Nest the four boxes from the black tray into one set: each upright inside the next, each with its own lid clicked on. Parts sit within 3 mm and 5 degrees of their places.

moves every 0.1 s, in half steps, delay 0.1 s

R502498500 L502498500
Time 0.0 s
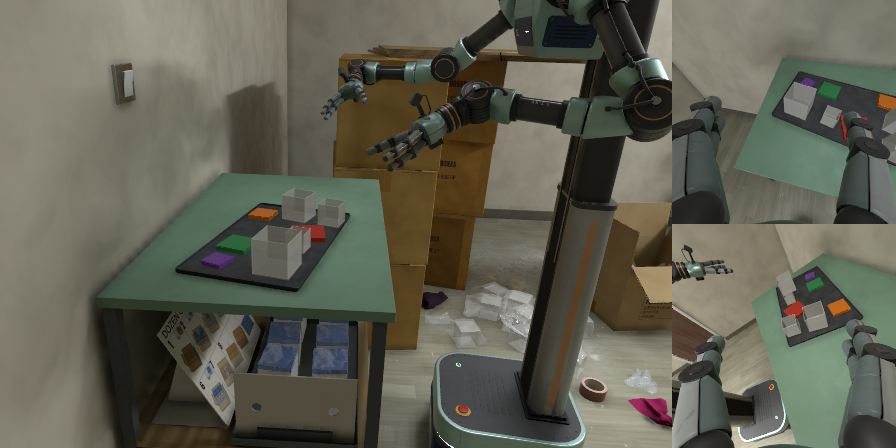C521 R510549657481541411414537536126t500425646i512574647m488574647e594514679 L528553508414548481483508598126t500575645i512426647m488426647e650523484

B501501503
B504503511
B507506522
R501498496 B511510534
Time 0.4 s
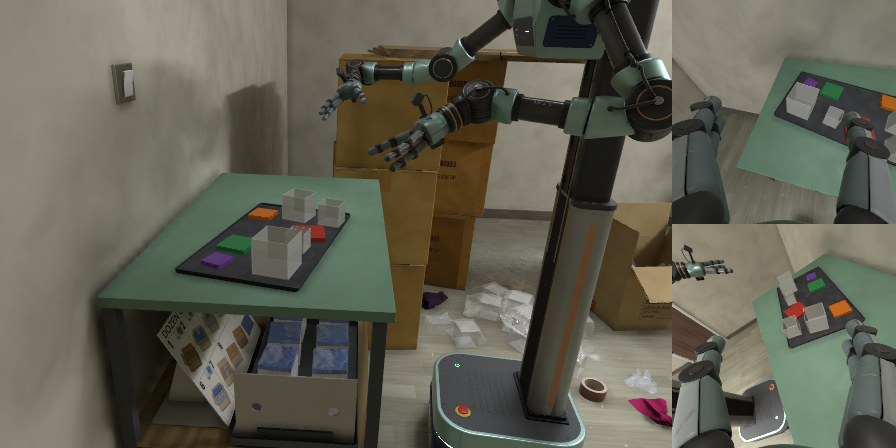C521 R505549650484541410413537532126t500425646i512574647m488574647e590514676 L530553502415548477478508597126t500575645i512426647m488426647e651523483

R499498494 B514514545
B517516554
B520519563
B521521568
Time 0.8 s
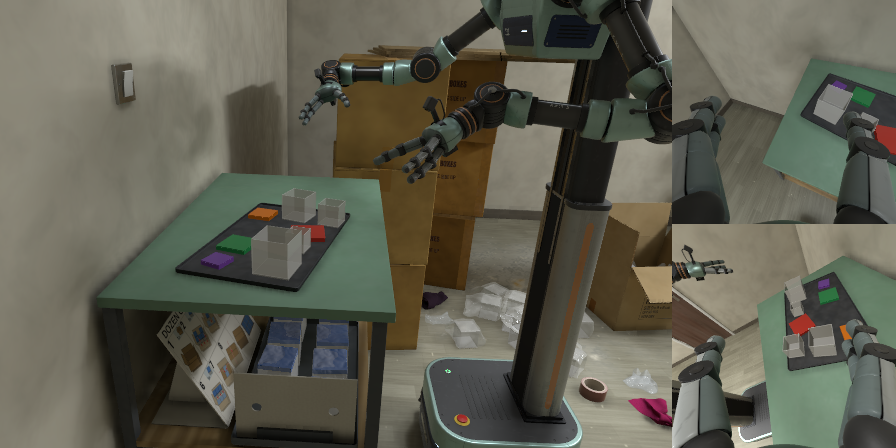C521 R489549622497541409409537519126t500425646i512574647m488574647e569514660 L535553479419548465465508593126t500575645i512426647m488426647e659523478

B523523574
B523523577
B524524579
B524524581
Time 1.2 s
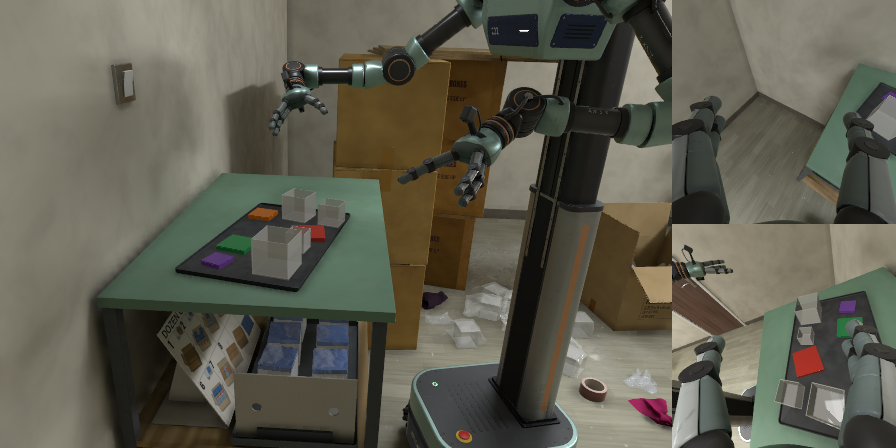C521 R475549576518541411407537498126t500425646i512574647m488574647e543514630 L551553447429548448445508583126t500575645i512426647m488426647e672523473

L504498499 B524524579
B522522574
B521521570
B520519564
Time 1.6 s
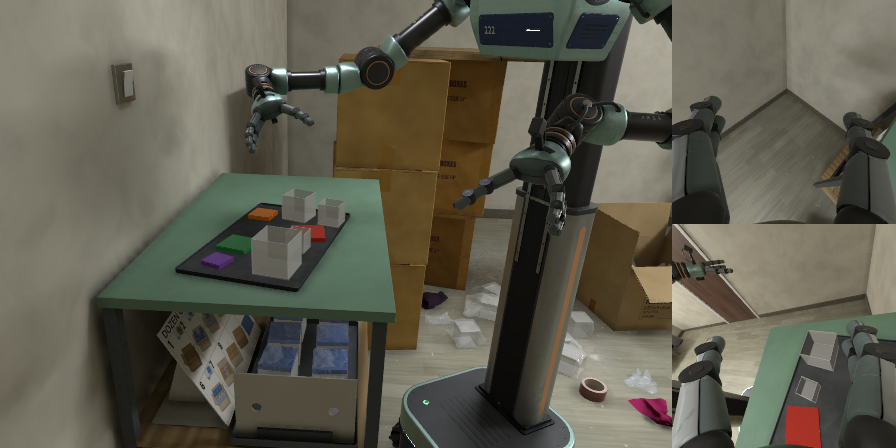C521 R470549527538541417410537478126t500425646i512574647m488574647e525514596 L574554419443548434428508568126t500575645i512426647m488426647e686523472

B517517555
B514514547
B511511537
B508507524
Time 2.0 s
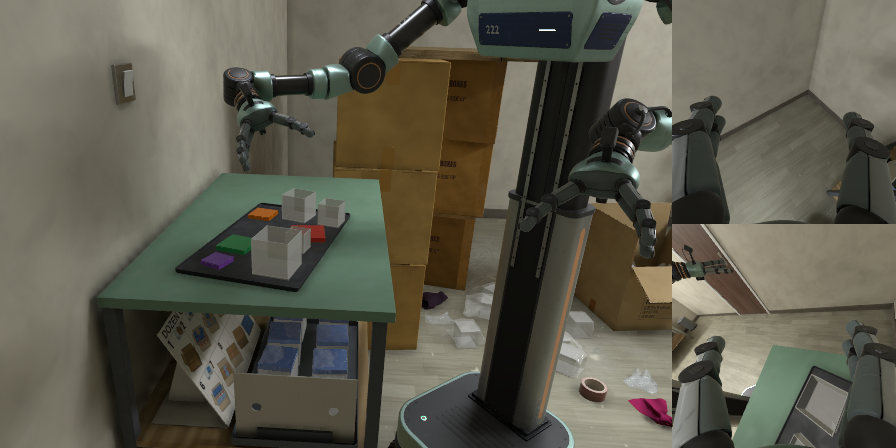C521 R474549497549541423414537465126t500425646i512574647m488574647e518515573 L592554404452548426419508558126t500575645i512426647m488426647e695522473

B505504514
hold
hold
hold
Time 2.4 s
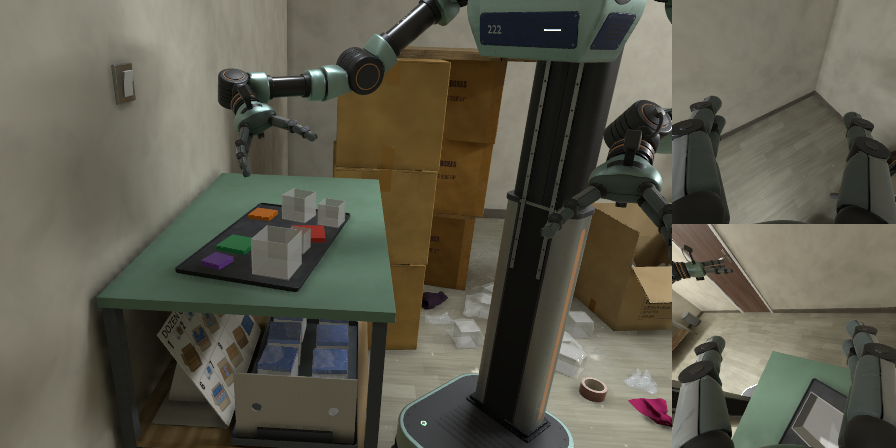C521 R475549492551541424415537463126t500425646i512574647m488574647e517515568 L595553402454548425417508556126t500575645i512426647m488426647e696523473

hold
hold
hold
R502502500 L502502500
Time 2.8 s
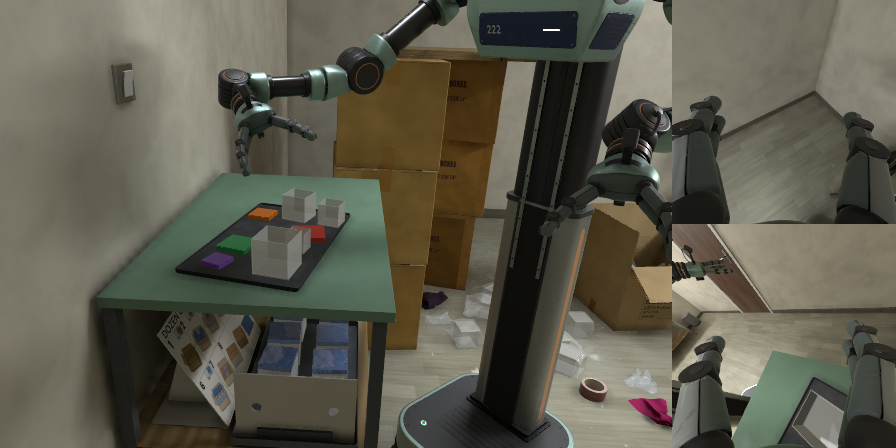C521 R474549492551541424415537463126t500425646i512574647m488574647e517514568 L594553402454548425417508555126t500575645i512426647m488426647e696523473

R502512502e498514500 L502512502e498516500
R501528504e498532500 L501528504e498534498
R501542504e498544498 L502544502e498546500
R502552502e499540496 L502552500e495550507
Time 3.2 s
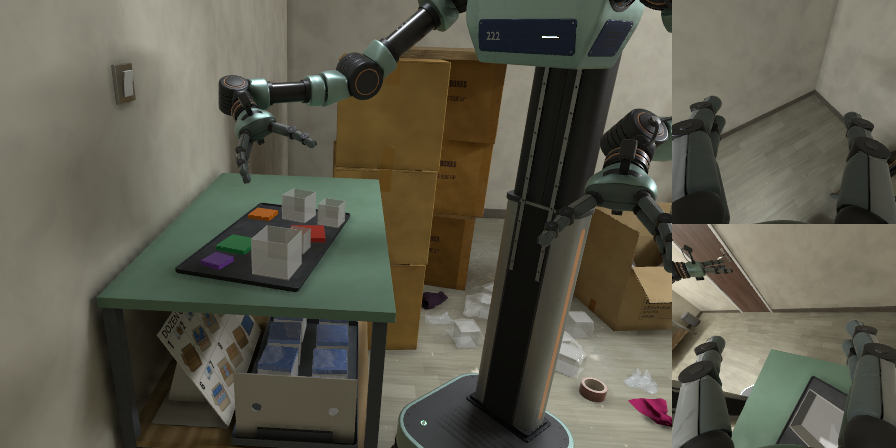C521 R474555492551541424415537463126t500425646i512574647m488574647e517520568 L595559402454548425417508556126t500575645i512426647m488426647e696529473

R502550500e499540496 L502552500e495548509
R502544500e499540496 L502546502e497546506
R502540502e498540498 L502540502e498544500
R504540503e500542498 L504540503e498544498
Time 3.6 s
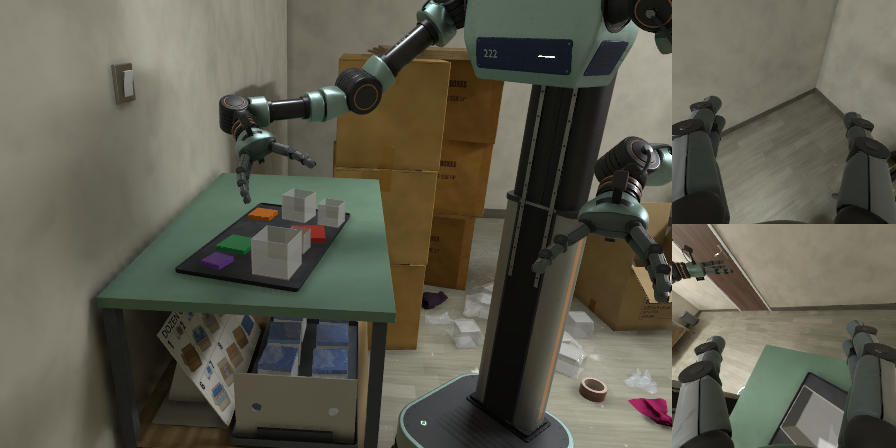C521 R474566492551541424415537463126t500425646i512574647m488574647e517529568 L594570402454548425417508555126t500575645i512426647m488426647e695539475

R504536503e500542500 L502536500e501542496
R502536500e498540500 L502536500e499542496
R502528500e500542500 L502528500e501538490
R502512500e500526500 L502514502e501522490
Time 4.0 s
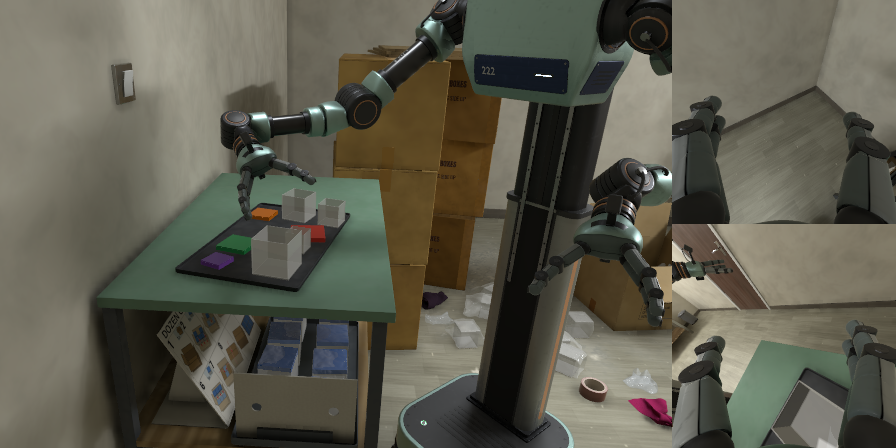C521 R474573492551541424415537463126t500425646i512574647m488574647e517538568 L595578402454548425417508555126t500575645i512426647m488426647e696547473

hold
hold
hold
R502500502
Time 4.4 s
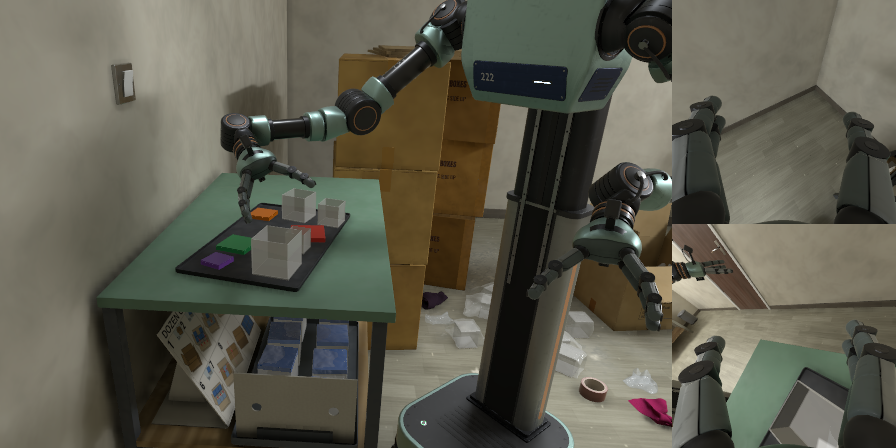C521 R475574492551541424415537463126t500425646i512574647m488574647e517539569 L595578402454548425417508556126t500575645i512426647m488426647e696548473

Rt500502500i500498500m500498500
R495504505499504504500t500511500i500489500m500489500
R486510512501508506500t500512500i500488500m500488500
R481512518501512508500t500510499i500490499m500490499
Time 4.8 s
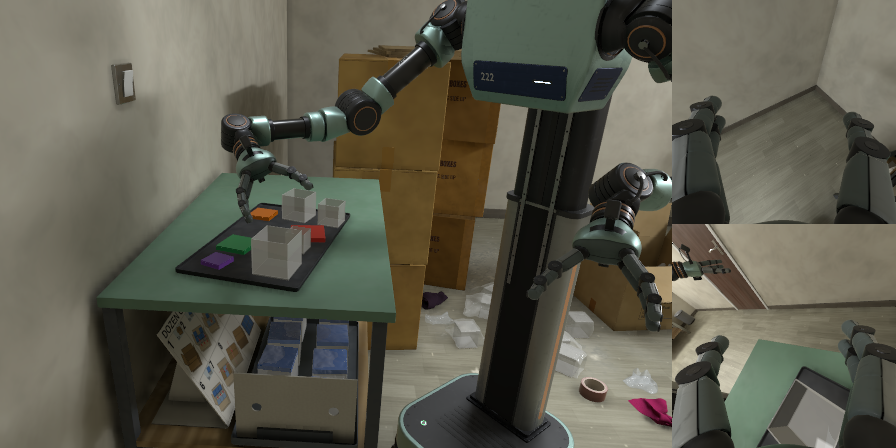C521 R472576493547543423412535467109t500436646i512562647m488562647e517540570 L595578402454548425417508555126t500575645i512426647m488426647e696548473

R479512517499512510500t500507499i500490499m500490499
R479514517499512510500t500506500i500489500m500489500
R477516517501514510500t500506500i500488500m500488500
R477516517503514510500t500506500i500488500m500488500
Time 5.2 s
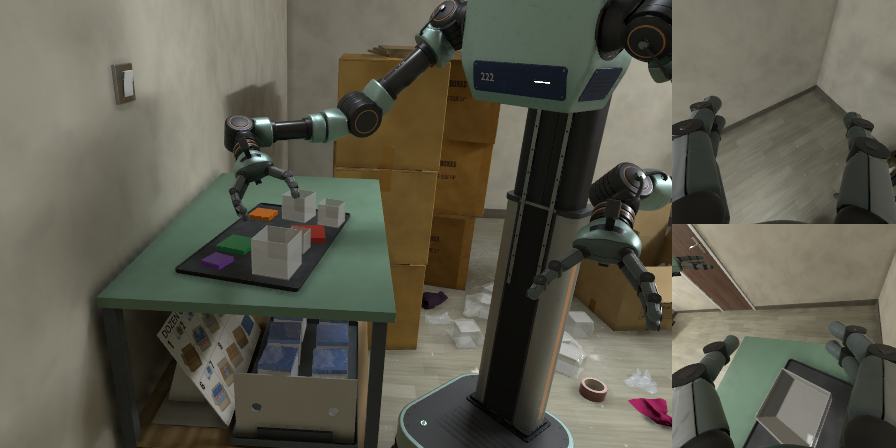C521 R468579496537546419408529474091t500443646i512551647m488551647e519542574 L595578402454548425417508556126t500575645i512426647m488426647e696548473

R479516517503514510500t500508500i500495500m500495500
R477516517501514510500t500508500i500495500m500495500
R477516517501514510500t500509500i500496500m500496500
R477516517503514510500t500502500i500498500m500498500
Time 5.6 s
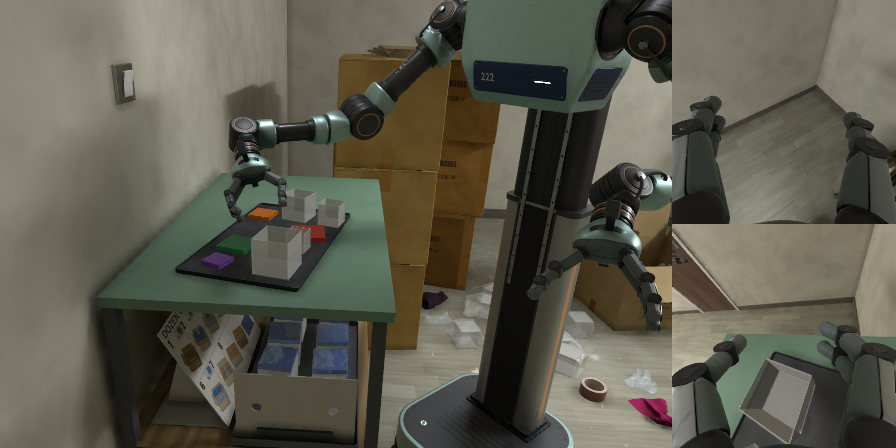C521 R462582499526549417404522484074t500453646i512543647m488543647e520544579 L595578402454548425417508555126t500575645i512426647m488426647e696548473

R477516517503514510500t500509500i500490500m500490500
R477516517503514508500t500502500i500499500m500499500
R477516517503514508500t500503500
R479518517503512510500i500503500m500503500
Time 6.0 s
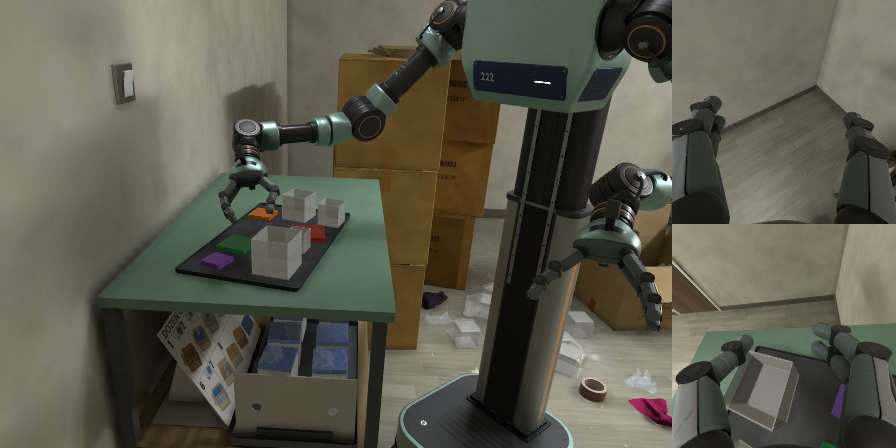C521 R457586503514552416401516494065t500457646i512540647m488540647e522546582 L595578402454548425417508555126t500575645i512426647m488426647e696548473

R480516515503512510500
R480516515503514510500
R480518515505514511500
R480518515505514509500
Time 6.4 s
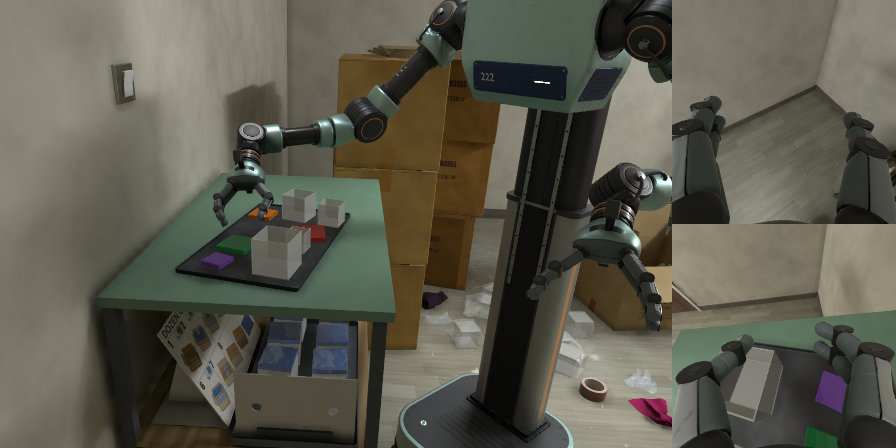C521 R452591506502555416400508504066t500458646i512541647m488541647e524547585 L594578402454548425417508555126t500575645i512426647m488426647e696548473

R478518515505514509500
R480520515505514509500
R480520515505514511500
R480518515505514511500
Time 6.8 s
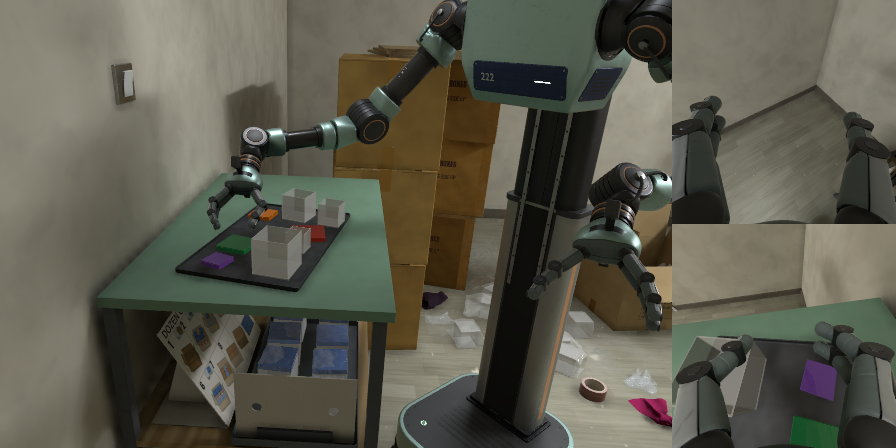C521 R446596509488557419401500515066t500458646i512541647m488541647e525549586 L594578402454548425417508555126t500575645i512426647m488426647e696548473

R480518515505514509500
R482520514505514509500
R482522514507514509500
R482522512507514509500
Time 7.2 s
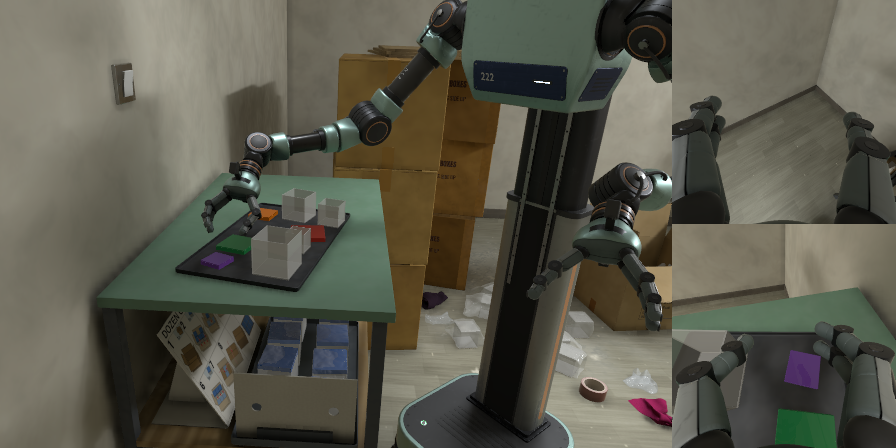C521 R441600512478559423403494524066t500458646i512541647m488541647e527550587 L594578402454548425417508555126t500575645i512426647m488426647e696548473

R482524512507514507500
R484524512505512507500
R486524512505512507500
R491522509505508507500
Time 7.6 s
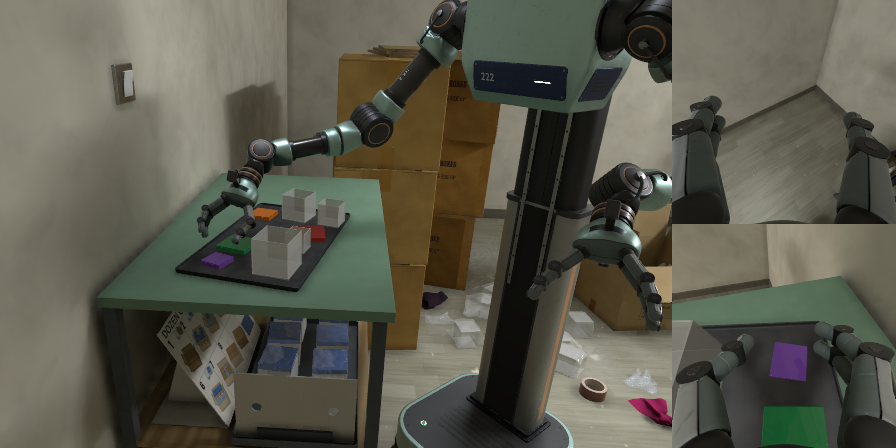C521 R437605514468561428406488532066t500458646i512541647m488541647e528551586 L594578402454548425417508555126t500575645i512426647m488426647e696548473

R493520505
R495520505502504502500
R495518505
R497510504
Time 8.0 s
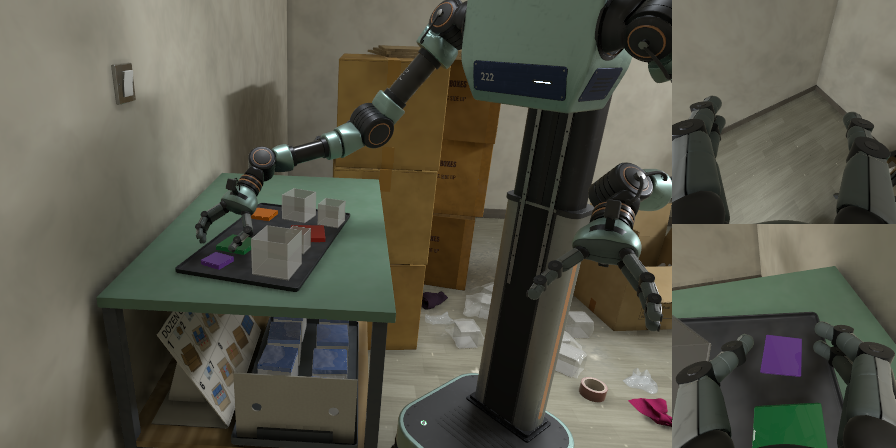C521 R436610515464562430407486535066t500458646i512541647m488541647e528551584 L594578402454548425417508555126t500575645i512426647m488426647e696548473

hold
R502498500
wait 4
R502496502
hold
hold
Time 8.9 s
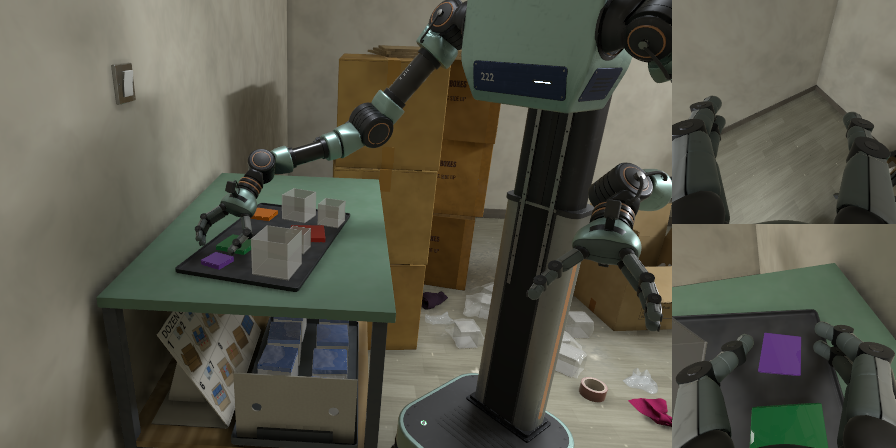C521 R435611516464562430407486535066t500458646i512541647m488541647e527550584 L594578402454548425417508555126t500575645i512426647m488426647e696548473

hold
R504514501
R504528501
R502534500
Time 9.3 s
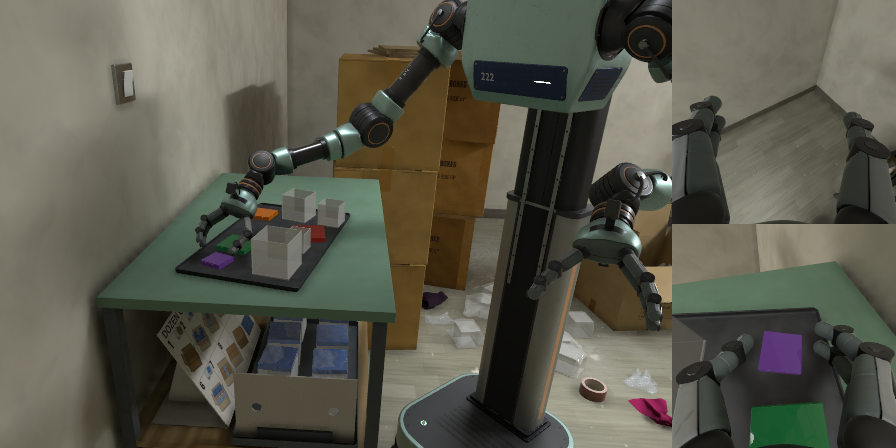C521 R436614516464561430407486535066t500458646i512541647m488541647e527550582 L595578402454548425417508555126t500575645i512426647m488426647e696548473

R502528500t500504500i500496500m500496500
R502518500t500512500i500488500m500488500
R502510502t500512500i500488500m500488500
Rt500504499i500497499m500497499
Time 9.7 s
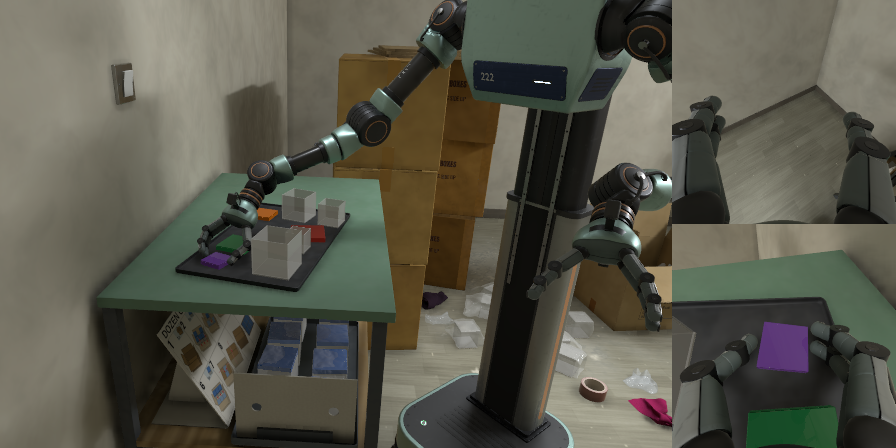C521 R436618515464561430407486535050t500466646i512532647m488533647e525549580 L594578402454548425417508555126t500575645i512426647m488426647e696548473

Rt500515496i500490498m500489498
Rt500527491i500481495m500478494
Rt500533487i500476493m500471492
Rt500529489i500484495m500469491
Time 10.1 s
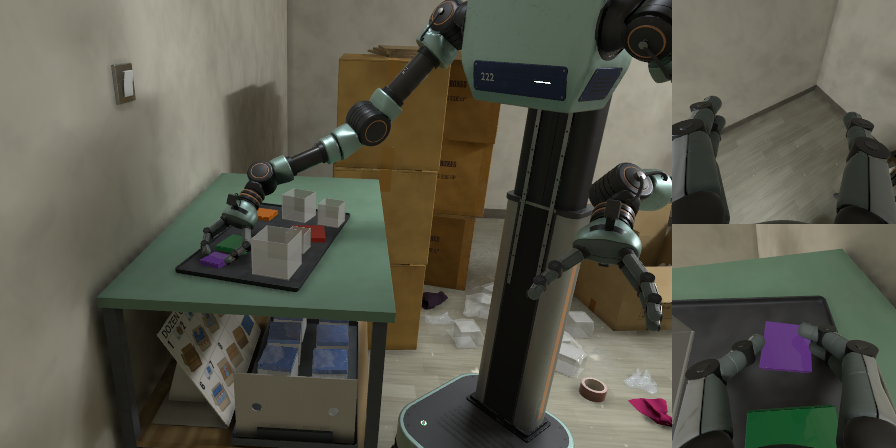C521 R436619516464562430407486535036t500473644i512514642m488537647e525548579 L595578402454548425417508555126t500575645i512426647m488426647e696548473

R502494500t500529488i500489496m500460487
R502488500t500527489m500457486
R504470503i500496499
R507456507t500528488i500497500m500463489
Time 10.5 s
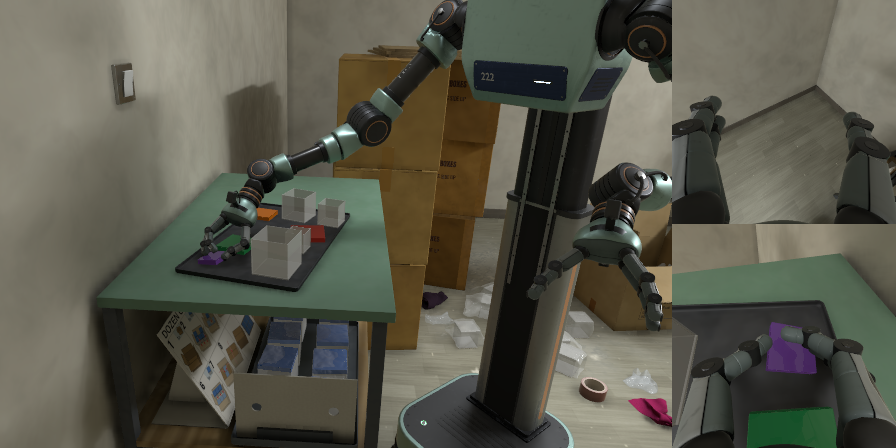C521 R436615516464562430407486535000t500494637i512504639m488510640e526550581 L595578402454548425417508555126t500575645i512426647m488426647e696548473

R511432508502498500500t500515494i500492498m500486496
R521416511504494501500t500484510i500513507m500514509
R540414520506492503500i500513507m500513508
R557420526506492503500
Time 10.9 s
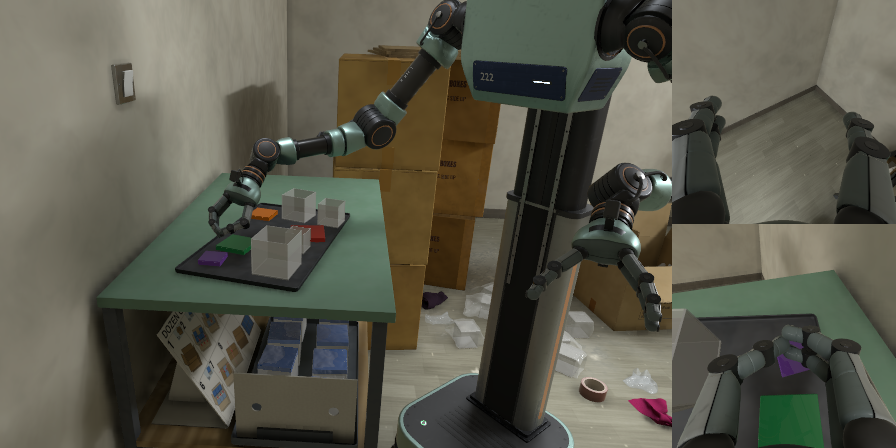C521 R440600518466563431406484531008t500488643i512513645m488512645e532553593 L594578402454548425417508555126t500575645i512426647m488426647e696548473

R560444529504494503500m500505502
R536474517
hold
hold
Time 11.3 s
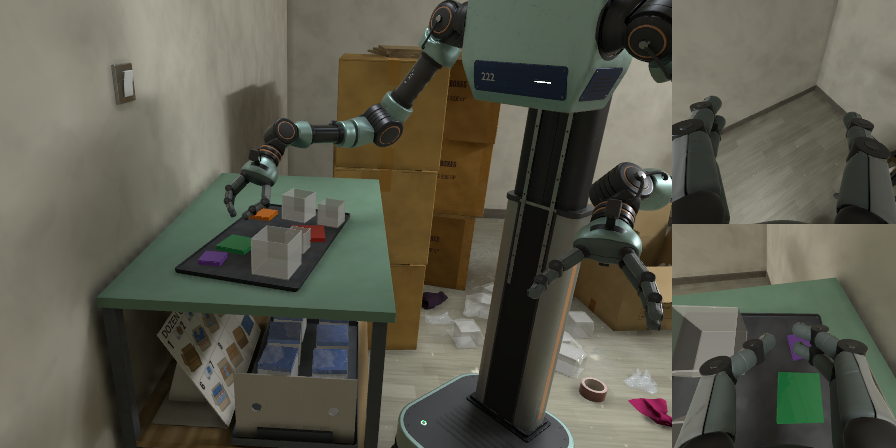C521 R448593522467564431406482529018t500482645i512517647m488517647e536553602 L595578402454548425417508555126t500575645i512426647m488426647e696548473

R494504497502516498500t500495500i500505500m500505500
R492508497505530497500t500486500i500513500m500514500
R493508495505536495500t500479500i500521500m500521500
R488508496505538495500t500482500i500519500m500519500
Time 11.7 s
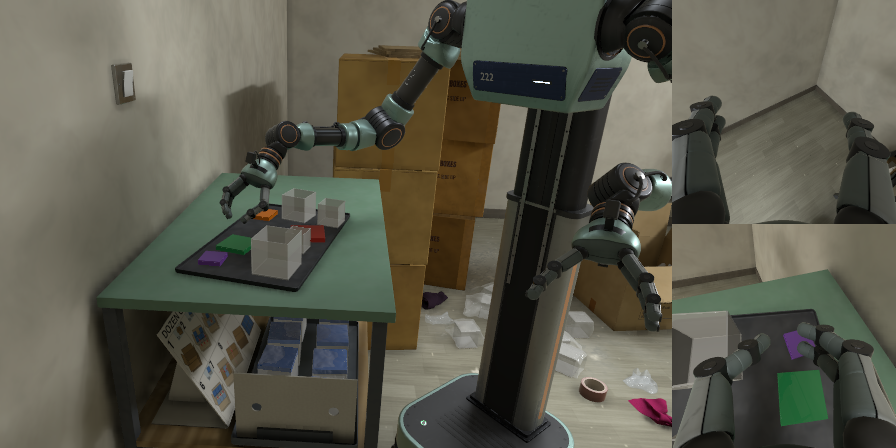C521 R446595521456568441413484547050t500465646i512533647m488533647e539556599 L595578402454548425417508555126t500575645i512426647m488426647e696548473

R487510494505538495500t500489500
R485510494505538495500
R487512494505538495500
R488512496505536495500
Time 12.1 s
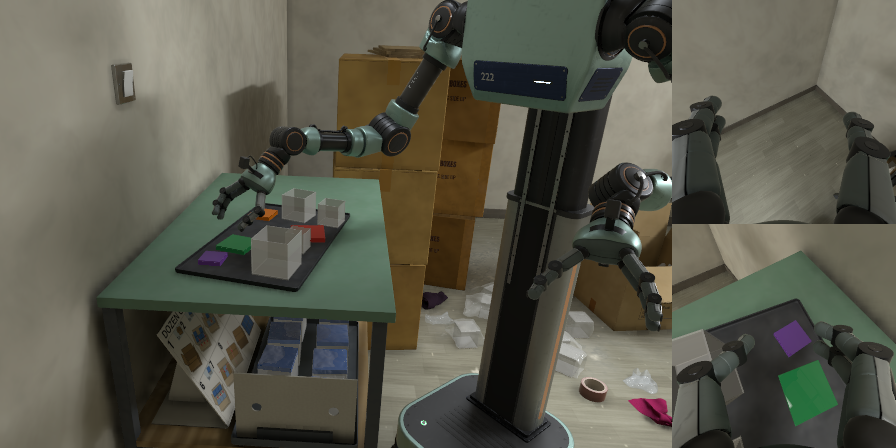C521 R443598520446571455426485566065t500458646i512541647m488541647e541558590 L594578402454548425417508555126t500575645i512426647m488426647e696548473

R486510496503538494500
R486510496503538494500
R487510494503538494500
R487512494503538492500
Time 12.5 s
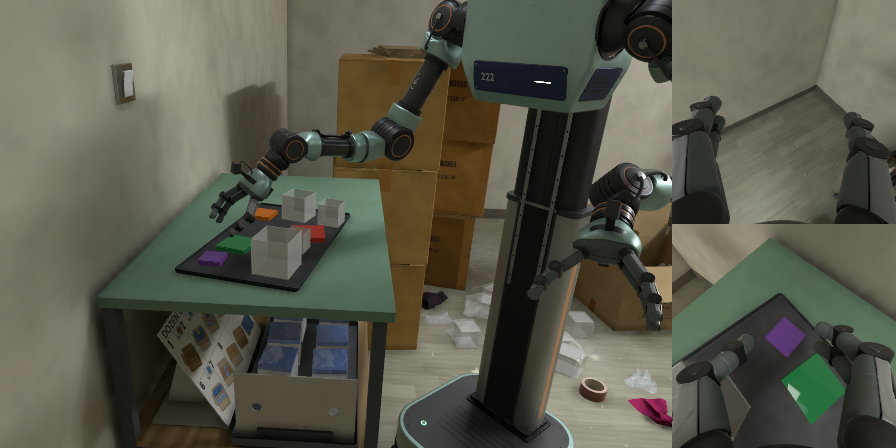C521 R439601519438575475449487585066t500458646i512541647m488541647e541559579 L595578402454548425417508555126t500575645i512426647m488426647e696548473

R486512496503536492500
R488512496501536494500
R488512496499538494500
R488512496499538492500
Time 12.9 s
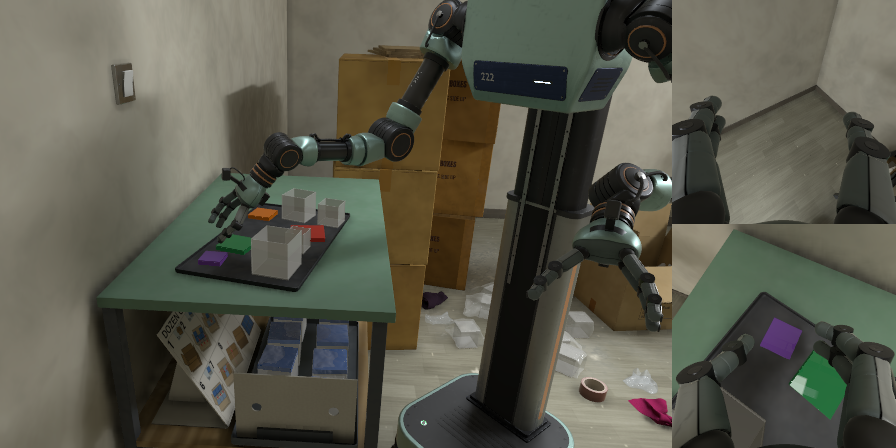C521 R436604519438578492474489596066t500458646i512541647m488541647e539556569 L595578402454548425417508555126t500575645i512426647m488426647e696548473

R486512496501538492500
R486516496501536494500
R488522496499524496500
R490528499498514498500
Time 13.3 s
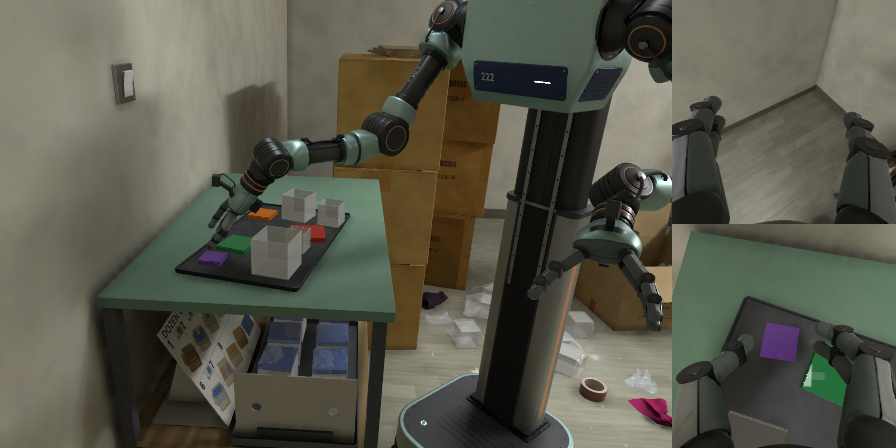C521 R433608518441581504493489599066t500458646i512541647m488541647e533550559 L595579402454548425417508555126t500575645i512426647m488426647e696548473

R494520501
hold
hold
hold
R498514502
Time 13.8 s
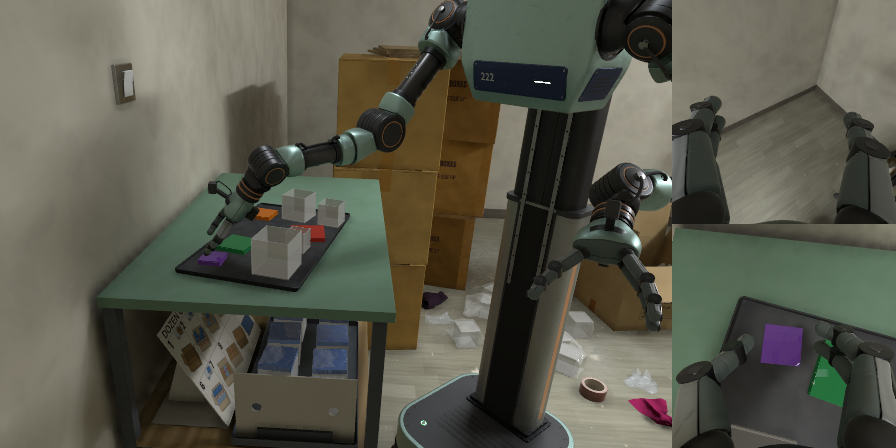C521 R432610518441581506496490599066t500458646i512541647m488541647e532549558 L595578402454548425417508555126t500575645i512426647m488426647e696548473

R494530501
R496534501
R500528502t500504500i500496500m500496500
R502518500t500512500i500488500m500488500
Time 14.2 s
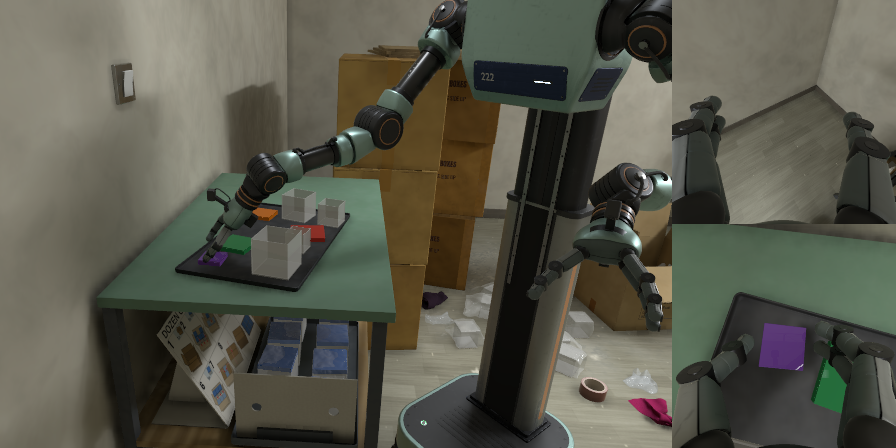C521 R431617518442581506495489599064t500459646i512540647m488540647e529546556 L594578402454548425417508556126t500575645i512426647m488426647e696548473

R502510500t500512500i500488500m500488500
Rt500505499i500496499m500496499
R502500502t500514496i500490497m500488497
Rt500527491i500482495m500478494
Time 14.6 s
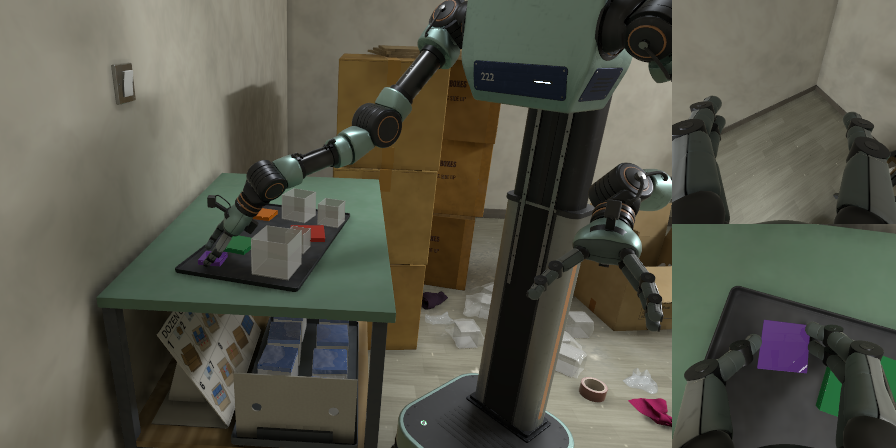C521 R431619517441581506495490599047t500468645i512529646m488534646e529545555 L595578402454548425417508556126t500575645i512426647m488426647e696548473

Rt500533487i500477493m500471492
Rt500528489i500485496
Rt500524491m500468492
Rt500525491i500496500m500460488
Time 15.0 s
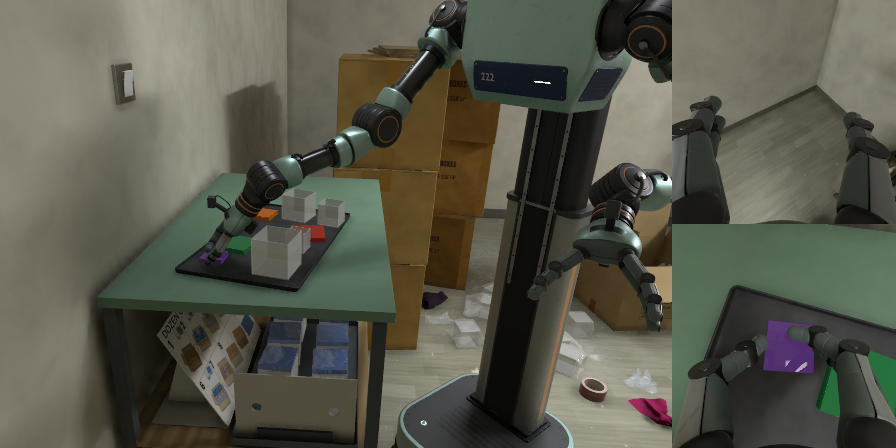C521 R431619517441581506495489599032t500475643i512509640m488539647e529545555 L595578402454548425417508555126t500575645i512426647m488426647e696548473

R502494502t500526490i500496499m500458487
R502480502t500527489i500496498m500457486
R502460502500500500500i500497499
R509438505502502498500
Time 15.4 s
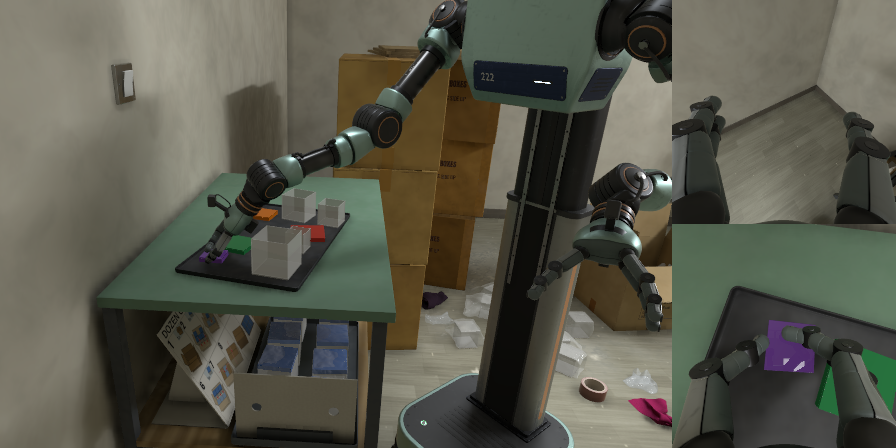C521 R431616517442581506495490599029t500475644i512505639m488539647e530547557 L594578402454548425417508555126t500575645i512426647m488426647e696548473

R517420509503506496500
R533412513503508494500
R550414519505510495500
R569434528505510495500
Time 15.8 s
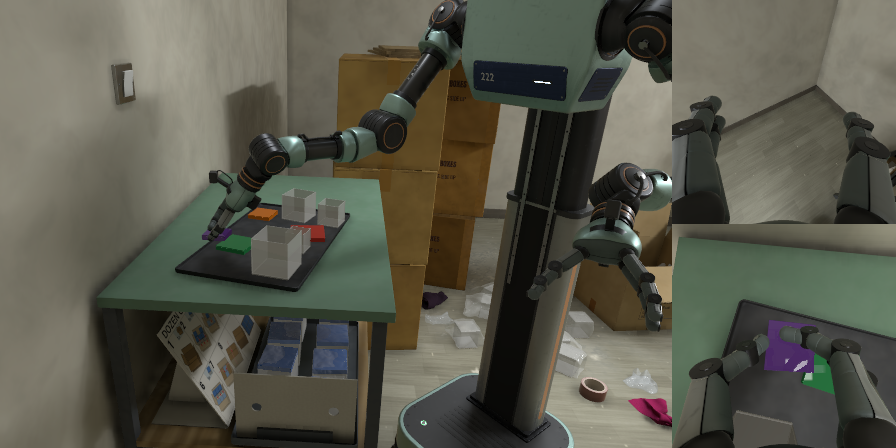C521 R438598520445583511500487599029t500475644i512504639m488539647e536552560 L595578402454548425417508555126t500575645i512426647m488426647e696548473

R582454534505512495500
R592470537505512493500
R596486538505510493500
R594500538505510493500
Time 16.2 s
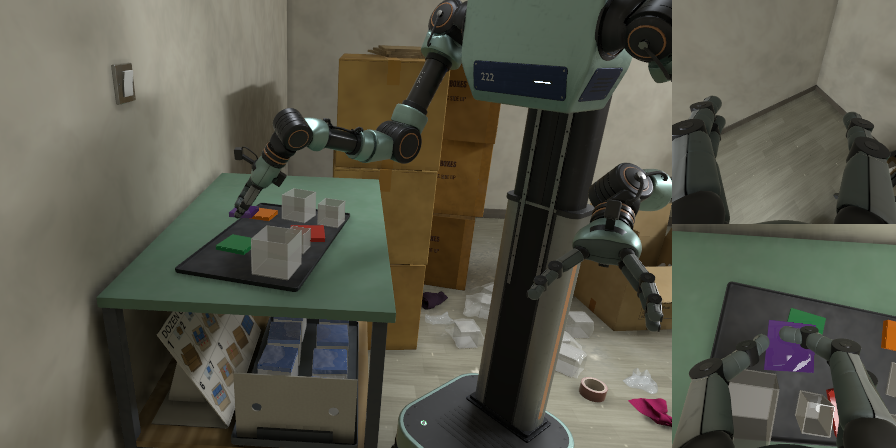C521 R454591526449584516506485599029t500475644i512504639m488539647e548559564 L595578402454548425417508555126t500575645i512426647m488426647e696548473

R594512538505512493500
R590524535505512493500
R576536531505510495500
R559546525503508496500
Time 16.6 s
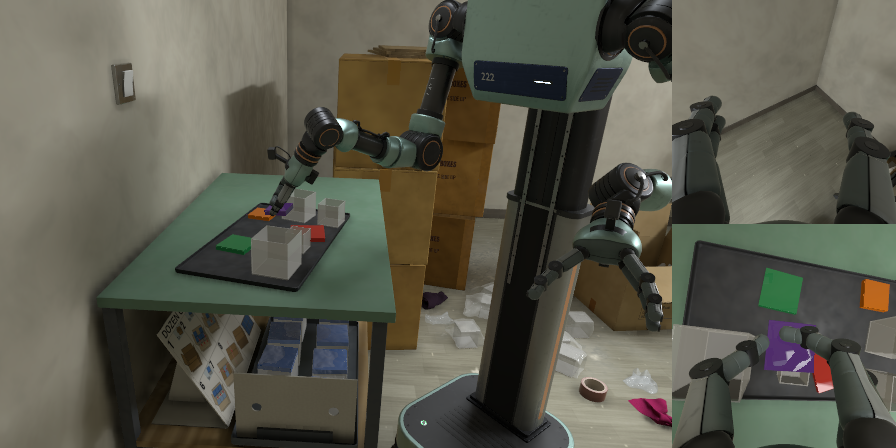C521 R475595535455586523513481597029t500475644i512504639m488539647e563564567 L595578402454548425417508555126t500575645i512426647m488426647e696548473

R532546515
R513536508502502498500
hold
hold
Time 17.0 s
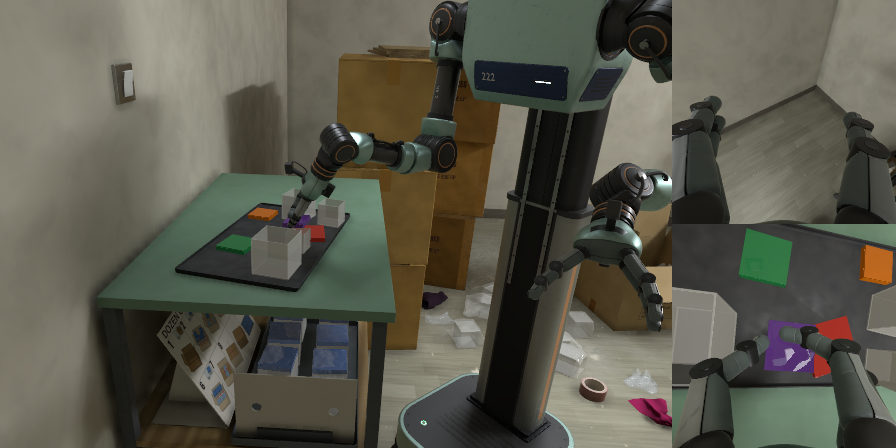C521 R479603537456586525515480597029t500475644i512504639m488539647e568565569 L595578402454548425417508555126t500575645i512426647m488426647e696548473

R502498500
hold
R502502500498500498500
R498510500499502494500
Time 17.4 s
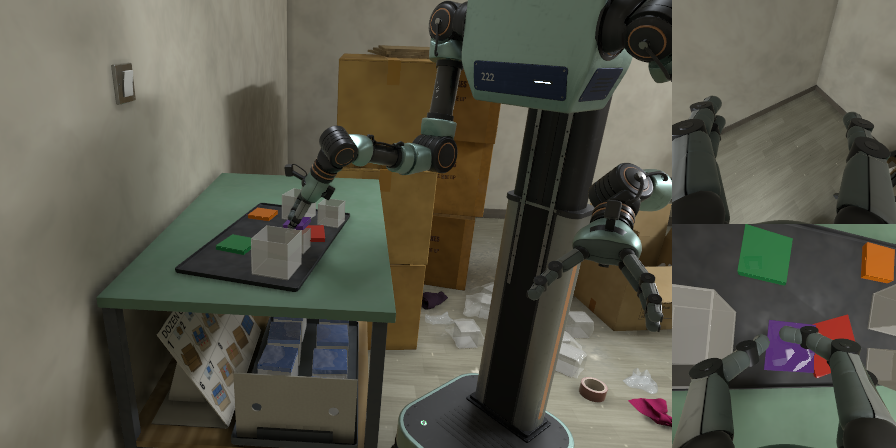C521 R479603536456586525515480597029t500475644i512504639m488539647e568565569 L595578402454548425417508555126t500575645i512426647m488426647e696548473

R496514499501504494500
R498512500t500526490
R502506500
R506502503
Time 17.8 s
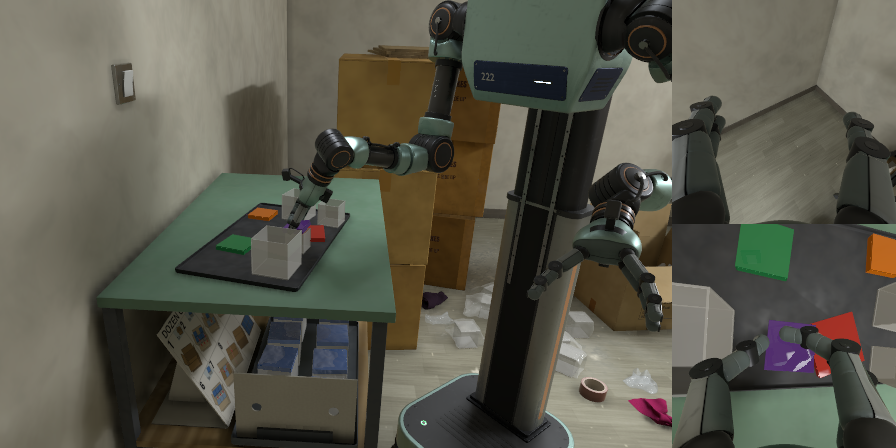C521 R479606536459588526516479596029t500475644i512504639m488539647e566564568 L594579402454548425417508555126t500575645i512426647m488426647e696548473

R505500505
R505500505
R505500505500500502500
R503500505497500504500
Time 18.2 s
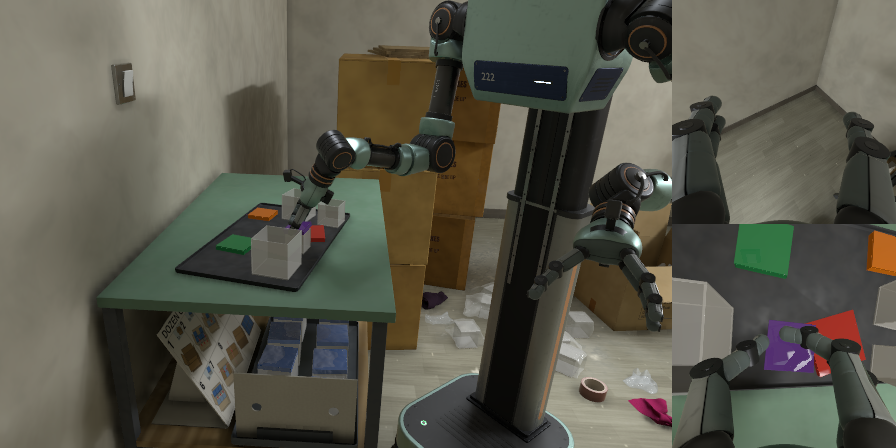C521 R480606536459587526516479596029t500475644i512504639m488539647e567565568 L595578402454548425417508556126t500575645i512426647m488426647e696548473

R504502503495500509500
R506504503491500517500
R506506503491500519500
R504508503492498513500
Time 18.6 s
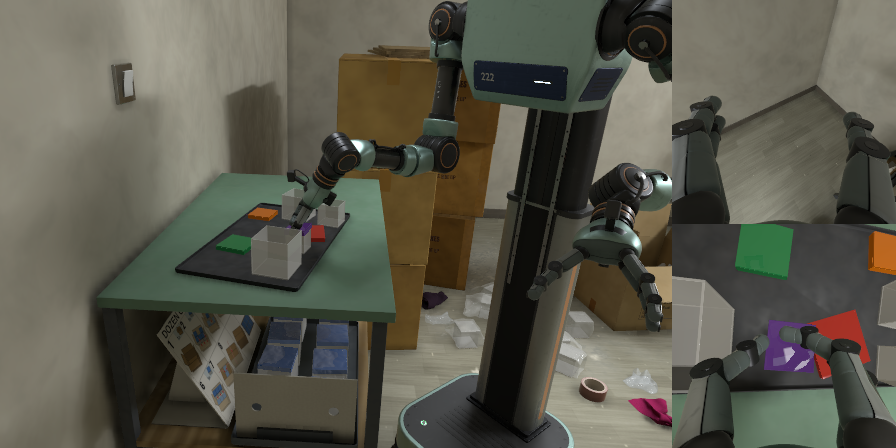C521 R480607536452585522518485597029t500475644i512504639m488539647e573566571 L595578402454548425417508555126t500575645i512426647m488426647e696548473

R502512502
R499518504500500502500
R500520502
R502524502
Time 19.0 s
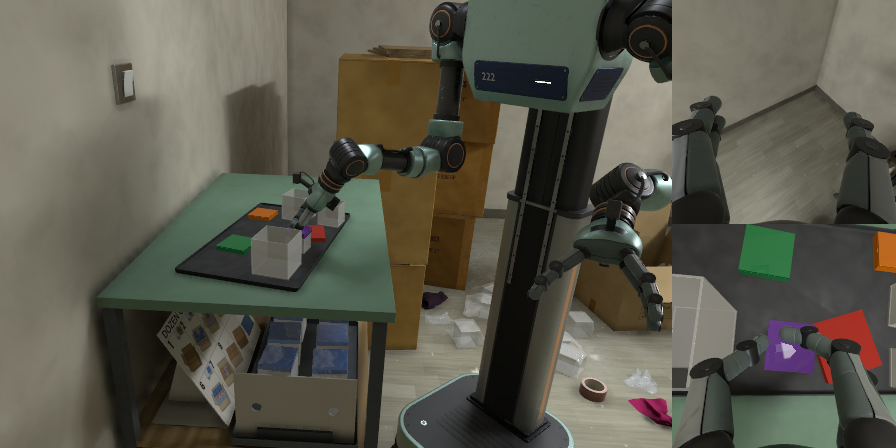C521 R480609536447583520518487598029t500476644i512504639m488539647e575566572 L595578402454548425417508555126t500575645i512426647m488426647e696548473

R501524504
Rt500529486m500461489
hold
hold
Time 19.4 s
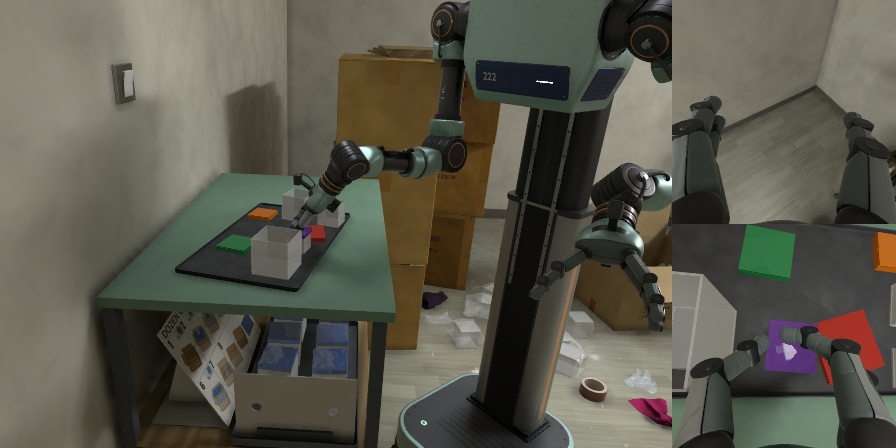C521 R480609536447582520518487598028t500478643i512504639m488541647e574566571 L595579402454548425417508555126t500575645i512426647m488426647e696548473

hold
R501506504t500522491i500504502m500463492
R502486502t500516495i500508504m500468494
R500456502t500510498i500512505m500473496
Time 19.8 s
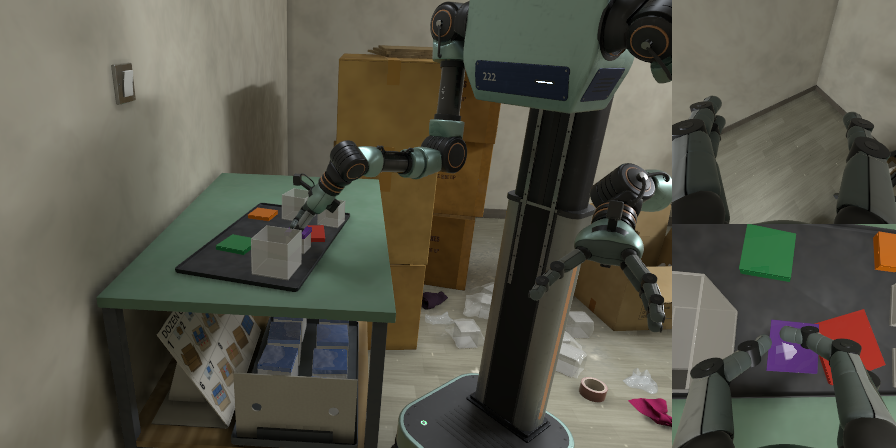C521 R481608536448583521518487597030t500478643i512507641m488542647e574566571 L595579402454548425417508555126t500575645i512426647m488426647e696548473

R500428502t500507499i500511504m500475497
R502416500t500506498i500509502m500479497
R502412500t500506498i500506501m500482498
R502416502t500506498i500505501m500485498
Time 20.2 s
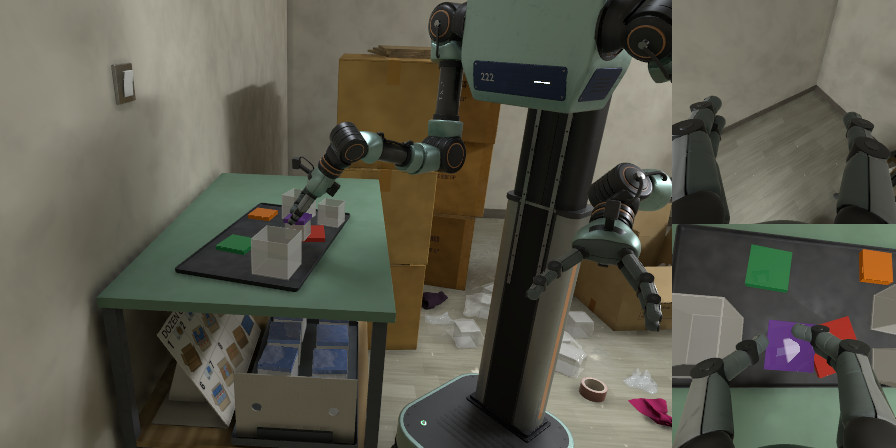C521 R480592536448583520518488598039t500473645i512519645m488538648e573565568 L595578402454548425417508555126t500575645i512426647m488426647e696548473

R500424502t500506499
R500450502t500506499i500503501m500487499
Rt500504499i500503500
Rt500505499
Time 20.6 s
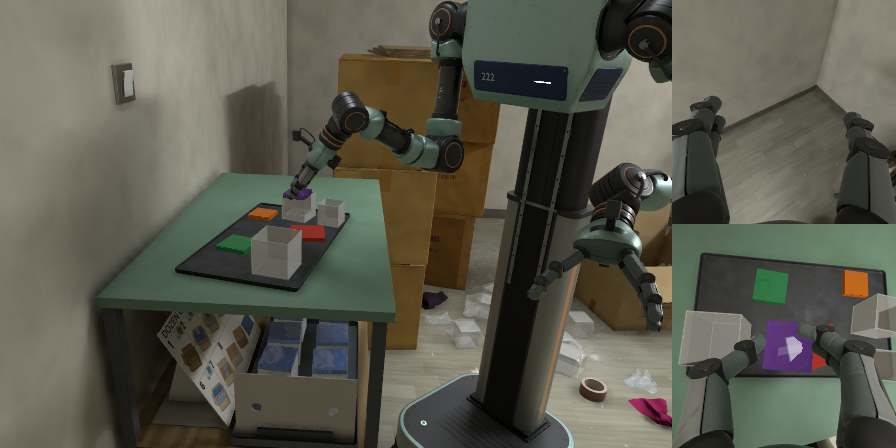C521 R480582536448583520518488598041t500472645i512522646m488538648e571564565 L595578402454548425417508556126t500575645i512426647m488426647e696548473

Rm500488498
hold
hold
R500500502
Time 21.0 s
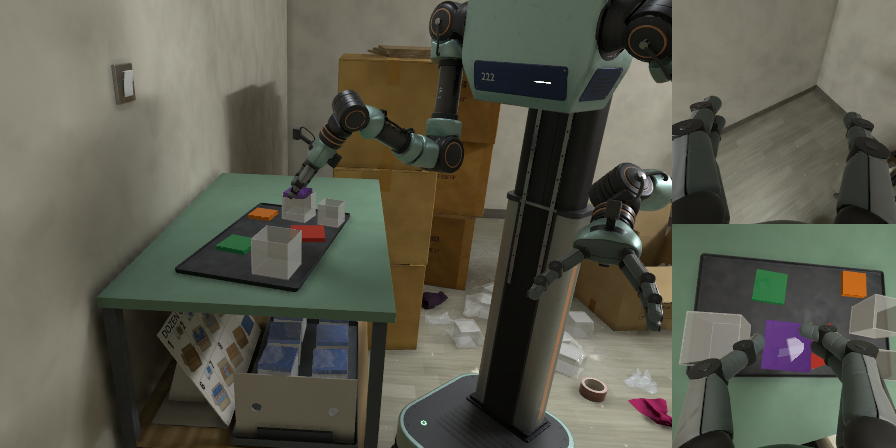C521 R481582536448583520518487598043t500471646i512524645m488536648e571564565 L595578402454548425417508555126t500575645i512426647m488426647e696548473

R498500502
hold
hold
hold
hold
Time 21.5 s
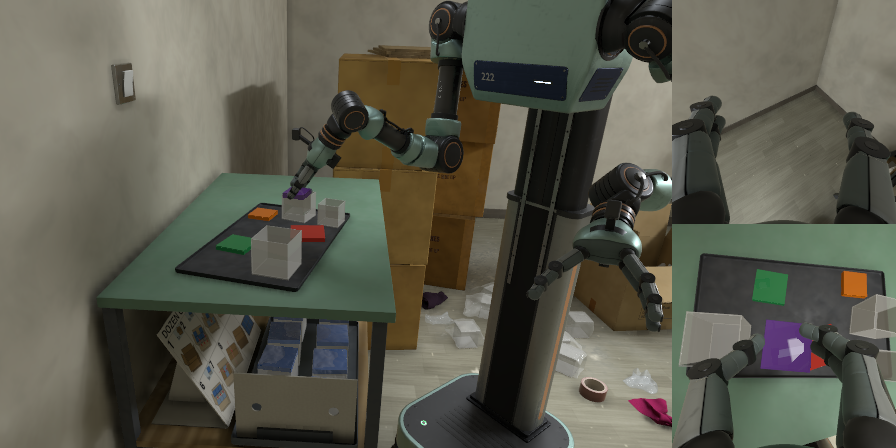C521 R480582536448583520518487598043t500471646i512524645m488536648e571564565 L595578402454548425417508555126t500575645i512426647m488426647e696548473

B499500495
B498502481
B496503463
B495504451
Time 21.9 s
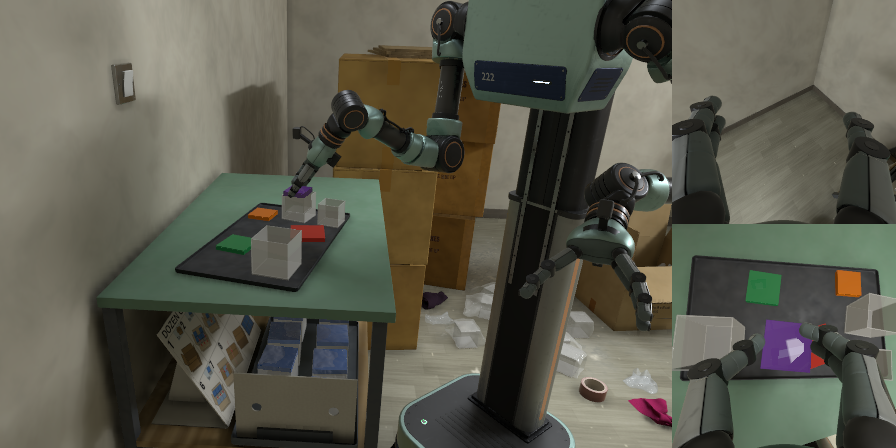C521 R481582544449583523523487596043t500471646i512524645m488536648e573564568 L588579404450548428420508560126t500575645i512426647m488426647e693548469

B495504451
B496503463
B498501481
hold
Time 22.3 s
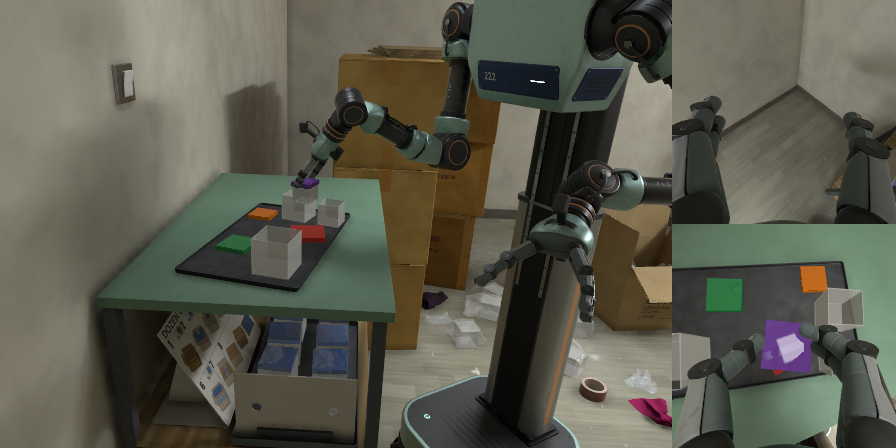C521 R484582560452583528534488593043t500471646i512524645m488536648e578564574 L575578409443548433427508568126t500575645i512426647m488426647e686548463

hold
hold
hold
hold
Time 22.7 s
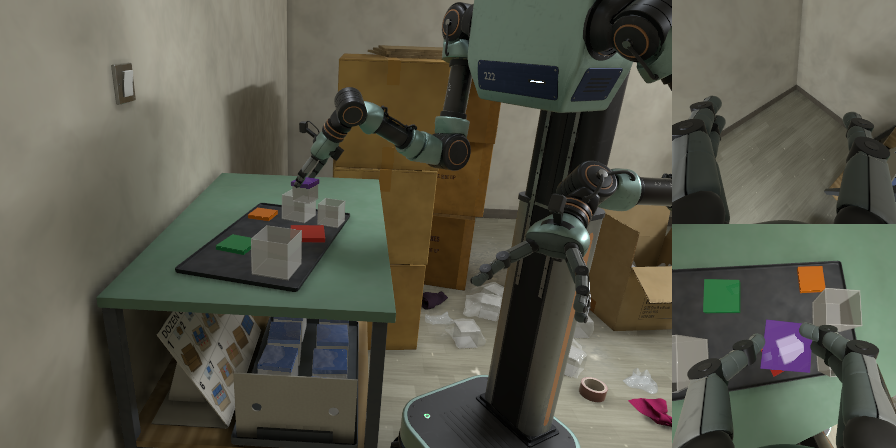C521 R483582559452583528533487593043t500471646i512524645m488536648e578564573 L575579409443548433427508568126t500575645i512426647m488426647e686548462

R520498529500498500500
R536498556500494500500
R551500578498490502500
R558502589498488502500
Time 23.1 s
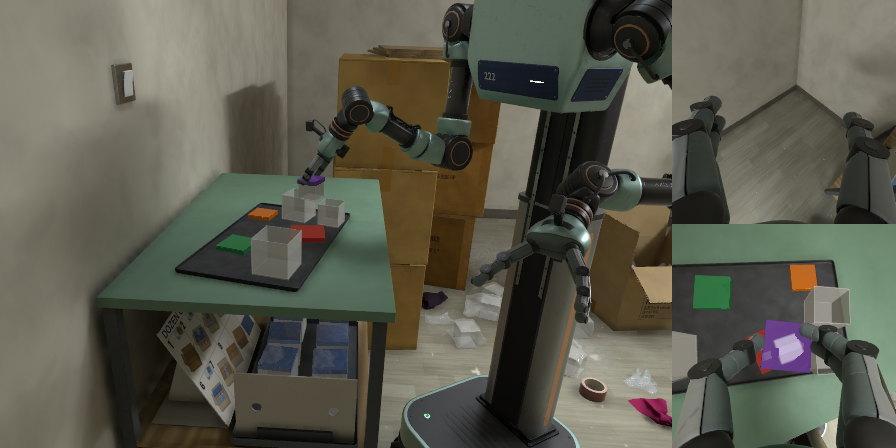C521 R490582569450583526530488595043t500471646i512524645m488536648e583566586 L575579408443548433427508568126t500575645i512426647m488426647e686548462

R558512589500486500500
R553522580500486500500
R535532554
R520536529500496500500
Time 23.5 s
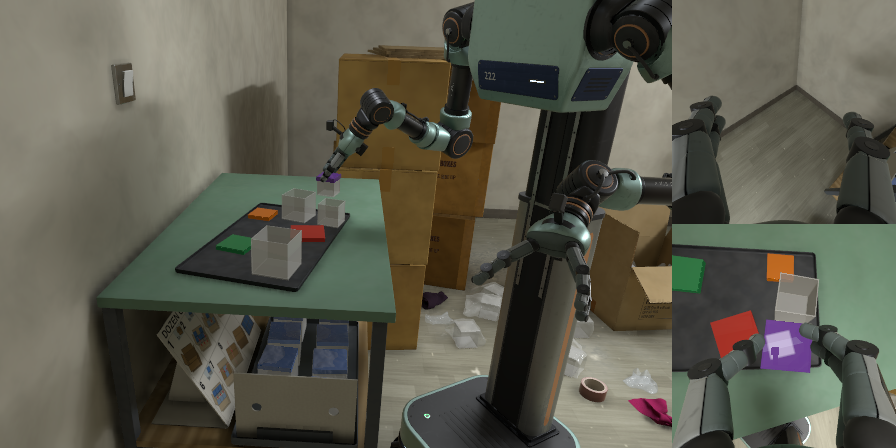C521 R500586585448583521521488597043t500471646i512524645m488536648e590561618 L575578409443548433427508568126t500575645i512426647m488426647e686548462

R509524509
R504510503500498498500
hold
hold
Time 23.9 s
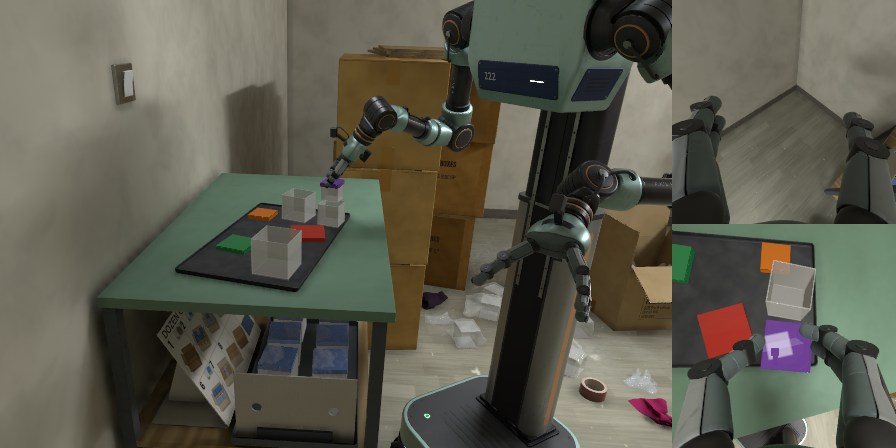C521 R501590586448583521520488597043t500471646i512524645m488536648e592560622 L575578409443548433427508568126t500575645i512426647m488426647e686548462

hold
hold
R504502501497500504500
R504508501495498505500
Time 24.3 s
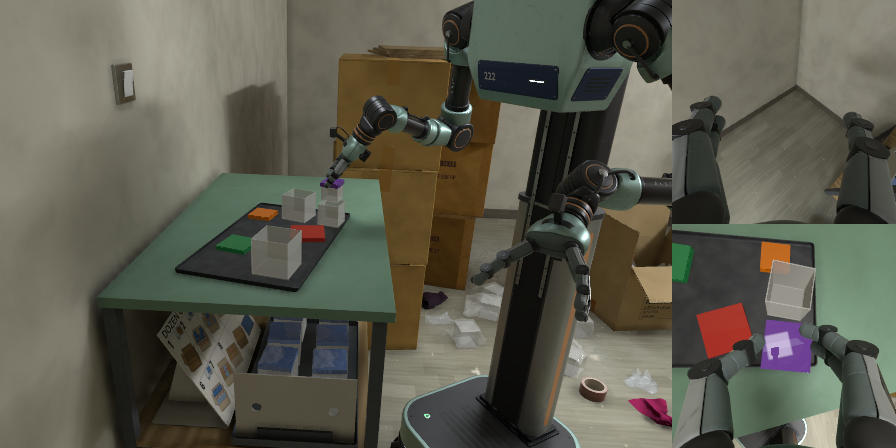C521 R501590586447582520520490597043t500471646i512524645m488536648e592559622 L575578409443548433427508568126t500575645i512426647m488426647e686548462

R504514501
R502522502
R502530502
R500536500
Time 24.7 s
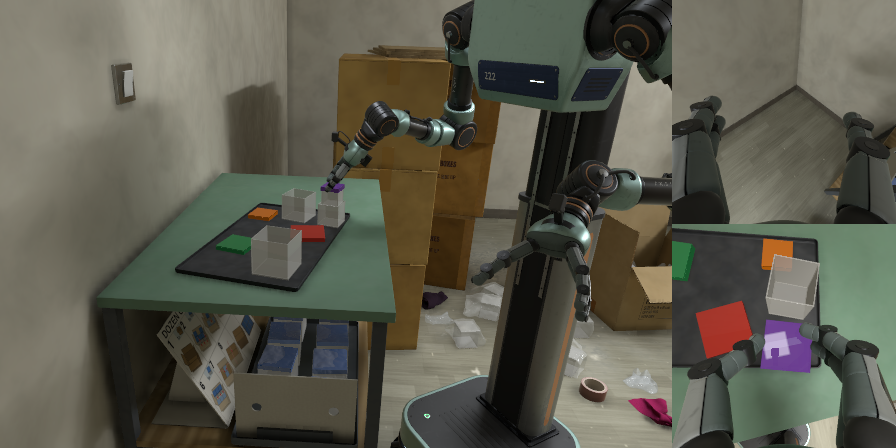C521 R501595586446582519519491598043t500471646i512524645m488536648e595559623 L575578409443548433427508568126t500575645i512426647m488426647e686548462

R500538500
R502536500
R502526500
R502516500t500505498m500492499
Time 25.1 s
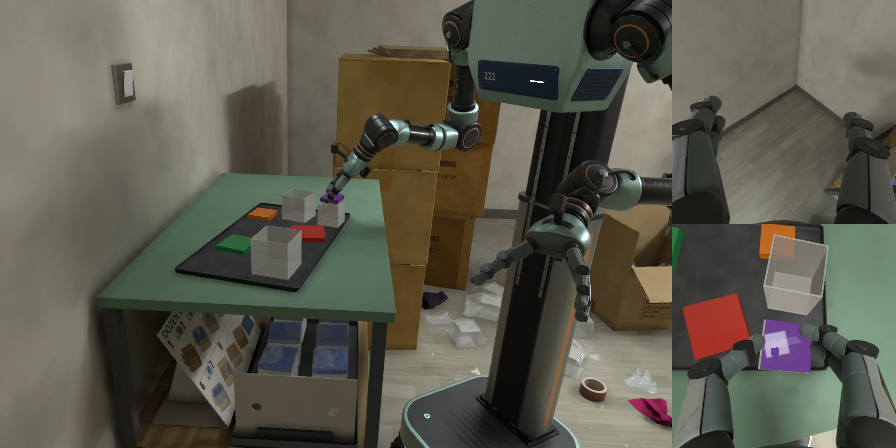C521 R501602586446582519519491598043t500471646i512524645m488536648e598560620 L575578409443548433427508568126t500575645i512426647m488426647e686548462

Rt500502500m500497500
Rt500499500i500501500m500501500
Rt500498500i500502500m500502500
Rt500497500i500504500m500503500
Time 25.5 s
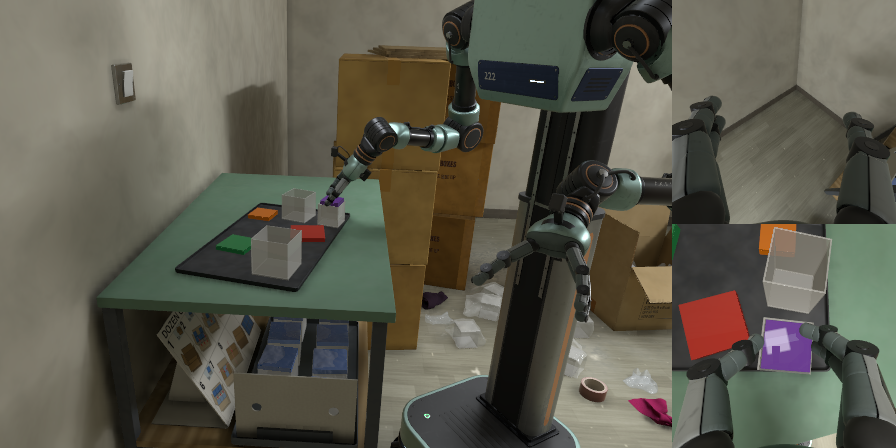C521 R502603586446582519519491598047t500468646i512525645m488538648e598560620 L575578409443548433427508568126t500575645i512426647m488426647e686548462

Rt500496500i500505500m500504500
Rt500492500i500511501m500505499
R500500502i500510501m500502499
Rt500496500m500498499
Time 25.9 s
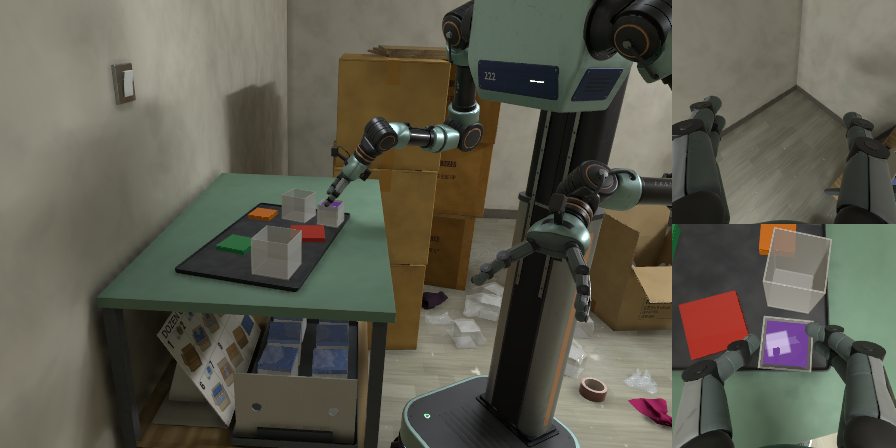C521 R501603586446582519519491598061t500461646i512536646m488542647e598560620 L575578409443548433427508568126t500575645i512426647m488426647e686548462

Ri500504500m500496499
Rm500497500
hold
hold
R492480503500500498500t500491500i500509500m500508500
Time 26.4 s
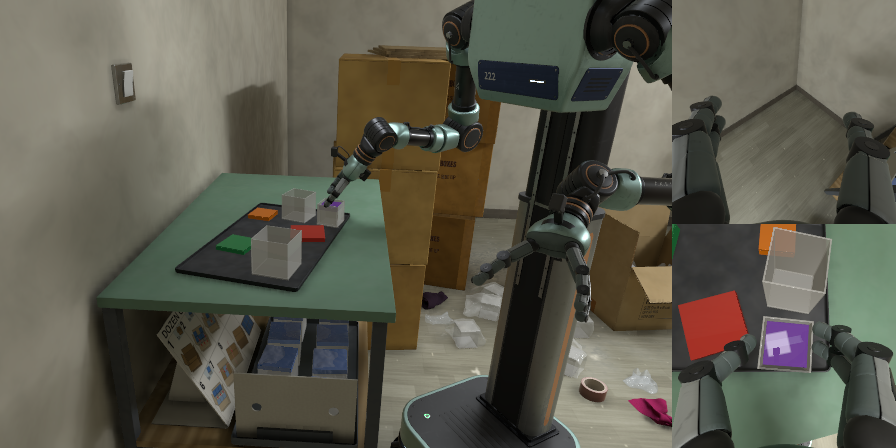C521 R501603586446582519519491598061t500461646i512538646m488539647e598560620 L575578409443548433427508568126t500575645i512426647m488426647e686548462

R475462506499502494500m500509500
R444460512494504485500
R417468518489504476500i500503500
R402478524488506470500
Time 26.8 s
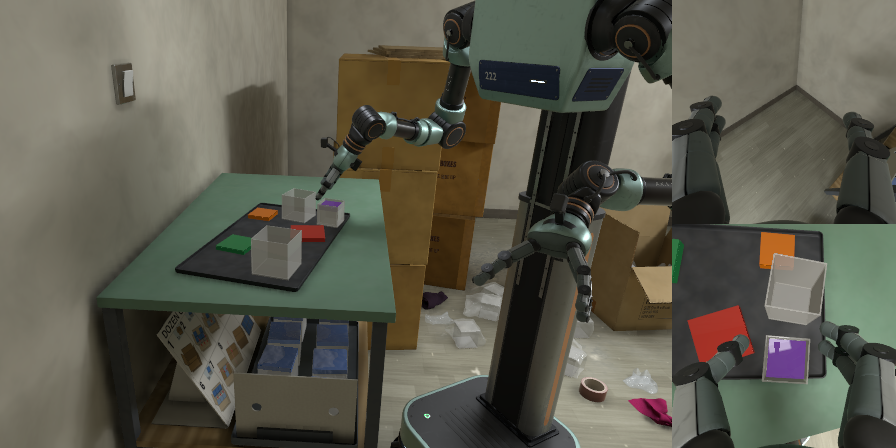C521 R491596588455588516520492598078t500452646i512547646m488547647e578556628 L575578409443548433427508568126t500575645i512426647m488426647e686548462

R395486525488506468500
R398494524488506470500
R398498522488506472500
R408508521488506474500
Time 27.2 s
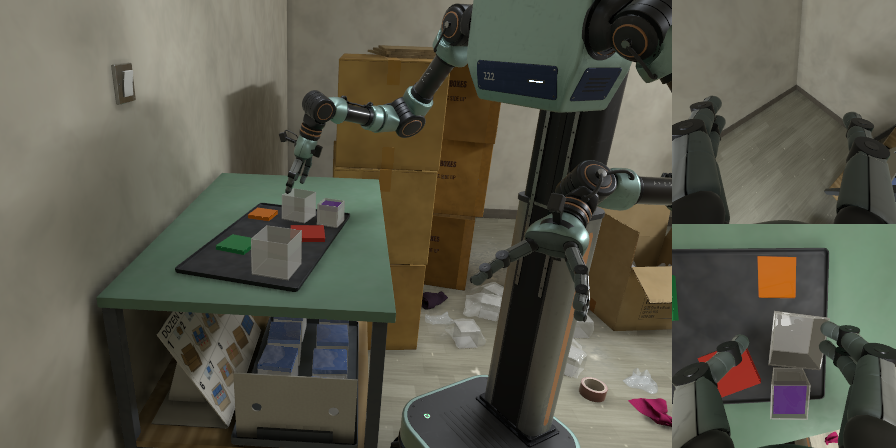C521 R466595594479597509524496597078t500452646i512547646m488547647e551550626 L575578409443548433427508568126t500575645i512426647m488426647e686548462

R420518519489506476500
R433530517489504478500
R448542513491504480500
R462548509492504485500
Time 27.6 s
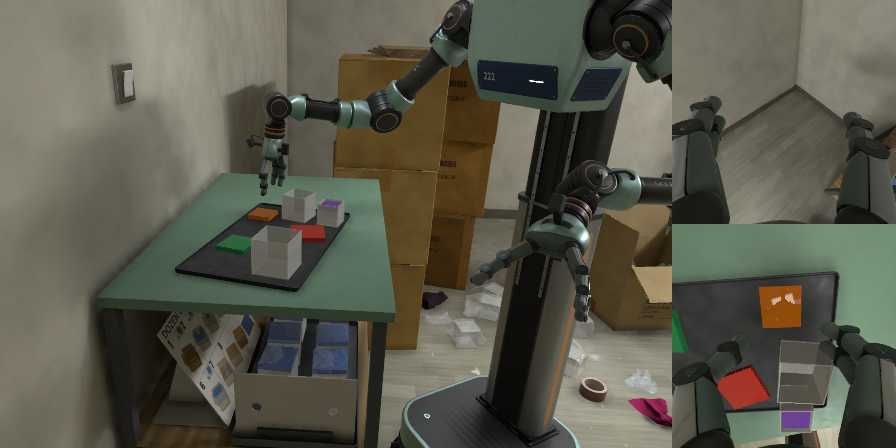C521 R454601596494600502527499596078t500452646i512547646m488547647e535544614 L575578409443548433427508568126t500575645i512426647m488426647e686548462

R477550505495502489500
R490546503
R498530502500500500500
R502512502
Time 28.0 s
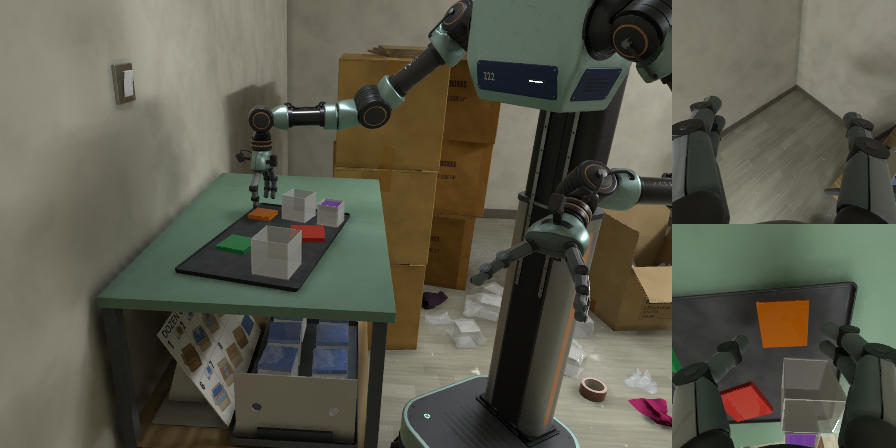C521 R450611597500600500528500596078t500452646i512547646m488547647e529541607 L575578409443548433427508568126t500575645i512426647m488426647e686548462

hold
hold
hold
hold
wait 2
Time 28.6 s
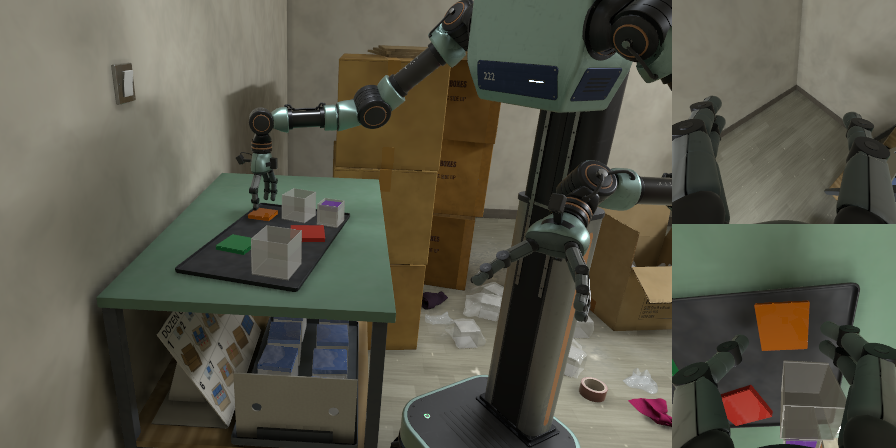C521 R450611597500600500528500596078t500452646i512547646m488547647e529541607 L575578409443548433427508568126t500575645i512426647m488426647e686548462

hold
R502514500
R502528500
R502532498
R500528500t500505500i500495500m500496500
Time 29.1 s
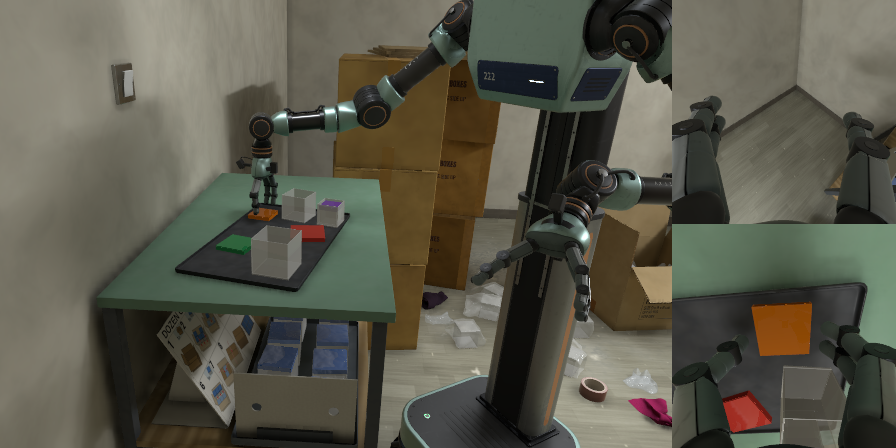C521 R450616597500600500528500596078t500452646i512547646m488547647e528541605 L575578409443548433427508568126t500575645i512426647m488426647e686548462

R502520500t500512500i500488500m500488500
R502510500
R502502500500500500500t500503500i500496500m500497500
Rt500516497i500487498m500489498
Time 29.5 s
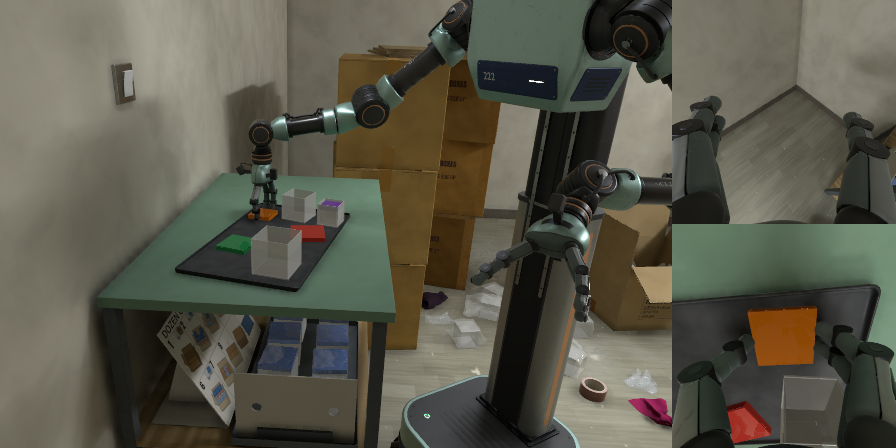C521 R450619597500600500528500596064t500459646i512540647m488540647e527540603 L575578409443548433427508568126t500575645i512426647m488426647e686548462

Rt500530492i500477496m500478496
Rt500536489i500472494m500473494
hold
R502496500t500537488i500469493m500470493
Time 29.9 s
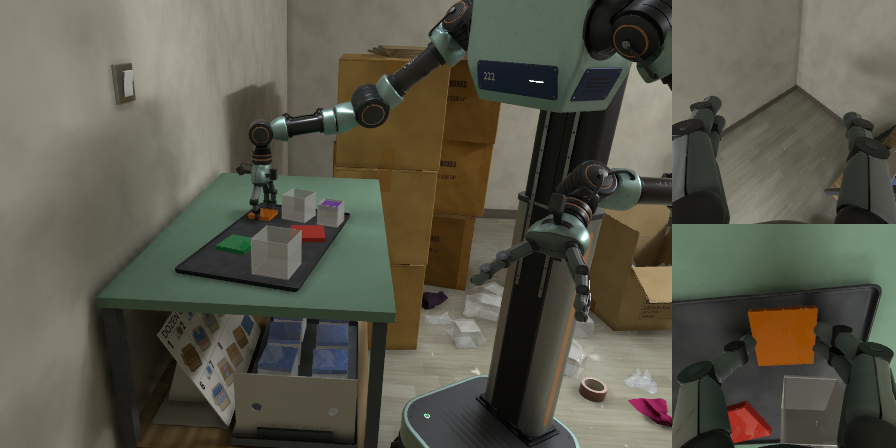C521 R450619597500600500528500596061t500461645i512539646m488539646e527540603 L575578409443548433427508568126t500575645i512426647m488426647e686548462

R502488502
R502468502
R504446501
R508424499
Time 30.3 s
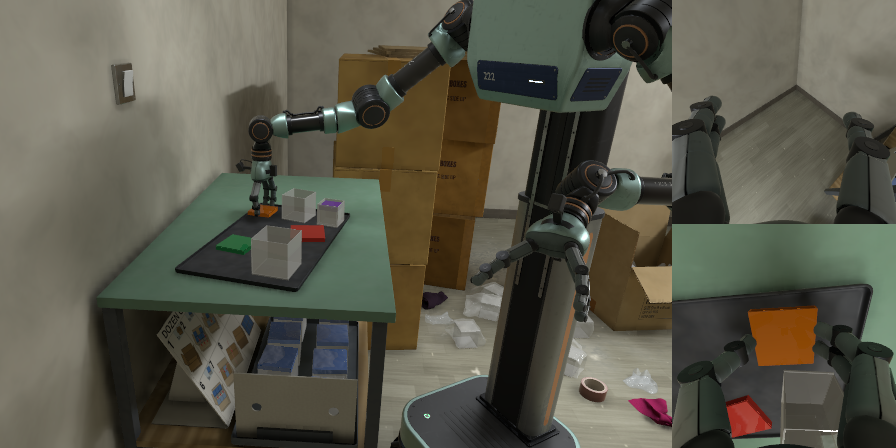C521 R450613597500600500528500596061t500461645i512539646m488539646e529541606 L575578409443548433427508568126t500575645i512426647m488426647e686548462

R514406498502500500500
R533404495504502501500
R554416490504502503500
R579442485504502503500
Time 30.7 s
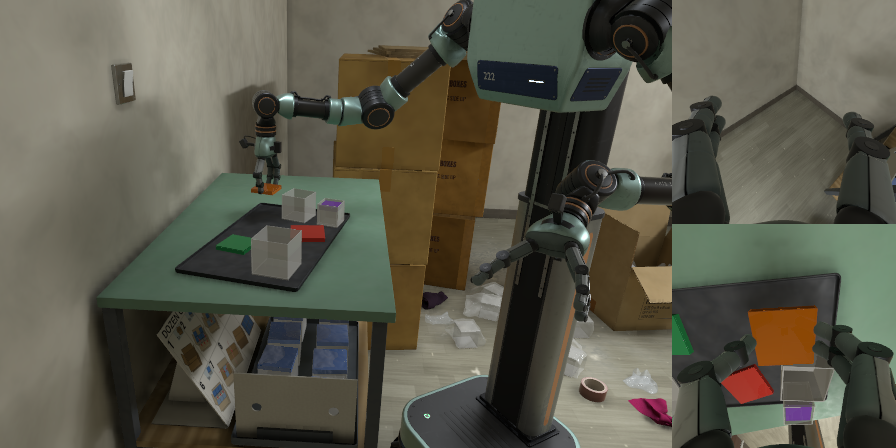C521 R456595595498600502529498596061t500461645i512539646m488539646e534543615 L575578409443548433427508568126t500575645i512426647m488426647e686548462

R598468482504504501500
R606488479504504501500
R606496479504502501500
R606504477504502501500
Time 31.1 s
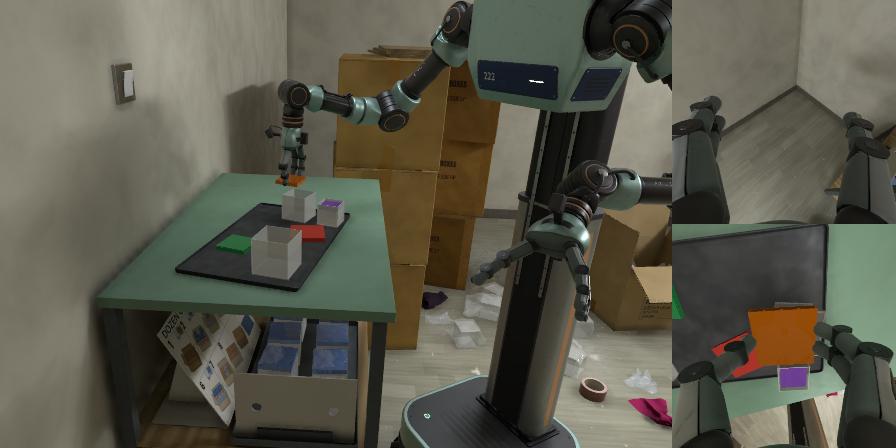C521 R478591591496600506531496595061t500461645i512539646m488539646e548547627 L575578409443548433427508568126t500575645i512426647m488426647e686548462

R604508479506504501500
R598518480506504501500
R587528482504502503500
R562534489
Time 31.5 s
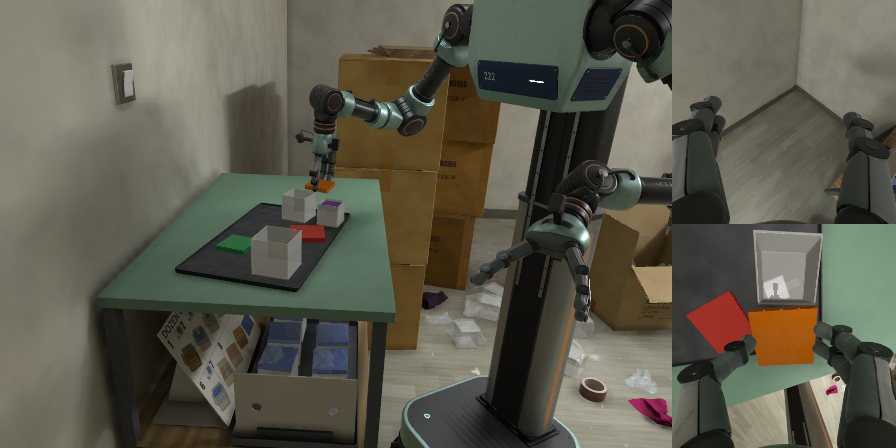C521 R497594587494599510533493594061t500461645i512539646m488539646e561552630 L575578409443548433427508568126t500575645i512426647m488426647e686548463

R537536493
R514522498500500498500
R504508501
hold
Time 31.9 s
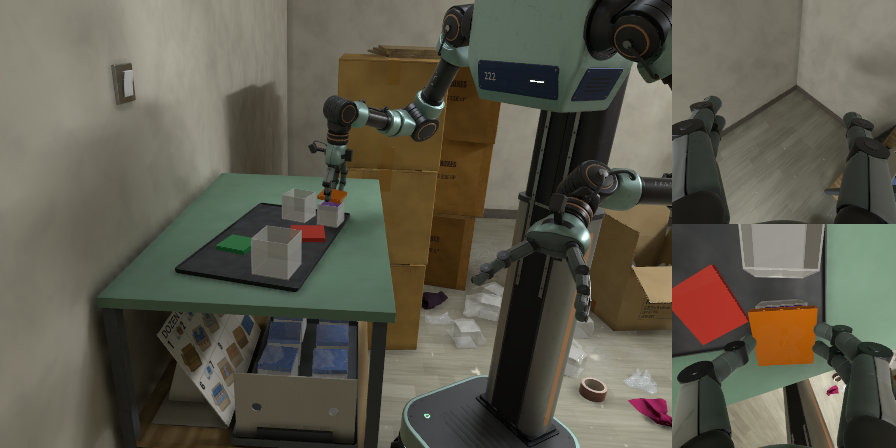C521 R502599586495599510533492594061t500461645i512539646m488539646e567554629 L575578409443548433427508568126t500575645i512426647m488426647e686548462

hold
R500506498
R500514498
R500516500
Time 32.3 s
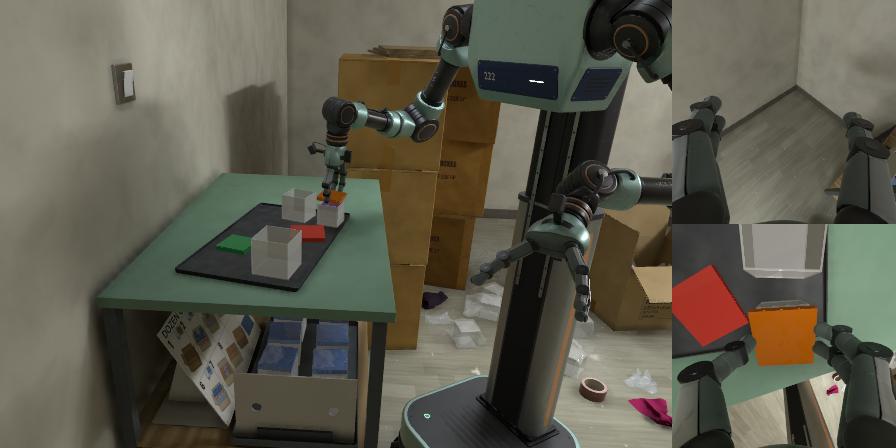C521 R502601586495599510533492594061t500461645i512539646m488539646e567555628 L575578409443548433427508568126t500575645i512426647m488426647e686548462

R502512500502500500500
R502504502
R499500504
R499498506
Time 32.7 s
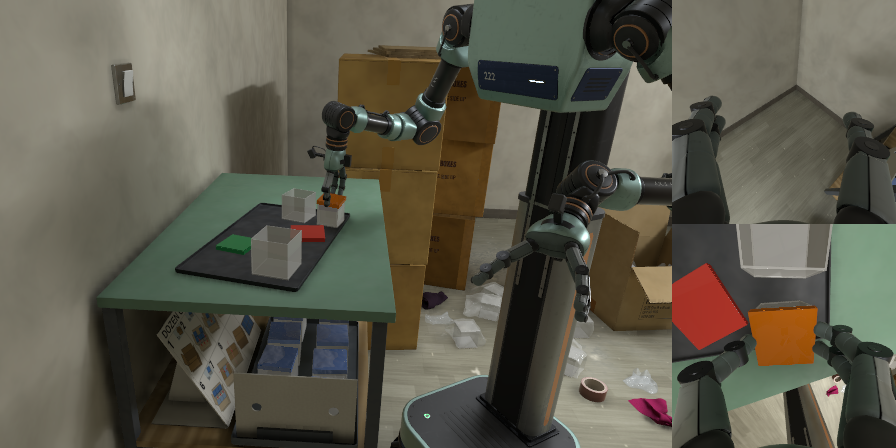C521 R502603586495599511533491594061t500461645i512539646m488539646e568556627 L575578409443548433427508568126t500575645i512426647m488426647e686548462

R499498506
R499500506496500499500
R499502504494500497500
R501504504489500494500
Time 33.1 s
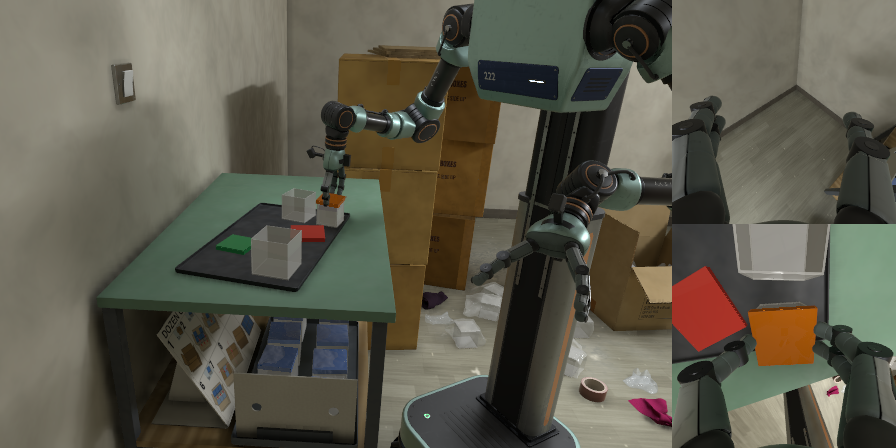C521 R501603587496599509533493594061t500461645i512539646m488539646e567554629 L575578409443548433427508568126t500575645i512426647m488426647e686548462

R500506502485500494500
R501508504487500494500
R502510502492500497500
R502512502
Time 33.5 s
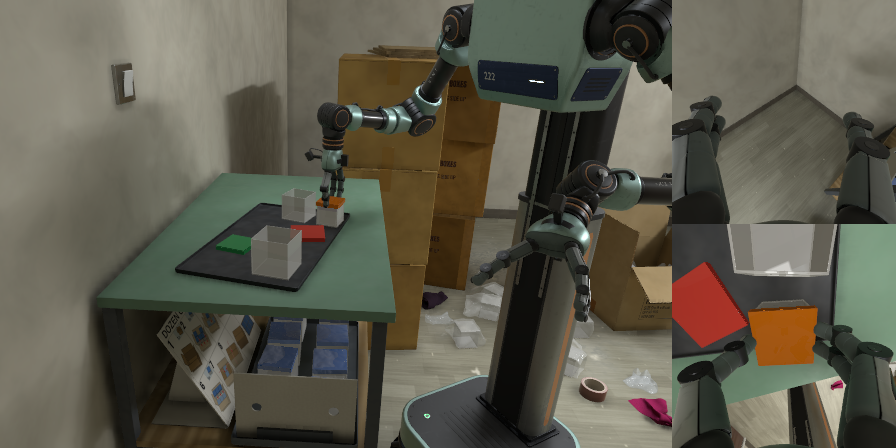C521 R501605587500600501533500595061t500461645i512539646m488539646e565551634 L575578409443548433427508568126t500575645i512426647m488426647e686548462

R502516500
R502520500
R502522500
hold
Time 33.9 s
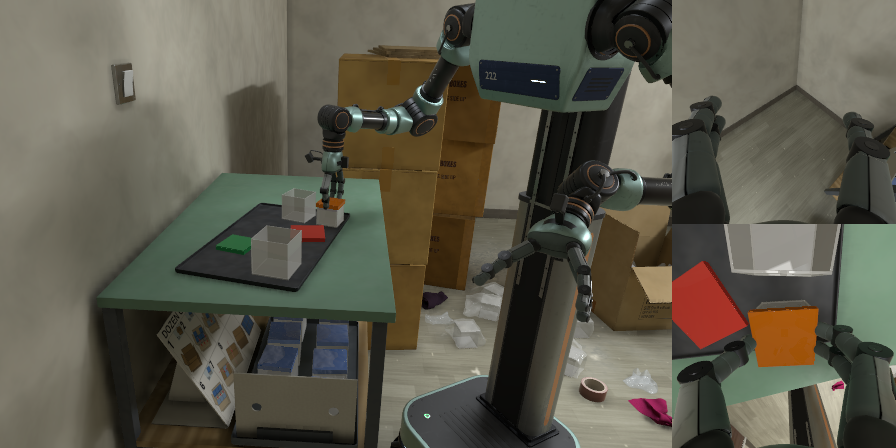C521 R501606587499600501532500595061t500462645i512539646m488539646e566551633 L575578409443548433427508568126t500575645i512426647m488426647e686548463

R502520502
hold
hold
R502504502t500531492i500474495m500475495
R502488500t500524495i500479497m500480497
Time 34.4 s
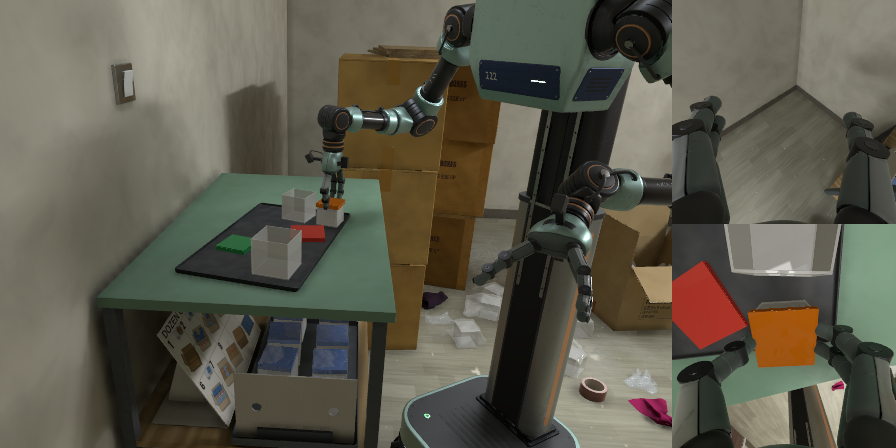C521 R501606587499600501533500595061t500461645i512539646m488539646e565551633 L575578409443548433427508568126t500575645i512426647m488426647e686548463

R502470500t500518497i500484498m500485498
R500450500t500515498i500486499m500487499
R497430504500502500500t500513498i500488499m500489499
R491414505500504500500t500512499i500489499m500491499
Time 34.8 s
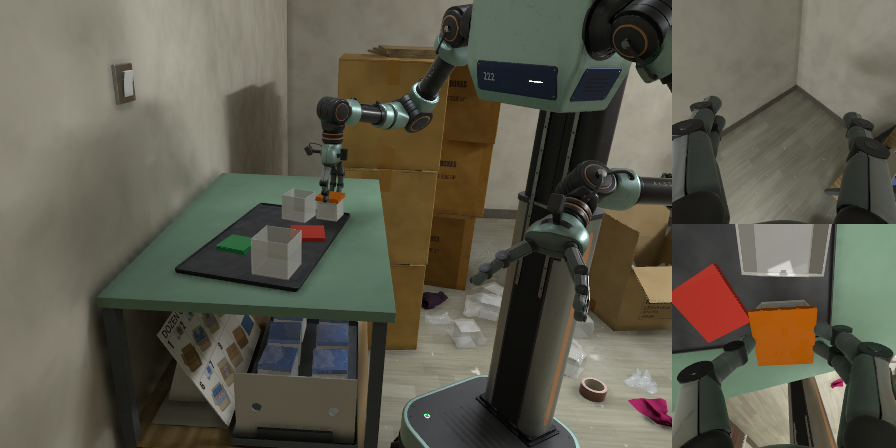C521 R501597587500600501533500594062t500460645i512539647m488540647e561546638 L575578409443548433427508568126t500575645i512426647m488426647e686548462

R480406509500506500500t500508499i500492499m500493499
R465412515i500493499m500494499
R444436522500504500500t500508499
R427460530500506502500
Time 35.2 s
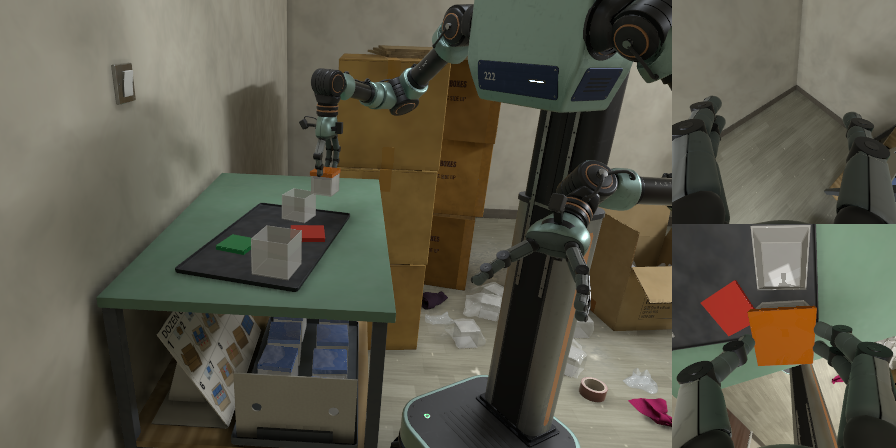C521 R491579591499600501537500593063t500459645i512539647m488540646e550535644 L575578409443548433427508568126t500575645i512426647m488426647e686548462

R425490530
R431510528500504502500
R453526519
R474530512
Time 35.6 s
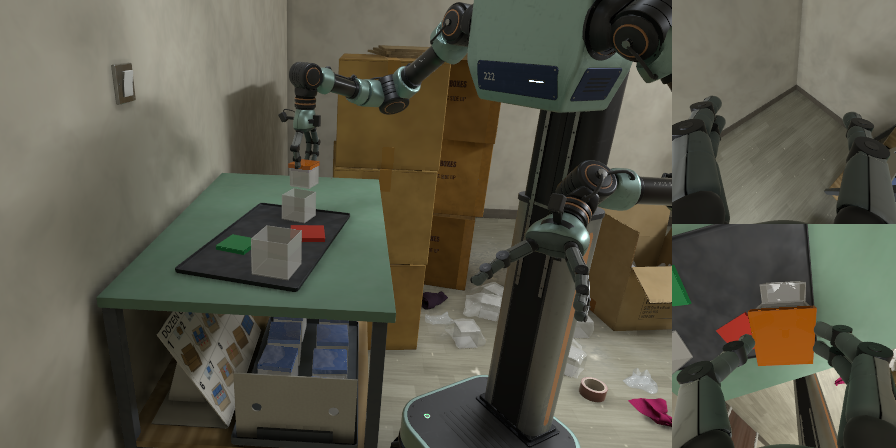C521 R479581596499600500539500592063t500459645i512539647m488540646e545537638 L575578409443548433427508568126t500575645i512426647m488426647e686548462

R493520505
hold
hold
hold
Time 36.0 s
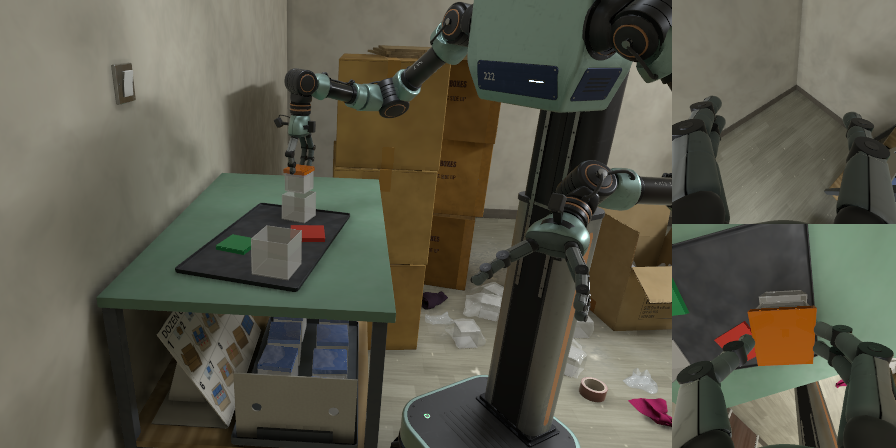C521 R477583597498600500539500592063t500459645i512539647m488540646e545538637 L575578409443548433427508568126t500575645i512426647m488426647e686548462

R502504500502502502500
R504510501501502504500
R504516501
R504522503
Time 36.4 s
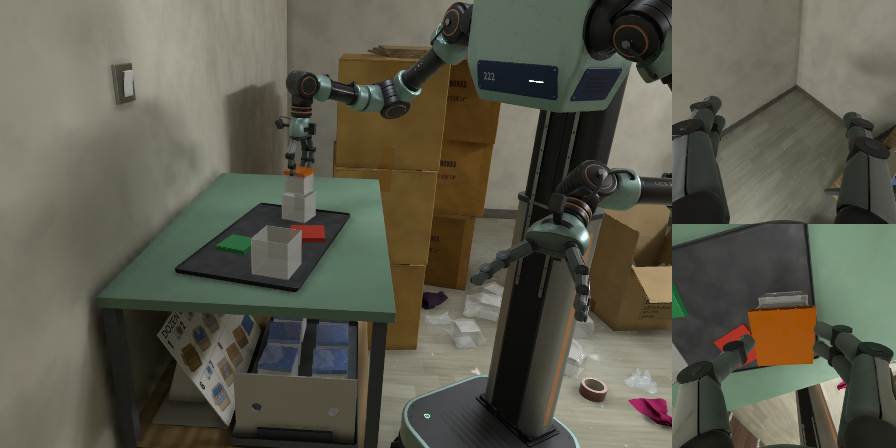C521 R478586597497600501540500592063t500459645i512539647m488540646e547539637 L575578409443548433427508568126t500575645i512426647m488426647e686548462

R502528500
R502532500
R502532498
R502534500
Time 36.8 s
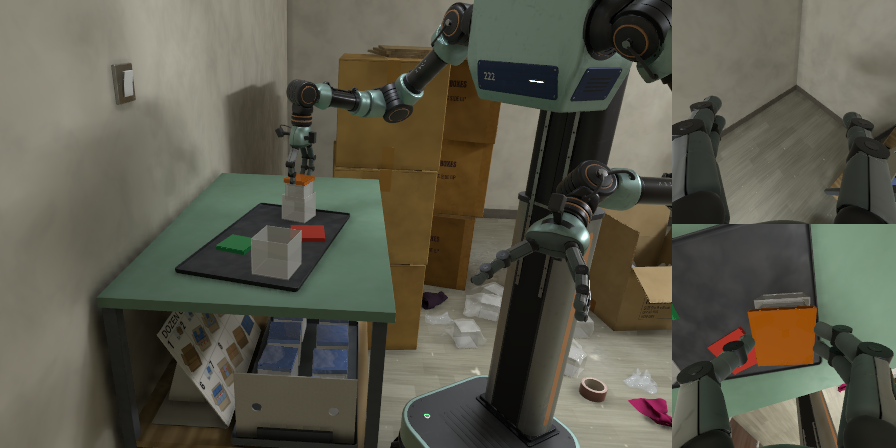C521 R478594597497600501540500592063t500459645i512539647m488540646e548542635 L575578409443548433427508568126t500575645i512426647m488426647e686548462

R504534501
R504532501
R502524500
R502514500t500506500i500495500m500496500
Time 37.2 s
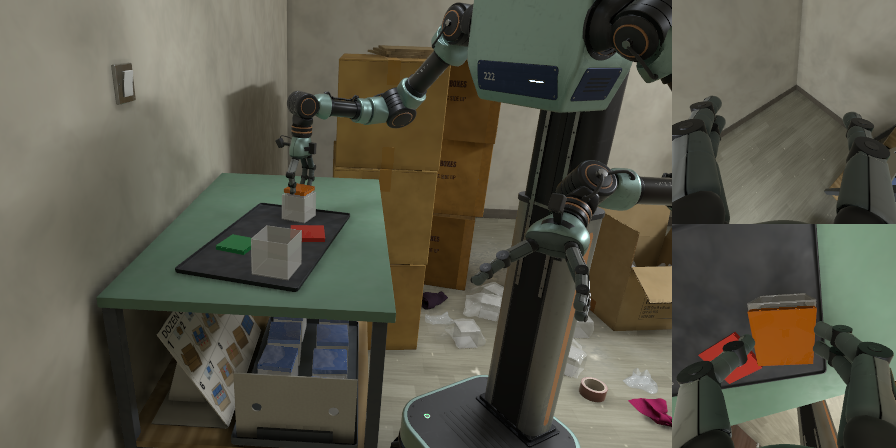C521 R478600597497600501540500592063t500459645i512539647m488540646e550545632 L575578409443548433427508568126t500575645i512426647m488426647e686548462

Rt500502500i500498500m500499500
Rt500499500i500501500m500501500
Rt500498500i500502500m500502500
Rt500497500i500503500m500503500
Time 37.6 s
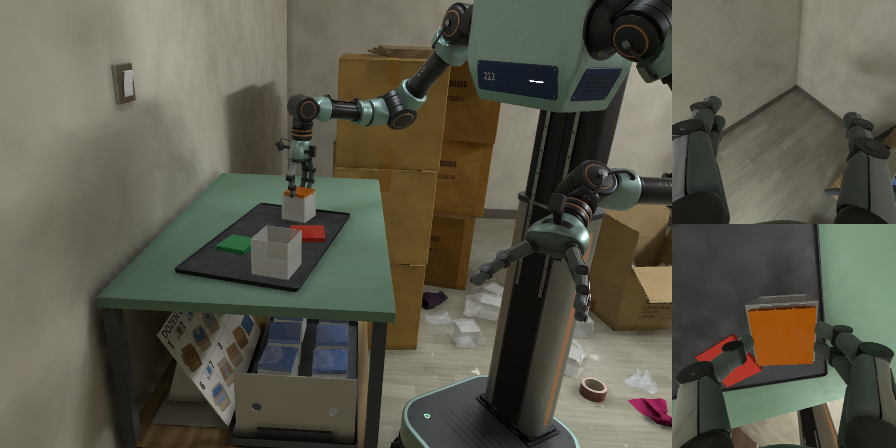C521 R478601597497600501540500592067t500457646i512541647m488541646e551546632 L575578409443548433427508568126t500575645i512426647m488426647e686548462

Rt500496500i500504500m500504500
hold
hold
hold
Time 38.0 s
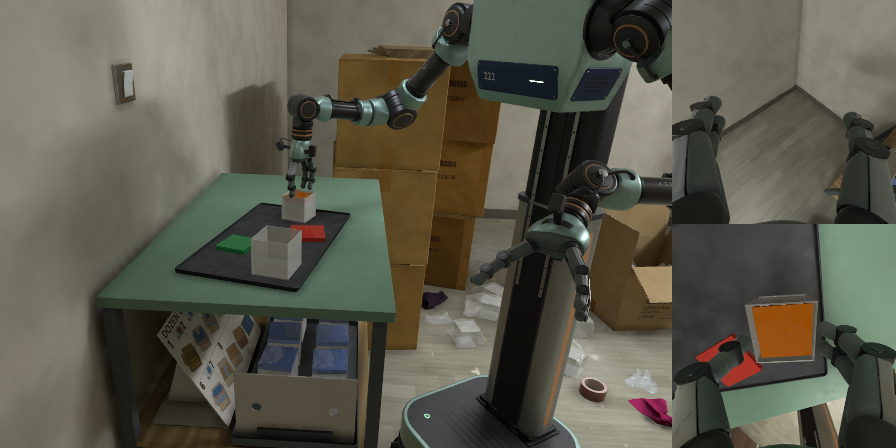C521 R478601597497600501540500592074t500454646i512544647m488545646e551546632 L575578409443548433427508568126t500575645i512426647m488426647e686548462

hold
R497478493t500492500i500509500m500509500
R490460482t500491500
R474466454505496509500
R458482425512494518500i500503500m500503500
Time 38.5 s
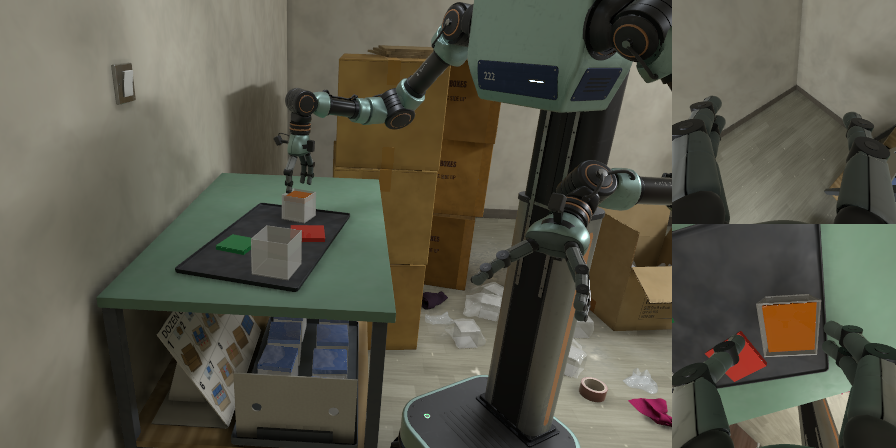C521 R473595590492600503538500592090t500445646i512553647m488553647e548547627 L575578409443548433427508568126t500575645i512426647m488426647e686548463

R449492408515492524500
R447496405516492529500
R449498406516492531500
R449498406516492531500
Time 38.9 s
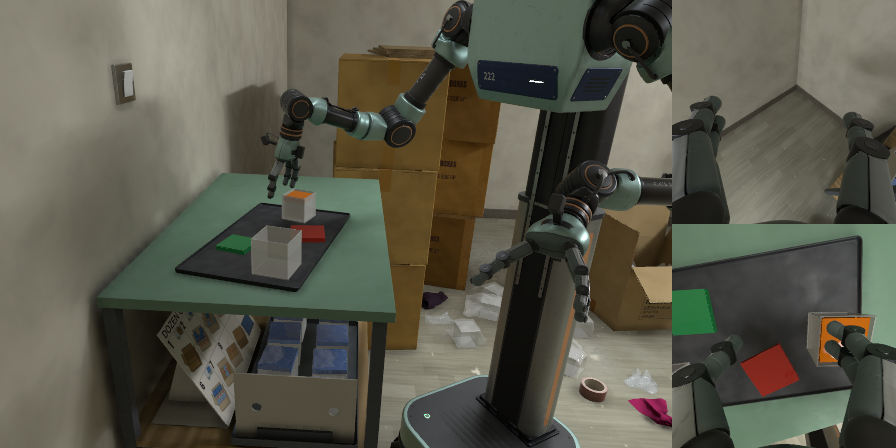C521 R462594570473595513533497594092t500445646i512553647m488554647e547556600 L575578409443548433427508568126t500575645i512426647m488426647e686548463

R448502410514490528500
R446508409514490530500
R448518412514492530500
R450528412514492530500
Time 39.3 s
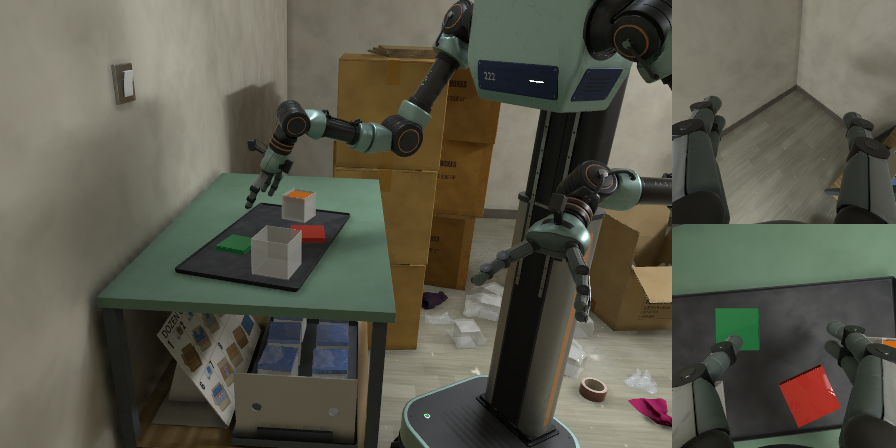C521 R451596553456588519529494596092t500445646i512553647m488554647e547556577 L575578409443548433427508568126t500575645i512426647m488426647e686548463

R456542425512490530500
R466556441510492528500
R479560463506494517500
R492550483501496508500
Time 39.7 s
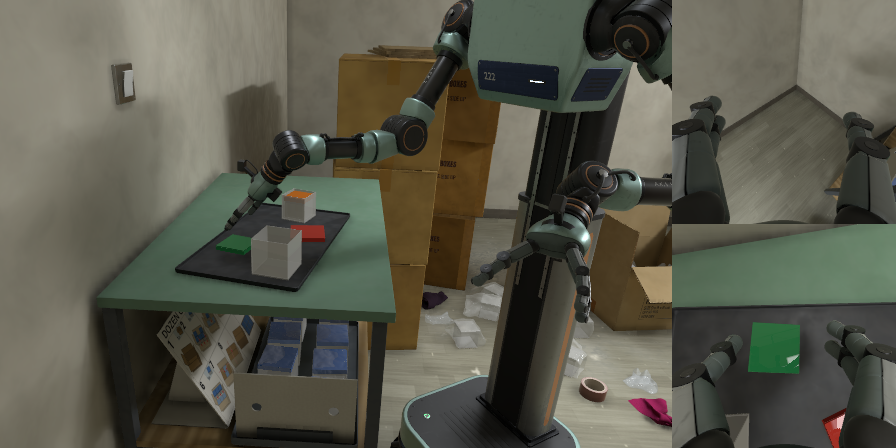C521 R443606540441577523525491596092t500445646i512553647m488554647e547552566 L575579409443548433427508568126t500575645i512426647m488426647e686548462

R498530498
hold
hold
hold
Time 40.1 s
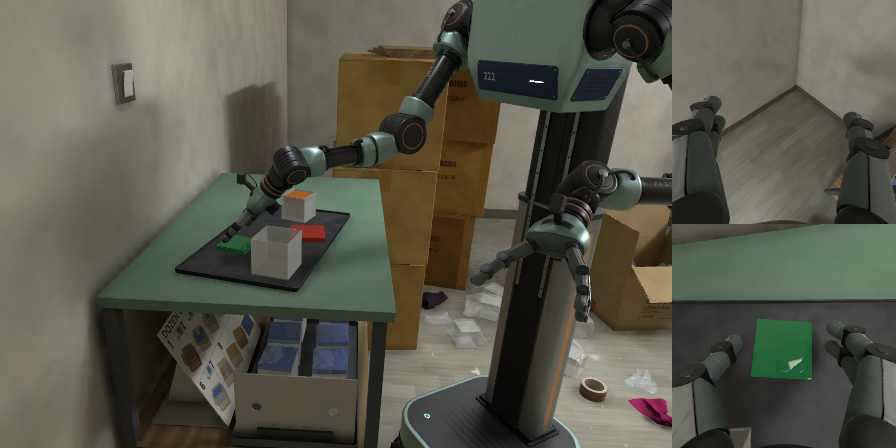C521 R443610539440577522525492597092t500445646i512553647m488554647e546552565 L575578409443548433427508568126t500575645i512426647m488426647e686548462

hold
hold
hold
R499500504
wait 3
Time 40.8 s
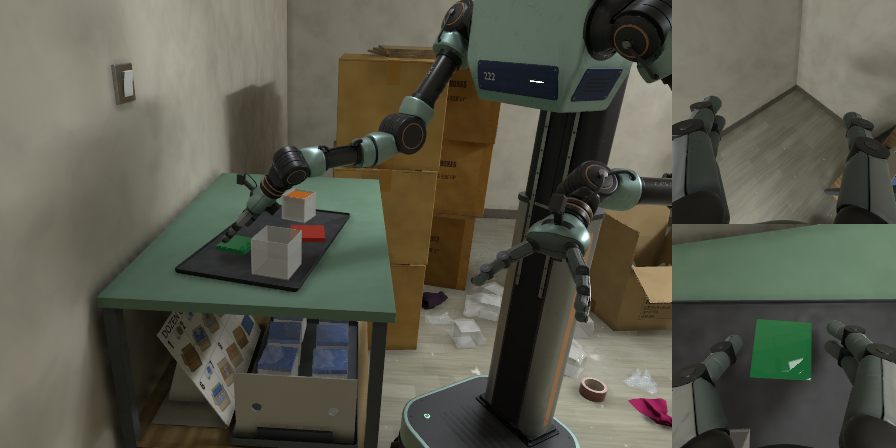C521 R442611540440577522524492597092t500445646i512553647m488554647e546552566 L575578409443548433427508568126t500575645i512426647m488426647e686548462

R502514502
R499528504
R499534504
R500528502t500507500i500497500m500496500
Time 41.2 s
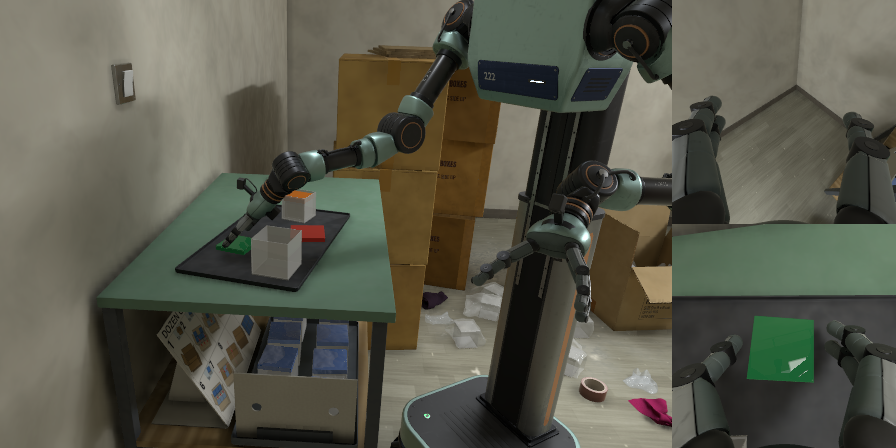C521 R442616540440577522525492597092t500445646i512553647m488554647e545551565 L575578409443548433427508568126t500575645i512426647m488426647e686548462

R502522502t500513500i500489500m500488500
R502512502i500489500m500488500
Rt500501500i500499500m500498500
Rt500513499i500492500m500489500
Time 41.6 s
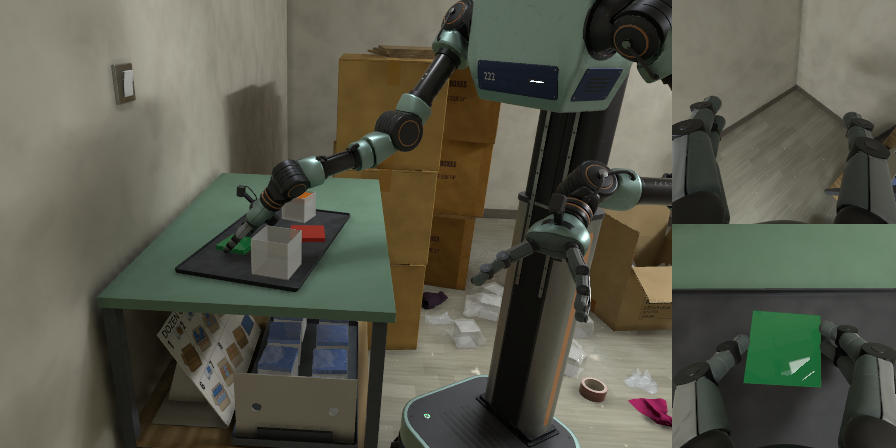C521 R442619540439576522525492597076t500453646i512545647m488547647e544550565 L575578409443548433427508568126t500575645i512426647m488426647e686548462

Rt500528495i500482498m500478498
Rt500535492i500476496m500472496
Rt500530493i500483497m500470496
R502496502t500535489i500482495m500456491
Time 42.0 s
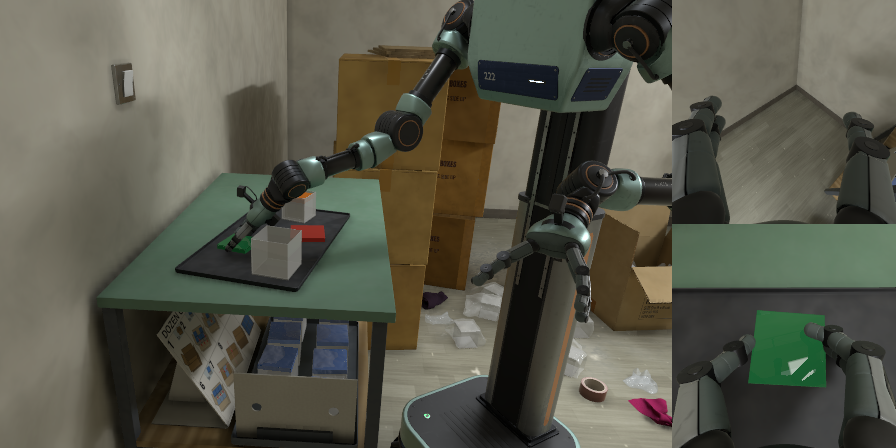C521 R442619540439577522525492597059t500462645i512524644m488552646e544550565 L575579409443548433427508568126t500575645i512426647m488426647e686548462

R502488502m500452491
R503468505t500533490m500451490
R505446507500500500500i500497500
R513428522500502498500
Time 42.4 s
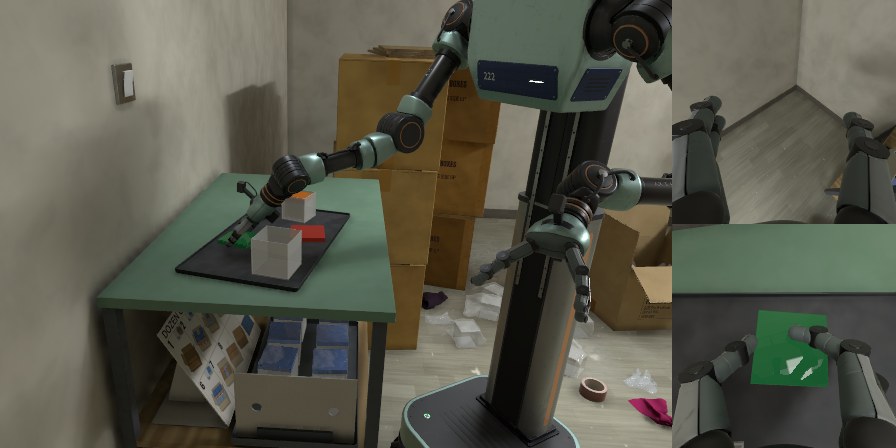C521 R443611541440577522525492597052t500463645i512512641m488552646e546552566 L575578409443548433427508568126t500575645i512426647m488426647e686548462

R523416538502502498500
R536424560503502496500
R546440575503502496500
R550460588503504496500
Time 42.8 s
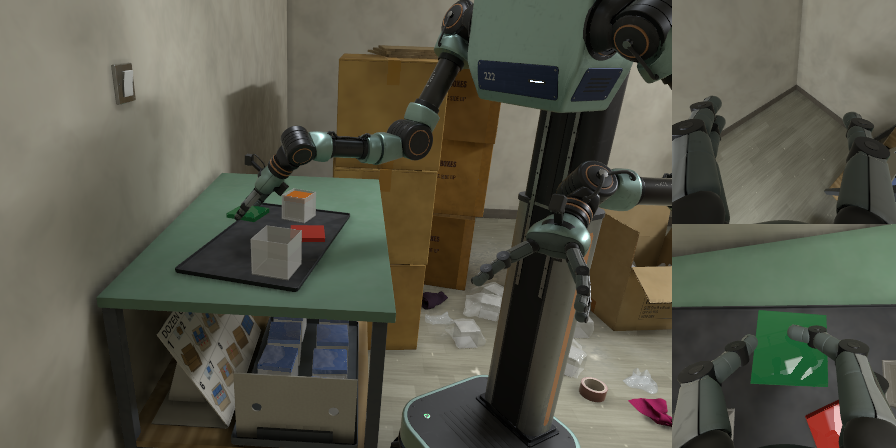C521 R451597554442578524526490596052t500463645i512512641m488552646e554559575 L575578409443548433427508568126t500575645i512426647m488426647e686548462

R553474593503504496500
R555488595503504496500
R555496593503502496500
R557500595501502496500
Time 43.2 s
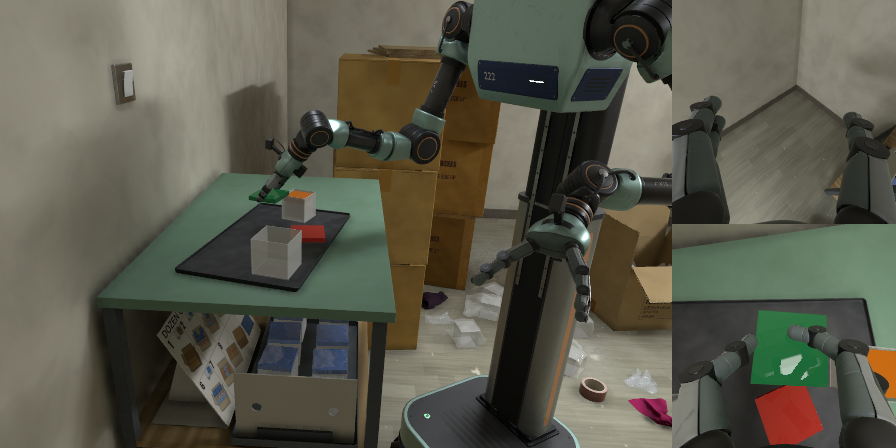C521 R462595573444579526527488596052t500463645i512512641m488552646e563563593 L575578409443548433427508568126t500575645i512426647m488426647e686548462

R557500595501504496500
R554502591503504496500
R547504580503502496500
R538506562501502496500
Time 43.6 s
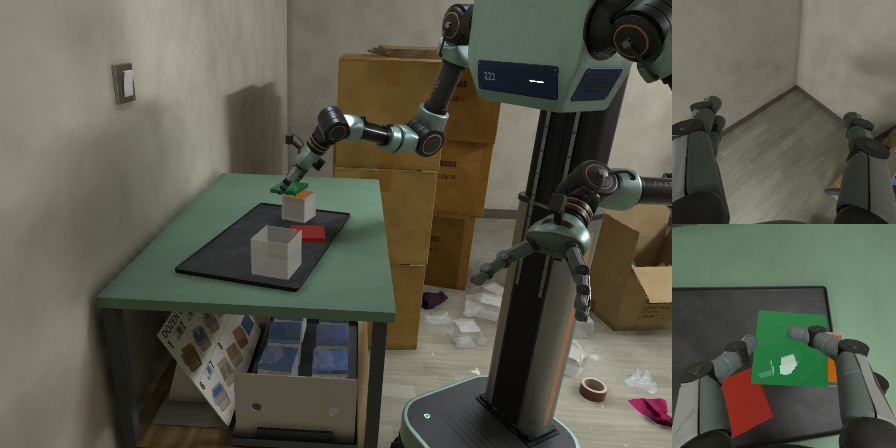C521 R473595591447580527528486595052t500463645i512512641m488552646e569561616 L575578409443548433427508568126t500575645i512426647m488426647e686548462

R530508547
R517504525
R507500509
hold
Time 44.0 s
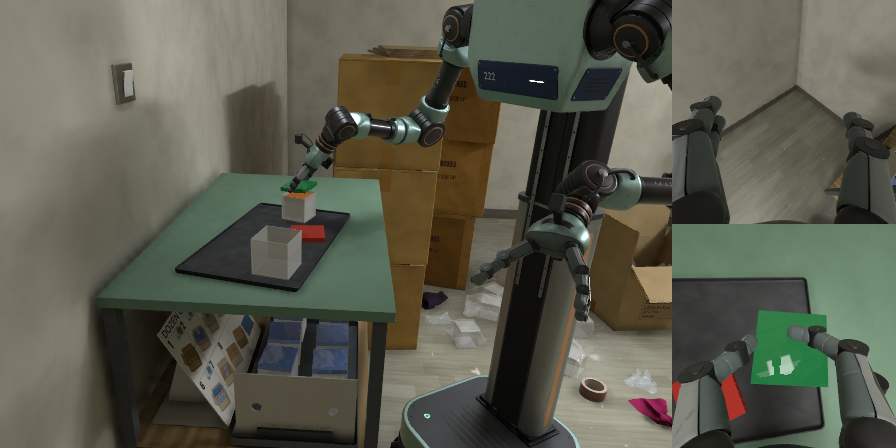C521 R476596596447580527529486595052t500463645i512512641m488552646e571557625 L575578409443548433427508568126t500575645i512426647m488426647e686548462

hold
hold
R498508498502500498500
R497516493503502496500
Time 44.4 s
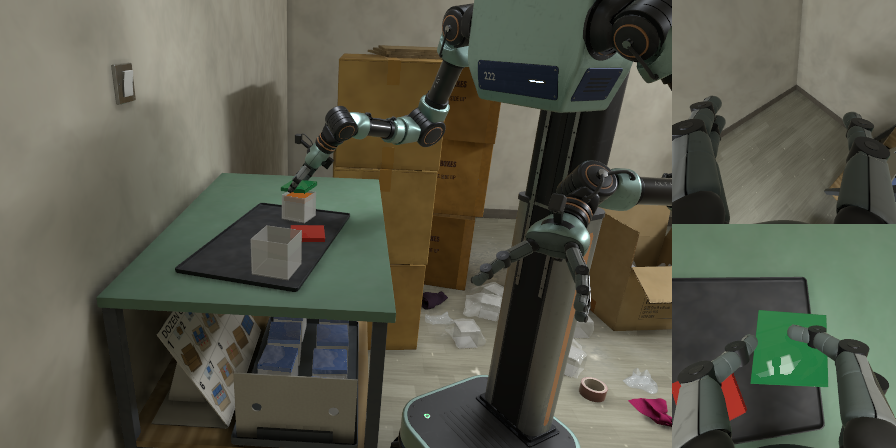C521 R476597596448581528529486595052t500463645i512512641m488552646e571558624 L575578409443548433427508568126t500575645i512426647m488426647e686548462

R497514492
R501508496
R504506501
R507502505
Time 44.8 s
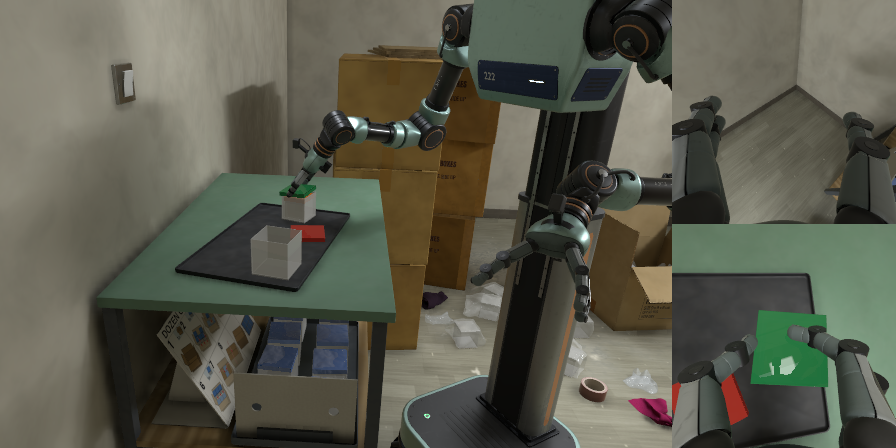C521 R475600594449581529529485594052t500463645i512512641m488552646e571559621 L575578409443548433427508568126t500575645i512426647m488426647e686548462

R507498505
R508498503
R506500501500500502500
R504502501497500506500
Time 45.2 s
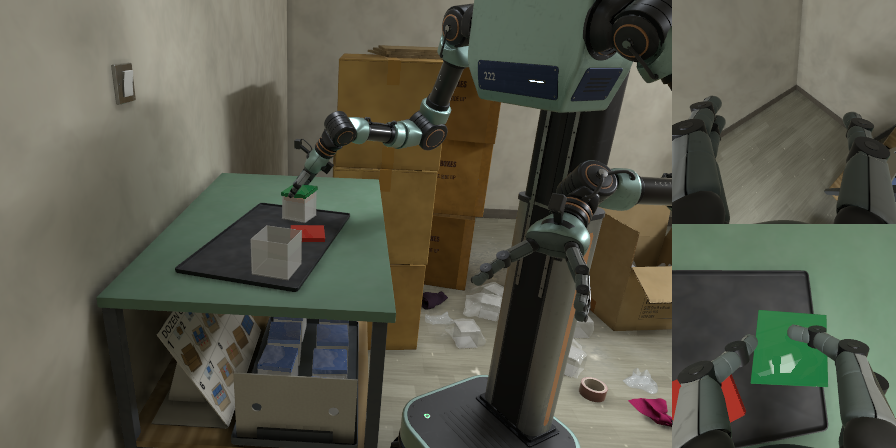C521 R476600595449581529529485594052t500463645i512512641m488552646e572559622 L575578409443548433427508568126t500575645i512426647m488426647e686548462

R504504503497500510500
R504506503496500514500
R504508501494500511500
R504508501497500508500
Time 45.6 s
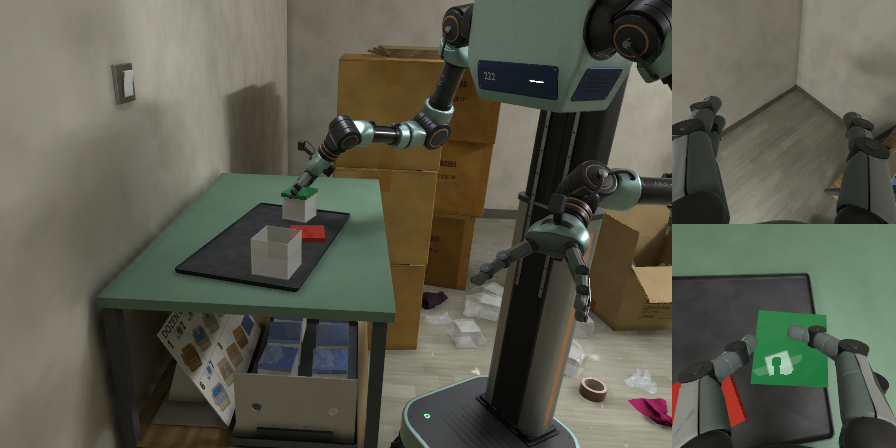C521 R477602595442577526531491595052t500463645i512512641m488552646e576559624 L575578409443548433427508568126t500575645i512426647m488426647e686548462

R500512502
R502518500
R502522500
R502526502
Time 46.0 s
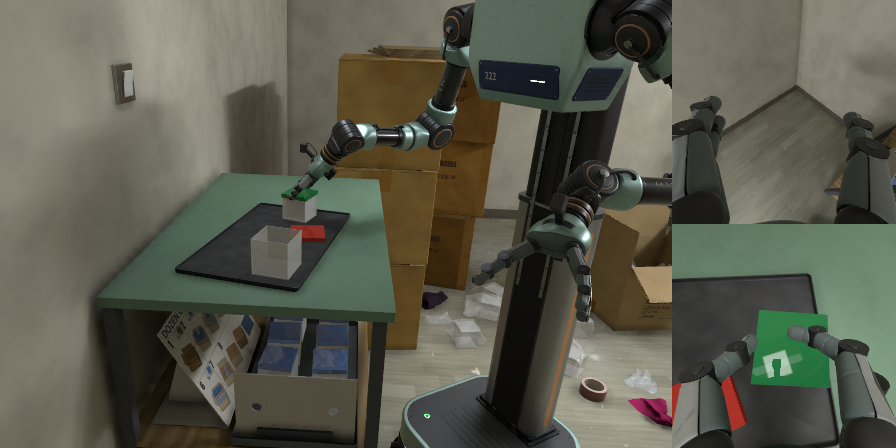C521 R476603595440576527531491595052t500464644i512512641m488554646e577559623 L575578409443548433427508568126t500575645i512426647m488426647e686548463

hold
Rt500534489m500454493
hold
hold
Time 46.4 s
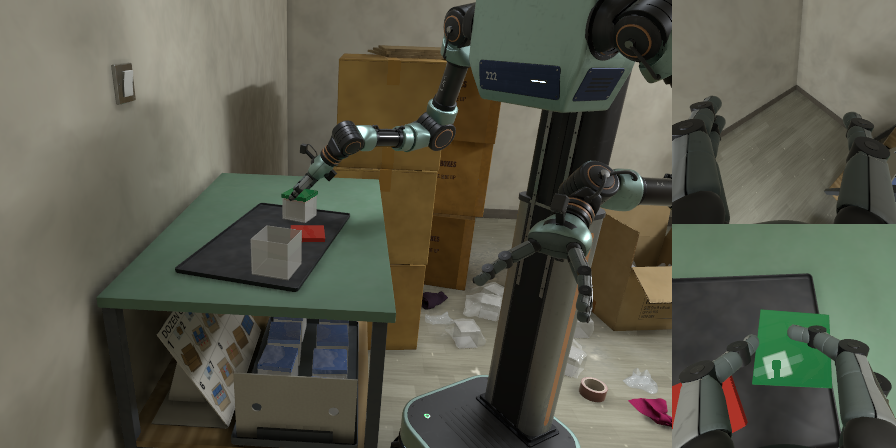C521 R476603594440576527531491595051t500466644i512512641m488556645e577560622 L575579409443548433427508568126t500575645i512426647m488426647e686548463

R501506504t500529491i500502501m500454495
R501488504t500523494i500507502m500459497
R500464500t500517497i500511503m500463498
R499442494498496500500t500513498i500511503m500466499
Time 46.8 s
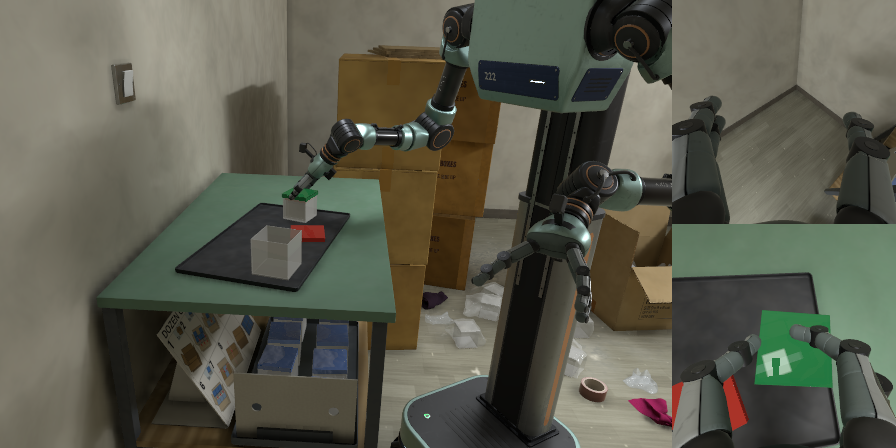C521 R476600594442577527531490595054t500466645i512518643m488556646e576559623 L575578409443548433427508568126t500575645i512426647m488426647e686548462

R501434482500484500500t500512498i500509502m500469499
R504438472500470500500t500512498i500507501m500473499
R503444464500464500500t500511498i500505501m500475499
R500452458500462500500t500511498i500504500m500477499
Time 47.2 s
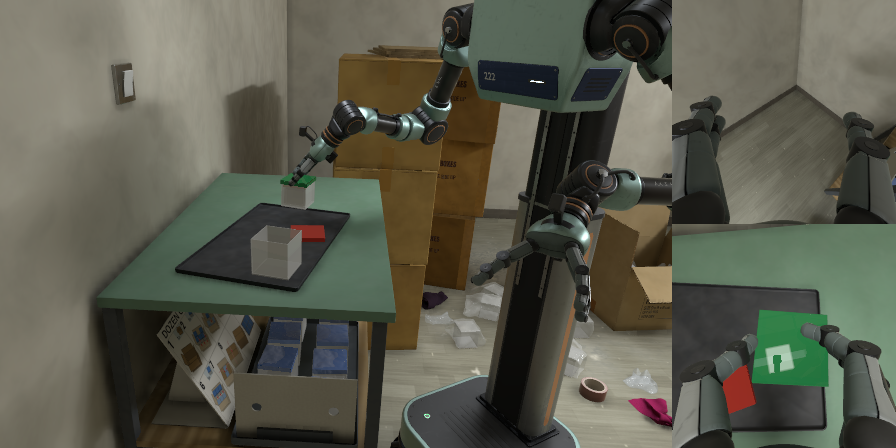C521 R476587589438577515513491599061t500463645i512527645m488554646e573555630 L575578409443548433427508568126t500575645i512426647m488426647e686548462

R497462449500462500500t500510498i500503500
R498468443500462502500m500479499
R499472437498460502500t500510499m500480500
R501478437498462500500
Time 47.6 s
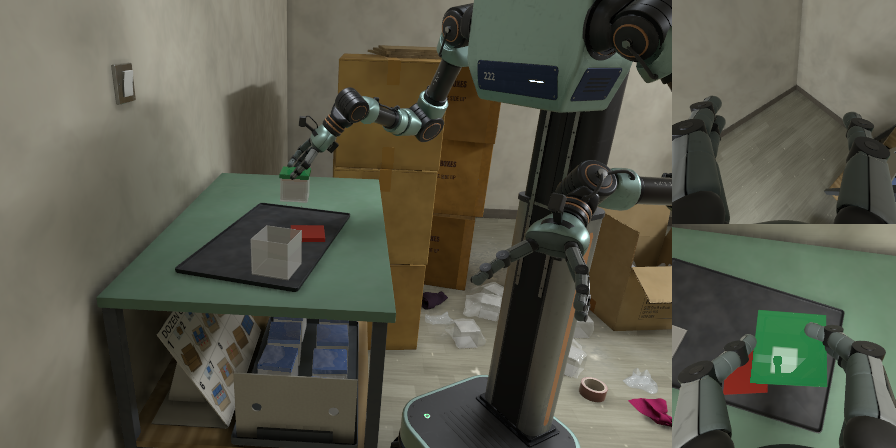C521 R475581576436576497485491598063t500461645i512530645m488553646e570554630 L575578409443548433427508568126t500575645i512426647m488426647e686548462

R501482437500462500500i500501501
R499486437500462500500
R497490437500462500500
R497494437500462500500
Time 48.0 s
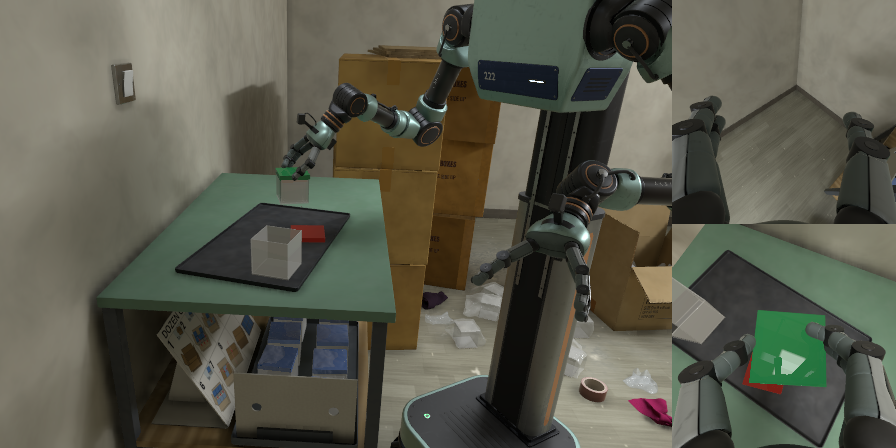C521 R475578562439577480458490590064t500460646i512531646m488552646e568558623 L575578409443548433427508568126t500575645i512426647m488426647e686548462

R499494437498460502500
R499496437498460502500
R499496437500462500500
R499498435500462500500
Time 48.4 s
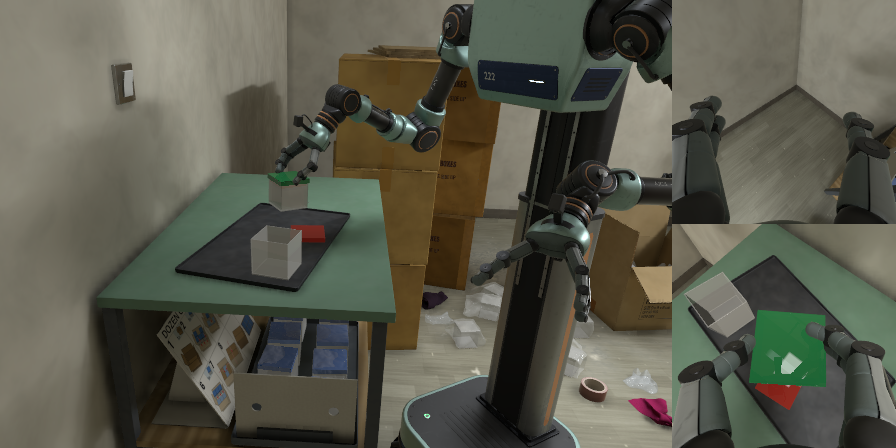C521 R474578548447576463434490575064t500460646i512531646m488552646e565560614 L575578409443548433427508568126t500575645i512426647m488426647e686548462

R499498435500462500500
R498498433498460500500
R497496435498460500500
R497496435500462500500
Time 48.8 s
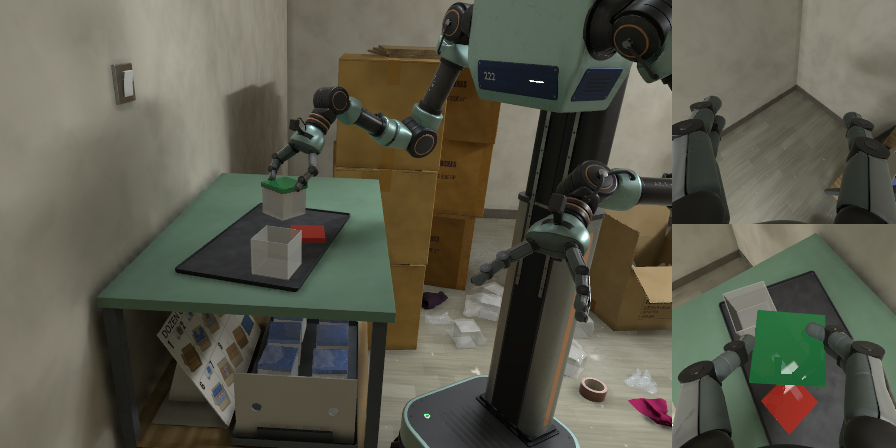C521 R474578532462576448414491550064t500460646i512531646m488552646e560562602 L575578409443548433427508568126t500575645i512426647m488426647e686548463

R497496435500462502500
R497498435498462500500
R497498437498462500500
R497496435500464500500
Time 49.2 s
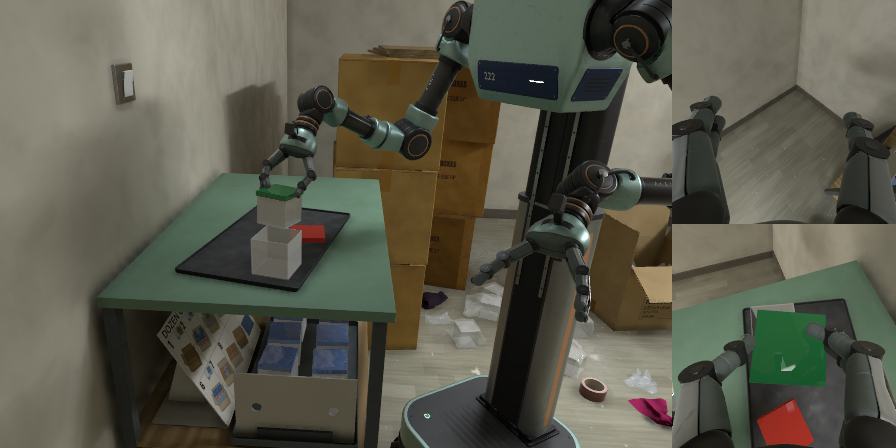C521 R473578519476576440404491527064t500460646i512531646m488552646e553560590 L575578409443548433427508568126t500575645i512426647m488426647e686548463

R498496441500476500500
R501496450
R502498472500498502500
hold
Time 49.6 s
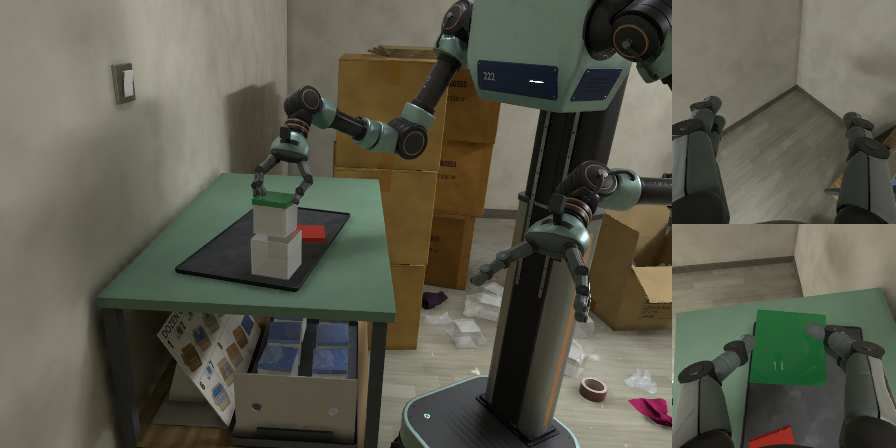C521 R473578508482576437402490517064t500460646i512531646m488552646e551558580 L575579409443548433427508568126t500575645i512426647m488426647e686548462

hold
hold
hold
hold
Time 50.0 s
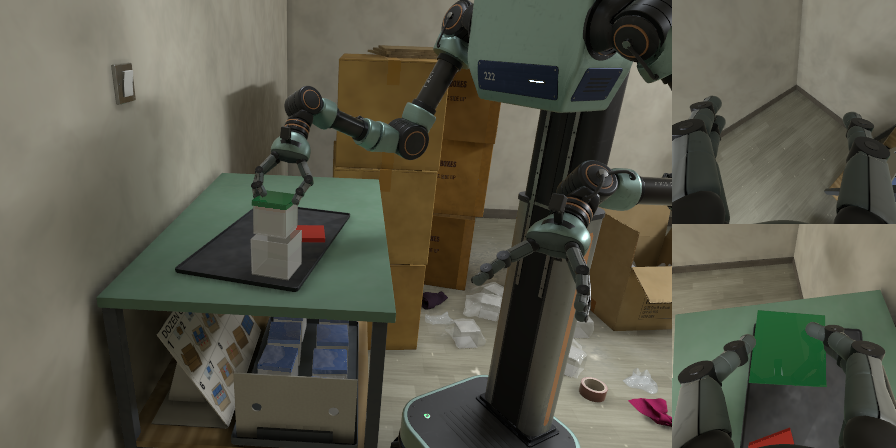C521 R473577508482576437402490517064t500460646i512531646m488552646e551558580 L575578409443548433427508568126t500575645i512426647m488426647e686548462

R502502502502500498500
R499508506
R499516506
R499522504
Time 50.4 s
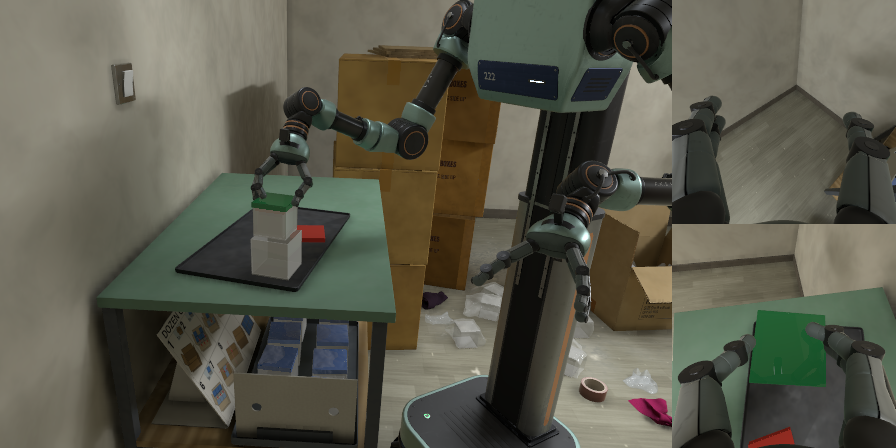C521 R473580509483577438402491517064t500460646i512531646m488552646e551558580 L575578409443548433427508568126t500575645i512426647m488426647e686548462

R502530502
R502538502
R502542502
R502544502
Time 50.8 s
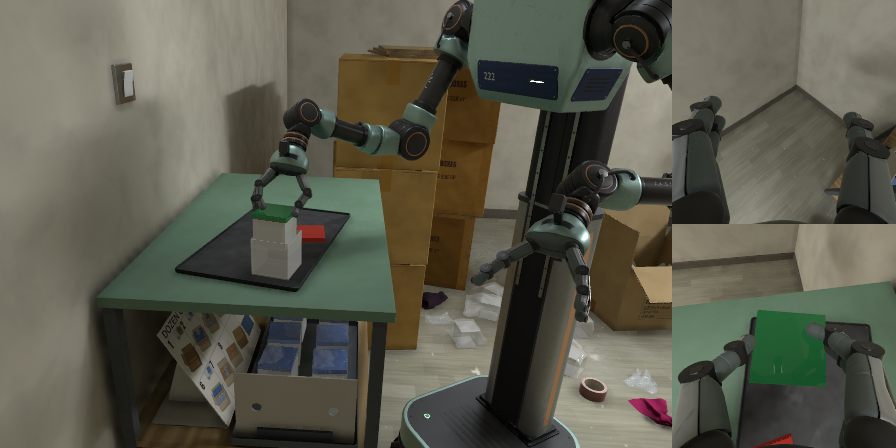C521 R473589509483577438402491517064t500460646i512531646m488552646e552559580 L575578409443548433427508568126t500575645i512426647m488426647e686548462

R502542502
R502540502
R502530502
R502516500t500508499m500486501
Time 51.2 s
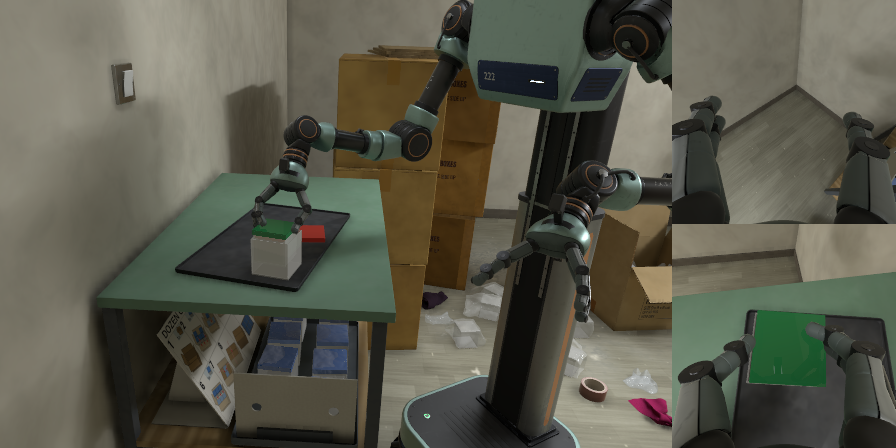C521 R473597509483577438402491517064t500460646i512531646m488552646e554559581 L575578409443548433427508568126t500575645i512426647m488426647e686548462

Rt500503500m500495501
R502500502t500499500i500501500m500501500
Rt500498500i500503500m500502500
R502500502500500498500t500497500i500504500m500503500
Rt500496500i500505500m500504500
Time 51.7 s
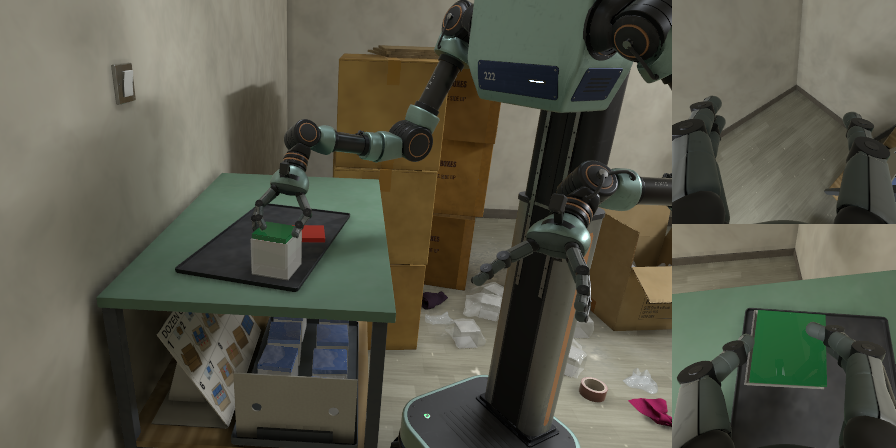C521 R473597509483577438402491517069t500458646i512533646m488555647e554559580 L575578409443548433427508568126t500575645i512426647m488426647e686548462

Rt500488500i500518500m500508500
Rt500490500m500504500
Rt500494500m500499500
Ri500505500m500495500
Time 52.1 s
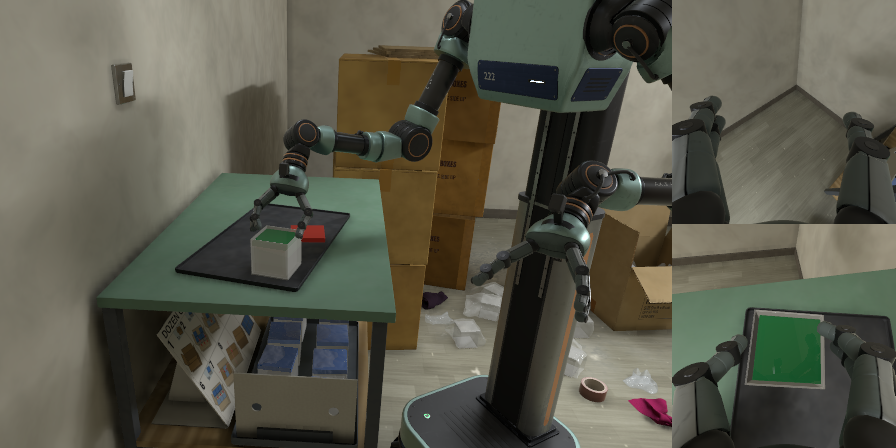C521 R473597509483577438402492517089t500448646i512548647m488560647e553559580 L575578409443548433427508568126t500575645i512426647m488426647e686548462

Rm500494500
Rm500494500
hold
hold
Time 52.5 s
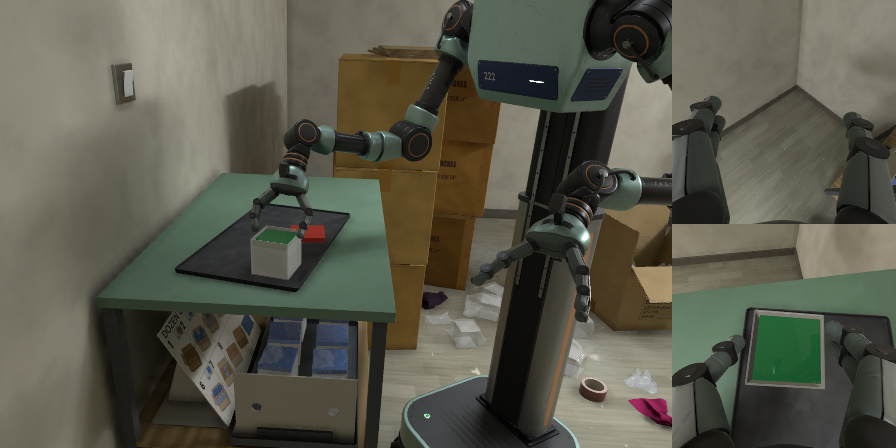C521 R473597509483577438402492517088t500448646i512551647m488553647e553559580 L575578409443548433427508568126t500575645i512426647m488426647e686548462

R505488519500506500500t500491500i500509500m500508500
R511478536498512502500
R515480549496522501500
R516488555494530501500
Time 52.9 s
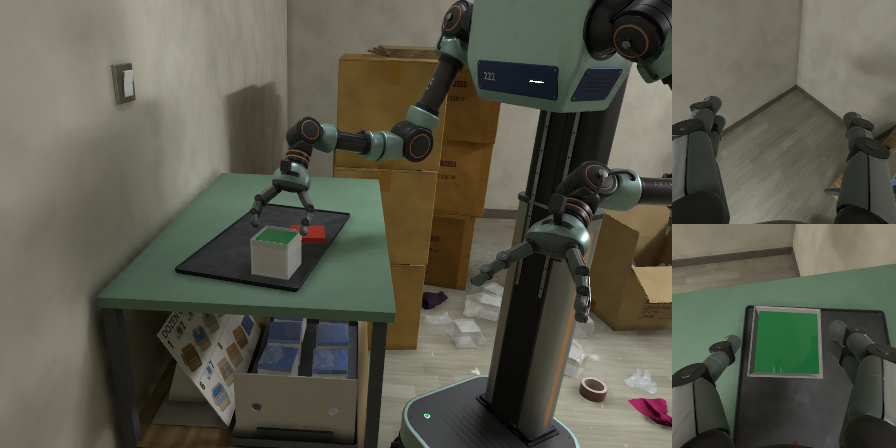C521 R474595513479576439403491523102t500440646i512559647m488559647e558562586 L575579409443548433427508568126t500575645i512426647m488426647e686548462

R518494557494534501500
R518496555495536503500
R518496555495536503500
R517496553493536503500
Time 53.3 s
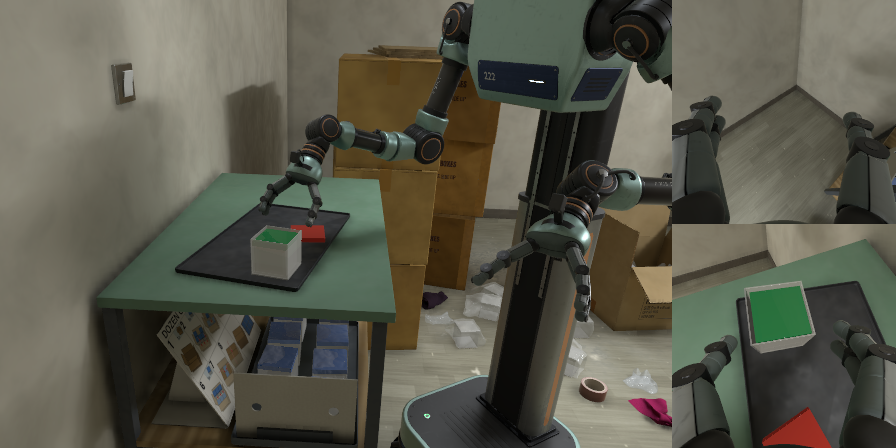C521 R477594525463573443412491547104t500439646i512560647m488560647e569564597 L575578409443548433427508568126t500575645i512426647m488426647e686548462

R516498555493536505500
R518498555495536505500
R518500555495534503500
R518502555497536504500
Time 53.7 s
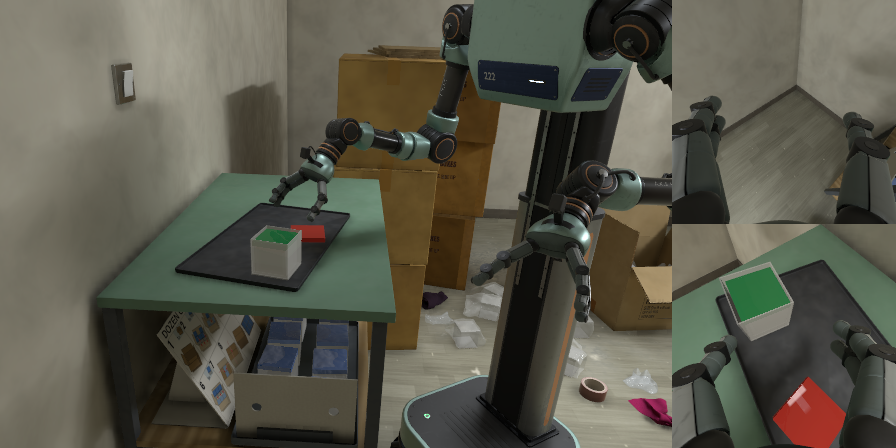C521 R480593538445570454430492570104t500439646i512560647m488560647e580565606 L575578409443548433427508568126t500575645i512426647m488426647e686548462

R517506553497536506500
R517508553497536506500
R517514553497536506500
R517518549497536506500
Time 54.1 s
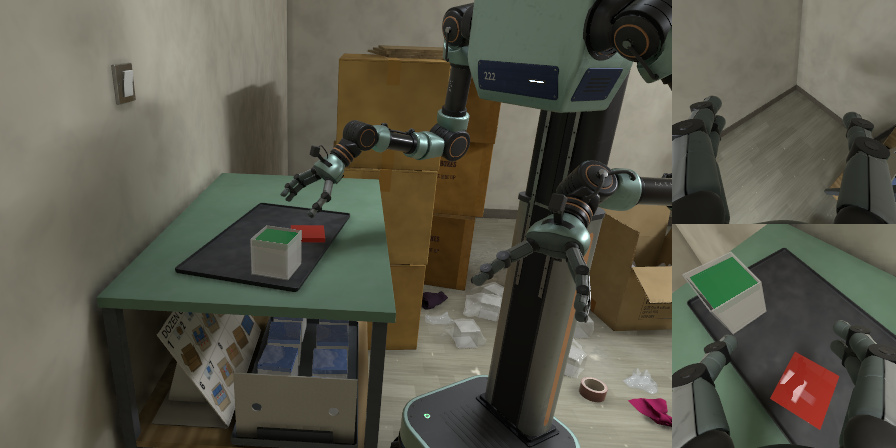C521 R483595550433567468451491587104t500439646i512560647m488560647e590564610 L575578409443548433427508568126t500575645i512426647m488426647e686548462

R515524547497536506500
R512530542499536506500
R511540536499536506500
R508546525499532506500
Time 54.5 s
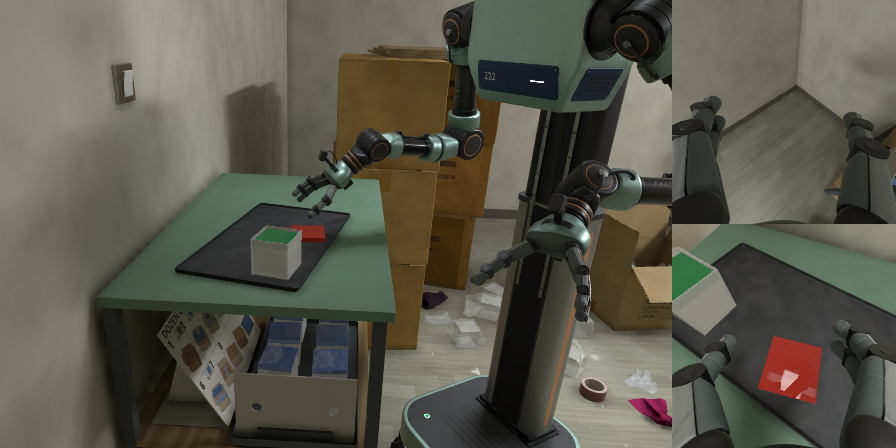C521 R485601558425564484472491596104t500439646i512560647m488560647e599564606 L575578409443548433427508568126t500575645i512426647m488426647e686548462

R508548517499522504500
R505542509500510502500
R503526507500504502500
hold
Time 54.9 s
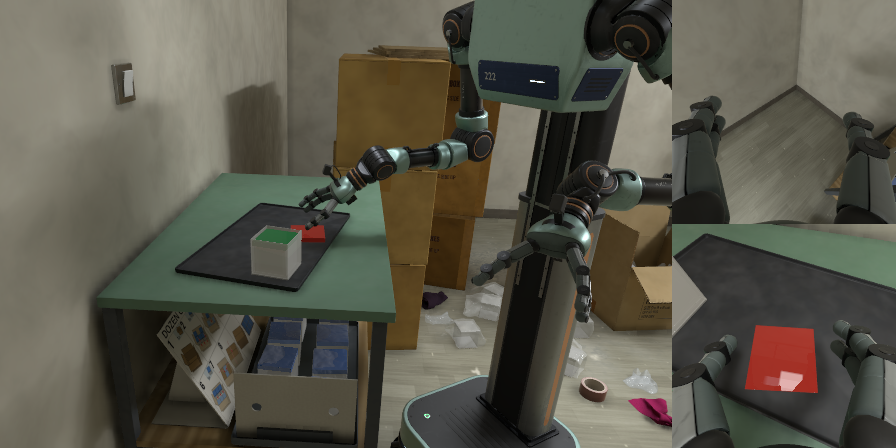C521 R486610561421562494486491599104t500439646i512560647m488560647e602564602 L575578409443548433427508568126t500575645i512426647m488426647e686548462

hold
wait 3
R500500500
hold
R500498500
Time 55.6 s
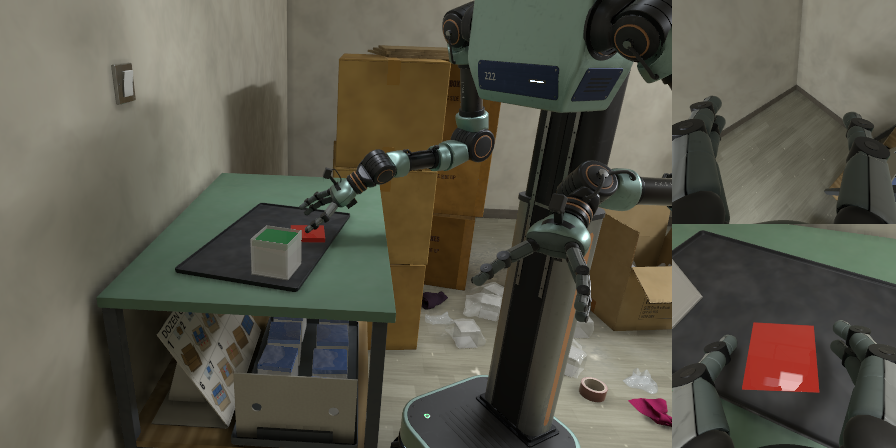C521 R486610561421561494486491599104t500439646i512560647m488560647e602564602 L575578409443548433427508568126t500575645i512426647m488426647e686548462

hold
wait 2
R502516500
R502532500
R502534502
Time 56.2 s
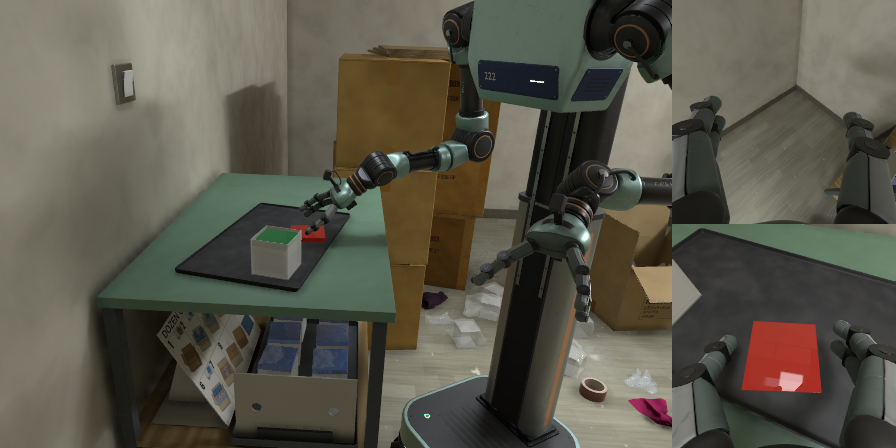C521 R486615561421561494486491599104t500439646i512560647m488560647e602564601 L575578409443548433427508568126t500575645i512426647m488426647e686548462

R500528502t500504500i500496500m500496500
R500520502t500512500i500488500m500488500
R500512502i500488500m500488500
Rt500508499i500495500m500495500
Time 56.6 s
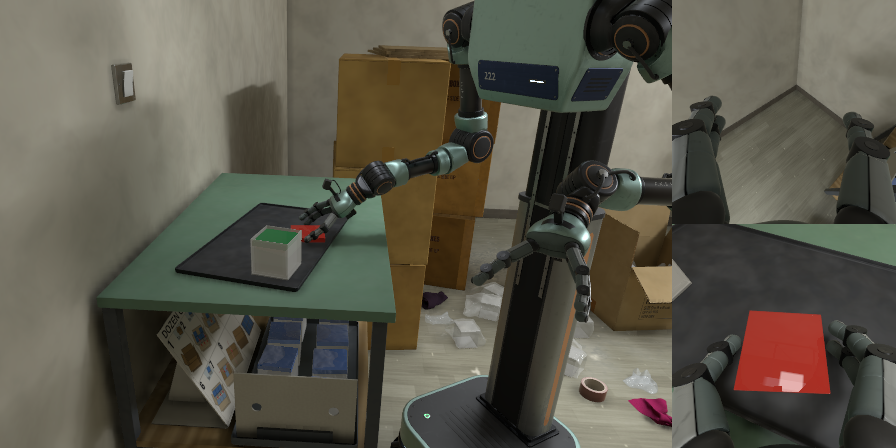C521 R486618561421561494486491599088t500447646i512551647m488553646e601564601 L575578409443548433427508568126t500575645i512426647m488426647e686548462

Rt500495500m500499500
Rt500509501i500491500m500488501
Rt500525500i500479499m500476500
Rt500537495i500472496m500469497
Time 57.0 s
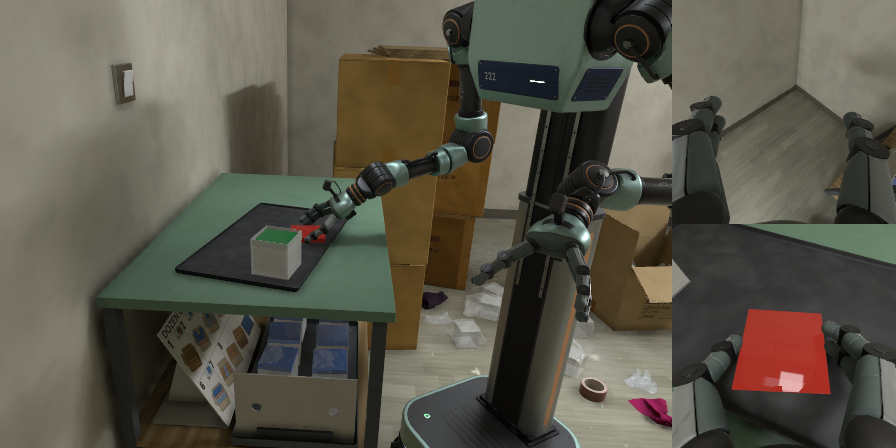C521 R486619561421561494486491599078t500449647i512536646m488553647e601564601 L575578409443548433427508568126t500575645i512426647m488426647e686548462

R502496500t500534495i500480497m500468497
R502488500t500537492i500483496m500457494
R500470500t500536491i500489497m500452492
R500452500500496500500i500492498m500451492
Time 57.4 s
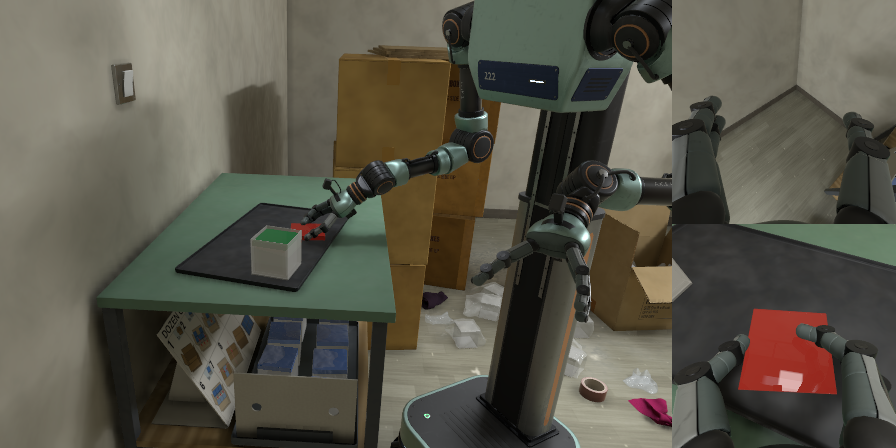C521 R486616561421561494486491599065t500455646i512516642m488557646e601564601 L575578409443548433427508568126t500575645i512426647m488426647e686548462

R499442496502484498500m500449492
R497438492502472498500
R494436487502464498500
R493440481502464500500
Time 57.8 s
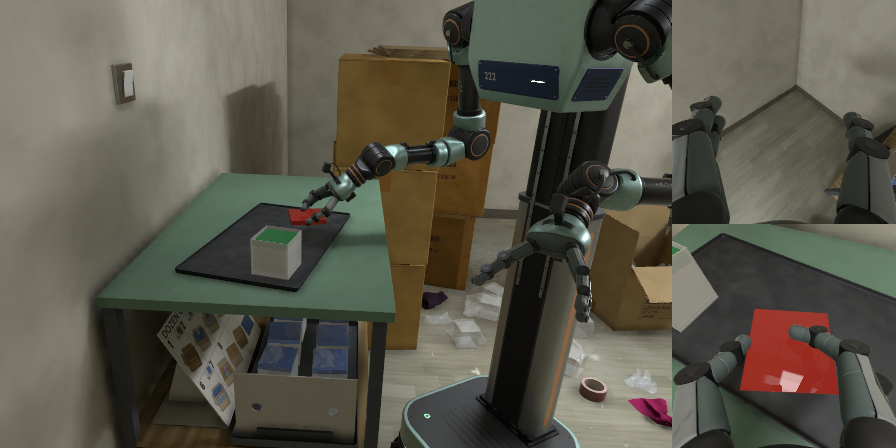C521 R486603559424563481469490594063t500455645i512513641m488558646e599563609 L575578409443548433427508568126t500575645i512426647m488426647e686548462

R490444468502464500500
R490450460500464498500
R486460454500464498500
R485466447502464500500
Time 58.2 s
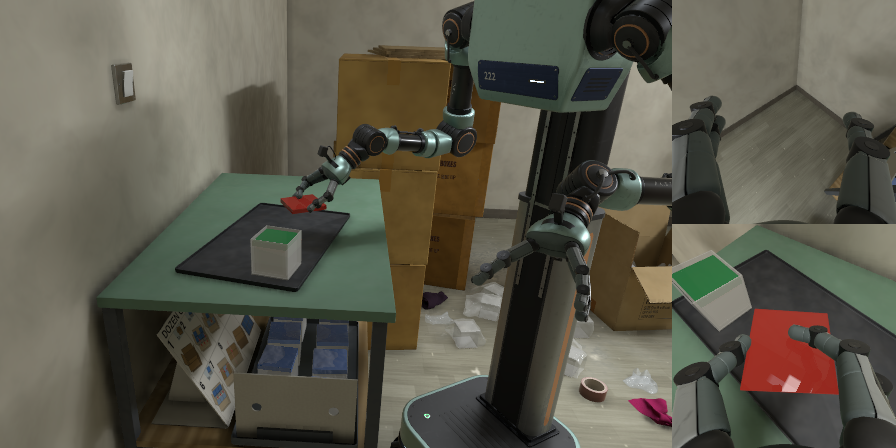C521 R484593550432563463445489583063t500455645i512513641m488558646e590562615 L575578409443548433427508568126t500575645i512426647m488426647e686548462

R484476445502464500500
R484482443502464500500
R484490441502464500500
R485494439502464500500
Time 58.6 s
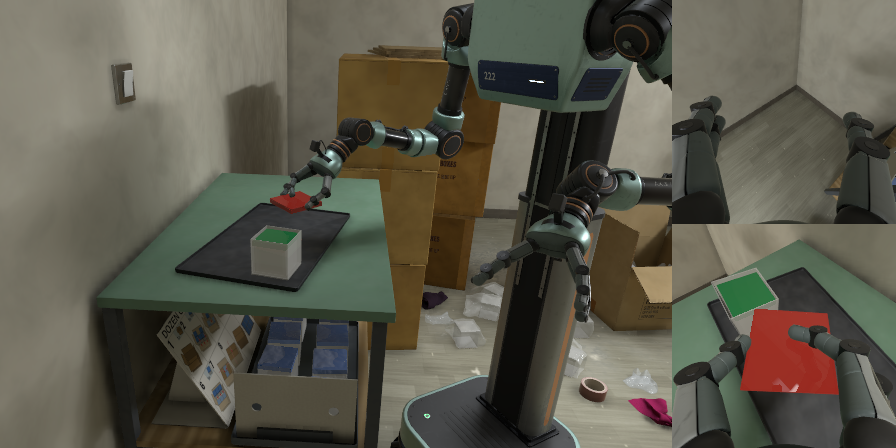C521 R480589537444564448425487565063t500455645i512513641m488558646e580564610 L575578409443548433427508568126t500575645i512426647m488426647e686548462

R483496439502464500500
R482498441502464500500
R484500441502464500500
R484502441502464500500
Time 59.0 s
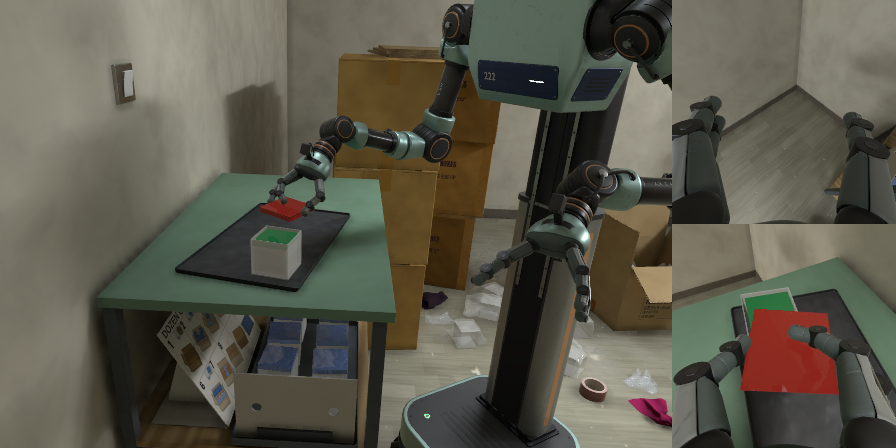C521 R477590524459565436411486543063t500455645i512513641m488558646e569564600 L575578409443548433427508568126t500575645i512426647m488426647e686548462

R484504441502466500500
R484506441502468500500
R487512450500476500500
R491516462500486500500
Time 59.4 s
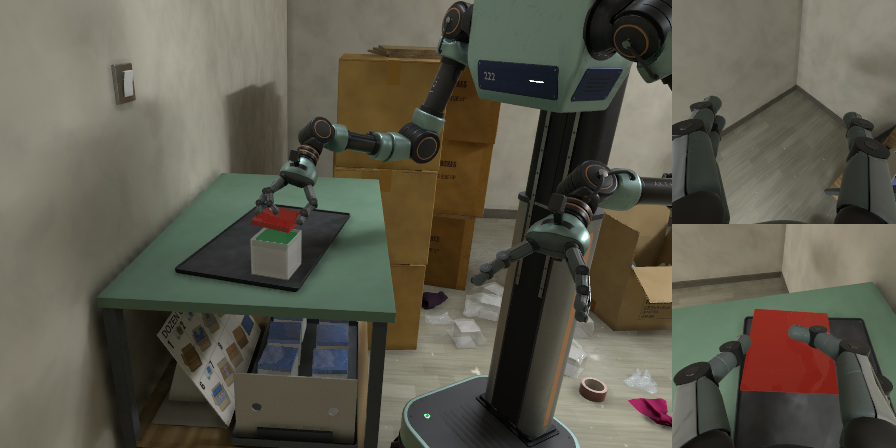C521 R473592511474565429403486522063t500455645i512513641m488558646e559562589 L575578409443548433427508568126t500575645i512426647m488426647e686548463

R497512481500494500500
R501502496
hold
hold
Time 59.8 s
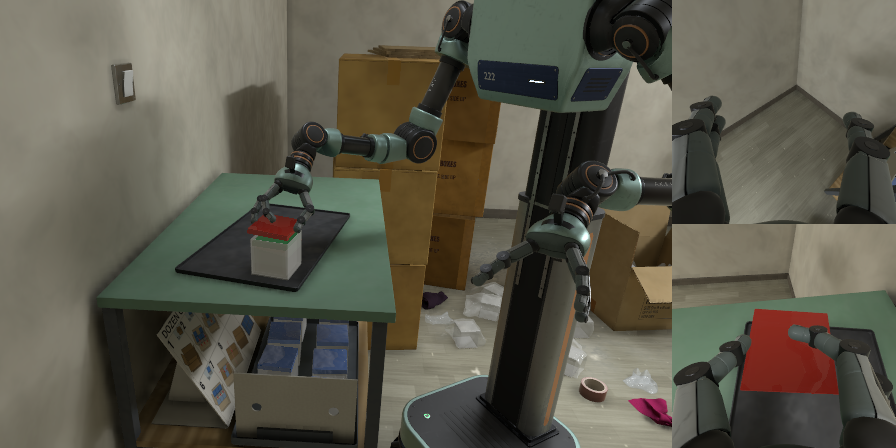C521 R473593508476565428403486519063t500455645i512513641m488558646e558562586 L575578409443548433427508568126t500575645i512426647m488426647e686548462

hold
hold
R504506501502500500500
R508514499
R506516499
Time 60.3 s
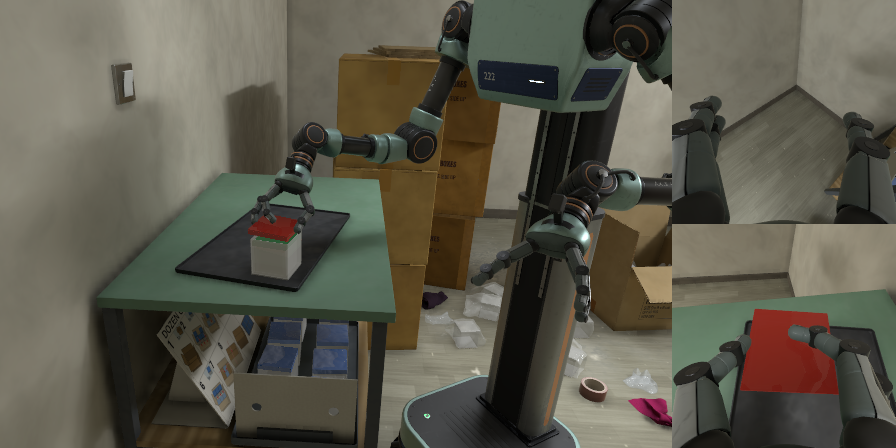C521 R474595508476566429403486519063t500455645i512513641m488558646e558562586 L575578409443548433427508568126t500575645i512426647m488426647e686548462

R504510501
R499504504
R499502506
R499498508
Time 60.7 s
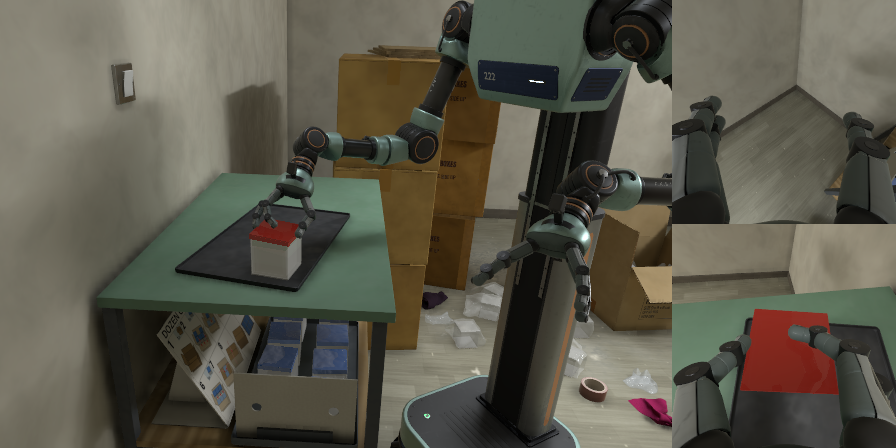C521 R473597508476566429403486519063t500455645i512513641m488558646e559562586 L575578409443548433427508568126t500575645i512426647m488426647e686548462

R499498508
hold
R499502504496498499500
R500504502492498497500
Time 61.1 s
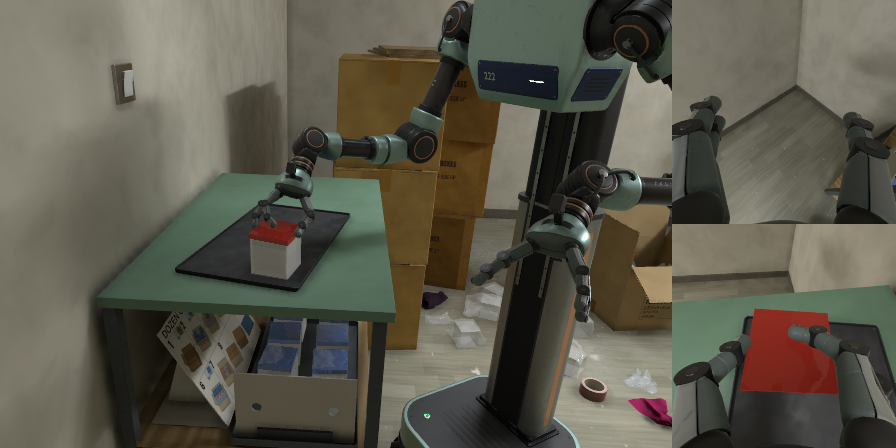C521 R473597509477565428403486519063t500455645i512513641m488558646e558562587 L575578409443548433427508568126t500575645i512426647m488426647e686548462

R499508504491500495500
R502508502491500495500
R502508502
R502512502
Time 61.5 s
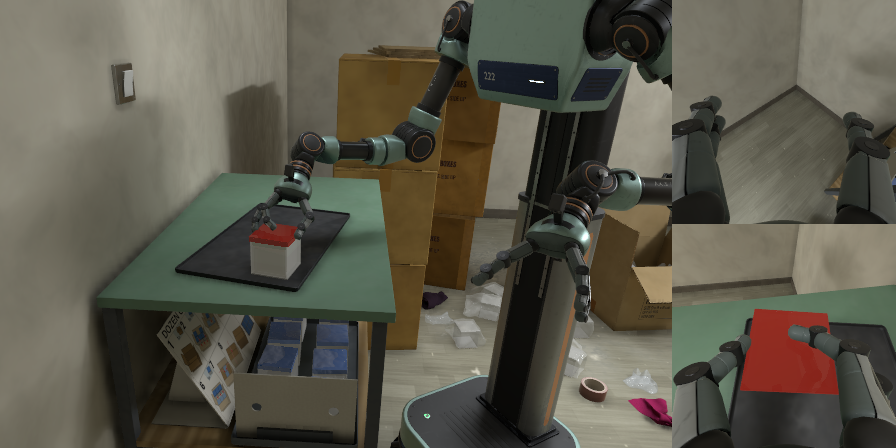C521 R473599509479562424402491519063t500455645i512513641m488558646e557561588 L575578409443548433427508568126t500575645i512426647m488426647e686548462

R502516502
R502522502
R502526502t500532493i500501501m500449493
Rm500451494
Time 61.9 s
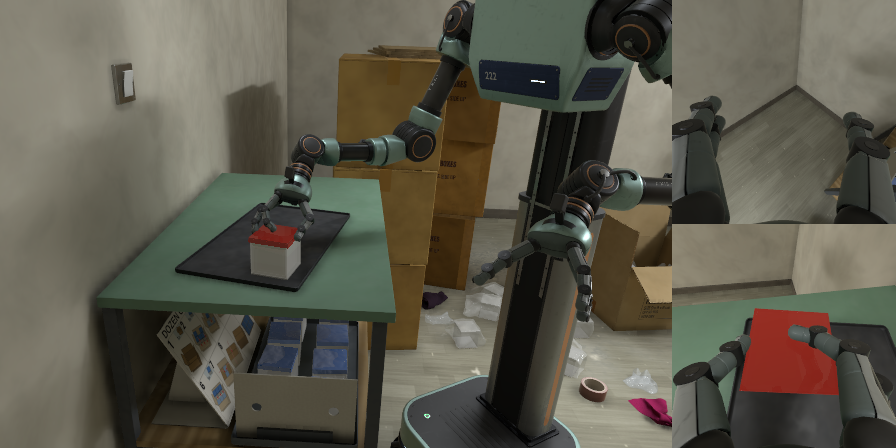C521 R473600509478561424402490519063t500456645i512513642m488559645e557561588 L575578409443548433427508568126t500575645i512426647m488426647e686548463

Rt500534492i500502500m500454495
Rt500533493
hold
R499520504t500528494i500503501m500457496
R500506502t500522497i500507503m500461498
R500488500t500518498i500509503m500464499
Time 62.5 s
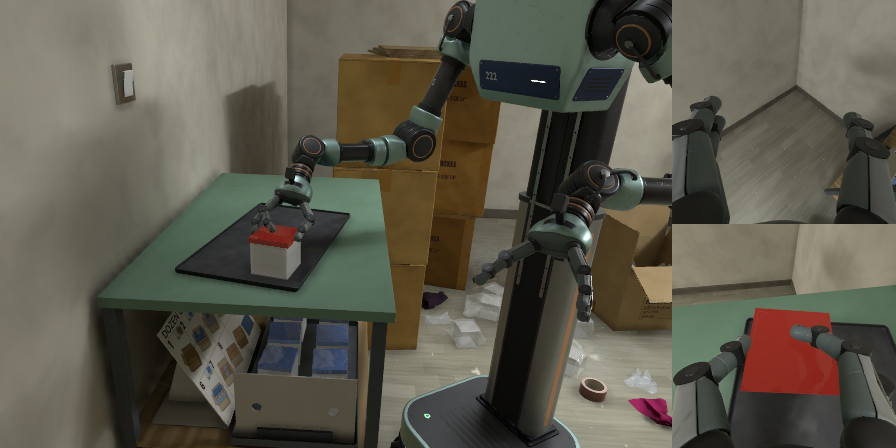C521 R473600509479561424402490519064t500457645i512516642m488560645e557561588 L575578409443548433427508568126t500575645i512426647m488426647e686548463

R500474500t500516498i500509502m500466499
R500464500t500514499i500507501m500468500
R504472503t500513499i500506501m500470500
Rt500513499m500472500
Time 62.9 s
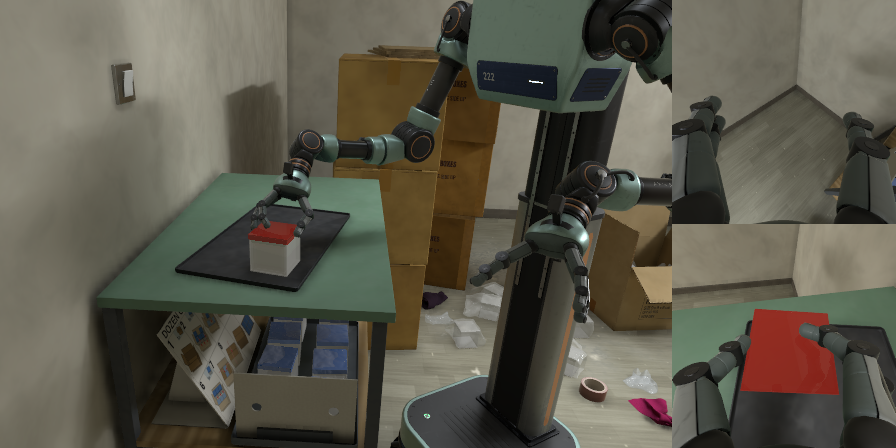C521 R473595509479562424402490519071t500454645i512527645m488558646e557561588 L575578409443548433427508568126t500575645i512426647m488426647e686548462

R504496503t500513499i500503500m500474500
Rt500513499i500502500m500475500
Rt500512499i500502500m500476500
R502510500
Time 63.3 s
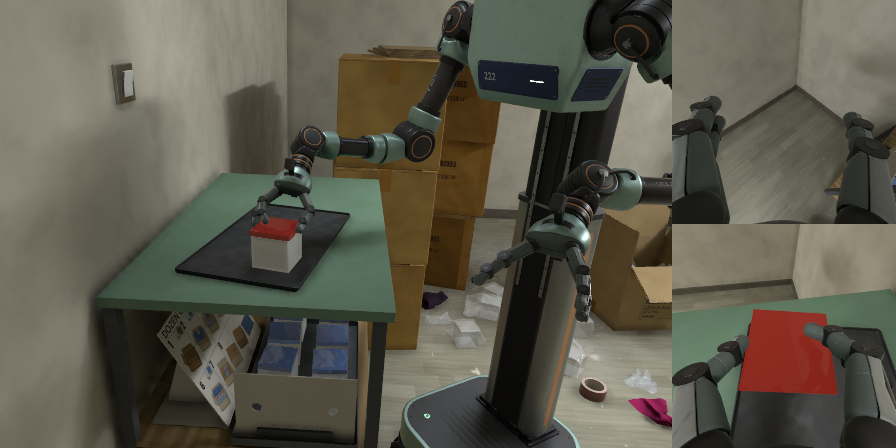C521 R473595509479562425402490519073t500453645i512529645m488557646e557561588 L575578409443548433427508568126t500575645i512426647m488426647e686548462

R502522500502500500500
R504522503m500477500
R502510502t500509500m500483501
R502504502t500503500m500494501
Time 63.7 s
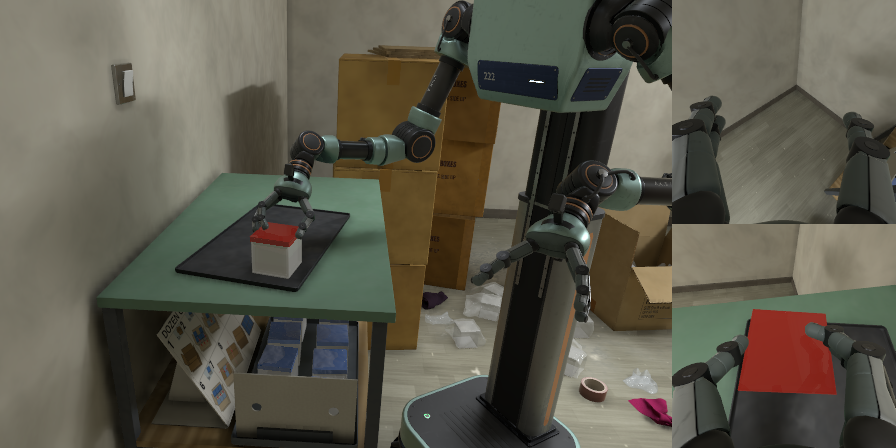C521 R473599509479563425402490519074t500452645i512530645m488557646e557561588 L575578409443548433427508568126t500575645i512426647m488426647e686548462

Rt500499500m500501500
Rt500498500i500502500m500502500
Rt500497500i500504500m500503500
Rt500496500i500505500m500504500
Rt500490500i500521501m500510500
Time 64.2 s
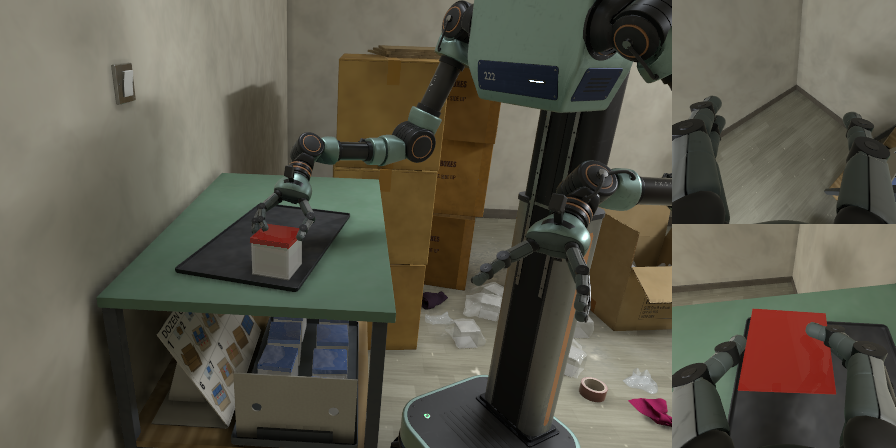C521 R473599509479563425402490519080t500449645i512532645m488560646e557561588 L575578409443548433427508568126t500575645i512426647m488426647e686548462

Rt500490500i500527501
Rm500504500
Rm500497501
Rm500494501
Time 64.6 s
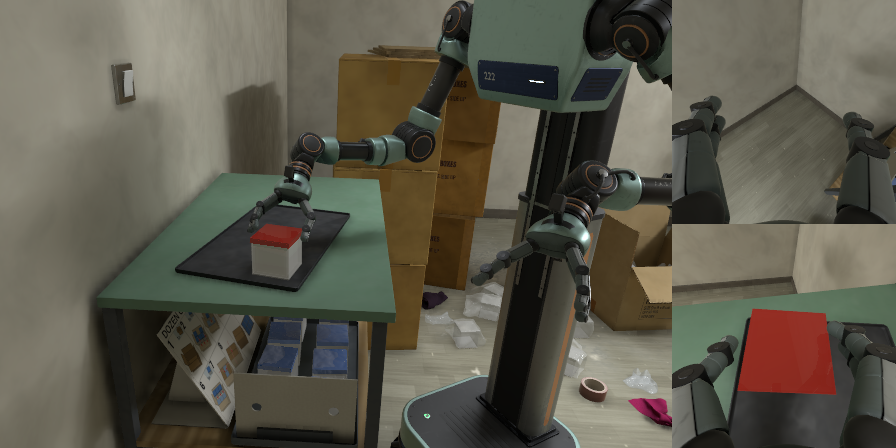C521 R473599509479563425402490519107t500439645i512559647m488568646e557561588 L575578409443548433427508568126t500575645i512426647m488426647e686548462

Rm500493501
hold
hold
R501484504t500495500i500505500m500503500
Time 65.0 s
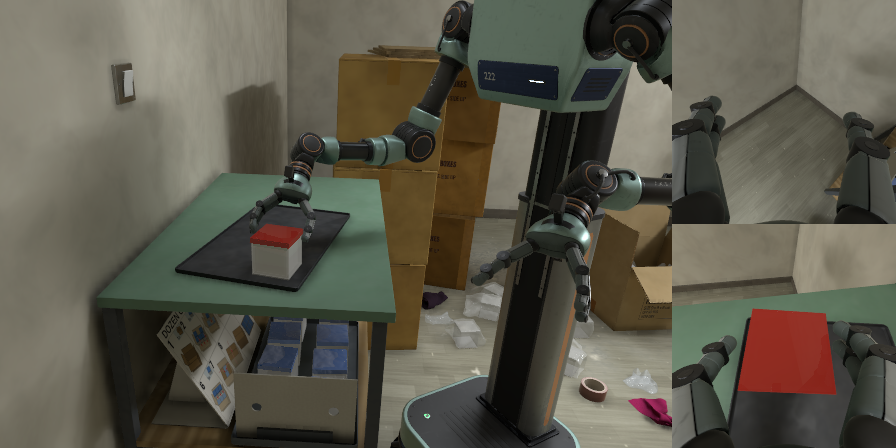C521 R473599509479563425402490519105t500438645i512560646m488561647e557561588 L575578409443548433427508568126t500575645i512426647m488426647e686548462

R503470510t500494500i500507500m500506500
R506454527
R510444546
R515438565
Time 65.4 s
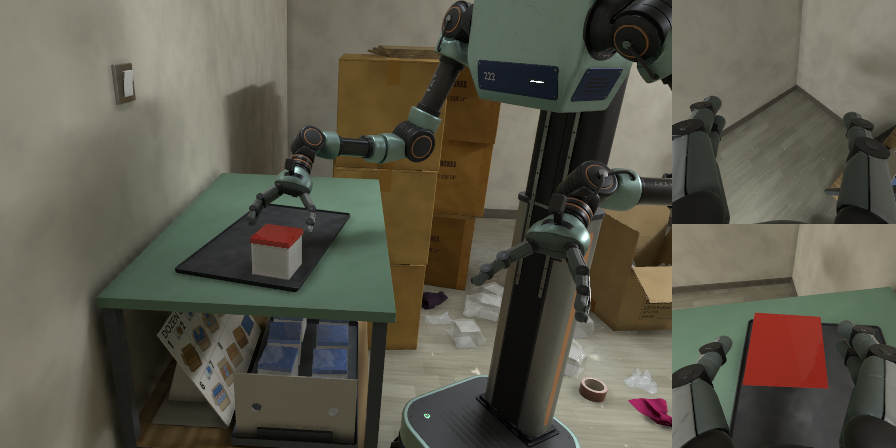C521 R474592513479563425402490519117t500433645i512566646m488567647e557561593 L575579409443548433427508568126t500575645i512426647m488426647e686548462

R515438575
R515450567
R511464550
R506478527
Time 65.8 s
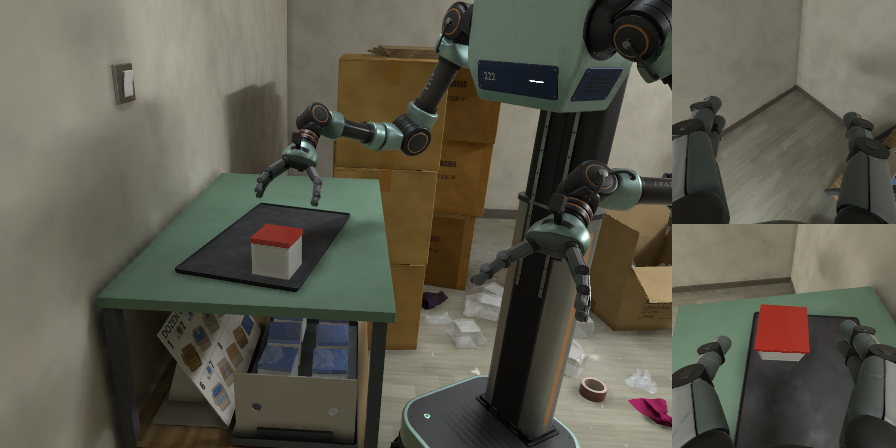C521 R477581527479563425402490519118t500432645i512567646m488567647e557559610 L575578409443548433427508568126t500575645i512426647m488426647e686548462

hold
hold
hold
hold
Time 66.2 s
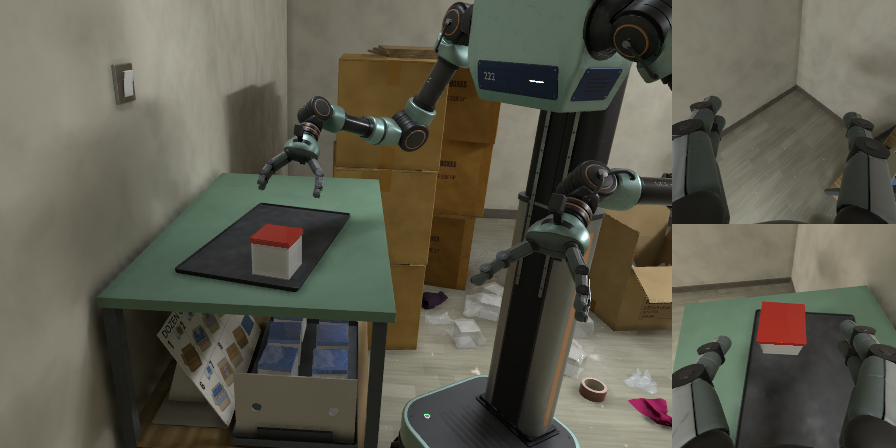C521 R477579529479563425402490519118t500432645i512567646m488567647e557558611 L575578409443548433427508568126t500575645i512426647m488426647e686548462

hold
R503498505
hold
hold
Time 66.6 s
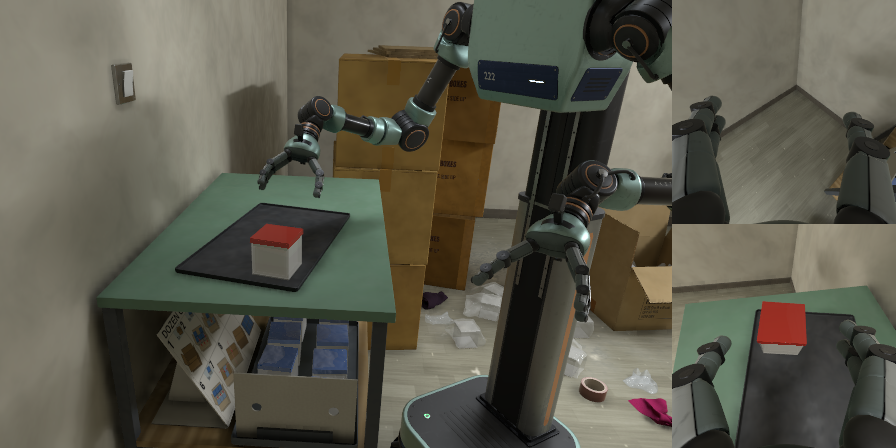C521 R477579529479563425402490519118t500432645i512567646m488567647e557558612 L575578409443548433427508568126t500575645i512426647m488426647e686548462

hold
hold
hold
hold
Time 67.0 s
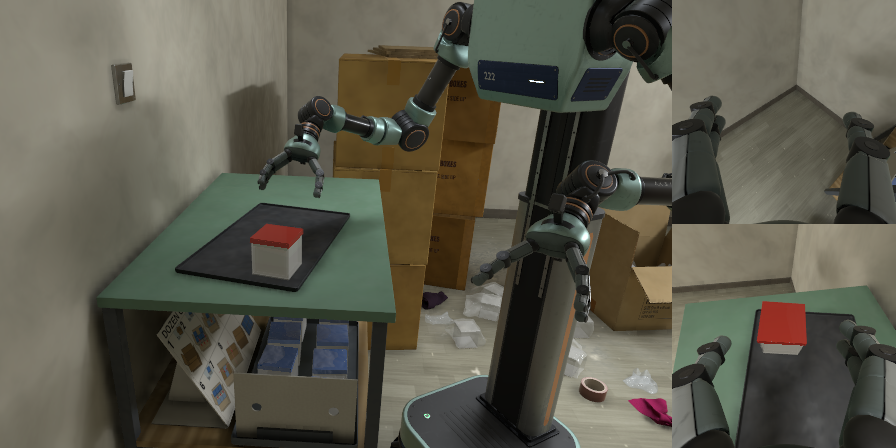C521 R477579529479563425402490519118t500432645i512567646m488567647e557558612 L575578409443548433427508568126t500575645i512426647m488426647e686548462

hold
hold
hold
hold
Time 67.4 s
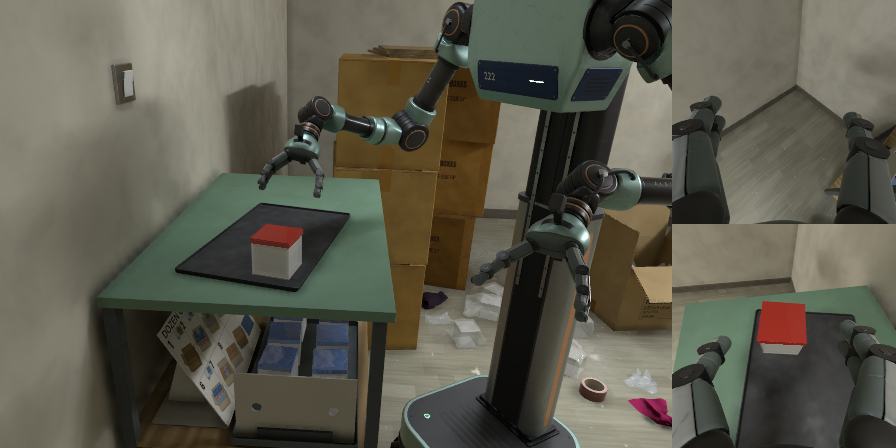C521 R477579529479563425402490519118t500432645i512567646m488567647e557558612 L575578409443548433427508568126t500575645i512426647m488426647e686548462

done
